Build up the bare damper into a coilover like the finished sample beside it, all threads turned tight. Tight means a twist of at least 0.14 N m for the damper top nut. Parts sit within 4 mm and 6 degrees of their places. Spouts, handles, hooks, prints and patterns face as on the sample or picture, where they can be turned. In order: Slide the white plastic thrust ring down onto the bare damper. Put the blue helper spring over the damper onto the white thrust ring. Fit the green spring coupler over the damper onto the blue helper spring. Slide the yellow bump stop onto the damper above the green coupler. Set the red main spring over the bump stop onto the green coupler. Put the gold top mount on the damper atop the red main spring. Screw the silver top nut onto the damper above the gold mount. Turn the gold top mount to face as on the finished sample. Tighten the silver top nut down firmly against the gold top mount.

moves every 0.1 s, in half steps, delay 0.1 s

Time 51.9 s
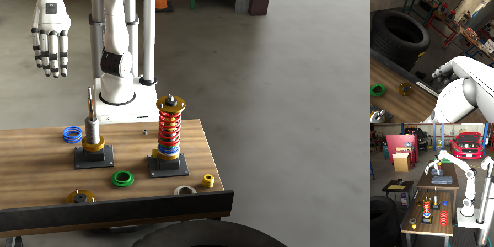C536 R414686586500600500517500401136t521485675i530648677m506649678r482650673l460647646e440665704

hold
R499496501
R499486501e500486500
R501472501e501472501
R501460501e500462500
R500450500e499460496
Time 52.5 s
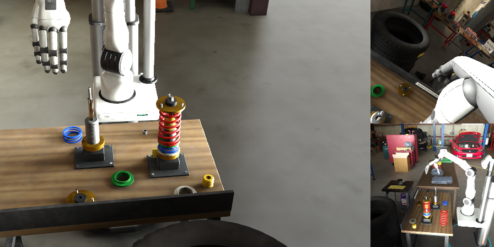C536 R414678586500600500517500401136t521485675i530648677m506649678r482650673l460647646e440660704

R499448501e499458496
R500452503e499458499
R501456501e500458500
R500460500e500460500
R500460500e500460500
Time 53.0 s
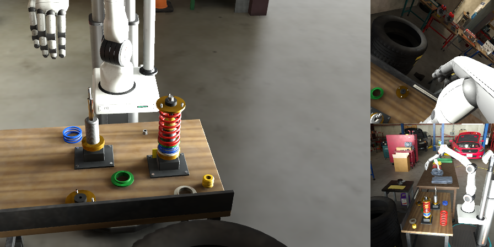C536 R414666586500600500517500401136t521485675i530648677m506649678r482650673l460647646e439649703

R499462501e501460501
R500462503e501460501
R501460501e500460500
R500458500e500460500
R500458500e500458500
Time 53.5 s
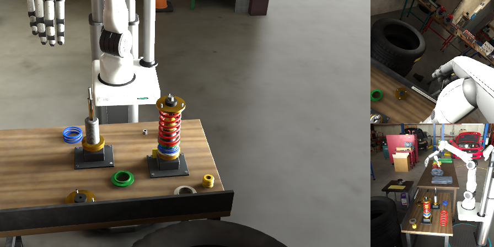C536 R414655585500600500517500401136t521485675i530648677m506649678r482650673l460647646e439638703

R499458501e500458500
R500464503e501458504
R500474503e504462507
R501488501e501478504
R500496500
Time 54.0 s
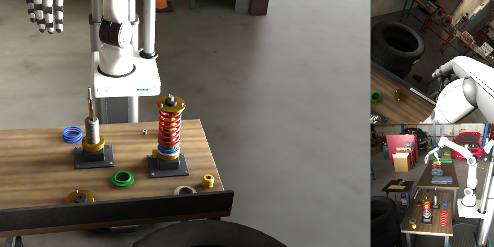C536 R415649586500600500517500401136t521485675i530648677m506649678r482650673l460647646e440628704

hold
hold
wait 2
Ri499500500m500495500
Ri496500500m500466495r500478502l501493503
Ri494500500m501428470r501439488l503462509
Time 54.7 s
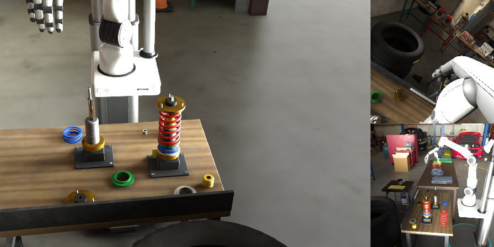C536 R414648585500600500517500401136t521485675i528648677m506638677r482645673l460645647e440628704

Ri493500499m502427443r503413448l509419487
Rm503455440r503435425l509418448
Rm502484464r502473439l505452435
Rm501496488r501497472l501490458
Rm500498492l501503483
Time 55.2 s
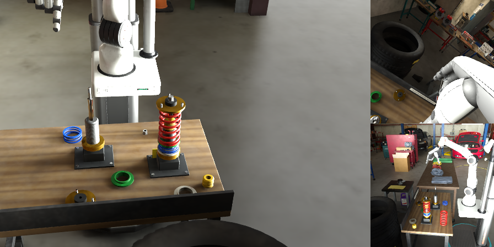C536 R414648585500600500517500401097t521484675i522643678m509562611r486557596l469554590e440628704

R501500501t500501500i499500500m500499494r501500497l501502493
R510512496500506497500t500507501i500495500
R521528487500512497500t500512501i500490500
R535548476500518494500t500516501i500489500
R547564468499526493500t500513500i500489499
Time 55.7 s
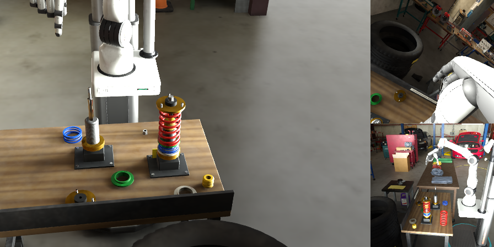C536 R419654582503600500508500400079t522497677i521633678m509562606r486557594l470555585e441628706

R552574465500530492500t500513500i500489500
R557578463497530492500t500513500i500488500
R555580462497532492500t500513500i500487500
R557578463497532492500t500511500i500488500
R559580463496532490500t500509500i500495500
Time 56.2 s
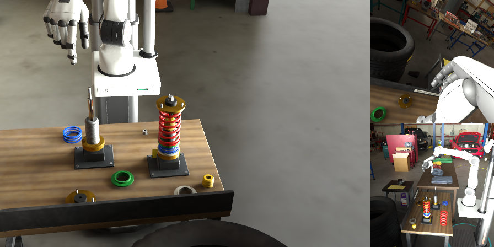C536 R436678571512599498476501403047t522518677i521612678m509562606r486557594l470555585e441628708

R559582463494532492500t500503500i500497500
R559582466494532492500t500502500
R559580466494532492500i500497500
R561580468494534492500t500507499i501491499m500500497r499501497l500500498
R564582468493534493500t500501500i500499500m500501500r499500500l501500500
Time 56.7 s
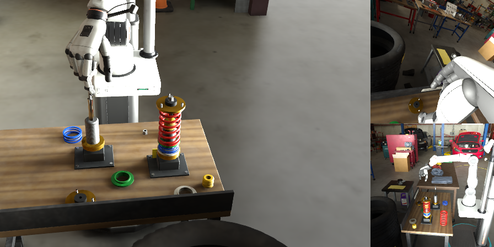C536 R451698562517598491450501414041t522522676i522608678m509562605r486557593l470555584e442628701

R564580468493532493500i500502500m500500501r500500501
R564580470493532493500t499498501l500500501
R564578470493534493500
R567576473494534494500
R569576473494534494500
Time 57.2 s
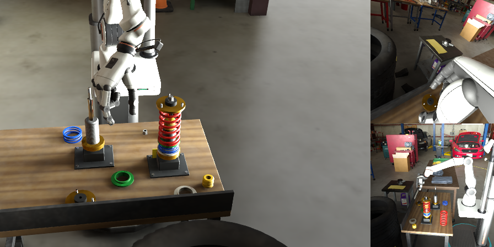C536 R470722552518596479423500436042t521523677i522610678m509562606r486557594l469555585e448631686

R569576473493534496500
R571574475493536496500
R574572478494536497500
R575570482494536497500
R575570485494536497500
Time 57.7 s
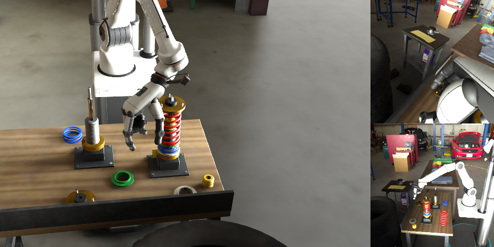C536 R490743544511594468406499466042t521523677i522610678m509562606r486557594l469555585e464642665

R575566487494536497500
R575564493493534499500
R575564502493534499500
R575566510490534499500
R574566520489534497500
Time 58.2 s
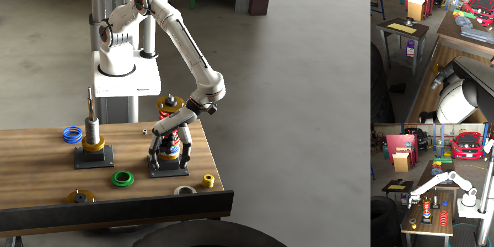C536 R511761544499592460400499500042t521523677i522610678m509562606r486557594l469555585e484663651

R572568527487534499500
R559566537489530500500
R548568545487526501500
R530558544489518500500
R517554540492512500500
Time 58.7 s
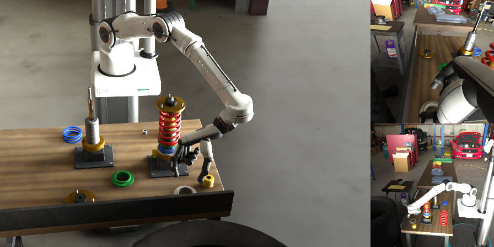C536 R524778553487587452403499524042t521523677i522610678m509562606r486557594l469555585e499684649

R506540525
R500532514499502499500
R496518507
R497506503
hold
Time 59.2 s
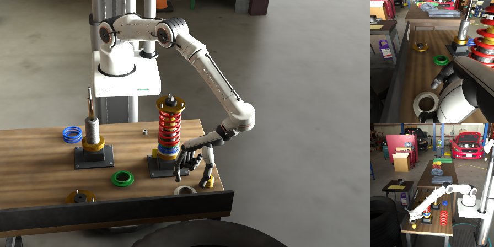C536 R525785557486586450404500527042t521523677i522610678m509562606r486557594l469555585e501687649

hold
hold
hold
R497496503
R494496503
hold
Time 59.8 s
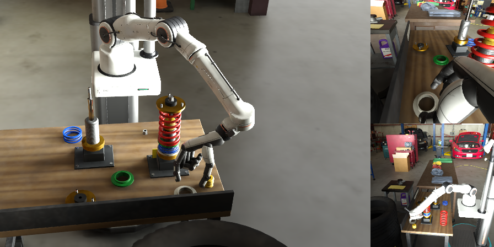C536 R524785557486586451404500527042t521523677i522610678m509562606r486557594l469555585e501686649

hold
hold
R494514497
R487530493
R484540490
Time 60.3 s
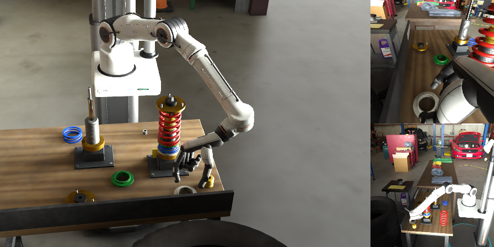C536 R523790556486586451404500527042t521523677i522610678m509562606r486557594l469555585e501688648

R487536490
R492528497
R496518501
hold
hold
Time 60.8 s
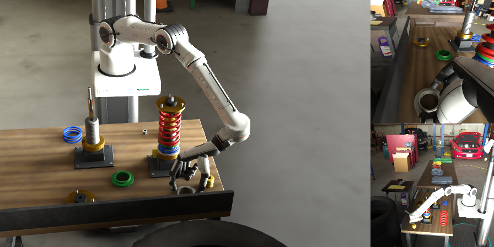C536 R522795555486586450404500527042t521523677i522610678m509562606r486557594l469555585e501692646

R499498501t500500499
hold
Rt500505499i499498500
Rt500506500i500492500
R497498500500502500500i500490500
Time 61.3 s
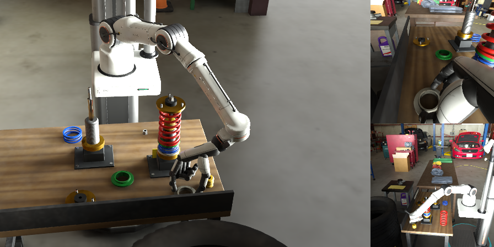C536 R522795555486586451404500527035t522527676i521606678m509562606r486557594l469555585e501692646

Rt500504500i500495500
R499498501500502500500m500500499
R499498501t500511498i501490498m500500496r500501497l501501497
Rt501518497i502483497m500499495r500500496l501501496
R497494500t501520497i502480496m500500495r500500496
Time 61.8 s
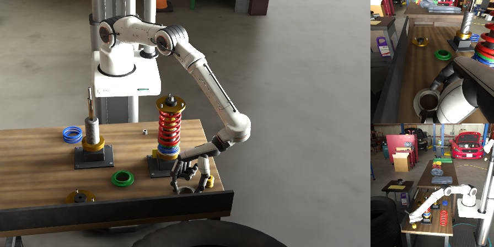C536 R522795555485586451404500529035t522527676i522605678m509561602r486557591l470556582e501693646

R497478500m500500495r500500496l501501496
R500458500m500500495r500500496
R504432496504498499500t501520496m500500496r500500496l501501497
R507412493507496499500m500500496r499501496l500501497
R507398487511492497500m501500496r499501496l500501497
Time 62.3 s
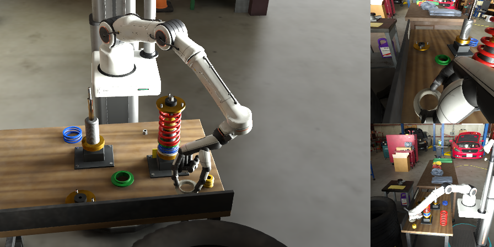C536 R523779553487588454403500526035t521527677i522605678m509561594r486558585l470558577e499686648

R506394483517488497500m501500496r500501496l500501497
R504392479521484496500m500501497r500501496l500501497
R504394476524480496500
R494398477523476497500m500502498r499502498l500501498
R484408482521474499500
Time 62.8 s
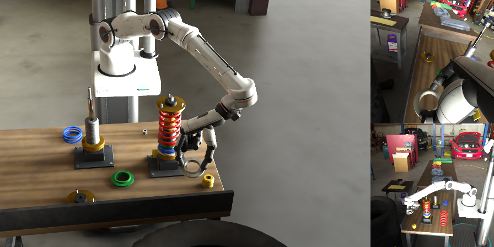C536 R524754549497595470400500509035t521527677i522605678m509563590r486559580l469559573e493677647

R472418489520472500500
R458428497517468500500r500502499
R448442510510466501500
R442450521504466501500
R441458531500466500500
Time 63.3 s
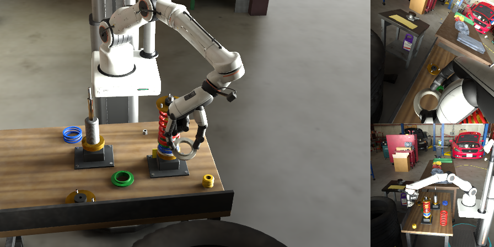C536 R512735551504599484403500476036t521527677i522605678m509564589r486561579l469560572e481658655

R438464534496466499500
R433468538494466497500
R433470541494466497500
R432472542494466497500
R432472542494466497500
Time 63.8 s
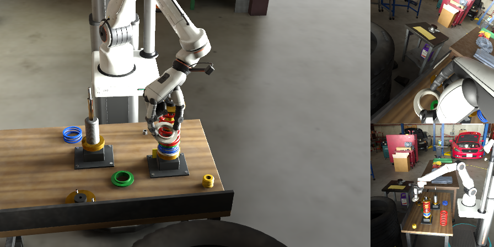C536 R495727560513597481417500445036t521527677i522605678m509564589r486561579l469560572e461636677

R431472541493466496500
R429474542493466496500
R431474544494464494500
R433474541496466493500
R433474538496468493500
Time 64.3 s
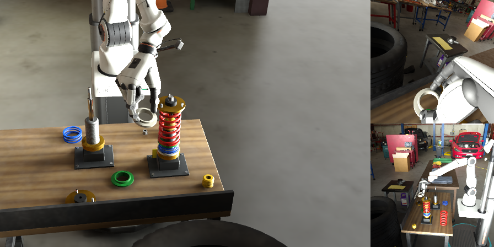C536 R477720571525595482440500420036t521527677i522605678m509564589r486561579l469560572e444628702

R436476535497468494500
R442478532496472496500
R452480528496476496500
R459484524499480496500
R460486523500480497500
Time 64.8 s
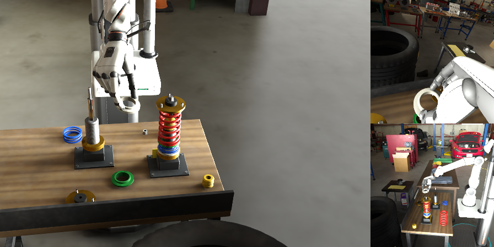C536 R464715579534593486461500408036t521527677i522605678m509564589r486561579l469560572e440629719

R462486521500480497500
R462488521500480494500
R462488521500480494500
R458486523499478496500
R455484525500476494500
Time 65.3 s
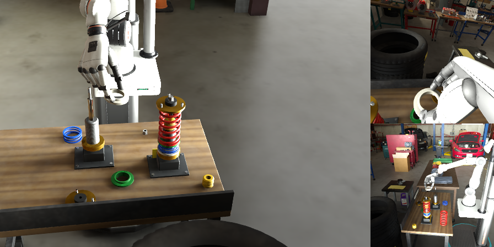C536 R453712586540591492480500402036t521527677i522605678m509564589r486561579l469560572e443629723

R452486525500474494500
R446486528501470493500
R438486534501466490500
R436490535501466490500
R438496534501466490500
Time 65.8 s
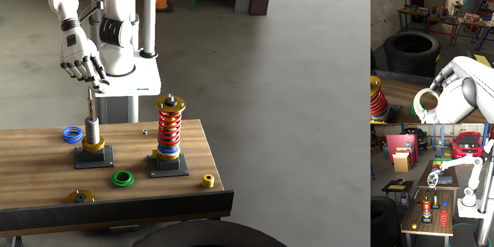C536 R440708594547588502506499400036t521527677i522605678m509564589r486561579l469560572e445628716

R446506528503468492500
R458516523504474493500
R476536516504484496500
R490554507504494499500
R499572504
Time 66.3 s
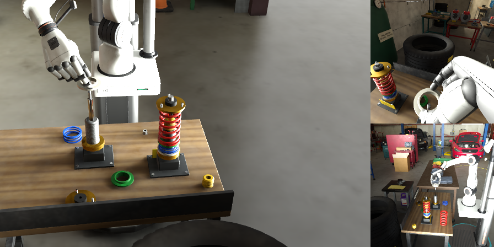C536 R430715599550586512524499403036t521527677i522605678m509564589r486561579l469560572e439628704

R501580501
R501588501
R500588503
R500578503
R500564503
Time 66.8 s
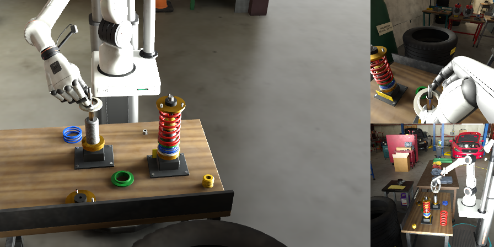C536 R430738599550585513525500403036t521527677i522605678m509564589r486561579l469560572e432629694

R500546503
R499532501
R500516500
R501506501
hold
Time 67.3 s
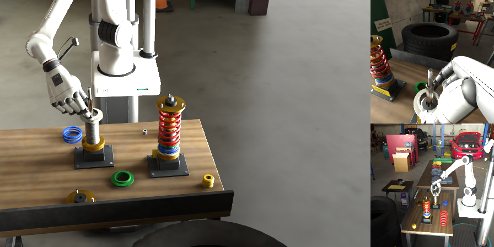C536 R430746599550586512524500403036t521527677i522605678m509564589r486561579l469560572e430630690

hold
hold
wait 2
R501500501500498500500
hold
hold
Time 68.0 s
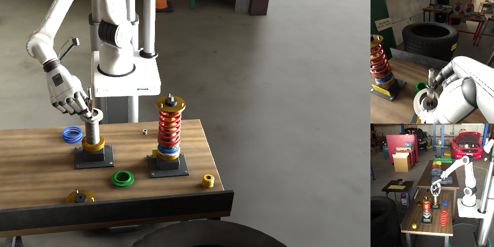C536 R430746599550586513525500403036t521527677i522605678m509564589r486561579l469560572e430630690

hold
R500506497
R500512494
R501516496
R500518500
R500520503
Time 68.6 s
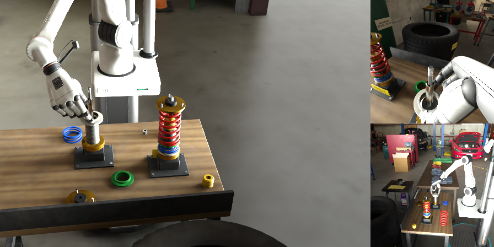C536 R430750598550586513525500403036t521527677i522605678m509564589r486561579l469560572e428631688

R500524503
R501532501
R500544500
R500556500
R501562501
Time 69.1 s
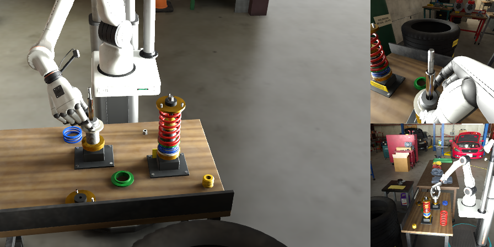C536 R430760598550586513525500403036t521527677i522605678m509564589r486561579l469560572e424634681

R501558501
R501550501
R500538500
R501526501
R500514503
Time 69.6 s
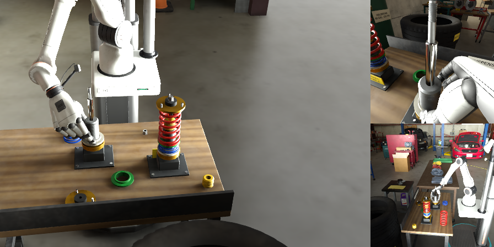C536 R430773598550586513525500403036t521527677i521605678m509564589r486561579l469560572e419638672

R499508501
hold
R501502501
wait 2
R501502501501500499500t501518497i502483497m500500501r500500501l501499501
R500500503501500496500t500509498i500492498m500499507r500499502l502497504
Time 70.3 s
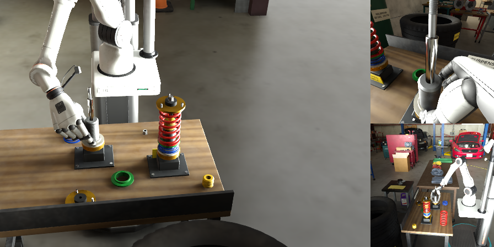C536 R430774598550586513525500403036t522527677i522605678m509564589r486561579l469560572e418639672

Rt500499500i500502500m499498512r500497507l501498506
Rt500496500i500505500m499501511r500497512l501498507
Rt500495500i500506500m499500509l500499505
Rm500500505r500499506
R500496500t500498500r500500503l500500502
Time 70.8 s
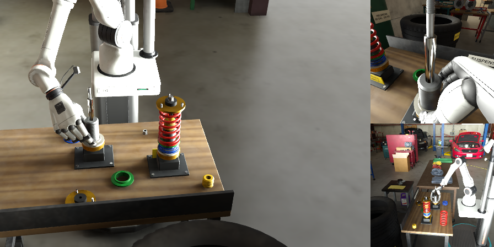C536 R430774598551585513525500403043t522522676i522611678m509562605r486557592l469556581e418639672

R500480500t500494500i500506500l500500502
R493466501t500490500i500509500l500500502
R473468504500496500500l500500502
R452476506499492501500t500495500
R439482515501486501500l501499501
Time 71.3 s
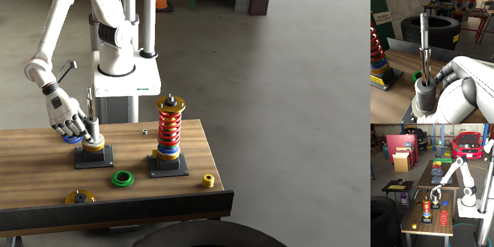C536 R423767599550585514529499404057t522513677i522620678m509562605r486557594l469556584e418638675

R432484528501480501500l501499501
R435490542500474500500
R443498554500468500500
R460506559503466500500
R473514558503464500500
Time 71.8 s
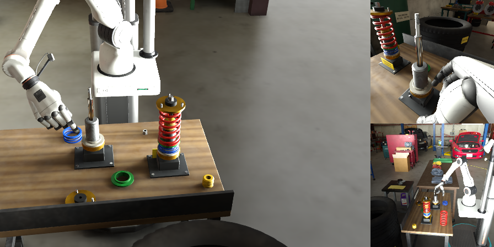C536 R408766611545586525550499413057t521512677i522620678m509562605r486557594l470555584e409641674

R486526551501464499500
R493536544503464497500
R497542537504466499500
R500542531503470500500
R499542530501474499500
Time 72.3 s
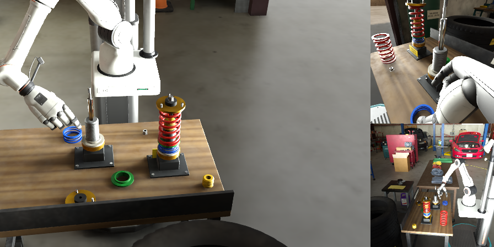C536 R405775623535585539574500433057t521512677i522620678m509562605r486557594l470555584e403647667

R494538525501480499500
R496532518501486501500
R500526511501492501500
R501514504
hold
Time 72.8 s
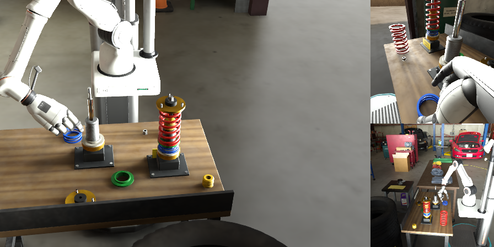C536 R404784627531585543581500442057t521512677i522620678m509562605r486557594l470555584e399652663

hold
R501516501
R500532500
R500540500
R500538500
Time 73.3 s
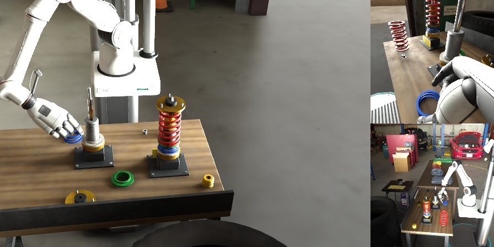C536 R404791627531584544581500442057t521512677i522620678m509562605r486557594l470555584e397656660

R501530501
R501518501
R501508501
hold
hold
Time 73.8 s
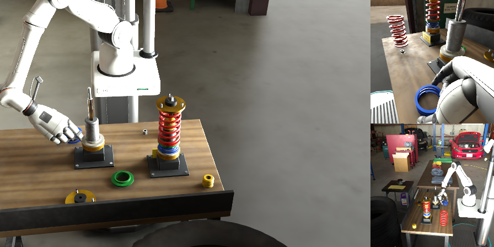C536 R404794627531585543581500442057t521512677i522620678m509562605r486557594l470555584e395659658

R499498501t500503500i500497500
R499500501500504500500t500509500i500491500
Rt500502500i500499500
R501498501t500506500i500494500m500500499r500500498l500500499
Rt500501500i500498500m500499500r499500500l500500501
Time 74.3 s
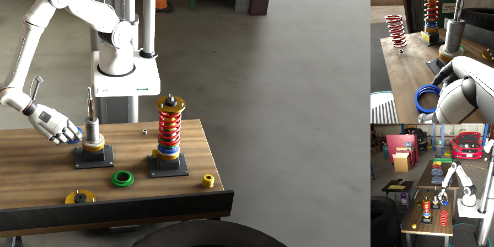C536 R403795627532585543580500440050t521518677i522615678m509562605r486557594l470555584e395659659

Rt500504500i500495500
Rt500504500i499500500m500500501r500500501l500500501
hold
Rt500505500i500493500m500500499r500500499l501500499
Rt501512499i502485499m500500495r500500496l501501496
Rt501518497i503480497
Ri502482497m500500495r500500496l501501496
Rt500520497i501480497m500500496r500500496l501501496
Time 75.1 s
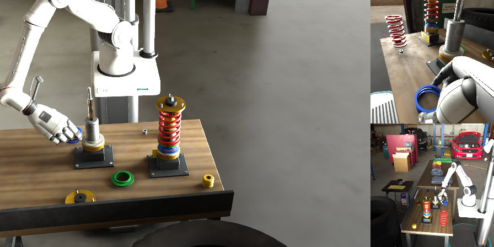C536 R403794627532585543580500440043t522521677i522610678m509562601r486557590l470556581e395659659

R501496501t500519498i501482498m500500496r500500496
R501478501t501518498m500500496r500501496l500501497
R501456501t502517498i502484498m500500496r500501496l500501497
R504432499t502514498i501486498m500500496r500501496l500501497
R507412493500502500500t502512499i501488499m500500496r500501496l500501497
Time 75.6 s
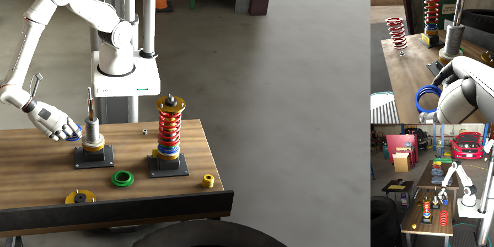C536 R404788627532585543580500440043t521522676i521610678m509562594r486558584l470558576e398653662

R511396489500502500500t501511499i501489499m500501496r499501497l500501497
R516392487500504500500t501511499i501490499r499501497
R518390484501504499500t501510499m500502498r499502498
R518392484503504497500i501490499
R518392482503504497500r500502499
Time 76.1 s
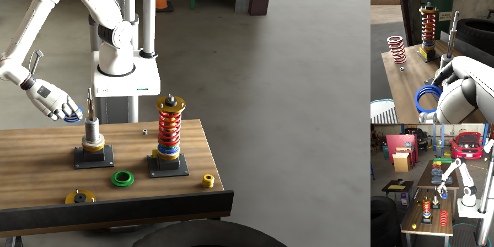C536 R407760624532585541578500438044t521521677i521610678m509564589r486560580l469559573e412640674

R518392482501504499500
R520392483501504499500
R520392483501506499500
R520392480501506499500
R523396477503504497500
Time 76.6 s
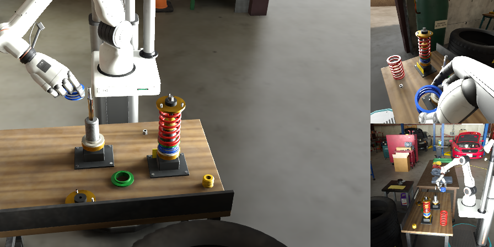C536 R413730619534586539575500434045t521521677i521610678m509564589r486561579l469559572e423633685

R530406470503504497500
R538418462500506497500
R545442452500506497500
R550466442501506499500
R548490441501506499500
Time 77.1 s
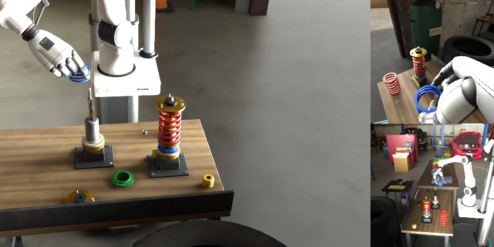C536 R423709608536585538572500431045t521521677i521610678m509564589r486561579l469559572e427632686

R541508448499506499500
R526530469
R511550489
R503568497
R500580500497502500500
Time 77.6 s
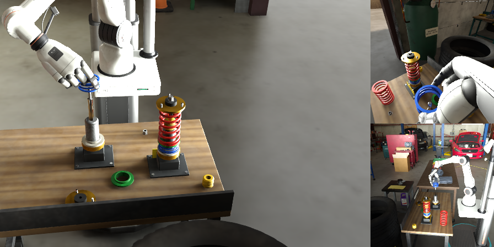C536 R431718598538584538571500429045t521521677i521610678m509564589r486561579l469559572e426634680

R500588503
R499590504
R497578503
R499564501
R500546503
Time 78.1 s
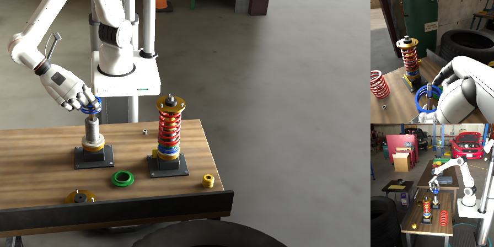C536 R430739598538584538570500429045t521521677i521610678m509564589r486561579l469559572e422637673

R500532503
R500516503
hold
hold
hold
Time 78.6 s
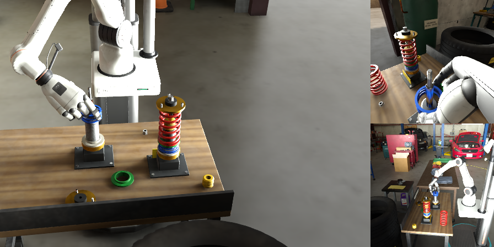C536 R430745598538585537570500429045t521521677i521610678m509564589r486561579l469559572e421638671

hold
R500508500
R500522500
R501540501
R501554501
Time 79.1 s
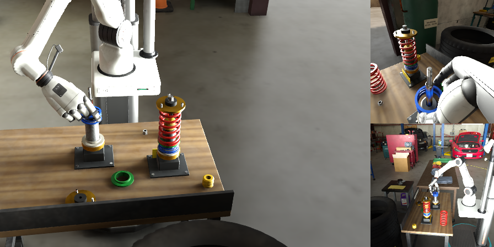C536 R430749598538585537570500429045t521521677i521610678m509564589r486561579l469559572e420640669

R500564503
R500564503
R501552501
R501538501
R499526501
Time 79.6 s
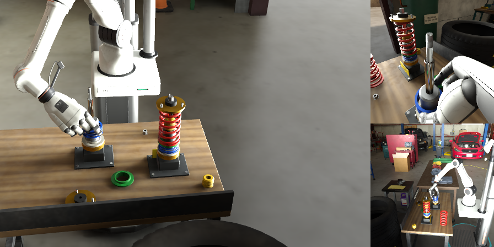C536 R431765598538585537570500429045t521521677i521610678m509564589r486561579l469559572e416645661

R500520503
R500514503
R501510501
R500508500
R500506500
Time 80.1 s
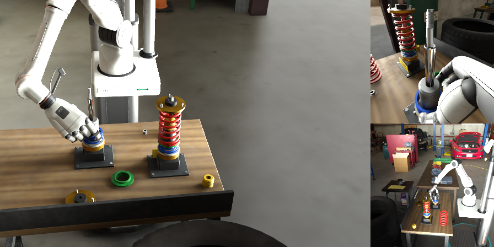C536 R431770598538585537570500429045t521521677i521610678m509564589r486561579l469559572e415647659

hold
R500500503t500512499i501489499
Ri501488499
Rt500513499
Rt500509499i501491499
R500500503501500499500t500503500i500497500
R500500503503500497500t500499500i500501500
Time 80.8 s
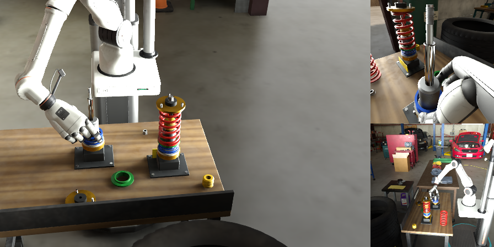C536 R430771598538585537570500429045t522521677i521611678m509564589r486561579l469559572e415647659

Rt500499500i500501500
Rt500498500i500502500
Rt500498500i500502500
Rt500495500i500505500m500499502r500499502l500499502
Rm500499508
Rt499498500m500497511r500497508l501497507
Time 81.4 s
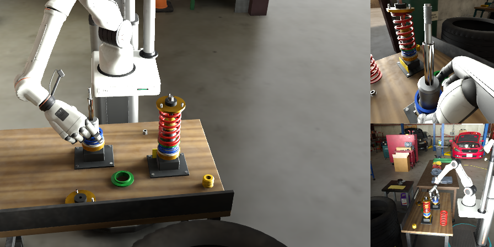C536 R430771598539584538570500429053t522515677i521617678m509563592r486560581l469558574e414648659

R500496500m500498511r500498506l501499504
R501476499m500500508l502497505
R499456493r500500503l501498504
R492454475500498500500l501498504
R487462450500496500500m500500501r500500503
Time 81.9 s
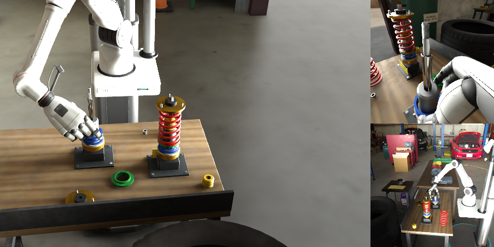C536 R429763594539584538571500429053t521515677i521617678m509562604r486558589l470554582e416646660

R494472432r500500503l500500502
R507484425500498500500m500500501r500500503l500501502
R533498428r500500503
R557512435500502500500
R576530446499506501500
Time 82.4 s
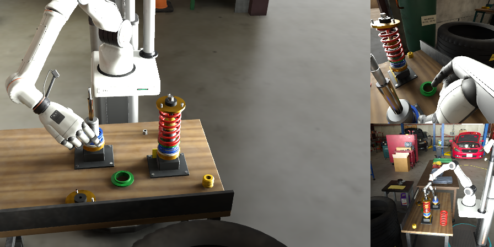C536 R435761576538584540572501430053t521515677i521617678m509562605r486558593l470555584e417653650

R584544456497508500500
R581556468497510500500
R571564478496510501500
R558562490496510501500
R544554499494510503500
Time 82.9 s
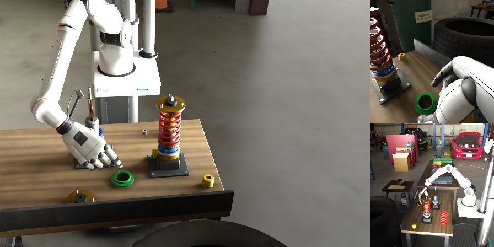C536 R456778567540584536566501425053t521515677i521617678m509562605r486558593l470555584e424659642

R527542504494508503500
R514532506494506503500
R504518504
hold
hold
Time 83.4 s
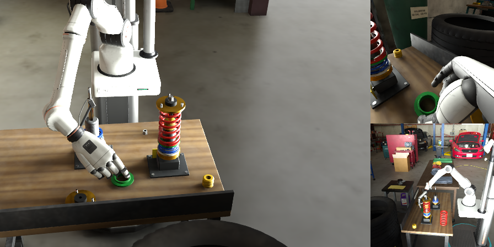C536 R459784567540586533564500423053t521515677i521617678m509562605r486558593l470555584e426660641

hold
R506514503t500505500i500496500
R510532501
R513540501t500505500i500496500
R511536500t500504500i500496500
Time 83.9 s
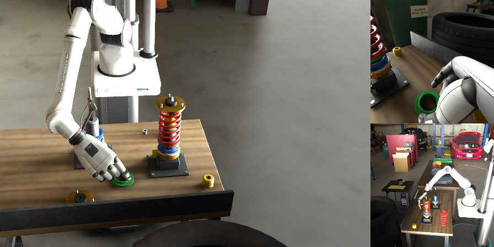C536 R461790567540586533564500423046t521520677i521613678m509562605r486558593l470555584e426663639

R507528501t500504500i500495500m500500499
R504518501t500501500i500498500m500499500
R501508501t500504499i500495499
Rt500500499i500500499m500500501
Rt499500500i500501500
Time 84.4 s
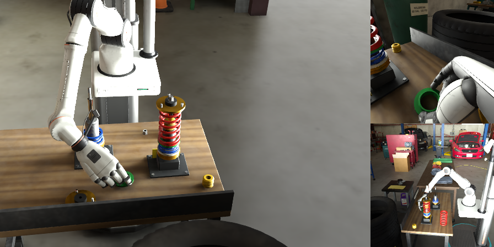C536 R462794567540586533564500423040t522524676i521609677m509561606r486558593l470555584e426665637

Rt500498501
Rt500502501i500499501
R497500503500502500500t500505500i500496500
R497500503500504500500t500506500i500495500
R499502504t499506500
Rt499501500i499495500
Ri499495500
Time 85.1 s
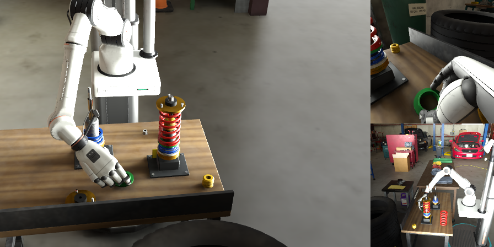C536 R462794567541586532562499422035t522527677i522606678m509562606r486558593l470555584e426665637

Rt500504499i500497499m500500499
R499498504t500513498i501490498m500500496r500500497l501501498
R499482504t501520497i502483497m500499495r500500496l501501496
R500460503t501523496i502479496m500500495r500500496
R499434499500502500500m500500495r500500496l501501496
R497418497m500500495r500500496l501501497
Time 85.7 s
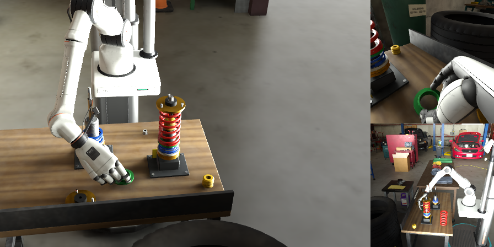C536 R462788567541586532562499421034t521528677i522606678m509562600r486558589l470556581e427660641

R493404501500506500500m500500496r500501496l501501497
R489398506501508499500m500500496r499501496l500501497
R482396513501510499500m500500496r499501496l500501497
R475398520501512501500m500500496r499501496l500501497
R470400527501514501500m500501496r500501496l500501497
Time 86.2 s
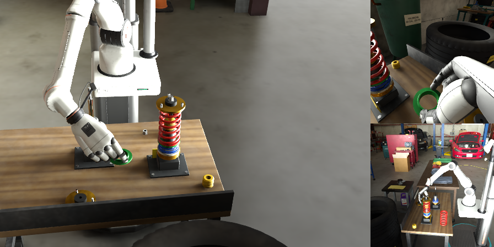C536 R457759569543586527554499416034t521528677i522606678m509562592r486559583l470558575e428645657

R470402527501512499500
R470402530501512499500m500502498r500502498l500501498
R469402531501512501500
R470404532501512501500
R470402532501512499500
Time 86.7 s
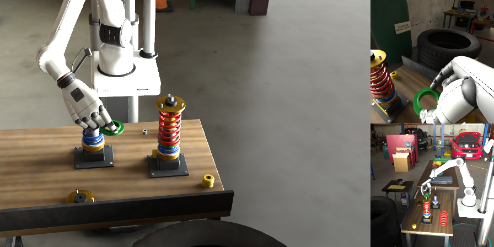C536 R449733577546586521543499410035t521528677i522606678m509564589r486561580l469560572e431633679

R470402535501512499500
R467406538503512500500
R463420542503512500500
R459436547503512500500
R455460554503510500500
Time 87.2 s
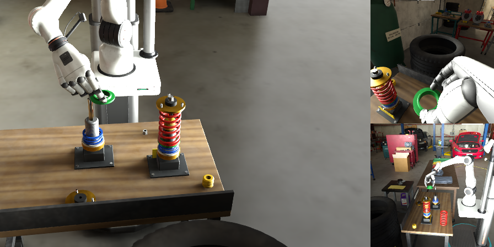C536 R440710588549586515530499405035t521528677i522606678m509564589r486561579l469560572e437629698

R452482556501508499500
R456504552501506499500
R466520542
R480540523503500500500
R493556507
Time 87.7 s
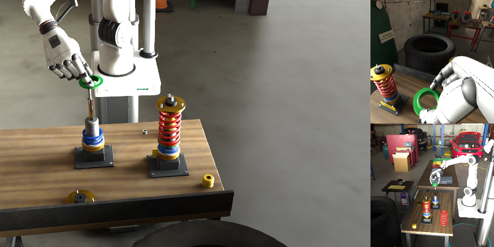C536 R431710599550586512525499403035t521528677i522606678m509564589r486561579l469560572e439628705

R500572500
R500582500
R499588501
R499584501
R499572501
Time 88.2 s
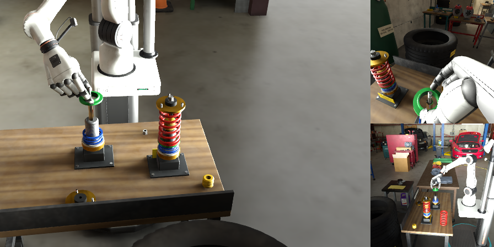C536 R430731599550585513525500403035t521528677i522606678m509564589r486561579l469560572e433629696

R500560503
R500542503
R501530501
R500514500
hold
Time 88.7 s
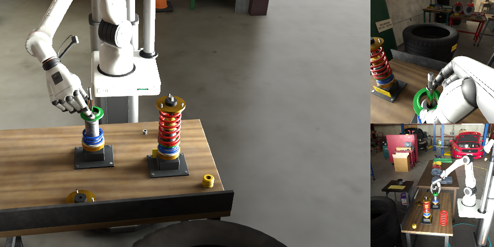C536 R430745599550585513525500403035t521528677i522606678m509564589r486561579l469560572e430630690

hold
hold
R497504500499500501500
R496510499
R497514500500500503500
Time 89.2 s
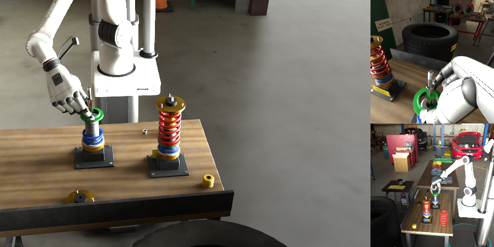C536 R430746598549586512525499403035t521528677i522606678m509564589r486561579l469560572e430630690

R500516500
R501520501500500500500
R500524500
R499532501
R501538501
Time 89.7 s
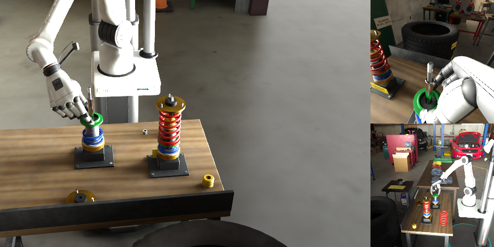C536 R429752598549586513525500403035t521528677i522606678m509564589r486561579l469560572e427632686

R501540501
R500538500
R499532501
R499524501
R500516503
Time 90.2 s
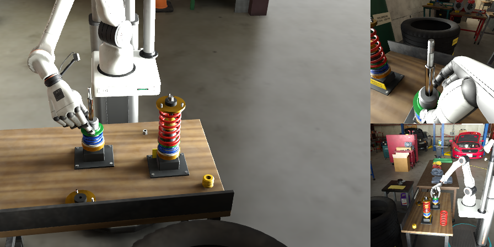C536 R429762598549586513525500403035t521528677i522606678m509564589r486561579l469560572e423634680

R501512501
R500506500
R500504500
hold
hold
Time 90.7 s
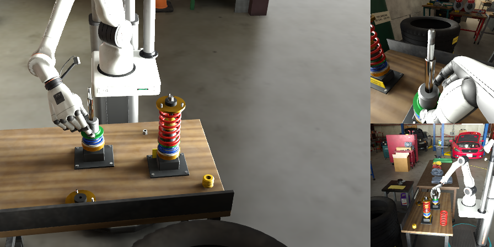C536 R429764598549586512525499403035t521528677i522606678m509564589r486561579l469560572e422635679

R500502503501500499500i502480496
R500500503t501515497i501485497m500499503r500499502l501499502
R500500503501500499500t500503499i500496499m500499508r500498505l502497507
R501500501t500495500i499503500m500496512r500497511l501497508
Rt500494500i500504500m500498511r500498507
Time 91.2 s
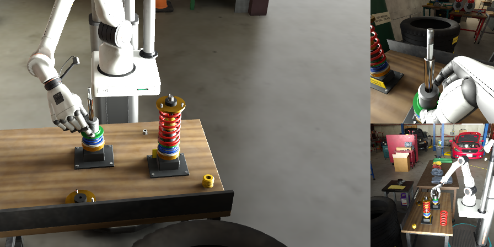C536 R429764598550586513525500403035t521527677i522606678m509562597r486558586l470557578e422635678

Rt500494500i500505500m500500508
Rt500497500i500505500r500500503l500500502
R500496500m500501502l500500502
R500478500t500501500i500501500r500500503l500500502
R499454501i500499500r500500503l500500502
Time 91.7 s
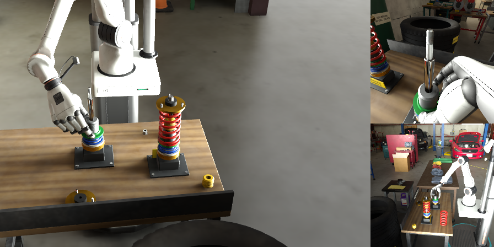C536 R429763598550586513525500403043t521522677i521612678m509562605r486557592l469556582e423635679

R496428501
R493410501499502499500l501499502
R493398501500504497500
R496394501501506499500
R501396501501510499500
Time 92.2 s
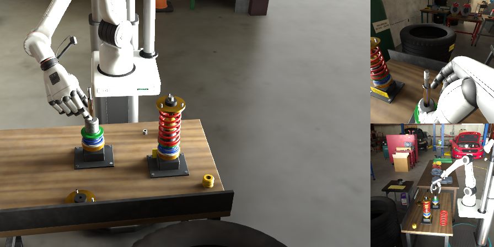C536 R428738598551585511521499402042t521523677i521611678m509562605r486557594l470555585e432629694

R511398503501512499500
R530412504501516499500
R549430502500518500500
R569446496500522500500
R586458490500528500500
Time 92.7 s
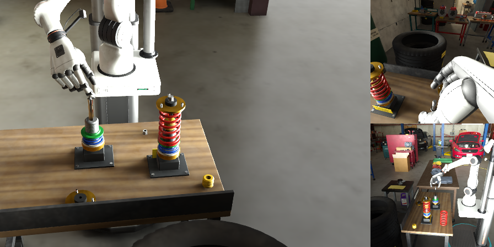C536 R441716598552585501502500400042t521523677i521611678m509562605r486557594l470555585e445628714

R592472487500530500500
R588482486499530501500
R575488487499526501500
R565490489497522500500
R554494489497520500500
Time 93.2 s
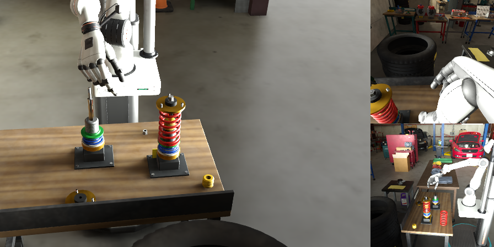C536 R462712594550586489478500403042t521523677i521611678m509562605r486557594l470555585e445631732

R551496489497518500500
R550494490499518499500
R545494492500516500500
R542496492500516500500
R542496492499516499500
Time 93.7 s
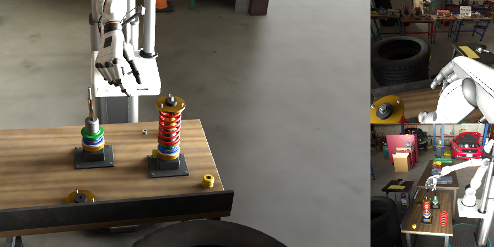C536 R474711591547586481462500408042t521523677i521611678m509562605r486557594l470555585e438632734

R541496490499514499500
R544496490500514500500
R547496490501516499500
R547496490501518499500
R547496487500518500500
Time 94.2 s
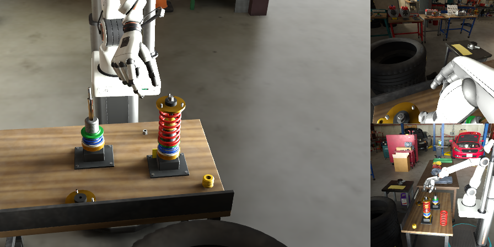C536 R485710588544586475450500414042t521523677i521611678m509562605r486557594l470555585e433631728

R561500485500522500500
R581502482500530500500
R596506478500534500500
R600512476501536501500
R603518476501536501500
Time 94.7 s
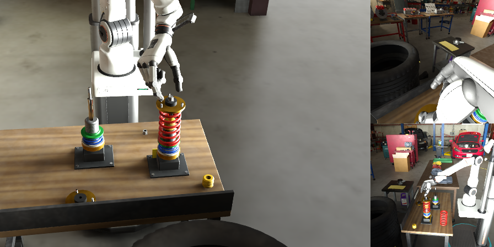C536 R510712582532587463424500435042t521523677i521611678m509562605r486557594l470555585e442628706

R599522478501534501500
R598528479501532501500
R595536479503532500500
R586550479501530499500
R574566480500524497500
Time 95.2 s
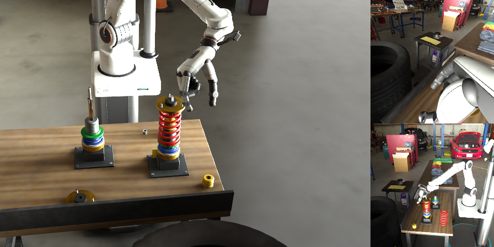C536 R535722576518588456408499461042t521523677i521611678m509562605r486557594l470555585e472637683

R552582485500518497500
R537592489499514499500
R523598489497512497500
R514602492497508497500
R504604493499504499500
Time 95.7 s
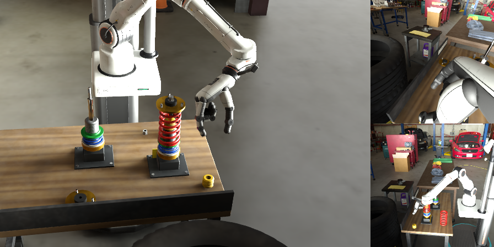C536 R544749572512587453404499473042t521523677i521611678m509562605r486557594l470555585e490651672

R499606496500502497500
R494600497500502497500
R492596497499502499500
R493584499
R494568500
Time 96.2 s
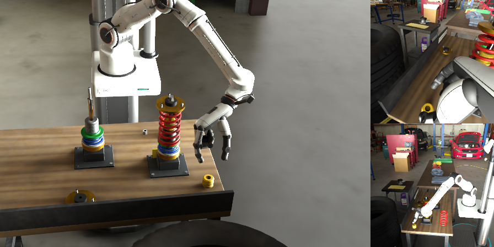C536 R543776571512587451403499475042t521523677i521611678m509562605r486557594l470555585e498663666

R496554501
R497538500
R499522501
R497508503
hold
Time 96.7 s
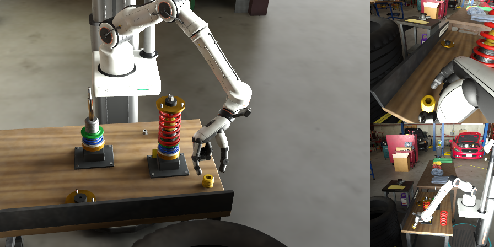C536 R543784571512587451403499475042t521523677i521611678m509562605r486557594l470555585e501668664

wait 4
R497496500
hold
hold
hold
R494514497t500506500i500496500
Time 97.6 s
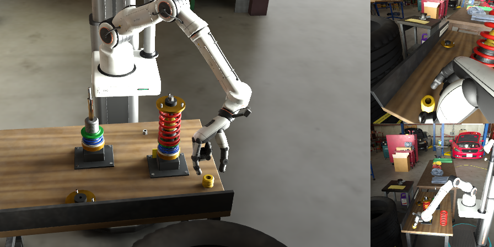C536 R543783571512587452403499475042t521523677i521611678m509562605r486557594l470555585e501667664

R492530494
R492538494i500496500
R492536494t500503500i500496500
R494528497t500503500i500497500r500500499
R497518500t501509498i501491499m500500497r500500497l500501497
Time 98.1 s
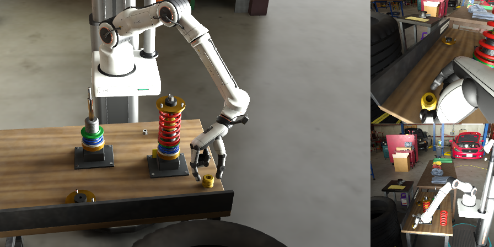C536 R541792569512587452403499475033t521529677i522605678m509562605r486557594l470555585e503673661

Rt500501500i500499500m500500501r499500500l501500500
Rt500498500m500500501r500500501l500500501
Ri499503501
hold
R499498501t500502500i500498500
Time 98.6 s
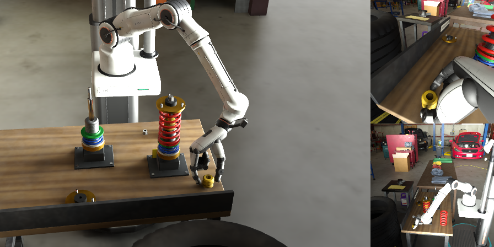C536 R541794569512587452403499475031t521530676i521604678m509561605r486557594l470556585e503673660

R499498501500502500500t500508500i500492500
R500498503500504500500t500512500i500487500
Rt500501500i500498500
Rt501508498i501491497m500500498r500500498l501500498
Rt502521494i503479493m500500496r500500496l501500496
Rt503535489i505466489m500500495r500500496
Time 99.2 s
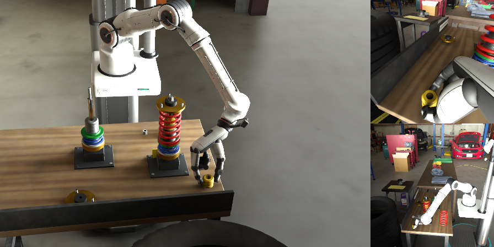C536 R542794569511587451403499477018t522539676i522594677m509562603r486557592l470556583e503674660

Rt503535489i505467489m500500495r500500496l501501496
Rm500500495r500500496l501501496
Rm500500496r500500496
Ri503467488m500500496r500501496l500501497
Rm500500496r499501496l500501497
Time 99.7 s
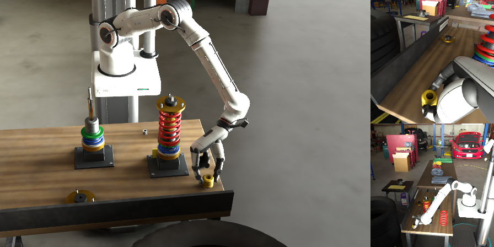C536 R542794569511587451403499477016t521541676i524594678m509562597r486557586l470557578e503674660

Rm500500496r499501496l500501497
Rt504533489i505468489m500500496r499501496l500501497
R499496501t504531490i505470490m500501497
R497480503m500501497r500502498l500501498
R497460508499502499500t503530490i505471490m500502498
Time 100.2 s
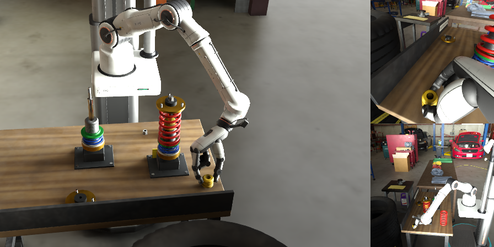C536 R542792569511587451403499477016t521540676i521594678m509563590r486559581l469559573e503673661

R496446527499506499500t503529490r500502499
R493444547500510500500t503529491i505472491r499502499
R487444569500514500500
R484444586500516500500
R479444592500518500500i504471490
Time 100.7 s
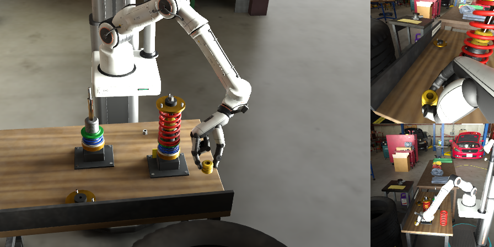C536 R540779581508586450401500485017t521541676i522594678m509564589r485561580l469559572e499661670

R473446589500520500500
R462448583500520500500
R450448578501518501500
R438444571503516503500
R429442562501516501500
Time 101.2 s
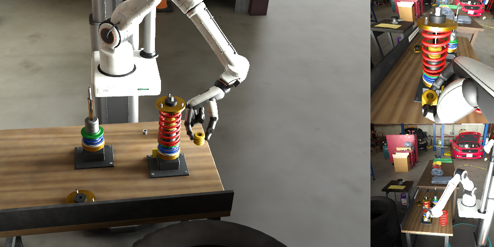C536 R529765604500586449400500501017t521541676i522594678m509564589r485561580l469559572e490647681

R425442552501516501500
R421442542501514501500
R415442531501514501500
R411442521501514501500
R409442508503514503500
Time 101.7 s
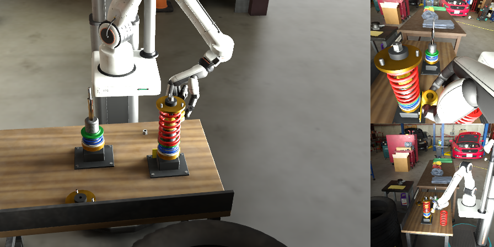C536 R508749616495587450401501512017t521541676i522594678m509564589r485561580l469559572e470635691

R409442497501514501500
R408442490500514503500
R407440486500512503500
R411442481500512503500
R410440480497514503500
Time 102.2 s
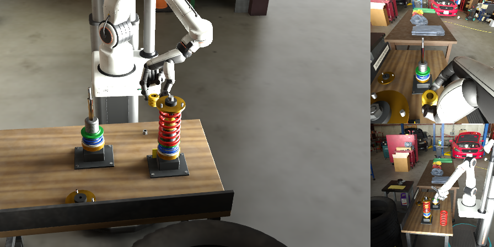C536 R484734614490587452403501522017t521541676i522594678m509564589r485561580l469559572e452629699

R410442477497514503500
R410442477499512504500
R410442474499512504500
R410444474499514504500
R408446476499514501500
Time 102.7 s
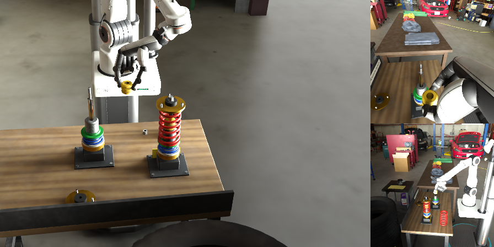C536 R459718608485587453405501532017t521541676i522594678m509564589r485561580l469559572e441628707

R408448476499512501500
R411456476499512504500
R421470477499510504500
R436490481497508503500
R453508487497506503500
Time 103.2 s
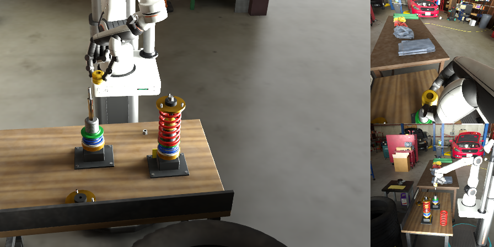C536 R436708602480587455409501541017t521541676i522594678m509564589r485561580l469559572e439628712

R473524493
R489534497
R497542500
R500548500
R499542501
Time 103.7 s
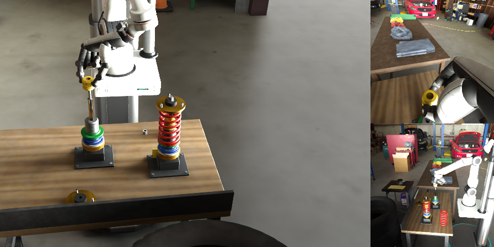C536 R432717601478586455410500543017t521541676i522594678m509564589r485561580l469559572e441628708

R499528501
R499514501
R500504500
hold
hold
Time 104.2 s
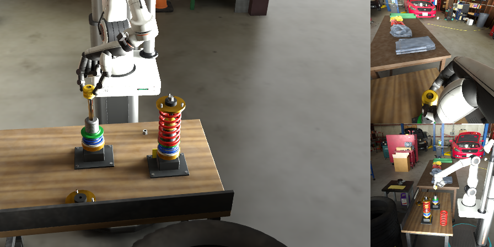C536 R432722601478586455410500543017t521541676i522594678m509564589r485561580l469559572e442628707

R499504501501500501500
R499510501
R500514500
R500514500
R499520501
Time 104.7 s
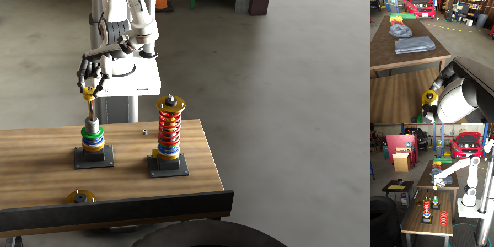C536 R432725601477586455410499543017t522541676i522594678m509564589r485561580l469559572e442628705

R499528501
R499540501
R499552501
R497562503t501530490i505470490
R497566500t501531489i505469489
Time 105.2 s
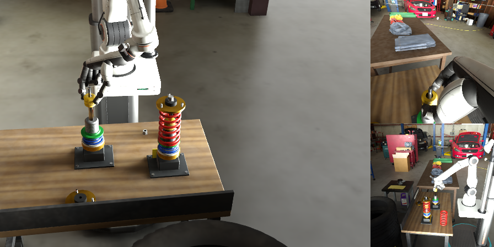C536 R432735601477586455410499543017t523540676i522594678m509564589r485561580l469559572e444628700

R497562500
R497556500t501533489i504468488
R496550501i505467488
R496544501i505467488
R497534500
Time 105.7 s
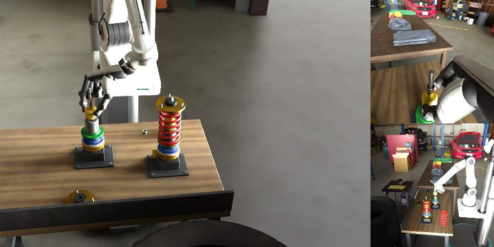C536 R432747601477586455410499543017t523540676i523594678m509564589r485561580l469559572e448629693

R497526500
hold
R497518500
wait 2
R497510500501500501500t501517495i502483495
R497502500499500501500t499500500i500499500
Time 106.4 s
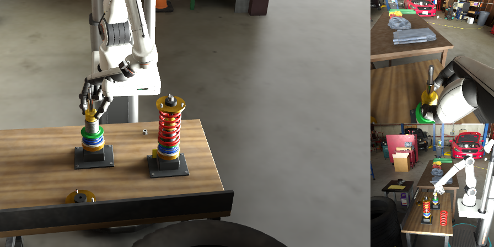C536 R432748601477586454410499543017t523540676i523594678m509564589r485561580l469559572e448629692

R497502500t500499500i500501500
R497502500t500499500i500502500
Rt500499500i500502500
Rt500498500i500502500
Rt500493500i500506500m500498506r500499502l501498504
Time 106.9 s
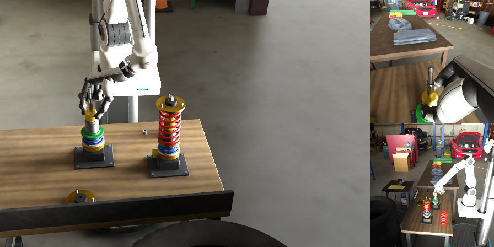C536 R432748601477585454410499543022t523537676i523597678m509564589r485561580l469559572e448630692

Rt499492500i499505500m500497510r500497509l500498504
Rt499495500m500498512r500499507l501498508
R499496501t499497500i499503500m500500509r500499504l501498506
R500480503t500493500i500508500m500501506r500500503l500500504
R503466508501498499500t500488500i500513500r500500503l500500502
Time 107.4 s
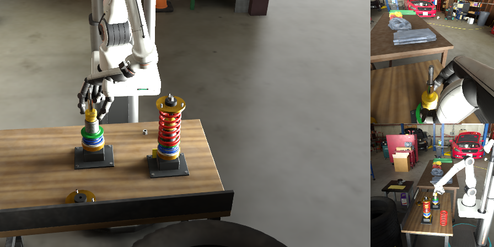C536 R432747601477585454410499543031t522529676i522603678m509561602r485559588l469556581e447629693

R514472525506496497500t500484500i500516500m500500502r500500503l501500503
R530488541508494497500t500486500i500514500r500500503l501499503
R551498548513488496500i500508500
R571504548516484493500r500499502
R583510550518482493500
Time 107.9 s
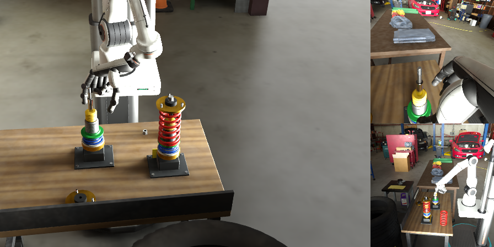C536 R443743612484590460406499535060t522510676i522623678m509562605r486558592l469555584e444628702

R589510547518482493500r500499501
R593510545520480492500
R590512545521480493500
R590514545521480493500
R595514544521480493500
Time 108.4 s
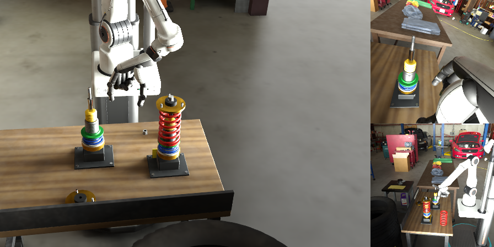C536 R466746624493596473402498519061t522510676i522623678m509562605r486557593l469555584e447628702

R593516545523480494500
R592516544521480496500
R588516543521482496500
R581516538518484496500
R569514533516486496500
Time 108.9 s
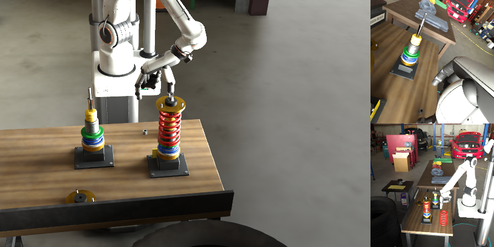C536 R494751638498600492400498500061t522510676i522623678m509562605r486557593l469555584e458630697

R558514527514486497500
R542514520511490497500
R527512513507494496500
R513508507
hold
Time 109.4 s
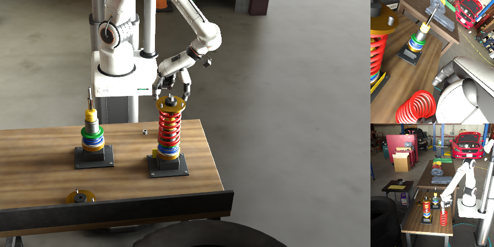C536 R504754643499600500400499493061t522510676i522623678m509562605r486557593l469555584e464632694

hold
hold
hold
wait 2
R499500499
hold
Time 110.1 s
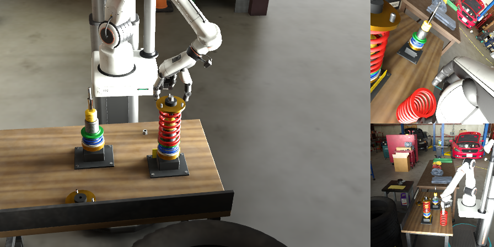C536 R504755643500600500400500492061t522510676i522623678m509562605r486557593l469555584e464632694

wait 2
Rt500499500i500502500m499500501
Rt500494501i503508501m499501516
Rt500485501i507512502m498516546
Rt500482500i508520499m499558566
Rt500482498i508513499m501576553
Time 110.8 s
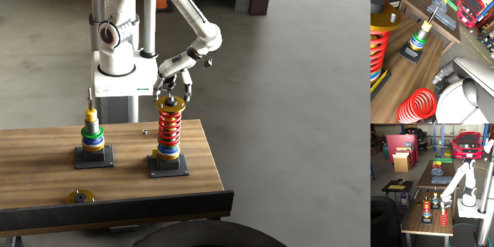C536 R504755643500600500400500492091t521495677i528637679m507579654r486557593l469555584e464632694

Rt500489498i506509498m502561523
Ri503505499m502536503
Ri501504499
hold
R499508501t500510501i500490501m500489500
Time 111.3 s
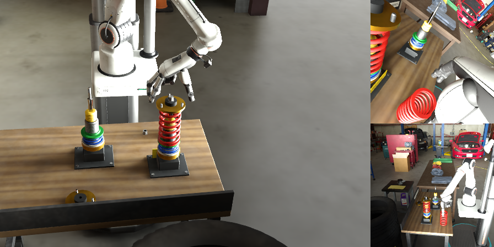C536 R504755643500600500400500492136t521484675i533649677m509648678r486557593l469555584e464632694

R499522501t500516501i500485501
R497534500t500515501i500486501m500488500
R497538500t500512500i500489500m500490500
R497532500t500506500i500489500m500488500
R497524500t500506500i500497500m500495500
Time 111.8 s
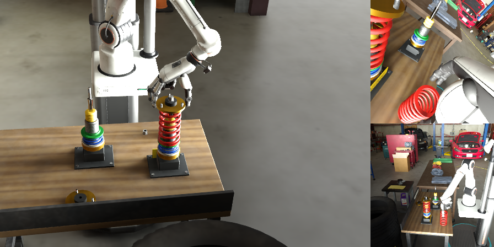C536 R504763643500600500400500493105t522504677i533629678m509631678r486557593l469555584e469634692

R499512501t500505500i500496500m500495500
Rt500505500i500499500m500499500
Rt500513500i500493500m500494499r500500497l501501498
Rt500501500i500499500m500498500r500500501l501500500
R497500500r500500501
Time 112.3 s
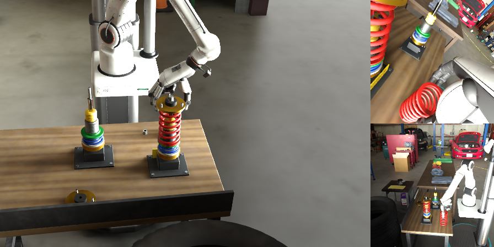C536 R504765643500600500400500493085t522515677i533621678m509622677r486557592l470556583e469634691

Rt500501500i500497500m500496501
Rt500510500i500490500m500490500
Rt500512500i500489500m500488500
Rt500511500i500489500m500488500
Rt500504500i500498500m500498500
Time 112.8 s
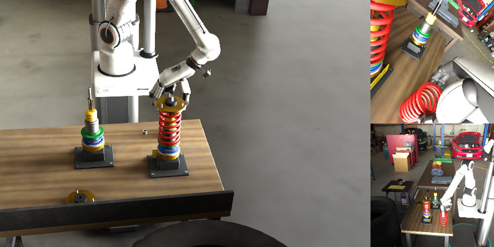C536 R504765643500600500400500493073t522519677i534614678m509613678r486557593l470555584e469634691

Rt501518498i499492499m500492498r500500497l500501497
Rt502532494i499486498m499486496r500500496l501500496
Rt502536492i499483497m499483495r500500496l501501496
Rt502537492i499480497m499480495r500500496l501501496
Ri498479497r500501496
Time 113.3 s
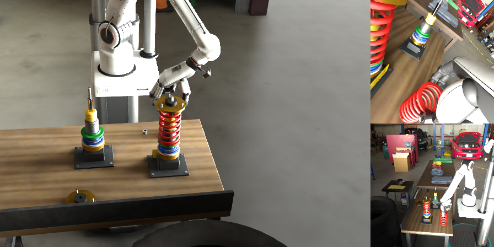C536 R504765643499600500400499493069t522523676i534614678m508614678r486557589l470556580e470634691

R500496500501500499500t501534493r500501496l500501497
Rr500501496l500501497
hold
R496486501m500480495r500501496l500501497
R496468501
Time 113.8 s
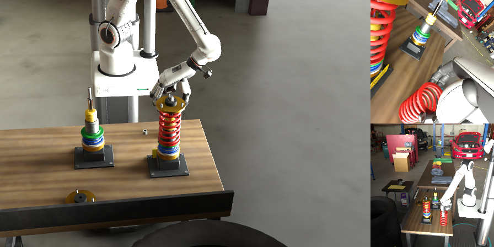C536 R504765643499600500400499493069t522523676i534613678m508613678r486558583l470558575e470634691

R490442496499498499500r500501497l500501497
R479416487r499502498
R462406479500496500500
R449406472500494500500
R441410469501494501500
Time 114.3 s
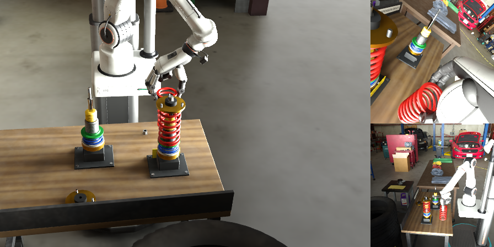C536 R495743638501600501401501488068t521523676i534613678m509613678r486560580l469559572e455629698

R436412465500494503500
R436414465500494503500
R436414465500494503500
R435414463499494501500
R434414462499494501500
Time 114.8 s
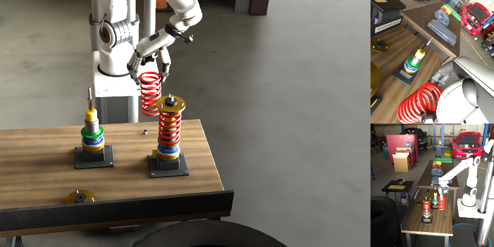C536 R480723630501600502401501483068t521523676i534613678m509613678r486560580l469559572e441628708

R434414462499494504500
R435414463499494504500
R436412462500492503500
R436414462500492503500
R434416462499494504500
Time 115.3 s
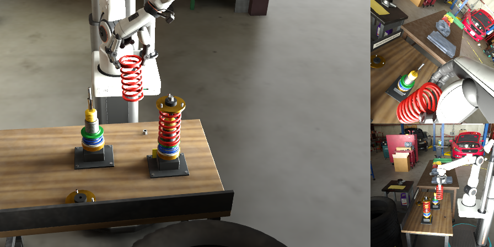C536 R462701620501600503403501476068t521523676i534613678m509613678r486560580l469559572e436628716

R434416462499494504500
R432418460499494501500
R429422457499492501500
R428436456497492503500
R429456455496494501500
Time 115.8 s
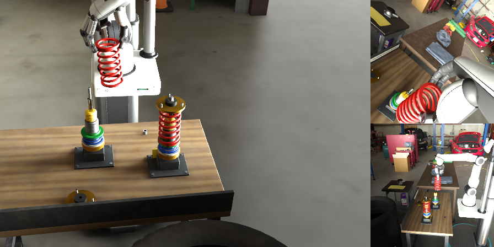C536 R444681609500600503405501470068t521523676i534613678m509612678r486560580l469559572e437629718

R434478456496494501500
R444498460496496501500
R462520473496498501500
R483540486496498501500
R497558497
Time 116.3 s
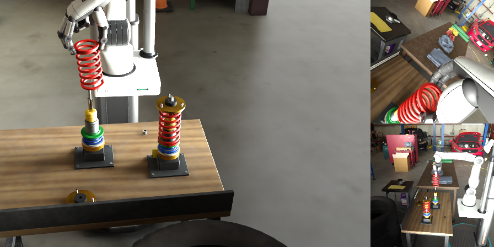C536 R431684600501600501406501467068t521523676i534613678m508612678r486560580l469559572e439628716

R500568500
R500572500
R500564500
R501550501
R500532503
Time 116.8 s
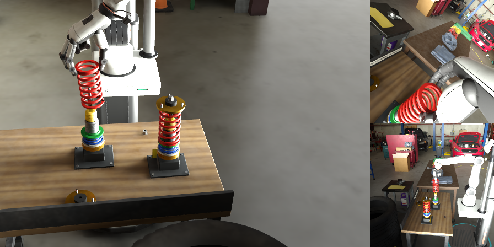C536 R431703600500600501406500467068t521523676i534613678m508612678r486560580l469559572e439628716

R499518501
hold
Rt503535493r500501499
hold
hold
hold
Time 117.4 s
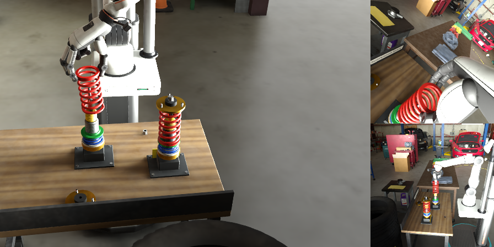C536 R431706600500600500406500467068t521523676i534613678m508612678r486561579l469559572e440628716

hold
R500492503
hold
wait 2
R503506500496500507500
R506522500493500513500
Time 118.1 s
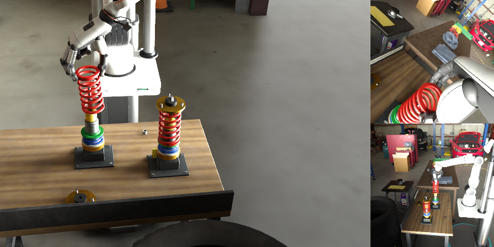C536 R431708600496600498406496467068t521523676i534613678m508612678r486561579l469559572e439628716

R504540501496500510500
R499548501
R499554501
R499552501
R500546503
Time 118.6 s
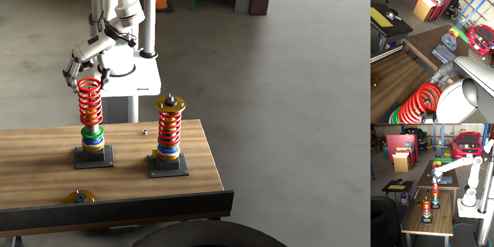C536 R432722599493600497406493467067t521523676i534612678m508612678r486561579l469559572e440628712

R500536503
R500524503
R499516501
R499508501
R499506501
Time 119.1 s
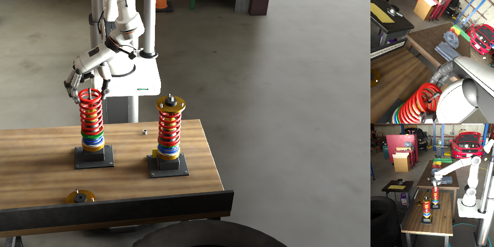C536 R431730599493600497406493467067t521523676i534612678m508612678r486561579l469559572e441628709

R500506503
R500504503
R499498501
R499498501
hold
hold
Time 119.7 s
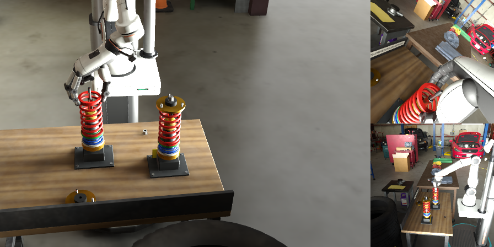C536 R431732599493600497406492467067t521523676i534612678m508612678r486561579l469559572e441628708

R499502501499500499500t502518498i498490499m500490498
Rt499500500i500499500m500499500
R499500501499500499500t500499500i500501500m500501500
Rt500499500i500502500m500502500
Rt501500500i500502500m500502500
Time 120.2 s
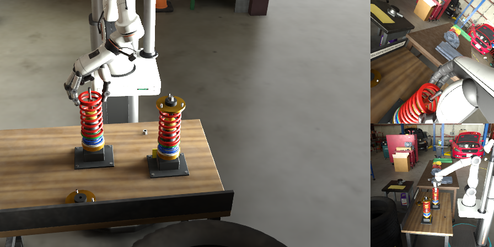C536 R431732599494600496406492467074t521520677i534615678m508614678r486561579l469559572e441628709

Rt500499500i500503500m500503500
Rt500492500i500507500m500507500r500498505l501498505
Rt500491500i500506500l500498505
Ri500503500m501503500r500496506l501498508
Rt500499500r500498507l501499506
R500488500t500496500i500504500m500504500r500499506l500500504
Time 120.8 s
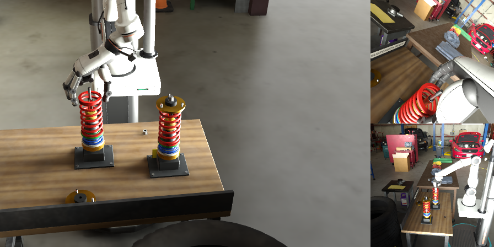C536 R431732599494600496406493467088t521511677i534621678m509620678r486557588l469556581e441628709

R499468499t500491500i500510500m500510500r500501505l500500502
R496458487t500488500i500513500m500513500r500500503l500500502
R492464469501498499500r500500503
R490480445503498497500l501500502
R489496426l501499501
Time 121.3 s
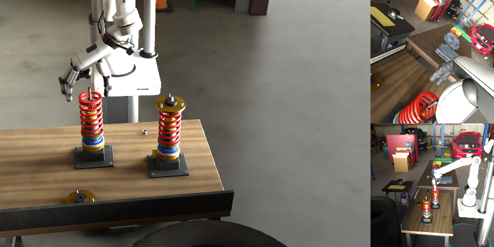C536 R430724591495600497406494466113t521499677i534634678m509634678r486557593l469556584e442628706

R492520418501498499500l501499501
R493544417
R494562421499496499500
R494574426
R497578432496496499500
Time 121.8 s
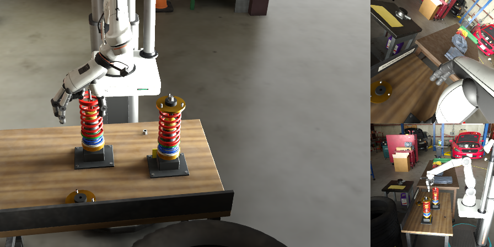C536 R428739569496600499407496464114t521499677i534634678m509634678r486557594l470555584e445632681

R500580435497494497500
R502584436499496499500
R503586438499498499500
R506586438499496499500
R503584438
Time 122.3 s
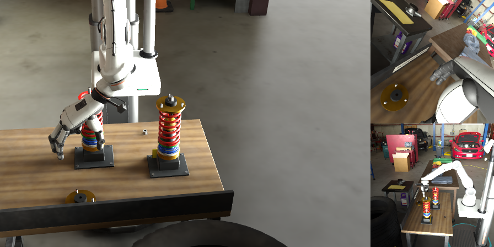C536 R429762551498600500408498460114t521499677i534634678m509634678r486557594l470555584e448643658

R502582442497498500500
R503578446499498499500
R503570455499496499500
R501562467
R500550480
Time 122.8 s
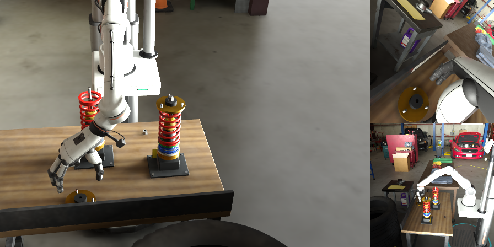C536 R429780539499600501409499459114t521499677i534634678m509634678r486557594l470555584e449658641

R500538492497500497500
R500522497
R499508501
hold
hold
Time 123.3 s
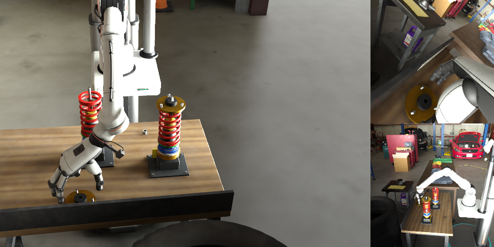C536 R429786537500600500409500459114t521499677i534634678m509634678r486557594l470555584e449661639

hold
R500514500
R500532500
R500540503
R500536503
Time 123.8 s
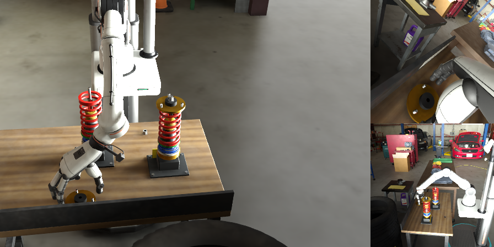C536 R429792537500600500409500459114t521499677i534634678m509634678r486557594l470555584e449664636

R500526503
R500518503
R500508500
hold
Rm500501500
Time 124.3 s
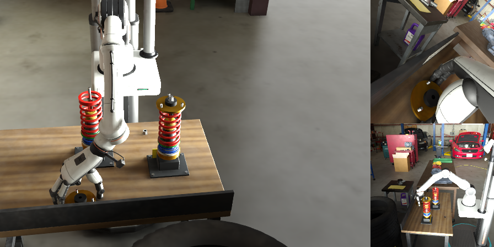C536 R429797537499600500409499459113t521499677i534634678m509634678r486557594l470555584e449667635

hold
Rt500503500i500498500m500497500
R500500503t500509500i500493500m500491500
R500500503501502499500t500512500i500489500m500488500
Rt500505500i500489500m500489500
Rt500499500i500496500m500499500
Rt501508500i500499500m500497500
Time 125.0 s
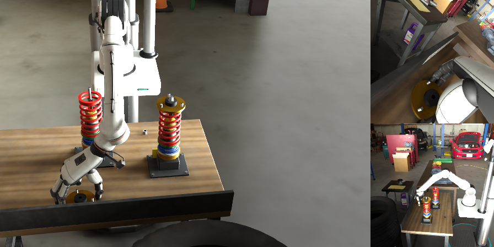C536 R429797537499600500408499460099t521505676i534624678m509625678r486557594l470555584e450667635

Rt501524500i499493500m500491499r500501496l500501497
R500496503t502538497i499486500m500484498r500500496l501500496
R500480503t502539497i498483500m500482498r500500496l501501496
R499458504499502499500t502539496i498481500m500480498r500500496l501501496
R497430511t502537496i498481499r500500496
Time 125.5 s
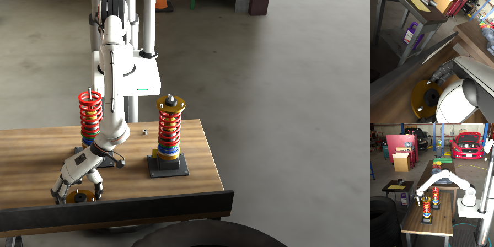C536 R430793538500600500408500460095t521509677i534625678m509625678r486557589l470557580e449664636

R496410521500504500500r500501496l500501497
R497398531501506501500t501537496r500501496l500501497
R499400541503508500500
R497400548503508500500t501536496i499483499m500482497r499501496l500501497
R496398549503508500500t501535497i499484500l500501497
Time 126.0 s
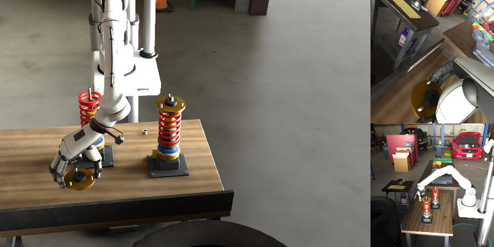C536 R429768547500600500406500466095t521509677i534624678m509625678r486558583l470558575e448649650

R497400551504508501500t501534497r499501497
R496402552504510501500m500483498r500502498l500501498
R496402555504510501500
R496402555503508500500
R496404555503508500500
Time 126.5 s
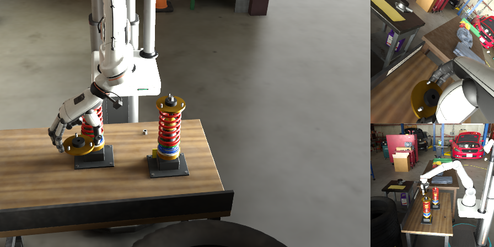C536 R428741561499600501404500474095t521509677i534625678m509625678r486560580l469560572e446637669

R496404555504508501500
R497406559504510501500
R497408562503510500500
R500414568503510500500
R504424572503510500500
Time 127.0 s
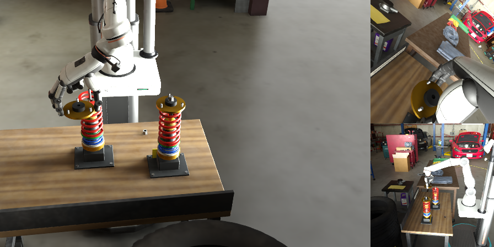C536 R427719576499600502402500481095t521509677i534625678m509625678r486560580l469560572e444630687

R508450576500510500500
R513472578500510500500
R515490572500508500500
R514502562499506499500
R510514541500504500500
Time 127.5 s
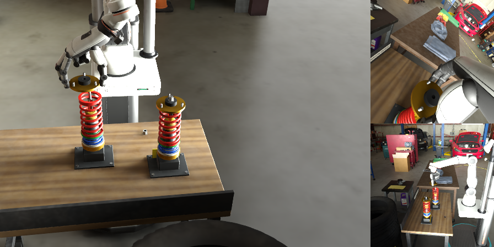C536 R430710596500600500401500489095t521509677i534625678m509625678r486560580l469560572e442628705

R506518523
R503512508
hold
hold
R499502499
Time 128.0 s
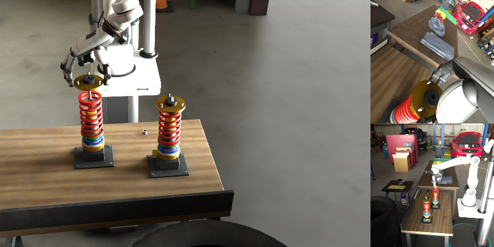C536 R432714600500600500400500491095t521509677i534625678m509625678r486560580l469560572e442628706

R499508499t502535496m500482497r499501499
R500512500
R500512503
R500514503
R499516501t502533497m500483498
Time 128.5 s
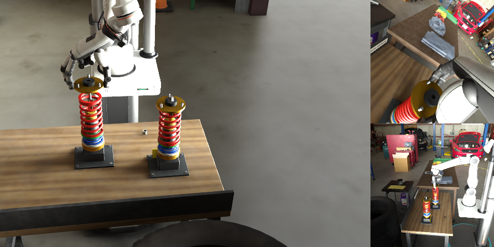C536 R432717600500600500400500491095t521509677i534625678m509625678r485561579l469560572e442628705

R500520500t502532498i498484500
R499526501t502531498i498485500m500484498
R499528501t502530498
R499526501499498499500t502531498
R499518501t502532498
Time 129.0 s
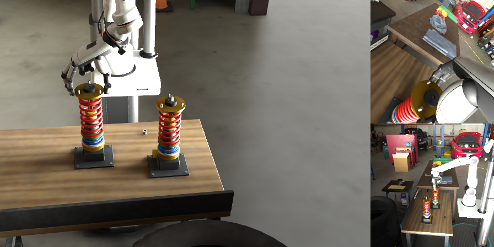C536 R432724600500600501400500491095t521508677i534625678m509625678r485561579l469560572e442628703

R499512501
R500508500t501533497i498484500m500483498
R499506501
Rt501534497
hold
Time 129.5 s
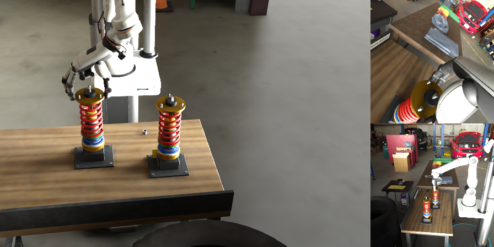C536 R431727599500600500401500490095t521508677i534624678m509625678r485561579l469560572e442628703

hold
R500502503497500500500t501517500i499492500m500491499
Rt500499500i500499500m500499500
R499500501500500500500i500501500m500501500
R500500500503500500500t500499500i500502500m500502500
R500496500t500499500i500503500m500502500
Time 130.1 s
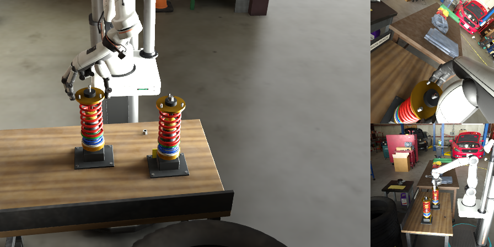C536 R432727600500600500400500490100t521505677i534627678m509627678r485561579l469560572e442628703

R500486500t500498500i500503500m500503500
R499468501t500492500i500508500m500508500r500498505l501498505
R499450501t500487500i500513500m500513500l500499505
R499442501t500485499i499512500m500516500r500498510l501497508
R500446500t500487498i499508500m500514500r500499507l500499505
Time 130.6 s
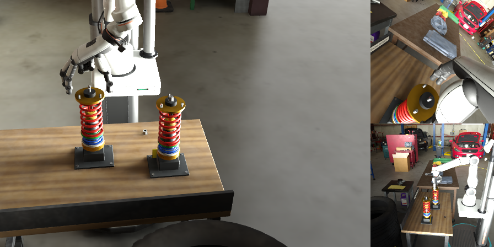C536 R432718600500600500400500490127t521492677i534641678m509641678r485559585l468558577e442628706

R500456500i500505500r500500505l500500504
R500468500i500506499r500500503l501500502
R499482501r500500503l501500502
hold
Rr500499502l501499502
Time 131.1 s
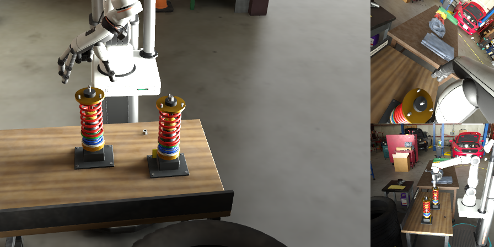C536 R432711600500600500400500490136t521484675i533648677m509649678r486558593l469557583e441628707

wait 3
Rm500499500l500500501
Ri497500500m499479499
Ri492500499m498442482
Ri490500499m499423449
Ri492500499m501440433
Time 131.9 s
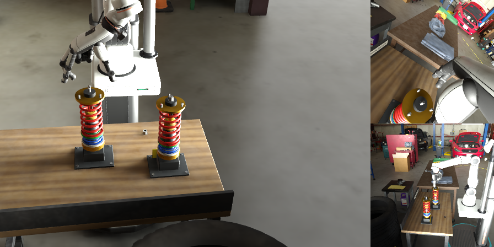C536 R432711600500600500401500490112t521484675i526648676m507588657r486557594l469556585e441628707

Rm502473449
hold
Rm500499494
hold
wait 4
R511502517500502500500t500507502i500492502
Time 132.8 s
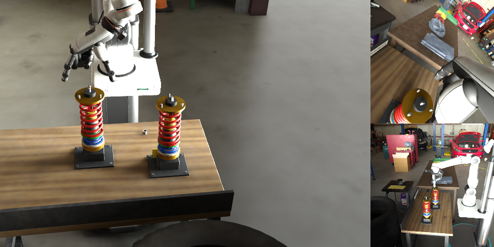C536 R432711600500600500401500490099t521484675i522648676m508562606r486557594l469556585e441628707

R527504535t500514502i500485502
R541506555500504500500t500517502i500482502
R549510567t500512500i500487500
R554522571503504500500t500510500i500488500
R555534569t500510500i500488500
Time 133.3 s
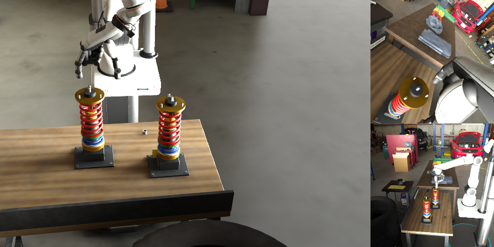C536 R441713612499600499400499493071t521503677i522628678m508562606r486557594l469556585e438628715

R556554560t500512500i500487500
R552572550503502497500t500510500i500488495
R548582540t500509500i500488487
R545586534t500508495i501488479
R544588533503500497500t500509488i502490484
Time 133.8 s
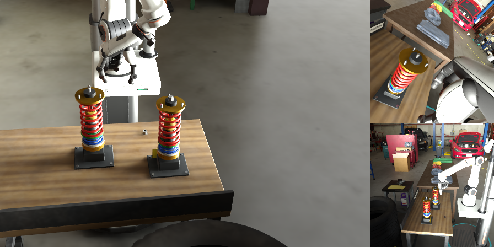C536 R457733627499600501400499494041t522520676i522604664m508562606r486557594l469556585e438628712

R544586533t501509484i502490492
R544586533t500504490i501490499
R544588533t501506489i500495500
R542588531t501510493i500496500
R542590531t502511494
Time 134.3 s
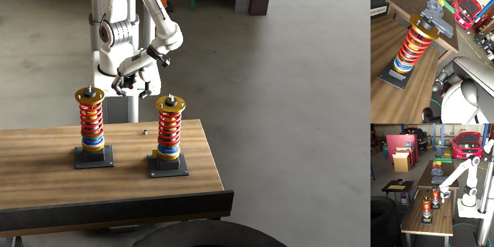C536 R468755635498600501400498494025t523531658i524593657m508561606r486557594l469556585e448628700

R542588531t501509498
R541588533503498497500t501506500
R534584531501498496500t500499499i501495498m500501499r500500499l501500499
R527580527t500498500i500499500m500501500r501500500l501500500
R517568523499498496500t500499499i500498499
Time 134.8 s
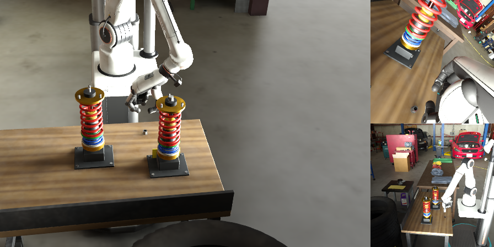C536 R479781644498600501400498494014t524540654i525589656m509562605r486557593l470556584e466634688

R511556517t501507498i501494498m500500498r500500498l500500498
R504544510t501503500i500501500m500500501r499500500l500499500
R500532503500498497500t500501501m500500501l500500501
R499516501i499503501
R499504501r500500501
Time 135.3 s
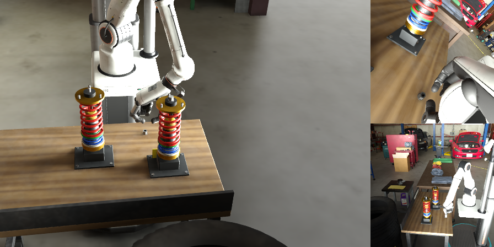C536 R481792646499600500400499492012t525543654i525590656m509562605r486557593l470555585e474638684

hold
hold
R493516496501492499500
R489532489501484499500
R486538486500480500500
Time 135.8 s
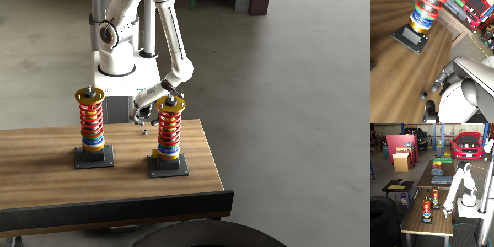C536 R480797645500600501401500484012t524542655i525590656m509562605r486557594l470556585e476639682

R484536487500482500500
R489528491499490499500
R494518497
R499508501
hold
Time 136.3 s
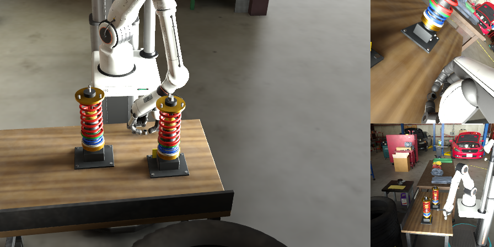C536 R478803643500600500403500478012t524542655i525590656m509562605r486557594l470556585e480642678

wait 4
R499500499i500501501
hold
hold
hold
R499502499t500506500i500495501
R499502499500502500500t500511500i501489500
Rt500502499i500498499r500500499l501500499
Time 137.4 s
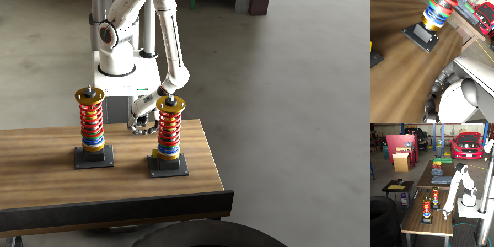C536 R478802643500600500402500479003t524549655i525585657m509562605r486557594l470556585e480642678

Rt501504498i501496498m500500496r500501496l501500497
Rt501506496i501495496m500500495r500500496l501500496
Rt501507497i501493497r500500496l501501496
Rt501507497m500500495r500500496l501501496
Ri501492497m500500496r500500496
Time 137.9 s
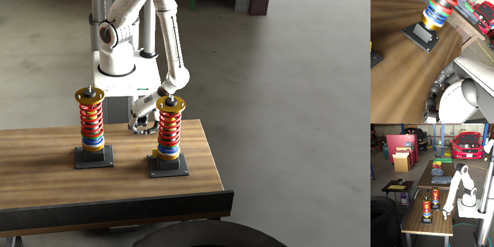C536 R478803643500600500402500479003t525549654i525585655m509562598r486557588l470557579e480643678

Rt500508497m500500496r500501496l500501497
Rm500500496r500501496l500501497
Rm500500496r500501496l500501497
Rt501508497m500500496r500501496l500501497
Rt501506497i501494497m500501496l500501497
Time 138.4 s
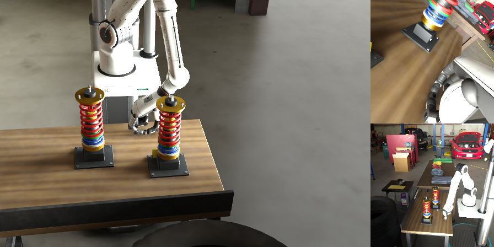C536 R478803643500600500402500479003t524549654i525585656m509562592r486558582l469559574e480642678

R499498501t500503499i500497499r499501497l500501497
R500482500m500502498r499502498
R500460494501498501500
R503438480504492501500i501496499r500502500l501500500
R504426465508484503500t501504499
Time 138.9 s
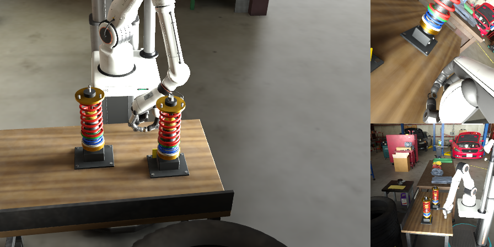C536 R479793640499600502403500474004t524549654i525585656m509564589r486560580l469559572e474638682

R502422453510474504500t501505498i501495498
R497426449510468504500t501506498i501494498
R496434450507464504500t501507497i501493497
R493438453504464504500t501508497i501493496r499501499
R490440456503464503500t501509496i501492495
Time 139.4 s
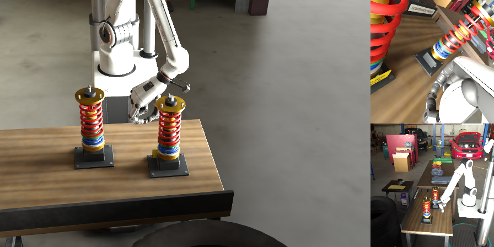C536 R478774627494599510416501445004t524549655i525584656m509564589r486561580l469559572e460632690

R490440456503464503500
R490444459501464504500
R492444458501462504500
R492444460500462503500
R489444463500464503500
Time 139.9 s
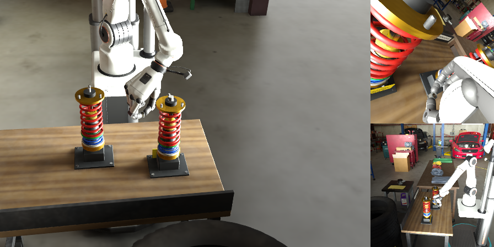C536 R476760617489599510438501422004t524549654i525584656m509564589r485561580l469559572e448628700

R487446465500464503500
R487448465499464501500
R487450467499464501500
R486452472499464501500
R483454475499464501500
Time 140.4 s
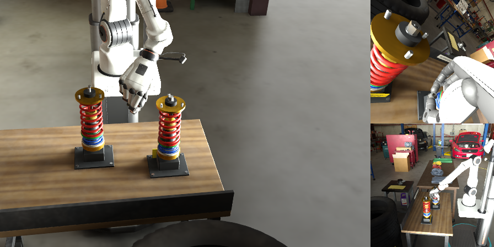C536 R472744607484599505472501404004t524549654i525584656m509564589r485561580l469559572e439628711

R482456476497464500500
R482458479499464499500
R480462483499464499500
R477466486500464497500
R475470491500464497500
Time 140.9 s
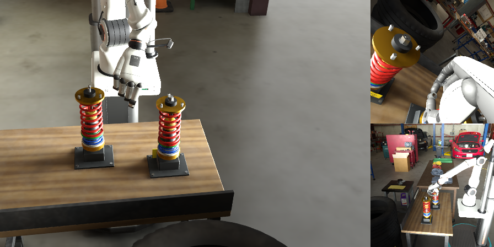C536 R466734601484599500507501400004t524549654i525584656m509564589r485561580l469559572e435629722

R476472493499468496500
R477476497499472496500
R479480499500472497500
R480482500501472499500
R479482499500474497500
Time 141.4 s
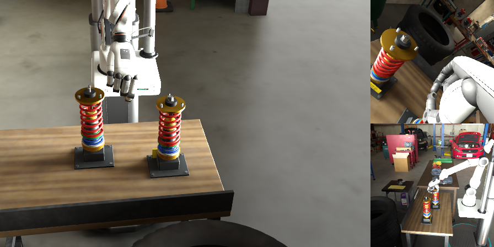C536 R462729600487599496532500405004t524549654i525584656m509564589r485561580l469559572e438630729

R479484501500474497500
R477484503503472497500
R477484500503470497500
R475482500503466497500
R473482501503464497500
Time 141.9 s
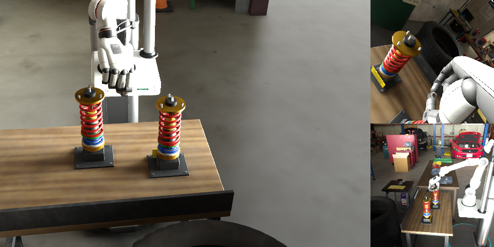C536 R456724600491599493557500418004t524549654i525584656m509564589r485561580l469559572e442630727

R472480503504464496500
R470482501504464496500
R470484501506462497500
R470486501507462499500
R470486501507462499500
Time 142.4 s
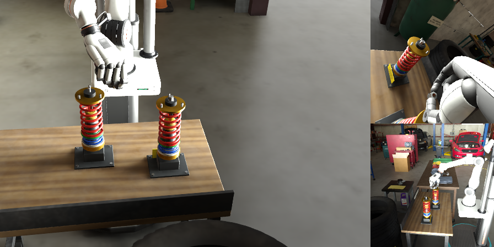C536 R448718600497600493584499446004t524549654i525584656m509564589r485561580l469559572e443628716

R470488501507464499500
R467488501507464499500
R466490500507462499500
R466494497508462500500
R466496497508464500500
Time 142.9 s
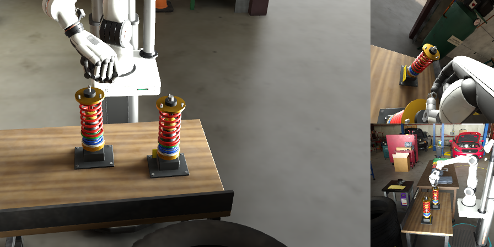C536 R440715600500600495597499475004t524549654i525584656m509564589r485561580l469559572e439628701

R466500494507466501500
R467504496507468501500
R473508496507474501500
R479512496504480501500
R486518500504488501500
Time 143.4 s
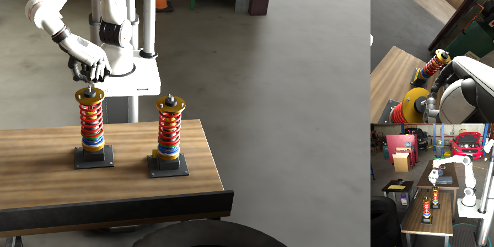C536 R432717598501600499600499502004t524549654i525584656m509564589r485561580l469559572e434630688

R493520501504494501500
R496512501t500507497i501493497m500500499l500500499
R499504501t501504498i501496498
Rm501500500l500500501
Rm500500501
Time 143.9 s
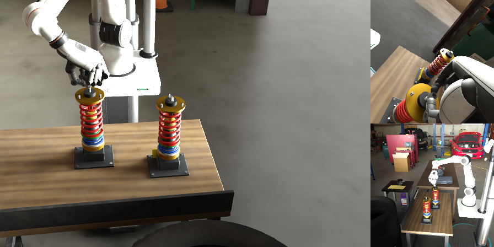C536 R431720598500600500600500504004t525549654i525584656m509564589r485561579l468559572e433631685

R501498501t500503499r500500501
hold
R501498501
hold
R501498501
hold
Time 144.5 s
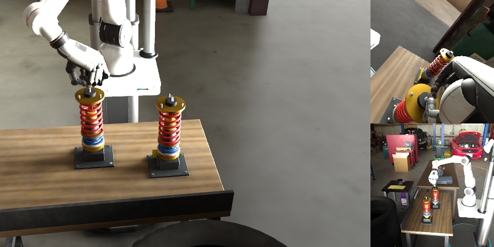C536 R432719598500600500600500504004t524549655i526584656m509564590r485561580l468559573e433631686

R500498503
R500498503
R500502503
R500506503
R500510503
R500510503
R500510503
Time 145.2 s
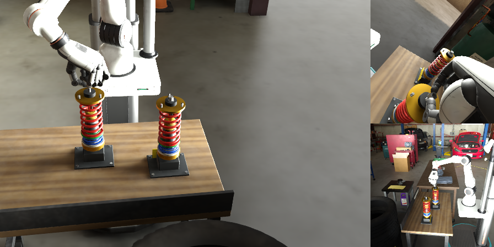C536 R432721599500600500600500504004t524549655i526584656m509564590r485561580l468559573e433631686

R500508500
R500508500
R500508503
R500506503
hold
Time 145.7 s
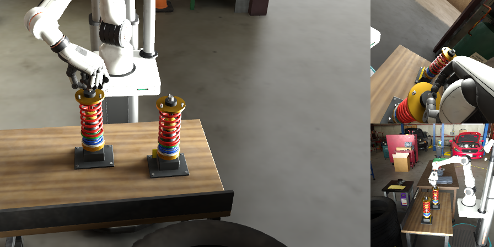C536 R432724599500600500600500504004t524548655i526584656m509564590r485561580l468559573e433631685

Rt501505498
Rt501506498i500497499r500500499
Ri500496499l501500499
R501498501500510500500
R501500499500526500500t501507497i501495498
R500500500499554501500t501508497m500500499
R499500501497582500500t501509496i501494498
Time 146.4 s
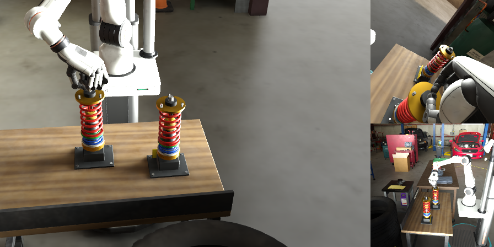C536 R432724598500600501599500489004t524548655i526583655m509564590r486561580l469559572e434630690

R499500501497592500500t501510495i501494497
R499500501497588500500
R499500501497582503500
R499498501497572503500t501510496
R500498503496560501500
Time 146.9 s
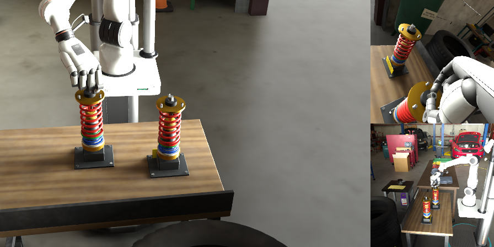C536 R431724599501600501556501417004t524548655i526583655m509564589r486561580l469559572e443628713

R500498503496556501500
R499500501497552503500
R499500501499544504500
R500500500500540503500
R500500500499538501500
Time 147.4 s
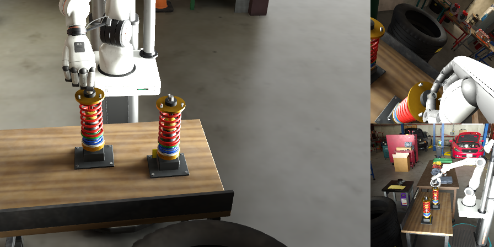C536 R431724599500600501516500401003t524549655i526583655m509564589r486561580l469559572e446630726

R499500501499536501500
R500500500499538501500
R500500500499538501500
R501500501500538500500
R500500500500538500500
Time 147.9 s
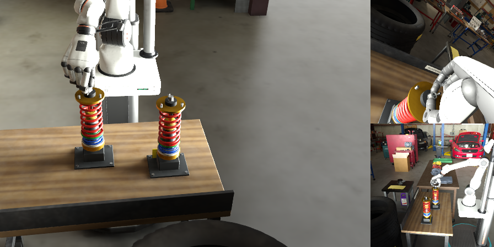C536 R431724600500600500477500403003t524549655i526583655m509564589r486561580l469559572e444631732

R500500500501538501500
R500500500501538501500
R500500500501544501500
R500500503501554501500
R499500501500562500500
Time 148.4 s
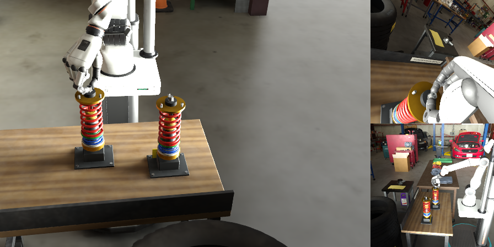C536 R431724600500600500444500417003t524549655i526583655m509564589r486561580l469559572e440630728

R499500501501568501500
R500500503501582501500
R501500501501596501500
R501500501503602500500
R501500501503604500500
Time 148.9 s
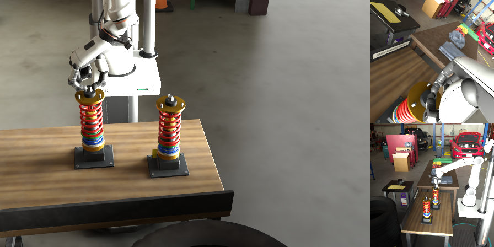C536 R431724600500600498401500489003t524549655i526583656m509564589r486561580l469559572e442628706

R501500501503606500500
R501500501503606500500
R501500501503606497500
R501500501503604497500t502510495i501494498
R501500501503606497500
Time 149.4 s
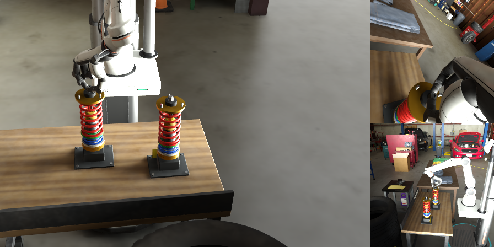C536 R432724600499600499436500577003t524549655i526583656m509564589r486561580l469559572e445633677

R501500501501608499500
R501500501500606497500
R501500501499604496500
R500500500499602496500
R500500500499598496500
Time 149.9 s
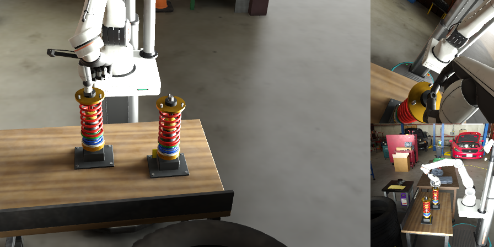C536 R432724599498600500531500595003t524549655i526583656m509564589r486561580l469559572e438638666

R500500500499580496500
R501500501499560496500
R501500501497534497500
hold
hold
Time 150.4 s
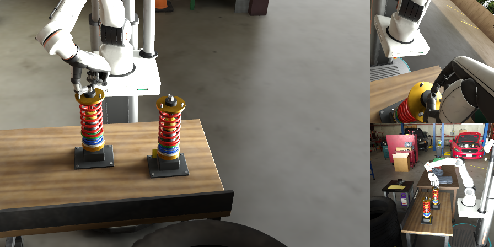C536 R432724599499600501570500571003t524549655i526583656m509564589r486561580l469559572e433637669

hold
R501500501500498497500t501505497i501497499
R501498501500496497500t499500500i500499500
R503498503499490499500t500499500i500501500
R503498503499480499500t500498500i500502500
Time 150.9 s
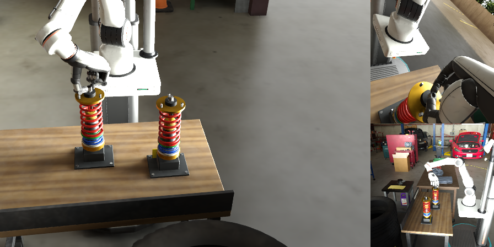C536 R432724599500600501569500573004t524548655i526583656m509564589r486561580l469559572e434637669

R501498501500462500500t500498500i500503500
R501500501500442500500t500497500i499503500
R501500504500420500500
R501500504501406501500m500499505r500499502l500499502
R501498504501398501500i500501500m500499508r500500505l501497508
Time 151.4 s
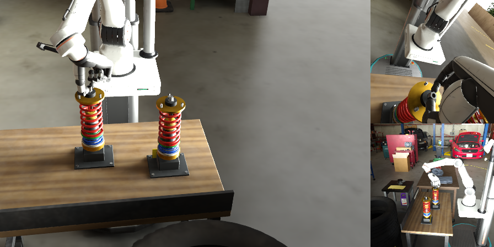C536 R433724599501600499522501598009t524545655i525587656m509564589r486561580l469559572e439638667

R500498506504394501500m500499508r500498505l501498505
R500498506503396503500m500500509r500497509l502497505
R499498504501398501500i500501501m500499507l501498504
R497498503501396501500t500501499m500498506r500499507l501498504
R497498503501396501500m500500503r500500503
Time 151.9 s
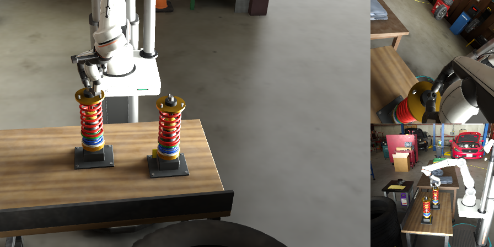C536 R432724600501600500430500572010t524544655i525589657m509562602r486557590l470555581e445632681

R497498503500398500500m500500503r500500503l501500502
R496496504499398501500
R497496503497398500500l500501502
R499498501499398499500
R497498500499398499500
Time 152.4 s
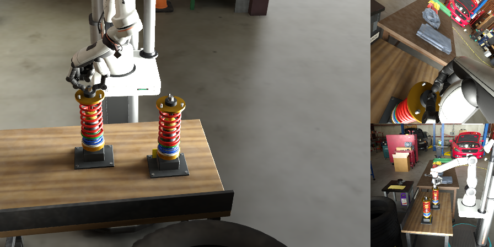C536 R431724600500600501404501473009t524545654i525589657m509561606r486557594l470555584e441628709

R497498500497402500500
R499496501497418500500
R499498501497434500500
R497498500497444497500
R499498499497448497500
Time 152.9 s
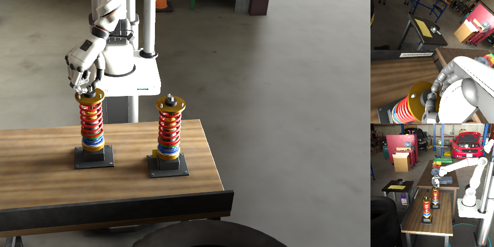C536 R431724600500600501447501415009t524545654i525589657m509561606r486557594l469555585e440630729

R499496499497454500500
R497498500499460499500
R497498500499462499500
R499498499499462499500
R499498499499462499500
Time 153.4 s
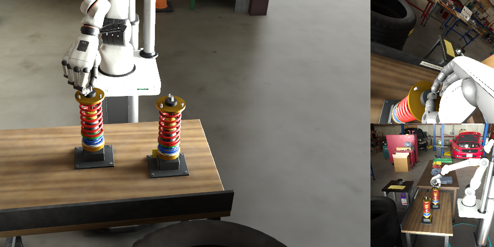C536 R431724600499600501485501401009t524545654i525589657m509561606r486557594l469555585e444631731

R499500499500462497500
R499500499500462497500
R499498499500460497500
R499498499500460497500
R500500497500460497500
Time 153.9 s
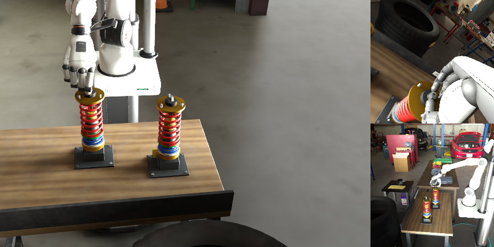C536 R431724599499600500519501402009t524545654i525589657m509561606r486557594l469555585e446630725

R500500497500454497500
R500498497500444497500
R500498497500440497500
R501500499501432499500
R501500499503422497500
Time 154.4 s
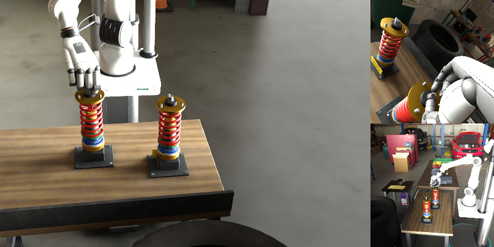C536 R431724599499600499564500424009t524545654i525589657m509561606r486557594l469555585e442628710

R501500499503418497500
R501500499503426497500
R500500500504444499500
R500500500504470499500
hold
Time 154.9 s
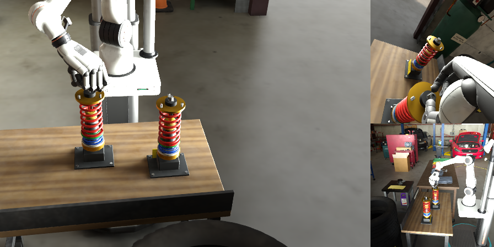C536 R432724598500600499598500478009t524545654i525589657m509561606r486557594l469555585e435629692

hold
hold
hold
Ri500499499
R499498501500502500500t500504501i500495500
R499500501500504500500
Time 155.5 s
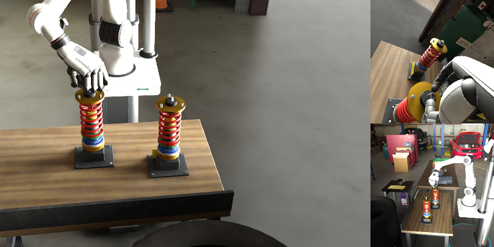C536 R432724598500600500597500478007t524546654i525588657m509561606r486557594l469555585e435630692

R500500503500504500500t500504500i500495500
R500500503500504500500t500498500i501494500
R501498501500504500500t500500499i500498499m500501499r500500499
R501498501500508500500t501504497i501496497m500501497r500500497l501501497
R499498501499520501500t501509496i501493495m500499495r500500496l501501496
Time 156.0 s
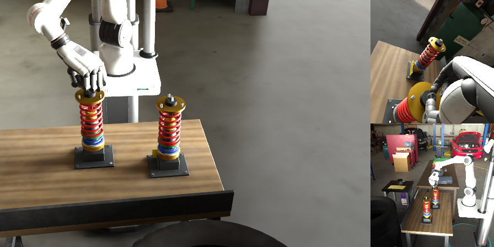C536 R432724598500600501596500471003t524548654i526582656m509562603r486557592l470556583e435629693

R497498503499538501500t501510496i501492496m500500495r500500496
R497498503499560501500t501510496i502491496m500500495r500500496l501501496
R497498503497578500500m500500495r500500496
R497498503497580500500m500500496r500501496l501501497
R499498504499572501500m500500496r500501496l500501497
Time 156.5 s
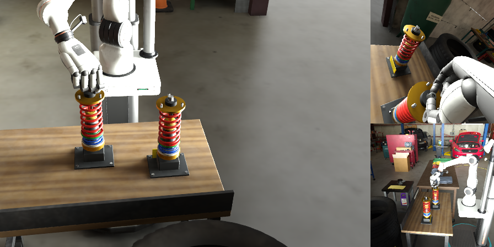C536 R431724598501600501561500420002t524549654i526582656m509562596r486558586l470557577e442628710

R499498504497562503500m500500496r500501496l500501497
R499498504497558503500m500500496r500501496l500501497
R500498506497550503500m500501496r499501496l500501497
R500498503500542503500
R500498503500538503500i501490495m500502498r499502498l500501498
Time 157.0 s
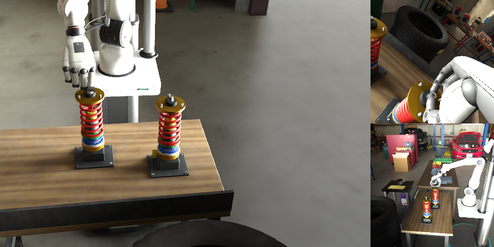C536 R430724599501600500520500402002t524549654i526583657m509563590r486559581l469559573e446630725

R500498503499538501500
R500498503499538501500
R500498503500538503500
R501498501500538503500
R503498503500538500500
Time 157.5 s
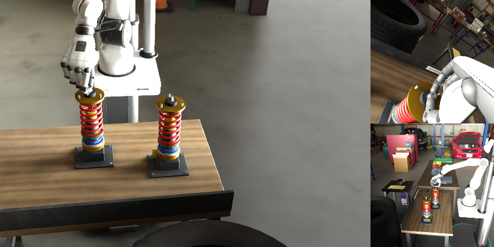C536 R430724599500600500479500402003t524549654i525583657m509564589r485560580l469560572e445631731

R503498503500538500500
R501498501501538501500
R501498501501540501500
R501498501501548501500
R501498501501556501500
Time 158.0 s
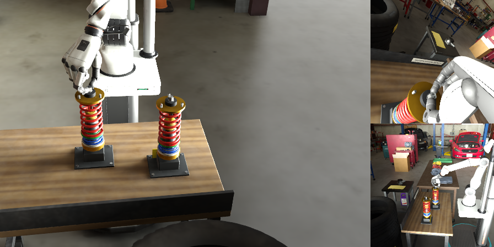C536 R430724600501600499446500416003t524549654i525583657m509564589r485560580l469560572e441631730

R501498501501558501500
R503498503503568503500
R503498503503586503500
R501498501501600501500
R501498501501606501500
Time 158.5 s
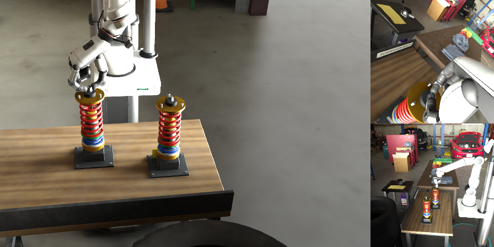C536 R431724601500600499403500475003t524549654i526582657m509564589r485560580l469560572e441628711

R503498500503606500500
R503498500503606500500
R503498500503606500500
R503498500501606499500
R501498499501608499500
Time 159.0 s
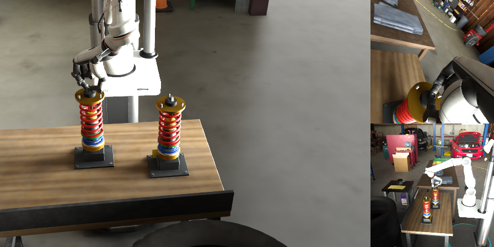C536 R432724601499600499434500575003t524549654i526582656m509564589r485560580l469560572e445632681

R501498499501606499500
R501498499500608497500
R501498499500608497500
R499498499500606497500
R499498499499602499500
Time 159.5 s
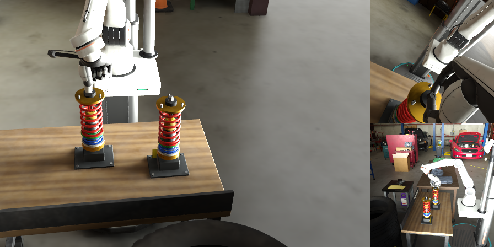C536 R433724599499600501528499596003t524549654i526582656m509564589r485560580l469560572e439638666

R499498499497592497500
R499496499497574497500
R497496500497550497500
R499496501497524497500
hold
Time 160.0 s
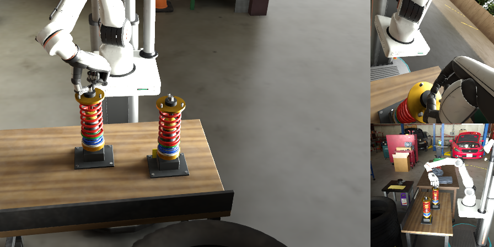C536 R433724599500600501571499571003t524549654i526582656m509564589r485560580l469560572e433637669

R499496501497500500500
hold
hold
R499498501500498500500t501505498i501495498
R499498501500494500500t500501500i500499500
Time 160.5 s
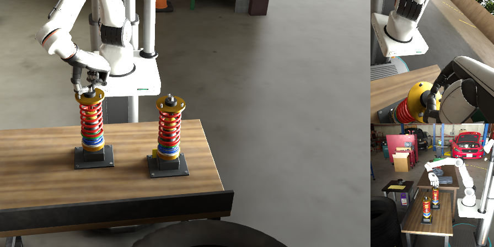C536 R433724599500600500570499572003t524549654i526582656m509564589r485560580l469560572e433637669

R500498503500490500500t500499500i500501500
R500498503500482500500t500498500i500502500
R500498503500462500500t500498499i500502499
R501498504500442500500t500497499i500502499
R501500504501422501500i500503500
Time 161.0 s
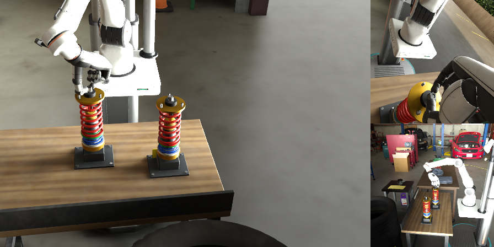C536 R432724599501600500546500589007t524546654i525585656m509564589r485560580l469560572e436638667

R501500504501404501500t500499500i499503500m500499502r500499501l500499501
R501500504501398501500t500500501m500499507r500498506l500499502
R499500504501398501500m500497510r501498505l500497507
R499500504503396503500m500498510r501497506l500498505
R499498504501396504500m499500508r501499507l501498508
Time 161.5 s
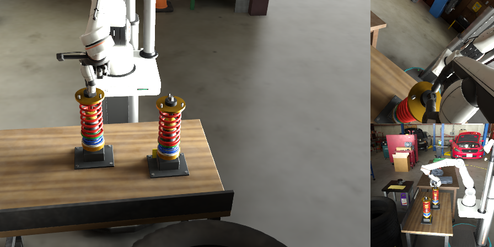C536 R432725600501600500455500589008t524545655i525588656m509561599r486558586l468557578e444635673

R499498504500396503500r500500506l502499506
R497498506500396500500m500500503r499501505l502499504
R497496503500396500500m500500502r499500503l501500502
R497496503499398501500m500500502
R497498503499396501500l500500501
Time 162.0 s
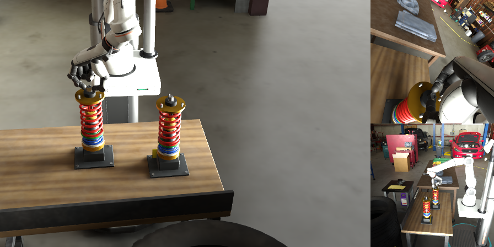C536 R431724600500600501401500512009t524545655i525589656m509561604r486557593l470556584e444628697

R496500501500396500500
R497498500499398499500
R499498501496402499500
R499498501496420499500
R500498500497436500500
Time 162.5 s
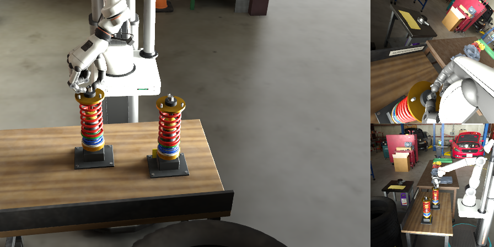C536 R430724600500600501430501429009t524545655i525589656m509561605r486557593l470555584e439630725

R500498500497444500500
R499498499497448497500
R499498499497454497500
R499498499499460499500
R497498500499462499500
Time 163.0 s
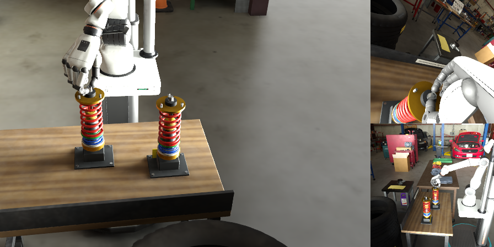C536 R431724600499600501471501404009t524545655i525589656m509561605r486557593l470555584e443631731

R499498499499464499500
R499500499499464499500
R499500499499464499500
R499500499500462497500
R500500500500460497500
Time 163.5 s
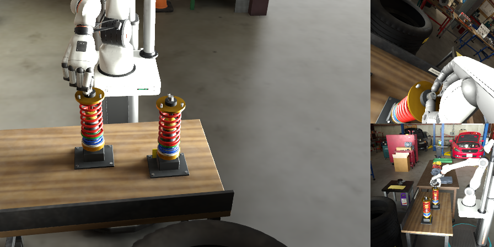C536 R431724599499600501511501401009t524545655i525589656m509561605r486557594l470555584e446630728

R499500499500462497500
R499500499500462497500
R501500499500456497500
R501498499500448497500
R500498497501444499500
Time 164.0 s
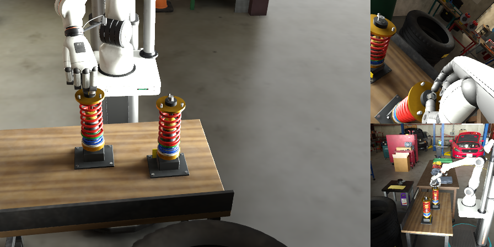C536 R431724599499600499547500412009t524545655i525589656m509561605r486557594l470555584e445629718

R500500497501440499500
R501502499501428499500
R501502501503418497500
R500502500504422499500
R501502499504436499500
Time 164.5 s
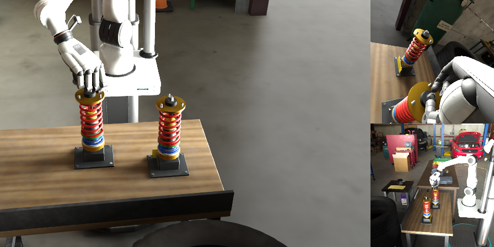C536 R431724598499600498594500466009t524545655i525589656m509561605r486557594l470555584e437628698

R501500501504460499500
hold
hold
hold
hold
hold
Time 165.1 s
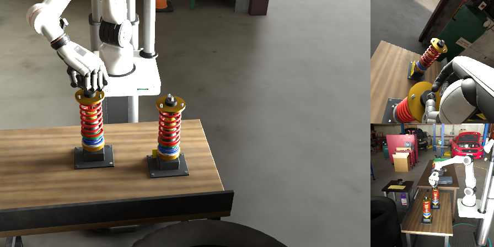C536 R431724598500600500598500478009t524545655i525589656m509561605r486557594l470555584e435630692

hold
hold
R499500501
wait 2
R501498501t500501500i500499500
R501498501500504500500t500505500i500495500
hold
R500500503500504500500i500495500
R501500501500506500500t501498500i501495500
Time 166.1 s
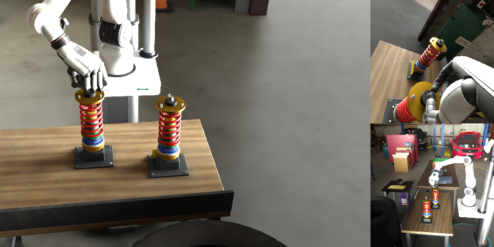C536 R431724598500600500597500476004t524548655i525585657m509561605r486557594l470555584e435629693

R501498501500508500500t501499500i500499500
R500498500500520500500t501503498i501497498m500501499r500500499l501500499
R499498501499536501500t501509496i501494496m500500496r500500496l501500496
R497498503497560500500t501511495i501491495m500500495
R497498503497580500500i501492496m500500495r500500496l501501496
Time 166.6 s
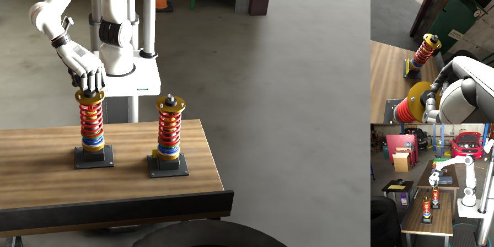C536 R431724598500600501586500448002t524548654i526582656m509562601r486557590l470556581e438628701

R499496504499580501500t501510496i502491496m500500495r500500496l501501496
R499496504497570503500m500500496r500501496
R499498504496564501500m500500496r500501496l500501497
R500498503497560503500m500500496r500501496l500501497
R500498503497550503500m500500496r500501496l500501497
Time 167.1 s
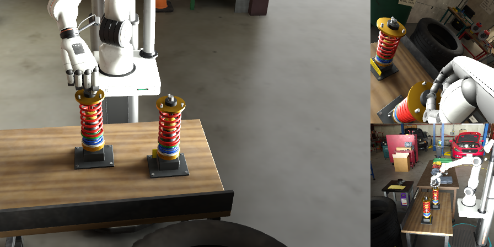C536 R431724599501600501541500409002t524549654i526583656m509562595r486557585l470557577e446629720

R500498503499542501500m500500496r500501496l500501497
R500498503499538501500
R500498503500538503500m500502498r499502498l500501498
R500498503500540503500
R501498501499540501500
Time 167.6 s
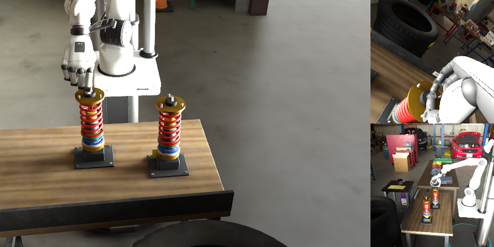C536 R430724599501600500501500400002t524549654i526583656m509563590r486559580l469559573e446631729

R501498501499538501500m500501499r500502499
R501498501501536501500
R501498501501536501500
R501498501501538501500
R501498501501540501500
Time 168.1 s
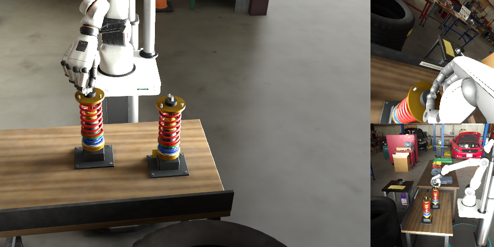C536 R430724600501600500466500406003t524549654i526583656m509564589r486561579l469559572e442631731

R501498501501548501500
R501498501500556503500
R501498501500560503500
R501498501501570501500
R501498501501586501500
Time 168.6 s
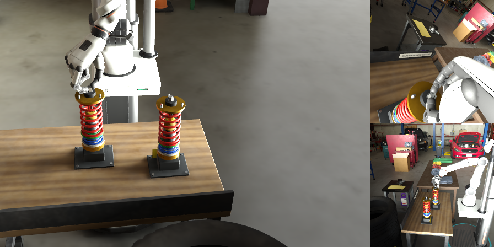C536 R430724600500600499424500435003t524549654i526583656m509564589r486561579l469559572e439629722

R501498501501598501500
R501498501503604500500
R501498501503608500500
R503498500503606500500
R503498500503606500500
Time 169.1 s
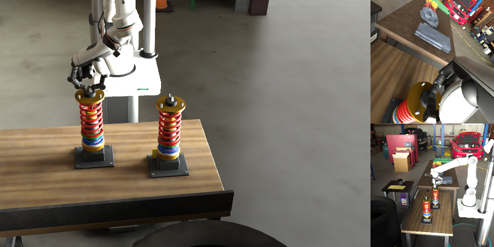C536 R432725601500600499403500524003t524549654i526582656m509564589r486561579l469559572e445629692

R500498500503608500500
R500498500501606499500
R500498500500606497500
R500498500500608497500
R500498500500608497500
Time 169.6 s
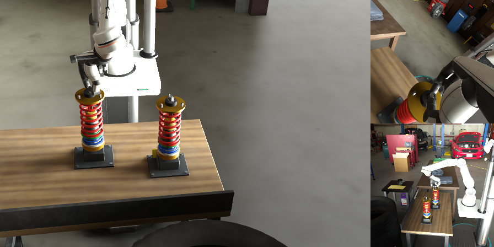C536 R433725600499600500479500598003t524549654i526582656m509564589r486561579l469559572e442637669

R500498500500606497500
R499498499499604499500
R499498499497592497500
R497496500497574497500
R499496501497550497500
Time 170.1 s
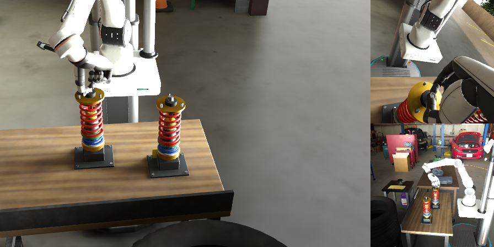C536 R433725599499600501562499578003t524549654i526582656m509564589r486561579l469559572e434638668

R499496501497524497500
hold
hold
hold
hold
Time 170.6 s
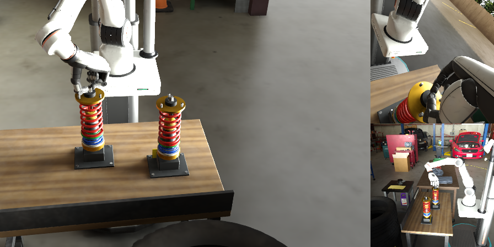C536 R432724599501600500570499571003t524549654i526582656m509564589r486561579l469559572e433637669

R500494503
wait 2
R499494501499498501500t502508497i501493496
R500494503499496501500t500503499i500497499
R500496503500490500500t500499500i500501500
R500496503500480500500t500499500
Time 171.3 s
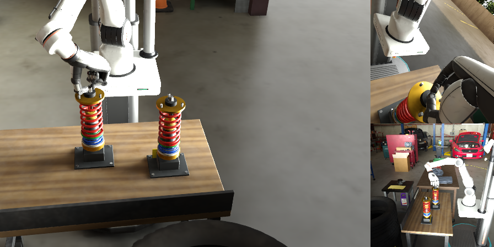C536 R432724599500600500566500575005t524548655i526584657m509564589r486561579l469559572e434637669

R500496503500462500500t500498499i500502499
R501498504500442500500t500497499i500502499
R501500504501422501500t500496500i500503500
R500502506501406501500t500498500i500503500m500499502r500499501l500499501
R500502506501398501500i499502500m500499507r500498506l501498505
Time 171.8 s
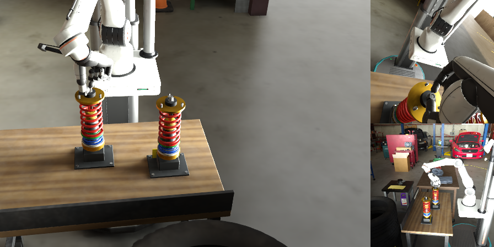C536 R433724600501600499503501600010t524544654i526587656m509564590r486560580l469558573e439638667

R499500504503396503500t500501500m500497511r500498505l500498504
R499498504503394503500i499501500m500498511r500498509l501498508
R497498506501396501500m500500508r500500506
R497498506500396503500m500500503r500500505l501500504
R497498503500396503500m500501503r500500503l501500502
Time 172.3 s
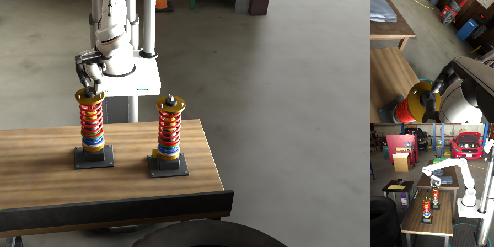C536 R432724601501600500418500557009t524545654i525589656m509561603r486559590l469556582e445632681

R497498503501396501500l500500502
R496500501500398500500r500499502l500500502
R496500501497396500500r500499502l500500502
R497498503497396500500
R499498501497400500500
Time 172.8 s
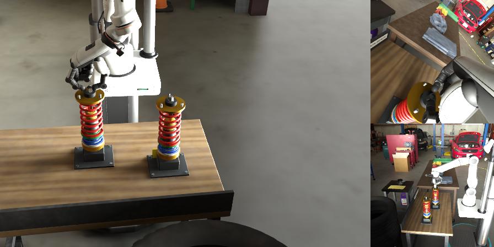C536 R431724601500600501404500472009t524545654i525589656m509562605r486557593l469556584e441628710

R497498500497404500500
R499498501497420500500
R500498500499436499500
R500500500497444497500
R499500499497448497500
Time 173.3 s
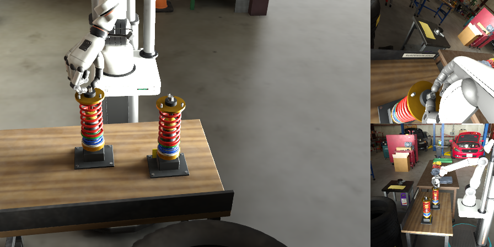C536 R430724600500600502451501413009t524545654i525589656m509562605r486557594l469556584e440630729

R497498500496454499500
R499498499497460500500
R499500499499462499500
R499500499499462499500
R499500499499462499500
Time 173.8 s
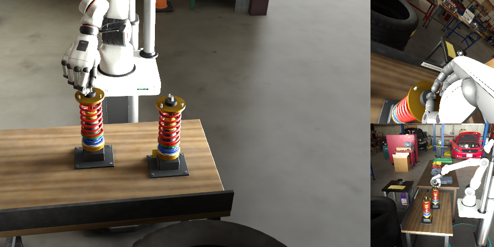C536 R430724600499600501485501401009t524545654i525589656m509562605r486557594l469556584e444631731

R499500499500462497500
R499500499500462497500
R499500499500460497500
R499500499500460497500
R500500497500460497500
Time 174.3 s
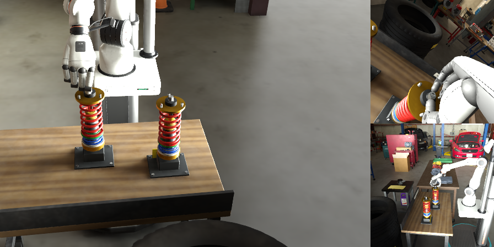C536 R430724599499600500523500403009t524545654i525589656m509562605r486557594l469556584e446630725

R501498499500456497500
R500500500500448497500
R500500497501442499500
R500500497501438499500
R501502499503426497500
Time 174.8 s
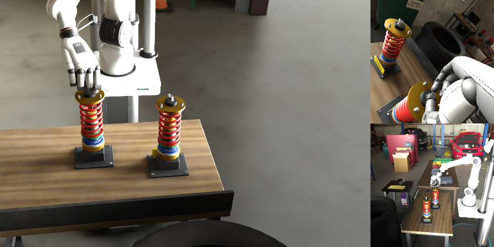C536 R431723599499600499573500432009t524545654i525589656m509562605r486557594l469556584e443628711

R500502500503416497500
R501502499503426497500
R501500499504442499500
R501500501504464499500
hold
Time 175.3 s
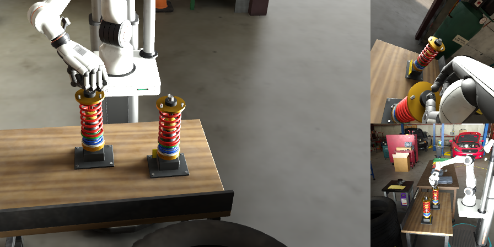C536 R431723598500600499598500478009t524545654i525589656m509562605r486557594l469556584e435629692

hold
hold
hold
R499502501
hold
R501502501
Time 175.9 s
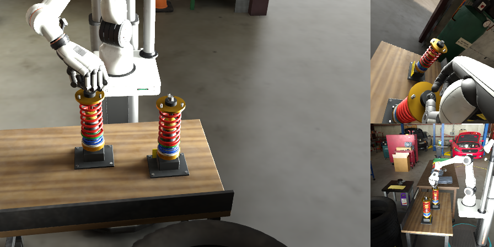C536 R431724598501600500598500478009t524545654i525589656m509562605r486557594l469556584e435630691

R501500501
hold
hold
R500498500499502501500t500505500i500495500
R500498500499504501500
R500498503500504500500i501495500
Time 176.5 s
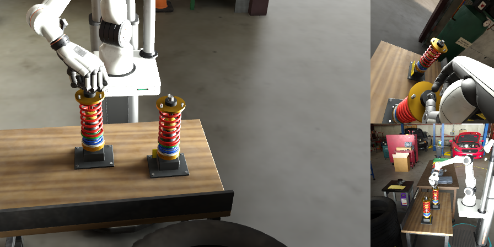C536 R431724598500600500597500477006t524547654i525587657m509562605r486557594l469556584e435629692

R500500503500504500500t501498500i501495500
R501500501500504500500t501498500i500498500
R501498501500508500500t501503498i500497498m500500499r500500499l501500499
R499498501500520500500t501508497i501495497m500500495r500500496l501501496
R499498501500538500500t501506498i501496498
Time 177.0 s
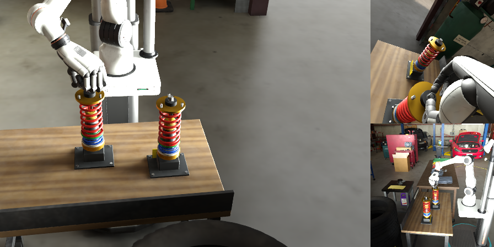C536 R431724598500600500595500468003t524548654i526583656m509562603r486557592l470556583e436629694

R499498501499560501500i501496498m500500495r500500496l501501496
R497498503497578500500t501506497i501495497m500500496r500500496l501501497
R499498504497580500500t501507497i501494497m500500496r500500496l501501497
R499498504497570503500t501508497i501493497m500500496r499501496l500501497
R500496503497562503500t501509497i501492496m500500496r499501496l500500497
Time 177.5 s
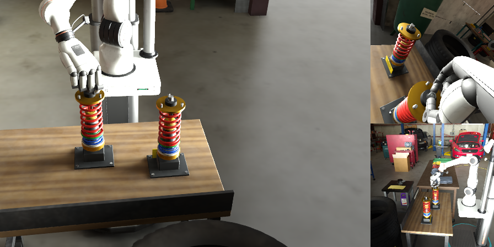C536 R431724599501600501556501417002t525549654i526583656m509562596r486557586l470558577e444628713

R500496503497558503500m500500496r500501496l500500497
R500498503497552503500t501510496i502490496m500500496r500501496l500501497
R500498503497542503500m500501497l500501497
R500498503499538501500m500501497r499502498
R501498501499538501500
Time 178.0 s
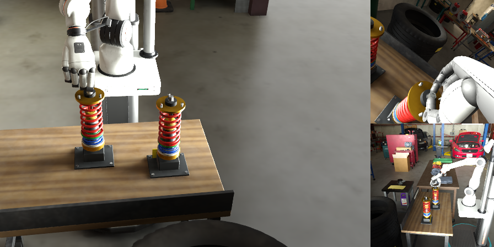C536 R430724599501600500513500401002t525549654i526583657m509563590r486559580l469559573e446630726

R501498501499540501500
R501498501500538503500i501490495m500501500r500502499
R501498501501538501500
R501498501501538501500
R501498501500538503500
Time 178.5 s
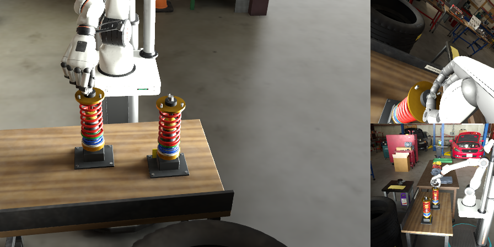C536 R430725600501600500476500403003t524549654i525583657m509564589r486561580l469559572e444631731

R501498501500538503500
R501498501500540500500
R501498501501548501500
R501498501501554501500
R500498500500558503500
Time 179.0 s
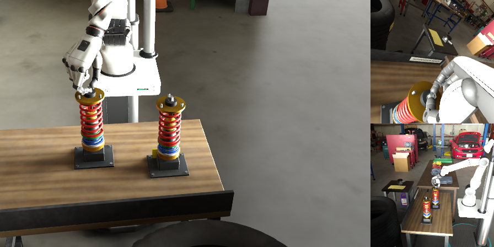C536 R430725600501600500442500419003t524550654i525583657m509564589r486561579l469559572e440630728

R501498501501570501500
R501498501501588501500
R501498501501600501500
R501498501503604500500
R501498501503608500500
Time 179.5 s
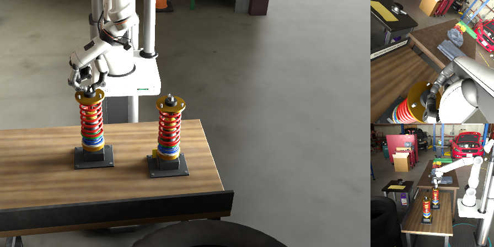C536 R431725601500600498401500484003t525549654i525582657m509564589r486561579l469559572e442628704

R503498500503606500500
R501498499503606500500
R500498500503606500500
R500498500501608499500
R500498500501606499500
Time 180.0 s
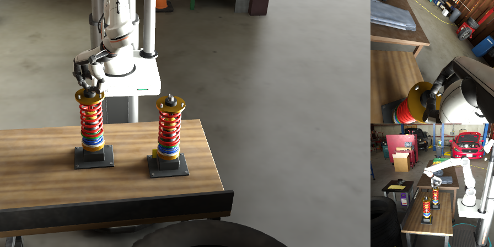C536 R432725600499600499442500582003t525549654i526582657m509564589r486561579l469559572e445634676

R500498500501606499500
R500498500500608497500
R499498499499606499500
R499498499499604499500
R499498499497592497500
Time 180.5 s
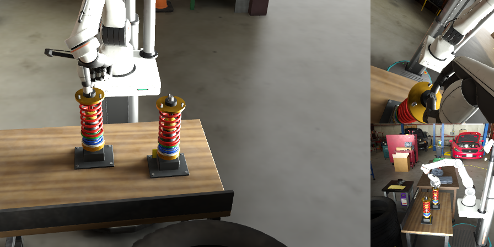C536 R433725599499600501537500593003t524549654i526582656m509564589r486561579l469559572e437638666

R499498499497576497500
R499496501497550497500
R499496501497524497500
hold
hold
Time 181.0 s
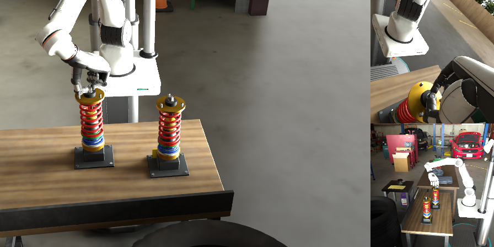C536 R432725599500600501570499571003t524549654i526582657m509564589r486561579l469559572e433637669

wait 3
R500494503
hold
hold
R499496501499498501500t500508497i502492496
R500496503499494501500t500503499i501497499
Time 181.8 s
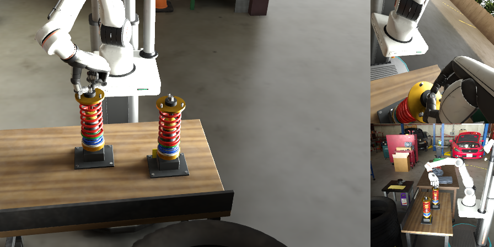C536 R432724599500600500570500572003t524549654i526582657m509564589r486561579l469559572e433637669

R500496503500490500500t500499500i500501500
R500496503500482500500t500499500
R500496503500462500500t500498499i499502499
R501498504500442500500t500498499i500502499
R501500504501420501500t500496500i499504500
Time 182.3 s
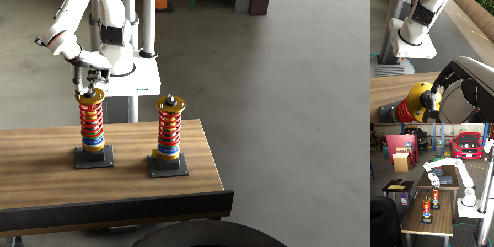C536 R432724599501600499546500589007t524546654i525585656m509564589r486561579l469559572e436638668

R501502504501404501500t500498500m500499502r500499501l500499501
R501500504503398503500m500499507r500496504l500499504
R499500504503398503500i500501500m500497511r500497509l500498504
R497500506501396501500m500498511r500500507l501498508
R497498506501394501500m499500508r500499505l501499505
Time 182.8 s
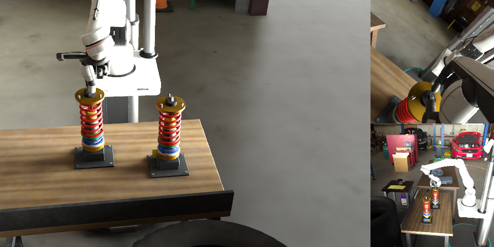C536 R432724600501600500455501589009t524544654i525589657m509561600r486558587l469557578e444635673

R499498504500396503500m500500503r500500503l501500504
R497498503500396503500m500501503r500500503l501500502
R494498503500398503500r500500503l500500502
R496498501500396500500r500500503l500500502
R497498503500396500500l500500502
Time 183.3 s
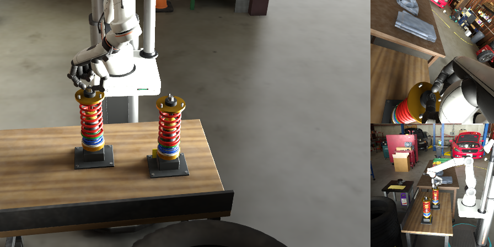C536 R431724600500600501400500502010t524544654i525589657m509562605r486558592l469556583e444629697

R497498503497396500500r500499502
R499500501497398500500l501499501
R497498500497402500500
R499498499497420500500
R500498500497438497500
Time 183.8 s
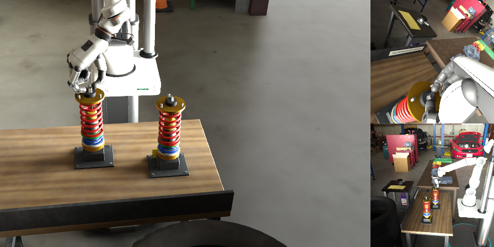C536 R430724600499600501434501425010t524544654i525589657m509562605r486557594l470555585e439629724

R500500500497444497500
R497498500496448499500
R497498500497456500500
R499498499499460499500
R499500499499462499500
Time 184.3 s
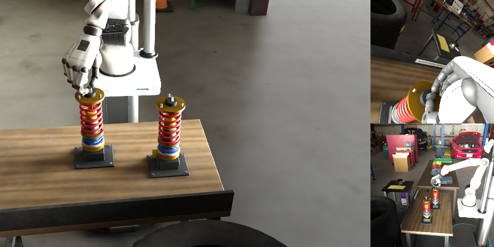C536 R430724600499600501474501404010t524544654i525589657m509562605r486557594l470555585e443631731

R499500499499462499500
R499500499499462499500
R499500499500462497500
R499500499500462497500
R499500499500462497500
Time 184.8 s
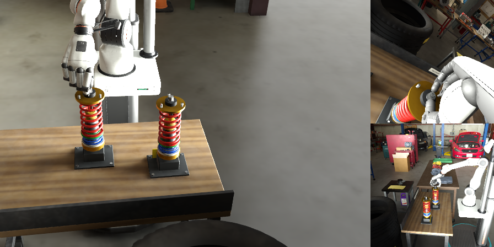C536 R430724599499600500511501401010t524544654i525589657m509562605r486557594l470555585e446630728

R500498500500462497500
R500500500500460497500
R500500497500456497500
R500500497500448497500
R500500497501442499500
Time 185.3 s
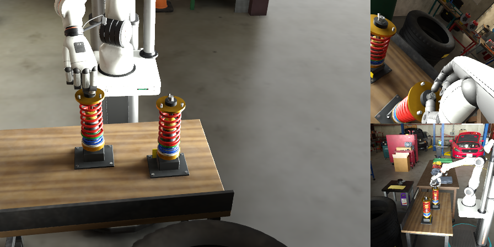C536 R431724599499600499548500412010t524544654i525589657m509562605r486557594l470555585e445629718

R500500497501440499500
R501500499503428497500
R501502501503416497500
R501502499503422497500
R501500499504438499500
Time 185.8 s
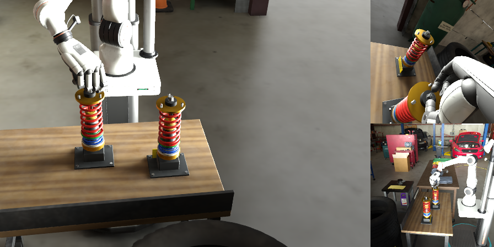C536 R431724598500600498595500468010t524544654i525589657m509562605r486557594l470555585e437629698

R500500500504464499500
hold
R500500503503498500500
hold
Rt500501501i500498500
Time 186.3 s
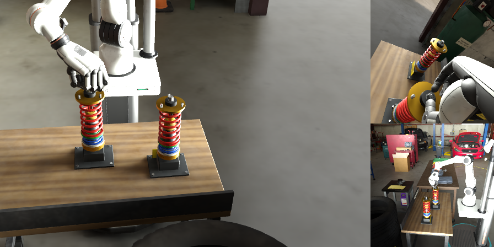C536 R431724598500600500598500478010t524544654i525589657m509562605r486557594l470555585e435630692

R500500503500502500500t500505501i500495500
R500502503500504500500t500505500i500495500
R500502503500504500500i501494500
R501500501500504500500t500498500i501494500
R501498501500504500500t500500499i500498499
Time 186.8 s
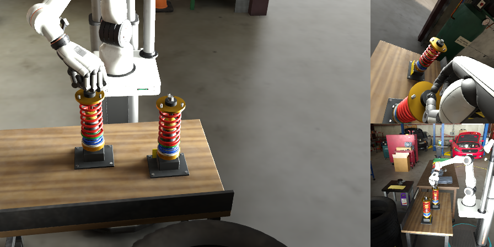C536 R432724598500600500597500475004t524547655i526582658m509562605r486557594l470555585e435629692

R499500501500506500500t501509496i501491495m500500497r500501497l500501498
R499500501500518500500t503518491i503485490m500499495r500500496l501500496
R499500501499534499500t502518492i503484491r500500496l501501496
R497500503497556500500t503518491i504483489m500500495r500500496l501501496
R497500503499574501500t502519491i504482489m500500495r500500496l501501496
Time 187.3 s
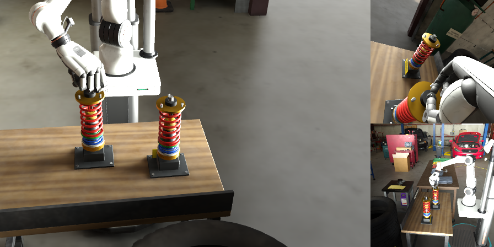C536 R431724598501600500583500445001t525549653i528582656m509562598r486557588l470557579e438628700

R499500504499580501500r500500496
R500500506499572501500m500500496r500501496l500501497
R503500506497562503500m500500496r499501496l500500497
R503502506499558504500t504519491m500500496r499501496l500501497
R503502506500552503500i498481489m500501496r499501497l500501497
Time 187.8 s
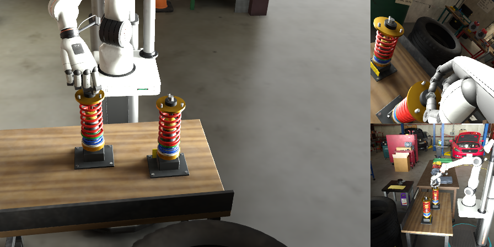C536 R430724599501600500539500408001t524549654i532582656m509562592r486557583l470558575e445629719

R503502506499546501500
R503502503499540501500m500502498r500502498l500501498
R503502503500536503500
R503500503500536503500
R503500503501538501500t504518491r499502499
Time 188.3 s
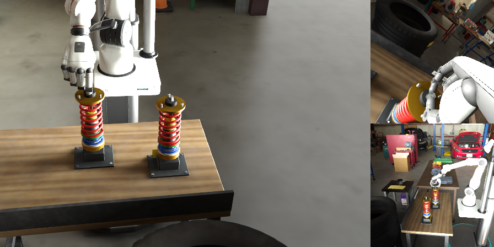C536 R430725599500600500501500400002t525550654i530582657m509564589r486559580l469559572e446631729

R503502503501538501500
R504502501501538501500
R504500501501538501500
R504500501501538501500
R504502501501536501500
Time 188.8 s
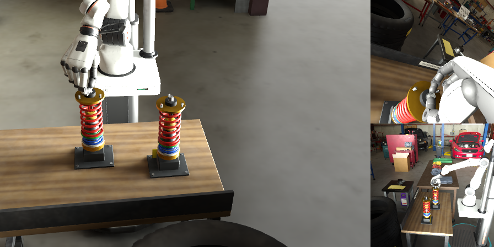C536 R430725600501600500462500408002t526550653i530582657m509564589r485561579l469559572e443631732

R504502501501540501500
R504502501501550501500
R504502501501560501500
R504500501501564501500
R504500499501574501500
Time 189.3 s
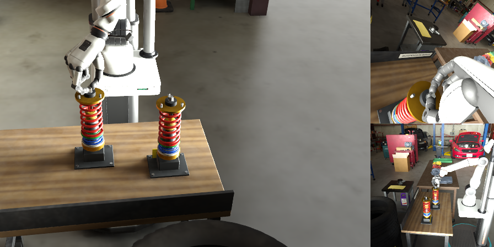C536 R430725601500600499420499440002t526550653i530582657m509564589r485561579l469559572e439629724

R504500499503588500500
R504500499503598500500
R503500497503606500500
R503500497503608500500t504518492i500481488
R503500497503610500500
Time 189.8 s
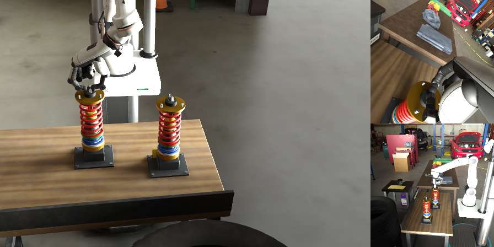C536 R432725601500600498402500522002t526550654i529582657m509564589r485561579l469559572e444629696

R500500497504610499500
R500500497503610497500
R500500497501610499500t503519491i503482489
R499500499500610500500
R499500499500598500500
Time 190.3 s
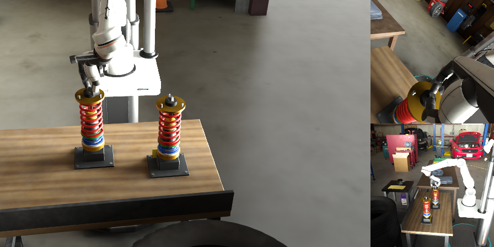C536 R433725600499600500470500595002t527549654i529581657m509564589r485561579l469559572e443636670

R496500499500576497500
R496498499499554496500
R496500501499538499500
R496500501499530499500
R496500501499530499500
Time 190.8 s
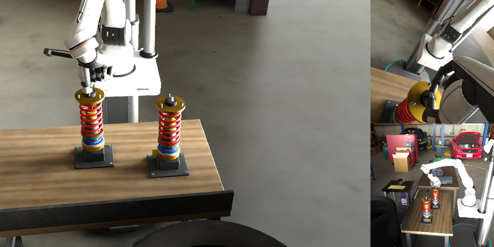C536 R433725599499600501519499598002t526549654i530582657m509564589r485561579l469559572e439638666

R496500501499530499500
R496500501499528499500
R496500501497530500500
R497500503497530500500t505519491i500481488
R497500503499528499500
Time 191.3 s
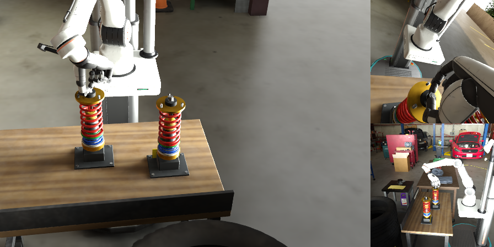C536 R433725599500600501547499588002t525549654i529582657m509564589r485561579l469559572e436638666

R497500503499528499500
R499500501497528500500
R499500501497524500500
R499498501499516499500
R499500501499508499500t507519491
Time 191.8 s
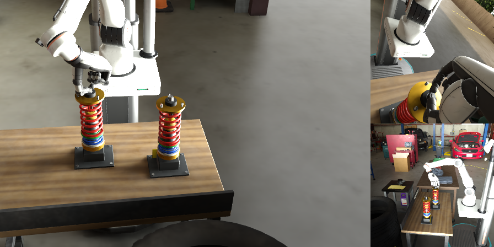C536 R433725599500600501563499578002t524549654i528582657m509564589r485561579l469559572e434638668

hold
R499500501497502500500
hold
hold
hold
R499498501500500500500t504509496i500491495
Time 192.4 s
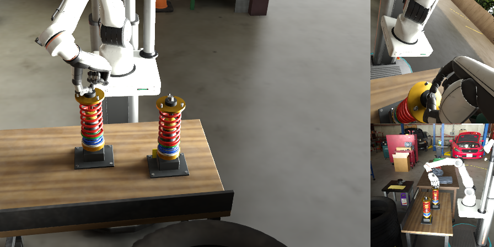C536 R433725599500600501563499578002t524549654i528582657m509564589r485561579l469559572e434637668

R500498503500498500500t500499500i500499500
R500498503497496500500i500501500
R500498503497496500500t500498500i500502500
R499498501500496500500t500498500i500503500
R499498501500496500500t500497500i500503500
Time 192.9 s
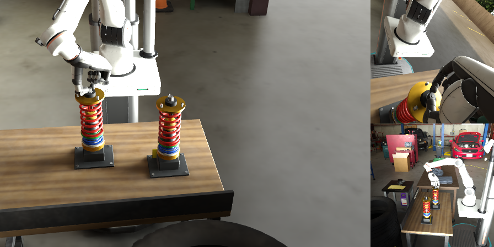C536 R433725599500600500560500580007t524546654i528585657m509564589r485561579l469559572e434638668

R500498503500490500500i500503500
R500498503500482500500t501499500i499503500m500499505r500499502l500499502
R500498503500464500500i498502499m500498510r501497509l500497508
R500498503500444500500i498501500m500497511r501499507l500499506
R501498504501428501500m499500509r501499504l500499503
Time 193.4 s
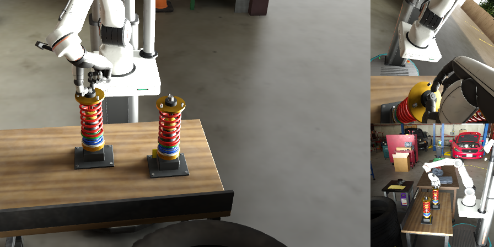C536 R433724599501600500529500596009t525545654i526588657m509561600r486559587l469557578e437638667

R501498504501418501500i499500500m499500506r500500503l502498504
R501498504501416501500t500500501m500501504l502498505
R499498504501418501500r499501504l501498504
R499498504501428501500r499500503l500500502
R499498504500442503500l500500502
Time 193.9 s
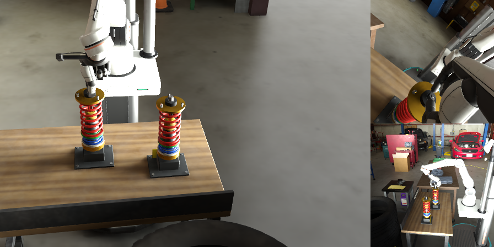C536 R433724600501600500457500591009t525544655i525588657m509562605r486559591l470555583e443636671

R500498503500468503500r500499502
hold
R499500501r500499502
hold
Rt500503500i500497500
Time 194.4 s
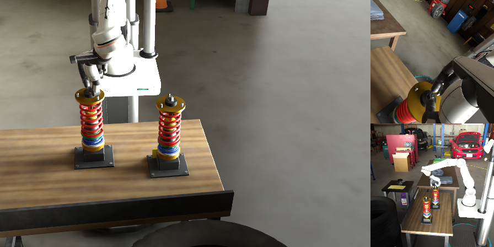C536 R432725600500600500450500586009t525544655i525588657m509562605r486557594l470555585e445635674

Rt500505500i500495500
hold
R499500501500502500500t500500499i501495500
Rt500498500i501495500
Rt500502498i500497498r500500499
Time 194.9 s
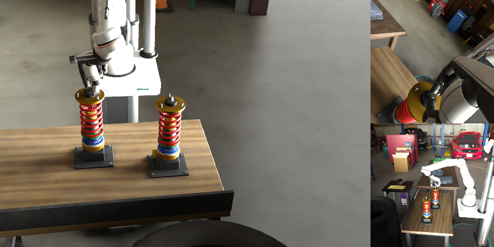C536 R432725600500600500451499587004t524546655i526583657m509562605r486557594l470555585e444635673

Rt501512495i501490494m500500497r500500496l501501497
R501500501500502500500t502519491i503484490m500500495l501501496
R500500503500504500500t503520490i504482489r500500496
R499500501499510499500t503520491i504480489m500500495r500500496l501501496
R499500501499516499500m500500496r500500496
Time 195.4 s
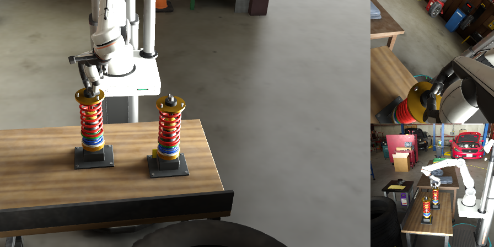C536 R433725600500600500455500589001t525549654i528582656m509562598r486557588l470556579e444635673

R497500500500520500500m500500496r500501496l501501497
R499502501500524500500m500500496r500501496l500501497
R499502501499524499500m500500496r500501496l500501497
R501502501499526499500m500500496r500501496l500501497
R501502501500526500500m500501496r500501497l500501497
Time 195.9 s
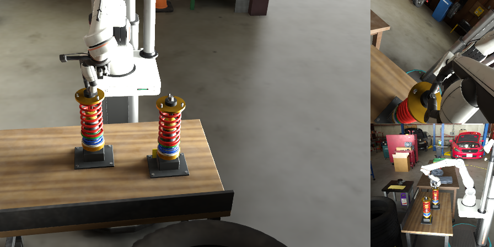C536 R432725600500600500473500596001t522550654i528582657m509562593r486558583l470558575e443637669

R500502503500524500500
R500502503499522499500t507520490m500502498r499502498l500501498
R500502503499518499500
hold
hold
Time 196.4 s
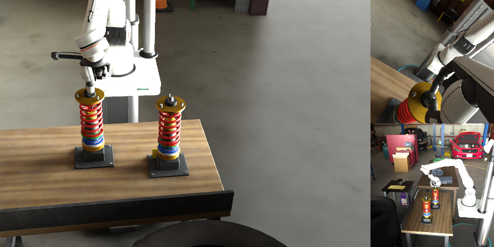C536 R432725600500600500489499599003t520549654i528582657m509564589r486560580l469559572e441637668

R500500503499500499500t507516493i501484491
R500500503499498499500t502505498i500494497
R501498501500496500500t500499500i501500500
R501498501500496500500t500499500i501501500
R501498501500498500500t500498500i500502500
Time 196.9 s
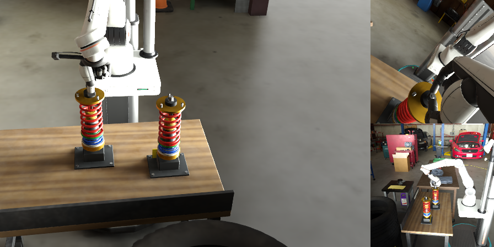C536 R433725600500600500486500599005t520548654i528584657m509564589r486560580l469559572e442637668

R500496503500498500500t500498500i500503500
R499484501500498500500t501494501i499507500m500499502r500499502l500499502
R496470501t502489501i498512499m500499508r500498506
R494464500t502490501i497511499m500499508r500499505l501497507
R494464500t502494500m500500509r500498509l501499504
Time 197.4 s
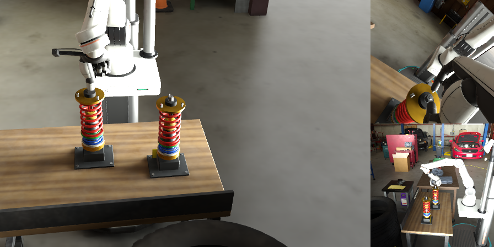C536 R432718600500600500485500599022t522537655i525597656m509563597r486559585l469557577e442637669

R497470500m500499508r500499507l501498507
R499478501t501500499i499500500m499499507r500499507l501499506
R499488501t501500500r500500503
Rm500500502r500500502
Rl500500501
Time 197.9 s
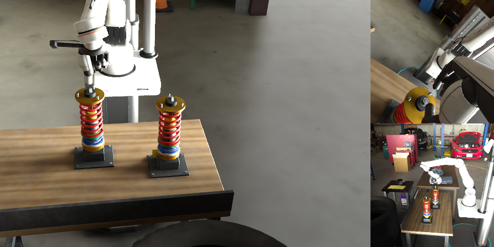C536 R432715599500600500485500599023t523536655i524598656m509562605r486557594l469555584e442636670

hold
hold
hold
R499500501
hold
R500500503
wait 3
R499498501500498500500t499495503i499505503
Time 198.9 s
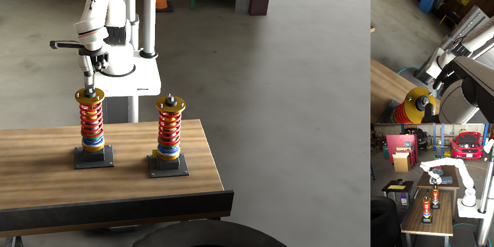C536 R432715600500600500484500599023t523535655i524598656m509562605r486557594l469555584e442636669

R499498501500496500500t496490512i498511513
Rt497487518i498515521
Rt502485517i499512516
Rt502484509i500514507
Rt500481504i500517502
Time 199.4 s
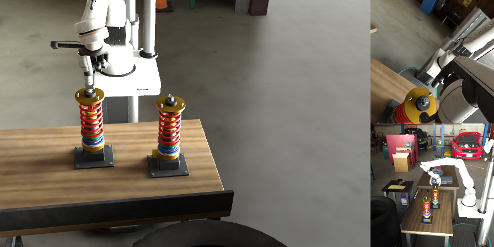C536 R432715599500600500483500599052t523516676i521617678m509562605r486557594l469555584e442636670

Rt501483501i500517501
Rt502488500i500510500
Rt499495499
Rt498499500
Rt498500500
hold
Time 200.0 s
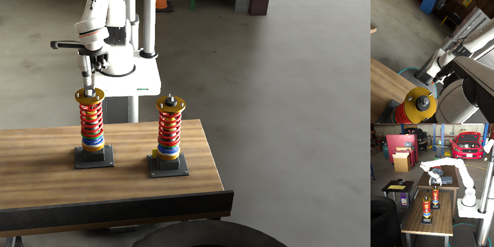C536 R432715599500600500483500599078t522499677i521634678m509562605r486557594l469555584e442636670

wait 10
R500524503
R500548503
R499552501
R499540501
R500528503
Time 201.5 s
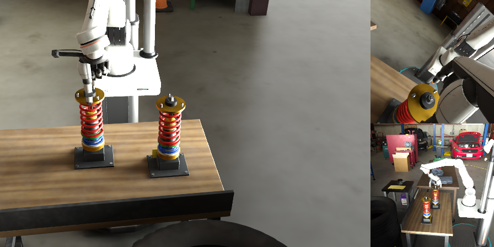C536 R432724599500600501483499599078t522499677i521634678m509562605r486557594l469555584e442637667

R500516503
R499506501
hold
hold
hold
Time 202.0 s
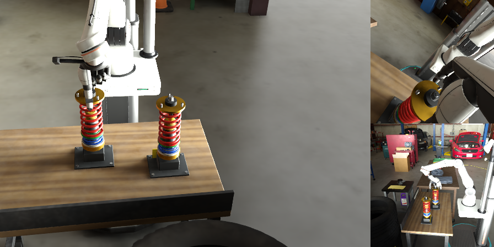C536 R432728599500600501483499599078t522499677i521634678m509562605r486557594l469555584e442638667

Rt500506500i500495500
Rt500511500i500489500
Rt500512500i500489500
Rt500502500i500498500l501500500
Rt500508501i501493501m500500497r500500497l501500498
Rt501515501i501486501m500499495r500500496l501501496
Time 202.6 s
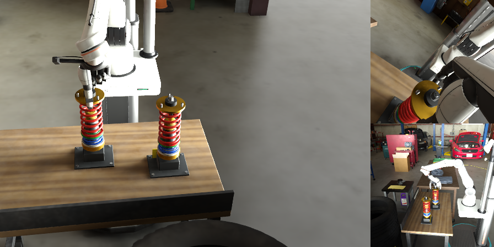C536 R432728599500600501483499599068t521505677i521627678m509562605r486557594l470556584e442638667

Rt501519500i501483500r500500496
Rt501520500i500482500m500500495r500500496l501501496
R500498503500498500500m500500495r500500496l501501497
R500498503500494500500r500501496l501501497
R500498503500486500500m500500496r500501496l500501497
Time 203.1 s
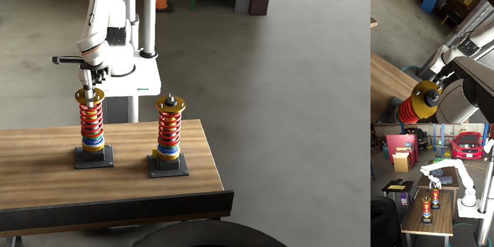C536 R432728599500600500481500598065t521507677i521625678m509561597r486557587l470557578e442638667

R500498503500474500500m500500496r500501496l500501497
R500498503500466500500
R500498503500464500500m500501496r500501496l500501497
R500498503500470500500
R500498503500482500500
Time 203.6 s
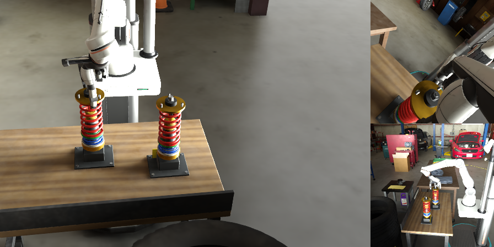C536 R432728599500600500454500589066t522507677i521625678m509562591r486559581l469559573e444636671

R500498503500492500500m500502498r499502499
hold
hold
R499498501500494500500
R499498501500488500500
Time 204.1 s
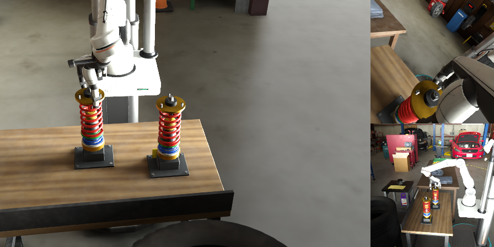C536 R432728599500600500449500586067t522507677i521625678m509564589r486560580l469559573e444635672

R500498503500480500500
R500498503500474500500
R500498503500470500500
R500498503500472500500
R500498503499476501500
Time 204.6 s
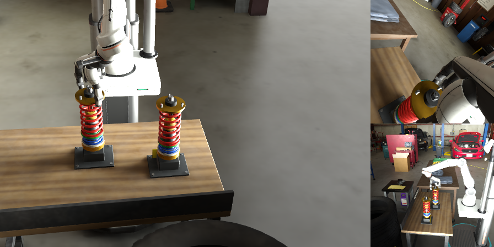C536 R432728600500600501430500572067t522507677i521625678m509564589r486560580l469559573e445633677

R499498501499484501500
R499498501500492500500
hold
hold
Rt499515500i501487500r500501499
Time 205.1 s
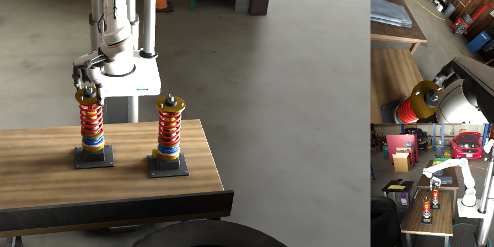C536 R432728600500600500425500566068t521506677i521626678m509564589r486561580l469559572e446633679

Rt500505500i501496500
Rt500499500i500501500r500499500
Ri500501500r500499500
Rt500498500i499501500
Rt500498500i499502500
Rt501496500i500504500
Rt500497500i500503500
Ri501503500m500498507r500499506l501498505
Rt499499500m500497510r500499505l500498504
Rm500497511r500498510l501498508
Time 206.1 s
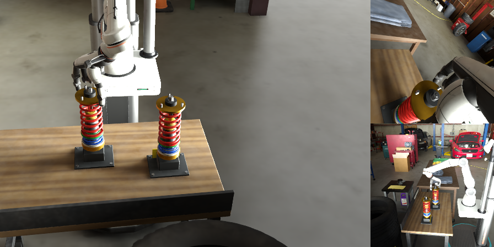C536 R432728600500600500425500566075t522501677i521632678m509562597r486559585l469557577e446633679

Rt500499500i500501500m500500509
Rm500501506r500499507l501499506
Rm500501504
hold
R500498503r500500501l500500501
R500484503l500500501
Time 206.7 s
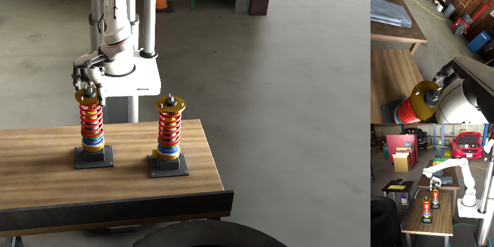C536 R432728600500600500425500566076t522500677i521633678m509562605r486557593l470556584e446633679

R499470501500498500500
R499454501500492500500
R500450503500486500500
R500462503500480500500
R499480501500476500500
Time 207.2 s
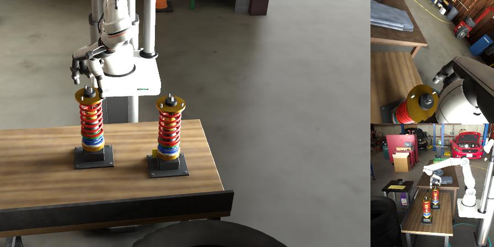C536 R432717600500600500419500558076t522500677i521633678m509562605r486557594l470556584e445631684

R499488501500476500500
R499488501500474500500
R499492501500464500500
R500494503500456500500
R500496503499468501500
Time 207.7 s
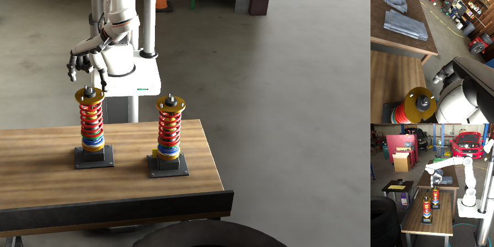C536 R432715600500600501405500530076t522500677i521633678m509562605r486557594l470556584e444629693

hold
R500500500
hold
hold
hold
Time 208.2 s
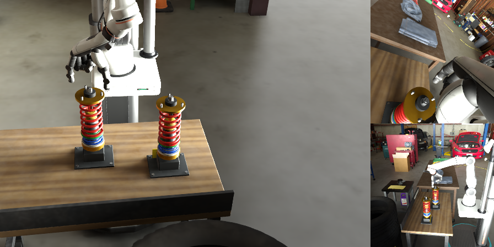C536 R432715600500600500403500525076t522500677i521633678m509562605r486557594l470556584e444629695

R499500501500498500500t500504500i500496500
R499500501500496500500t500510500i500490500
R499498501t500510500i500489500
Rt499510500i500489500
Rt500510500i500489500
Rt500509500i500489494
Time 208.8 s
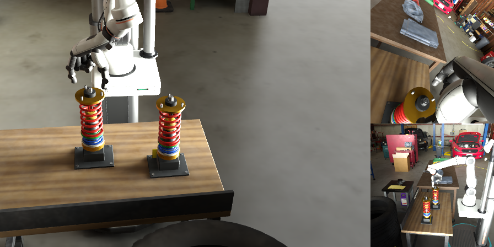C536 R431715600500600500403500524057t521512677i521619678m509562605r486557594l470556584e444629696

Rt500508496i500489486
Rt500508491i502488479
Rt500510483i502490485
Rt501507485i502490492
Ri501490499
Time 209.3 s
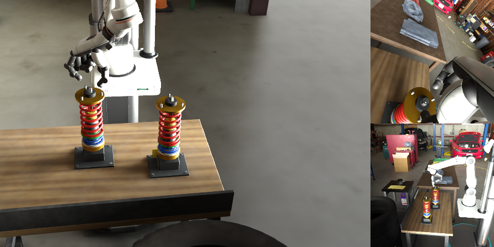C536 R431715600500600500403500524031t522528664i523599657m509562605r486557594l470556584e444629696

Rt502506493i501495500
Rt502511496i501495500
Ri500496500
Rt500508499
Rt500503500
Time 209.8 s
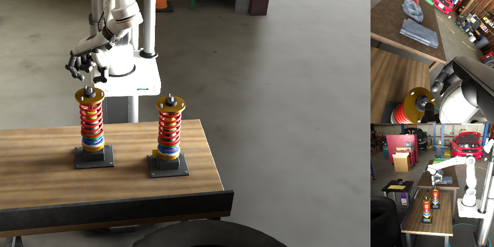C536 R431715600500600500403500524014t524541655i525589657m509562605r486557594l470556584e444629696

hold
Rt500502500
Rt500499499i500499499
Rt501502498i501496498m500500498r500500498l501500499
Rt501500500i500499500m500500501r499500500l501500500
Rt500503499i500497499m500500499r500500499l500500499
Rt500502501i500502501m500500502r500500501l500500501
hold
Rt500500501
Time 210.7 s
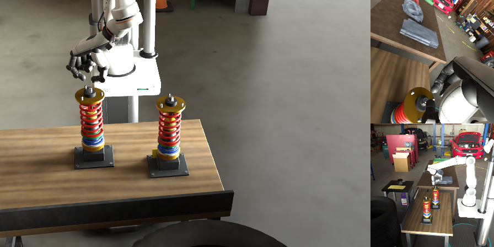C536 R431715600500600500403500524008t525545654i525588656m509562605r486557594l470556584e444629696

hold
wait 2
R500514503
R500528503
R499536504
R499534504
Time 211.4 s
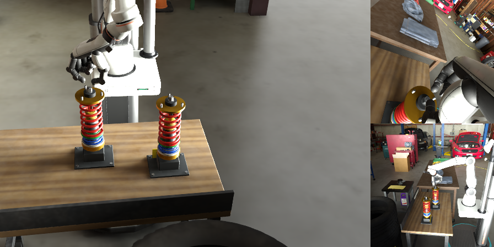C536 R432720600500600500403499524009t525545655i525589657m509562606r486557594l470556585e444629695

R499528504
R500520503
R500510503
hold
hold
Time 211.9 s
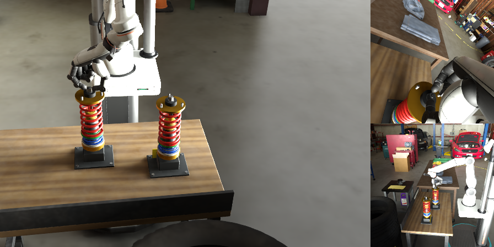C536 R432725601499600500403499524009t525545655i525589657m509562606r486557594l470556585e444629694

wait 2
Rt500505500i500495500
hold
R499498501500502500500i500495500
Rt500498500i501495500
Rt500499499i500499499
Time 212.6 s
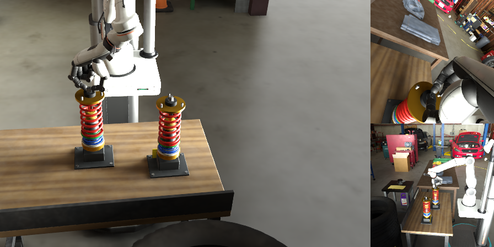C536 R431725601499600500403499525004t525547655i526583657m509562606r486557594l470556585e444629694

R499500501500502500500t500507496i501493496m500500497r500500498l500500498
Rt502516493i503486492m500499495r500500496l501500496
R500500500500502500500t502521490i504481489r500500496
R500500500500508500500m500500495r500500496l501501496
R500500500500516500500t502520491i502480489m500500495r500500496l501501496
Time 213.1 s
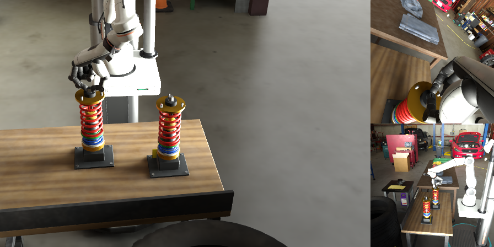C536 R432725601499600500404499530000t524550653i529582656m509561599r486557589l470556580e445629692

R499502499499522499500i501480489r500500496
R499502499500526497500t503519491m500500496r500501496l500501497
R499502499501526499500m500500496r500501496l500501497
R499502499500528500500
R500502500500528500500m500501496r499501496l500501497
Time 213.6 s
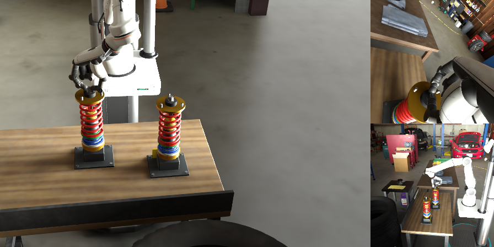C536 R432725601499600500415499552000t523550654i531581657m509561593r486558583l470558575e445631686

R500502500501526499500
R499502499500528497500t505519490m500501497r499502498l500501498
R499502499499528499500m500502498r500502499l500501499
R500502500500528500500
R499502499501528499500t506520490r500502499
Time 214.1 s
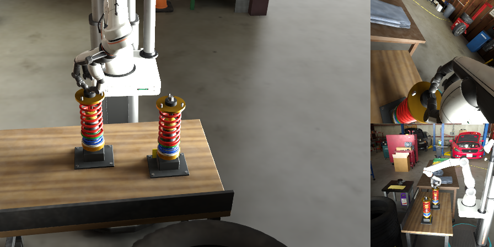C536 R432725601499600500429499570001t524550654i531582657m509564589r486560580l469559573e446633679

R497502500500528497500
R499502501499528499500
R499502501500528500500
R499502501501528499500
R499502501500528497500t508520490
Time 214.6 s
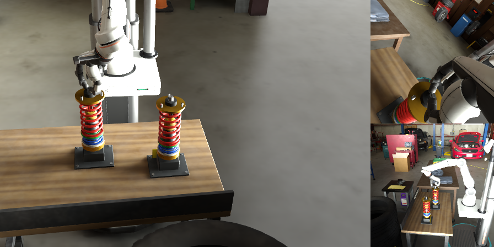C536 R432725600499600501451499587001t522550654i531582657m509564589r486561580l469560572e445635673

R499502501499528499500
R499502501499524499500
R499502501500518497500
Rt510520490i499480487
hold
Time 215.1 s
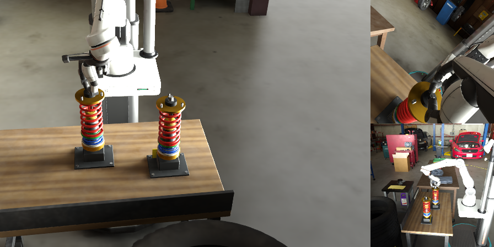C536 R432725600500600500464499593002t521550654i528583657m509564589r486561580l469560572e444636670

hold
Rt511521490i503481489
R503500503500502500500
R503500503499492499500
R503500503499478499500
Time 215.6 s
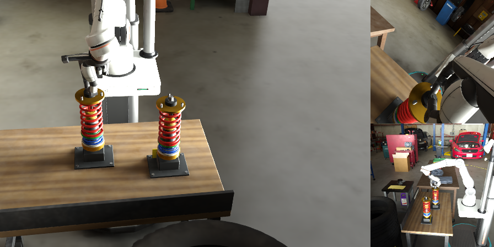C536 R432725600499600500458500591002t523549654i525582657m509564589r486561580l469560572e444636671

R503500503500462497500
R501500504500450497500
R499500504499444499500
R497500503500444500500
R496500501500444500500t503520490
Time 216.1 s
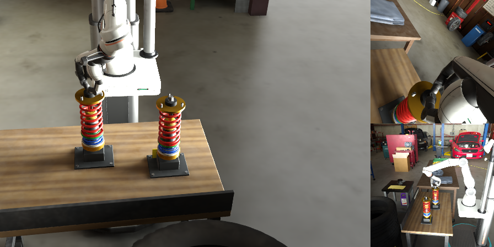C536 R432725601500600500421500561002t531550654i525583657m509564589r486561580l469560572e446632681

R494502500500446500500
R496502499500454500500
R496502499501466501500t498519491i504480489
R497502497501482501500
hold
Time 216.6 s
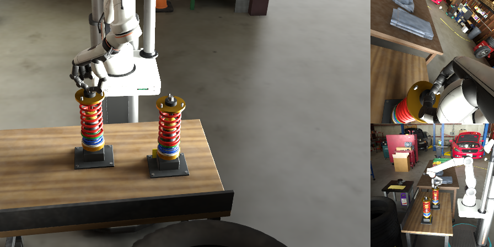C536 R432725601500600500406500534002t533550654i527583657m509564589r486561580l469560572e445630691

R499502499
Rt497519490i502479487
Rt498515493i501484491
R499500501t499505498i499494497
R500498503500498500500t501499500i499501500
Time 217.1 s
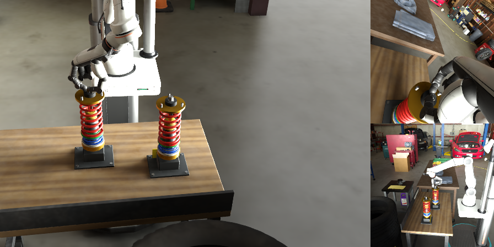C536 R431725600500600501406500533001t531550654i526582657m509564589r486561580l469560572e445630690

Rt501498500i501502500
Rt500497500i500503500
R500498503t500497500i500503500
R499496501500498500500t498494500i499507500m500499502r500499502l500499502
R497484500t495489501i498512499m500499508r500498506l500500504
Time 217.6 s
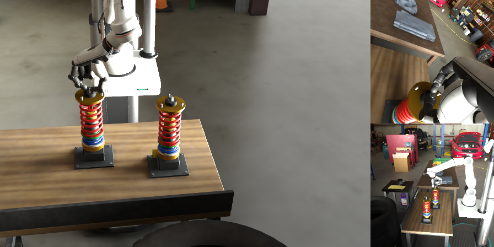C536 R432724601500600500405500532008t532546654i527587657m509564589r486561580l469559573e445630691

R499470499t494489502i497511499m500497511r500498505l500498505
R499464499t495493501m500498511r500498509l501497508
R500466497t497498499i499502500m499500508
R499470499t497500499i499500500r500499507l501500504
R499478499m500501503r500500503l501500502
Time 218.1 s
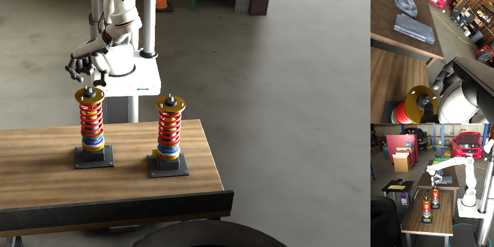C536 R432715600500600500405500532023t524536655i524598656m508562604r486557592l469556582e444629693

R500488500t499500500r500500502l501500502
Rr500500501
Rl500499501
hold
Rt500497500i500502500
R499498501500498500500t496492508i498508508
Rt496489515i498513518
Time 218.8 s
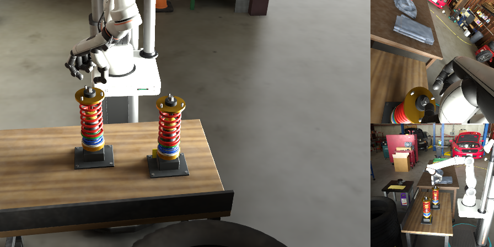C536 R432715600500600500405500532025t524534655i524599657m509562605r486557594l469555584e444629693

R499500501500498500500t499488519i499510518
R499500501t503483514i500514512
Rt501482507i500517505
Rt500483502i500520502
Rt499488500i500513500
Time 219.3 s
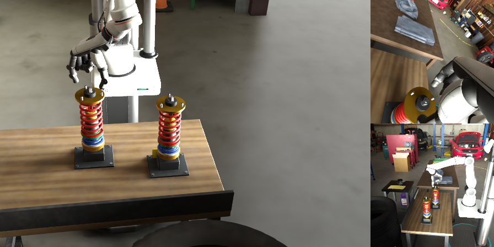C536 R432715600500600501405500530062t522510677i521625679m509562605r486557594l469555584e444629693

Rt500492499
Rt500495500
hold
hold
hold
hold
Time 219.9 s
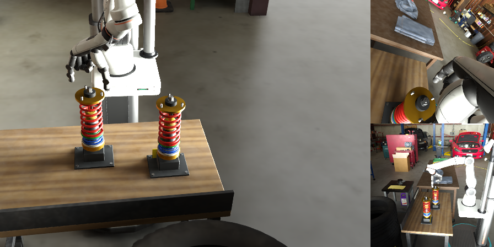C536 R432715600500600501405500530078t522498677i521634678m509562605r486557594l469555584e444629693

R499524501
R499548501
R499552501
R499540501
R500528500
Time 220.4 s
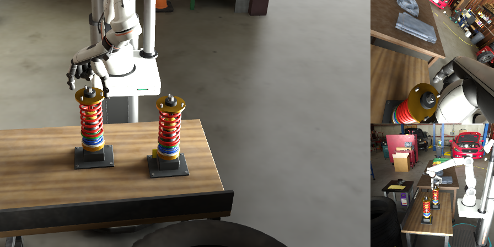C536 R431726600500600501405499530078t522498677i521634678m509562605r486557594l469555584e445630690

R500518500
hold
hold
R499498501
hold
Rt500501500i500498500
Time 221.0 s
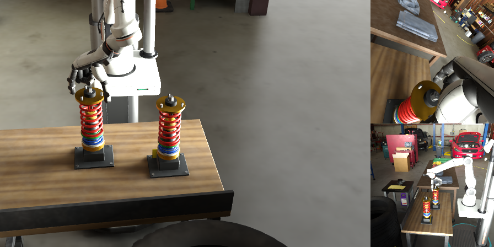C536 R432727600500600501405500530078t522498677i521634678m509562605r486557594l469555584e445630690

Rt500507500i500493500
Rt500510500i500489500
Rt500510500i500489500
Rt500499500i500501500
Rt500505500i500494500m500500498r500500499l501500499
Rt500512501i501487501m500499495r500500496l501501496
Rt500518500i501481500
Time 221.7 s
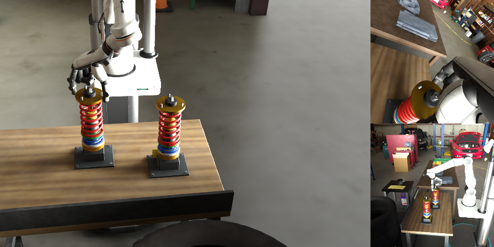C536 R431727600500600501405500530067t522506677i521626678m509562603r486557592l470555583e445630690

Rm500500495r500500496l501501496
R500500503500504500500t500519500i501480500m500500495r500500496l501501497
R500500503500508500500r500500496l501501497
R499500501500518500500m500500496r500501496l500501497
R499500501500530500500t501518500m500500496r500501496l500501497
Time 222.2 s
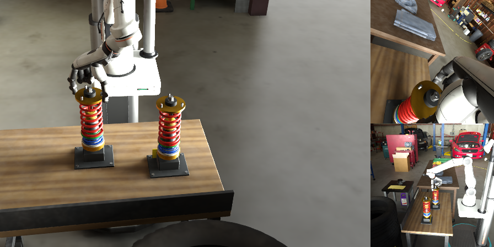C536 R431727600500600500407500537065t521506677i522625678m509562596r486557586l470557577e445630688

R499500501500534500500
R500500503500532500500t503519500m500500496r499501496l500501497
R501498501500524500500
R501500501500516500500t506518500m500501497r499501497l500501498
hold
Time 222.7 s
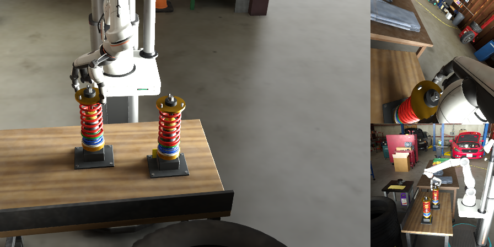C536 R432728600499600500419499558065t518507677i523625679m509562590r486559581l469559573e446632681

R499498501t507518500m500502499r500502499
hold
hold
R499500501500506500500
R499500501500512500500
R500498500499514499500
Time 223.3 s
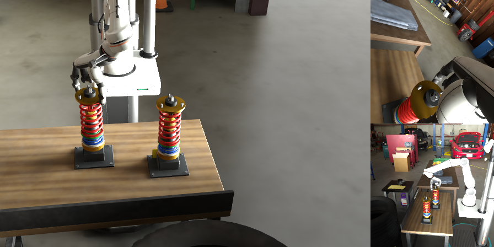C536 R432727600500600500422500562066t519507677i523625679m509564589r486560580l469559573e446632680

R500500500499514499500
Rt507518500i499481499r499501499
hold
hold
hold
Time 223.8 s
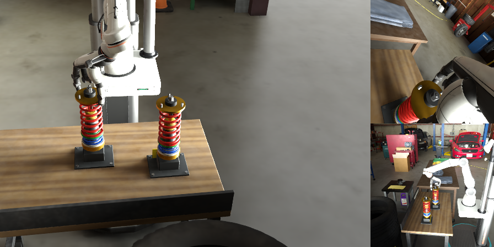C536 R432728600500600500424500565066t521507677i522625678m509564589r485561580l469559573e446633679

Rt505513500i499485500
Rt502504500i500495500
Rt500499500i500501500
Rt500499500
R500498503t500498500i500501500
R500498503500502500500t500498500i500502500
R499498501t500494500i500506500m500499502r500499502l500499502
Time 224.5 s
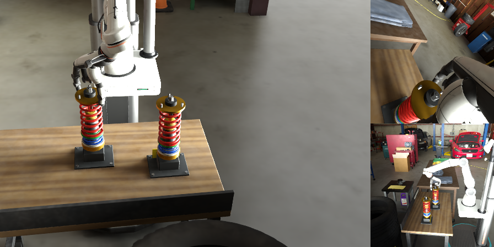C536 R432728600500600500425500566071t520504677i522629678m509564589r485561580l469559573e446633679

Ri500506500m500499508r501496504l500500504
Rt501496500m500497511r500497509l500499505
Rm500498510r500499506l501497507
Rm500500507r500500504l501497506
Rm500501505r500500503l501498504
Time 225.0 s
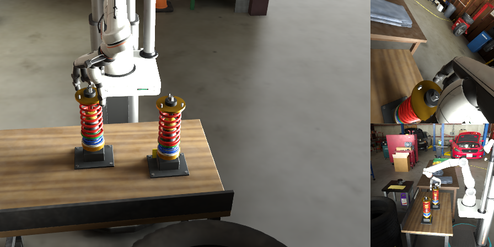C536 R432727599500600500425500566077t521499677i521634678m509561603r486557588l469556581e446633679

Rr500500503l501500502
Rr500500503l501500502
Rr500500503l501500502
R499496501r500500503
R499484501
R499470501500502500500
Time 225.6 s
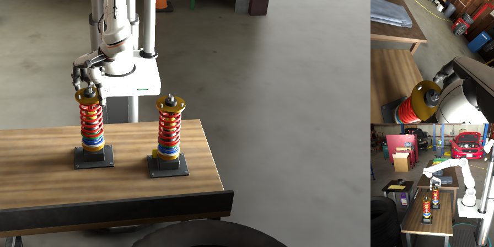C536 R432726599500600500425500566077t521499677i521634678m509562605r486557593l470556584e446633679

R500456503500508500500
R500450503500514500500
R499462501500520500500
R499480501501522501500
R500490500501524501500
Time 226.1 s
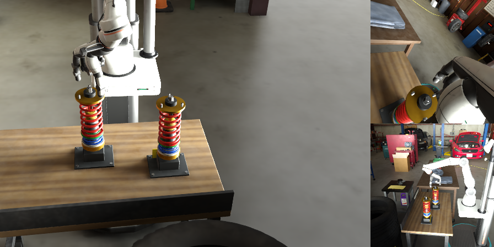C536 R432716600500600500433500575077t521499677i522634678m509562605r486557594l470556584e445633678

R500490500500524500500
R499492501500534500500
R497496503500542500500
R499500501501530499500
hold
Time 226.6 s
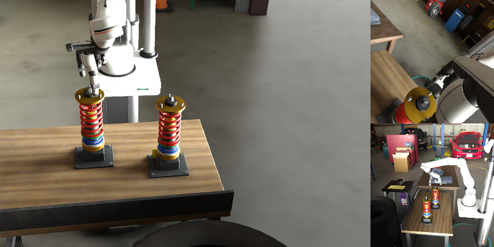C536 R432715599499600500459500591077t521499677i522634678m509562605r486557594l470556584e444635673

hold
hold
R499498501500498500500t500502500i500496500
R499498501500496500500t500508500i500491500
Rt500511500i500487500
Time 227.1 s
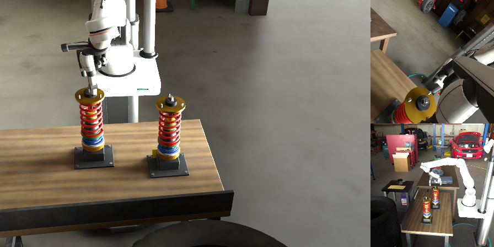C536 R432715599500600501459499591073t521502677i522630678m509562605r486557594l470556584e444635672

Rt500511500i500487500
Rt500510500i500487499
Rt500510500i500487492
Rt500509497i500488485
Rt500509493i502489481
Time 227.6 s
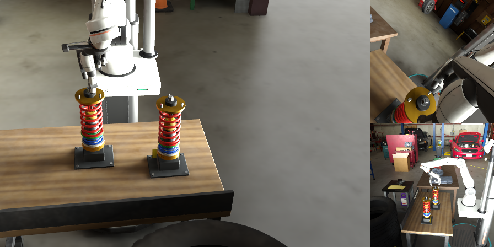C536 R432715599500600501459499591041t522521675i522605666m509562605r486557594l470556584e444635673

Rt500509485i502490487
Rt501508485i502490494
Rt500503491i501491499
Rt501506492
Rt502511495i501495500
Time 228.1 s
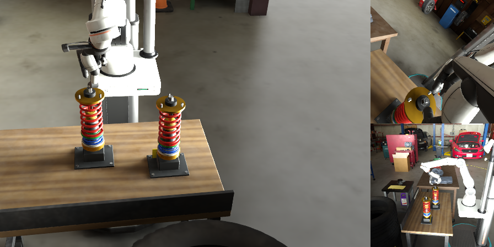C536 R432715599500600501459499591025t522530659i524592657m509562605r486557594l470556584e444635673

hold
Rt501508499
hold
Rt500502499
Rt500502499
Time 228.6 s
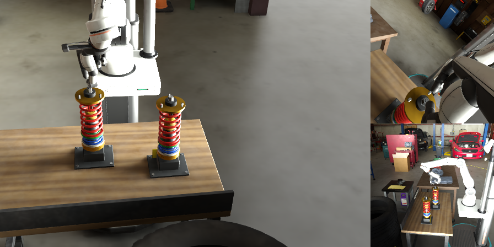C536 R432715599500600501459499591011t524543655i525589657m509562605r486557594l470556584e444635673

Rt500502500
Rt500500499i500498499
Rt500503499i500495498m500500497r500500497l500500498
Rt500501500i499500500m500500501r500500501l500500501
Rr500500501l500500501
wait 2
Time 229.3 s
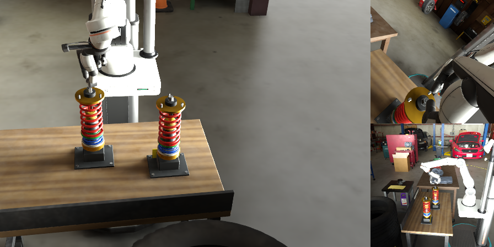C536 R432715599500600501459499591009t524545655i525589657m509562606r486557594l470556585e444635673

hold
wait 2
R500514503
R501528504
R503534506499502501500
R503532506
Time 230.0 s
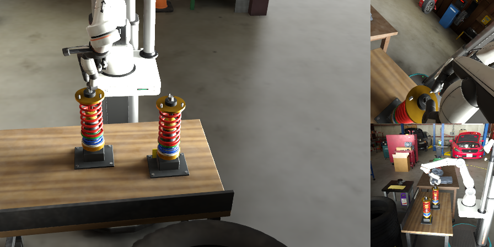C536 R432721600499600500460499592009t524545655i525589657m509562606r486557594l470556585e444635672

R501526504499502499500
R500520503
R499510501
hold
hold
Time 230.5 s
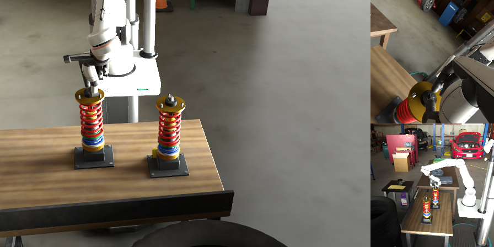C536 R432725600500600500460500592009t524545655i525589657m509562606r486557594l470556585e444636671

Rt500503500i500497500
Rt500505500i501495500
R500498503500502500500i501495500
Rt500503500i501495500
Rt500498500i500495500
R499500501500502500500t500502498i500497498m500500499r500500499l500500499
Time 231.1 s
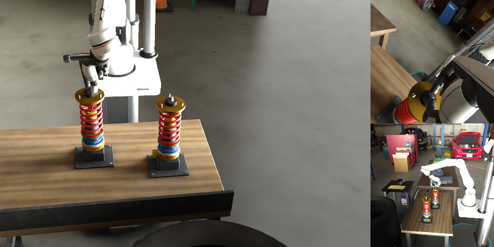C536 R433725600500600500461500592003t524548655i526583657m509562606r486557594l470556585e444636671

Rt501510495i502490494m500500496r500500496l501500497
R500500500500502500500t502519491i503484490m500499495l501501496
R499500501500508500500t503520490i504482489m500500495r500500496l501501496
R499500501500516500500t503520490i504480489m500500495r500500496l501501496
R499500501500520500500t503520491m500500495r500500496
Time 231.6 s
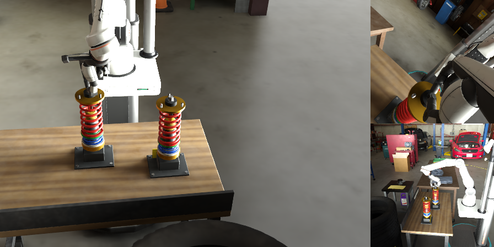C536 R433725600499600501470499595001t524550653i529582656m509562598r486557588l470557579e443636670

R497500500499522499500m500500496r500501496l501501497
R500500500499522499500m500500496r500501496l500501497
R501500501499522499500m500500496r500501496l500501497
R501502501499524499500m500500496r500501496l500501497
R501502501499524499500t507520490m500501496l500501497
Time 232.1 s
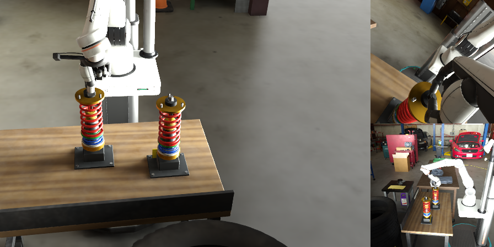C536 R432725600500600500488500599001t521550654i528582657m509562592r486558583l470558575e441637668

R501502501500524500500r499501497
R503502503500524500500
R504502501499522499500t509520490m500502499r499502499l500501499
R504502501499518499500
hold
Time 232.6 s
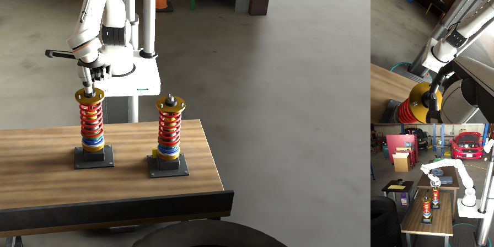C536 R432725600499600501507499600002t518550654i529582657m509564589r486560580l469560572e440638666

Rt512521490r500501499
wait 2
R504500501499502499500t506511496i500489495
R504498501499500499500t499500500i500499500r500500501
R504498501499498499500t500499500i500501500
R504498501499498499500t500498500i500502500
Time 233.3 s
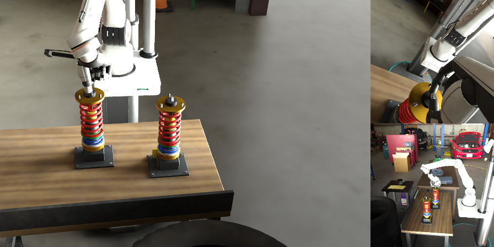C536 R432725599500600500505500600004t518548654i528583657m509564589r486560580l469560572e440638666

R501498501499496499500t500498500i500502500
R501494501500496500500t500497500i500503500r500500499
R501478501500498500500t503492500i499509499m500498506r500499502l501498504
R499460504t504488501i497513499m500497510r500499506l500498504
R496446518t504491500i496510499m500497511r500498505l501497508
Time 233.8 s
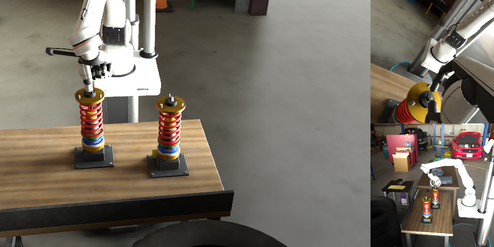C536 R433719600500600500503500600019t521538655i526595656m509562597r486559584l469558576e440637668

R494444531t503495500m499500509r500498509l500499504
R494448537m499501506
R494456537i499500500r500499506l500500502
R494468531m500500502
R494476523r500500502l501500502
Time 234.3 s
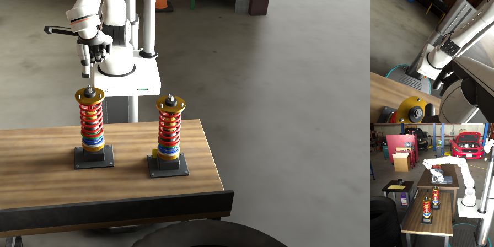C536 R431706608500600499503501600023t523535654i524598656m509562605r486557593l469557581e440633678

R496488513l501500502
hold
Rl500499502
hold
hold
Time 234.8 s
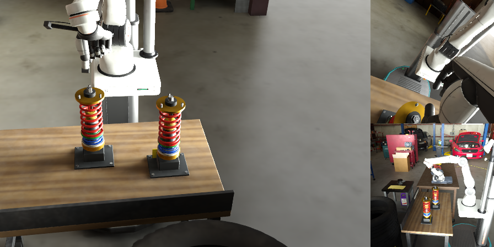C536 R431706609500600500503500600023t523535654i524598656m509562605r486557594l469556584e440633679

Rl501500501
hold
hold
hold
hold
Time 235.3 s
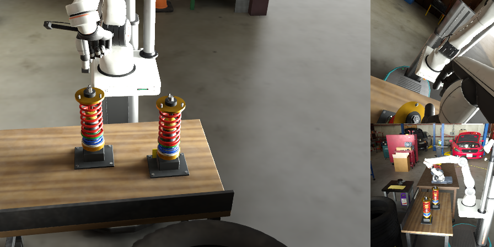C536 R431706609500600500503500600023t523535654i524598656m509562605r486557594l470556584e440633679

hold
hold
hold
hold
hold
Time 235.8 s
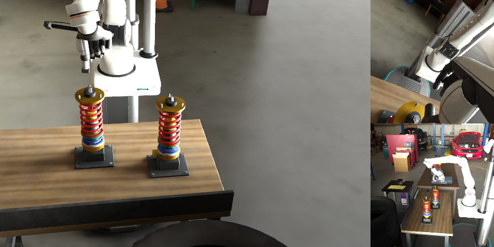C536 R431706609500600500503500600023t523535654i524598656m509562605r486557594l470556584e440633679

done
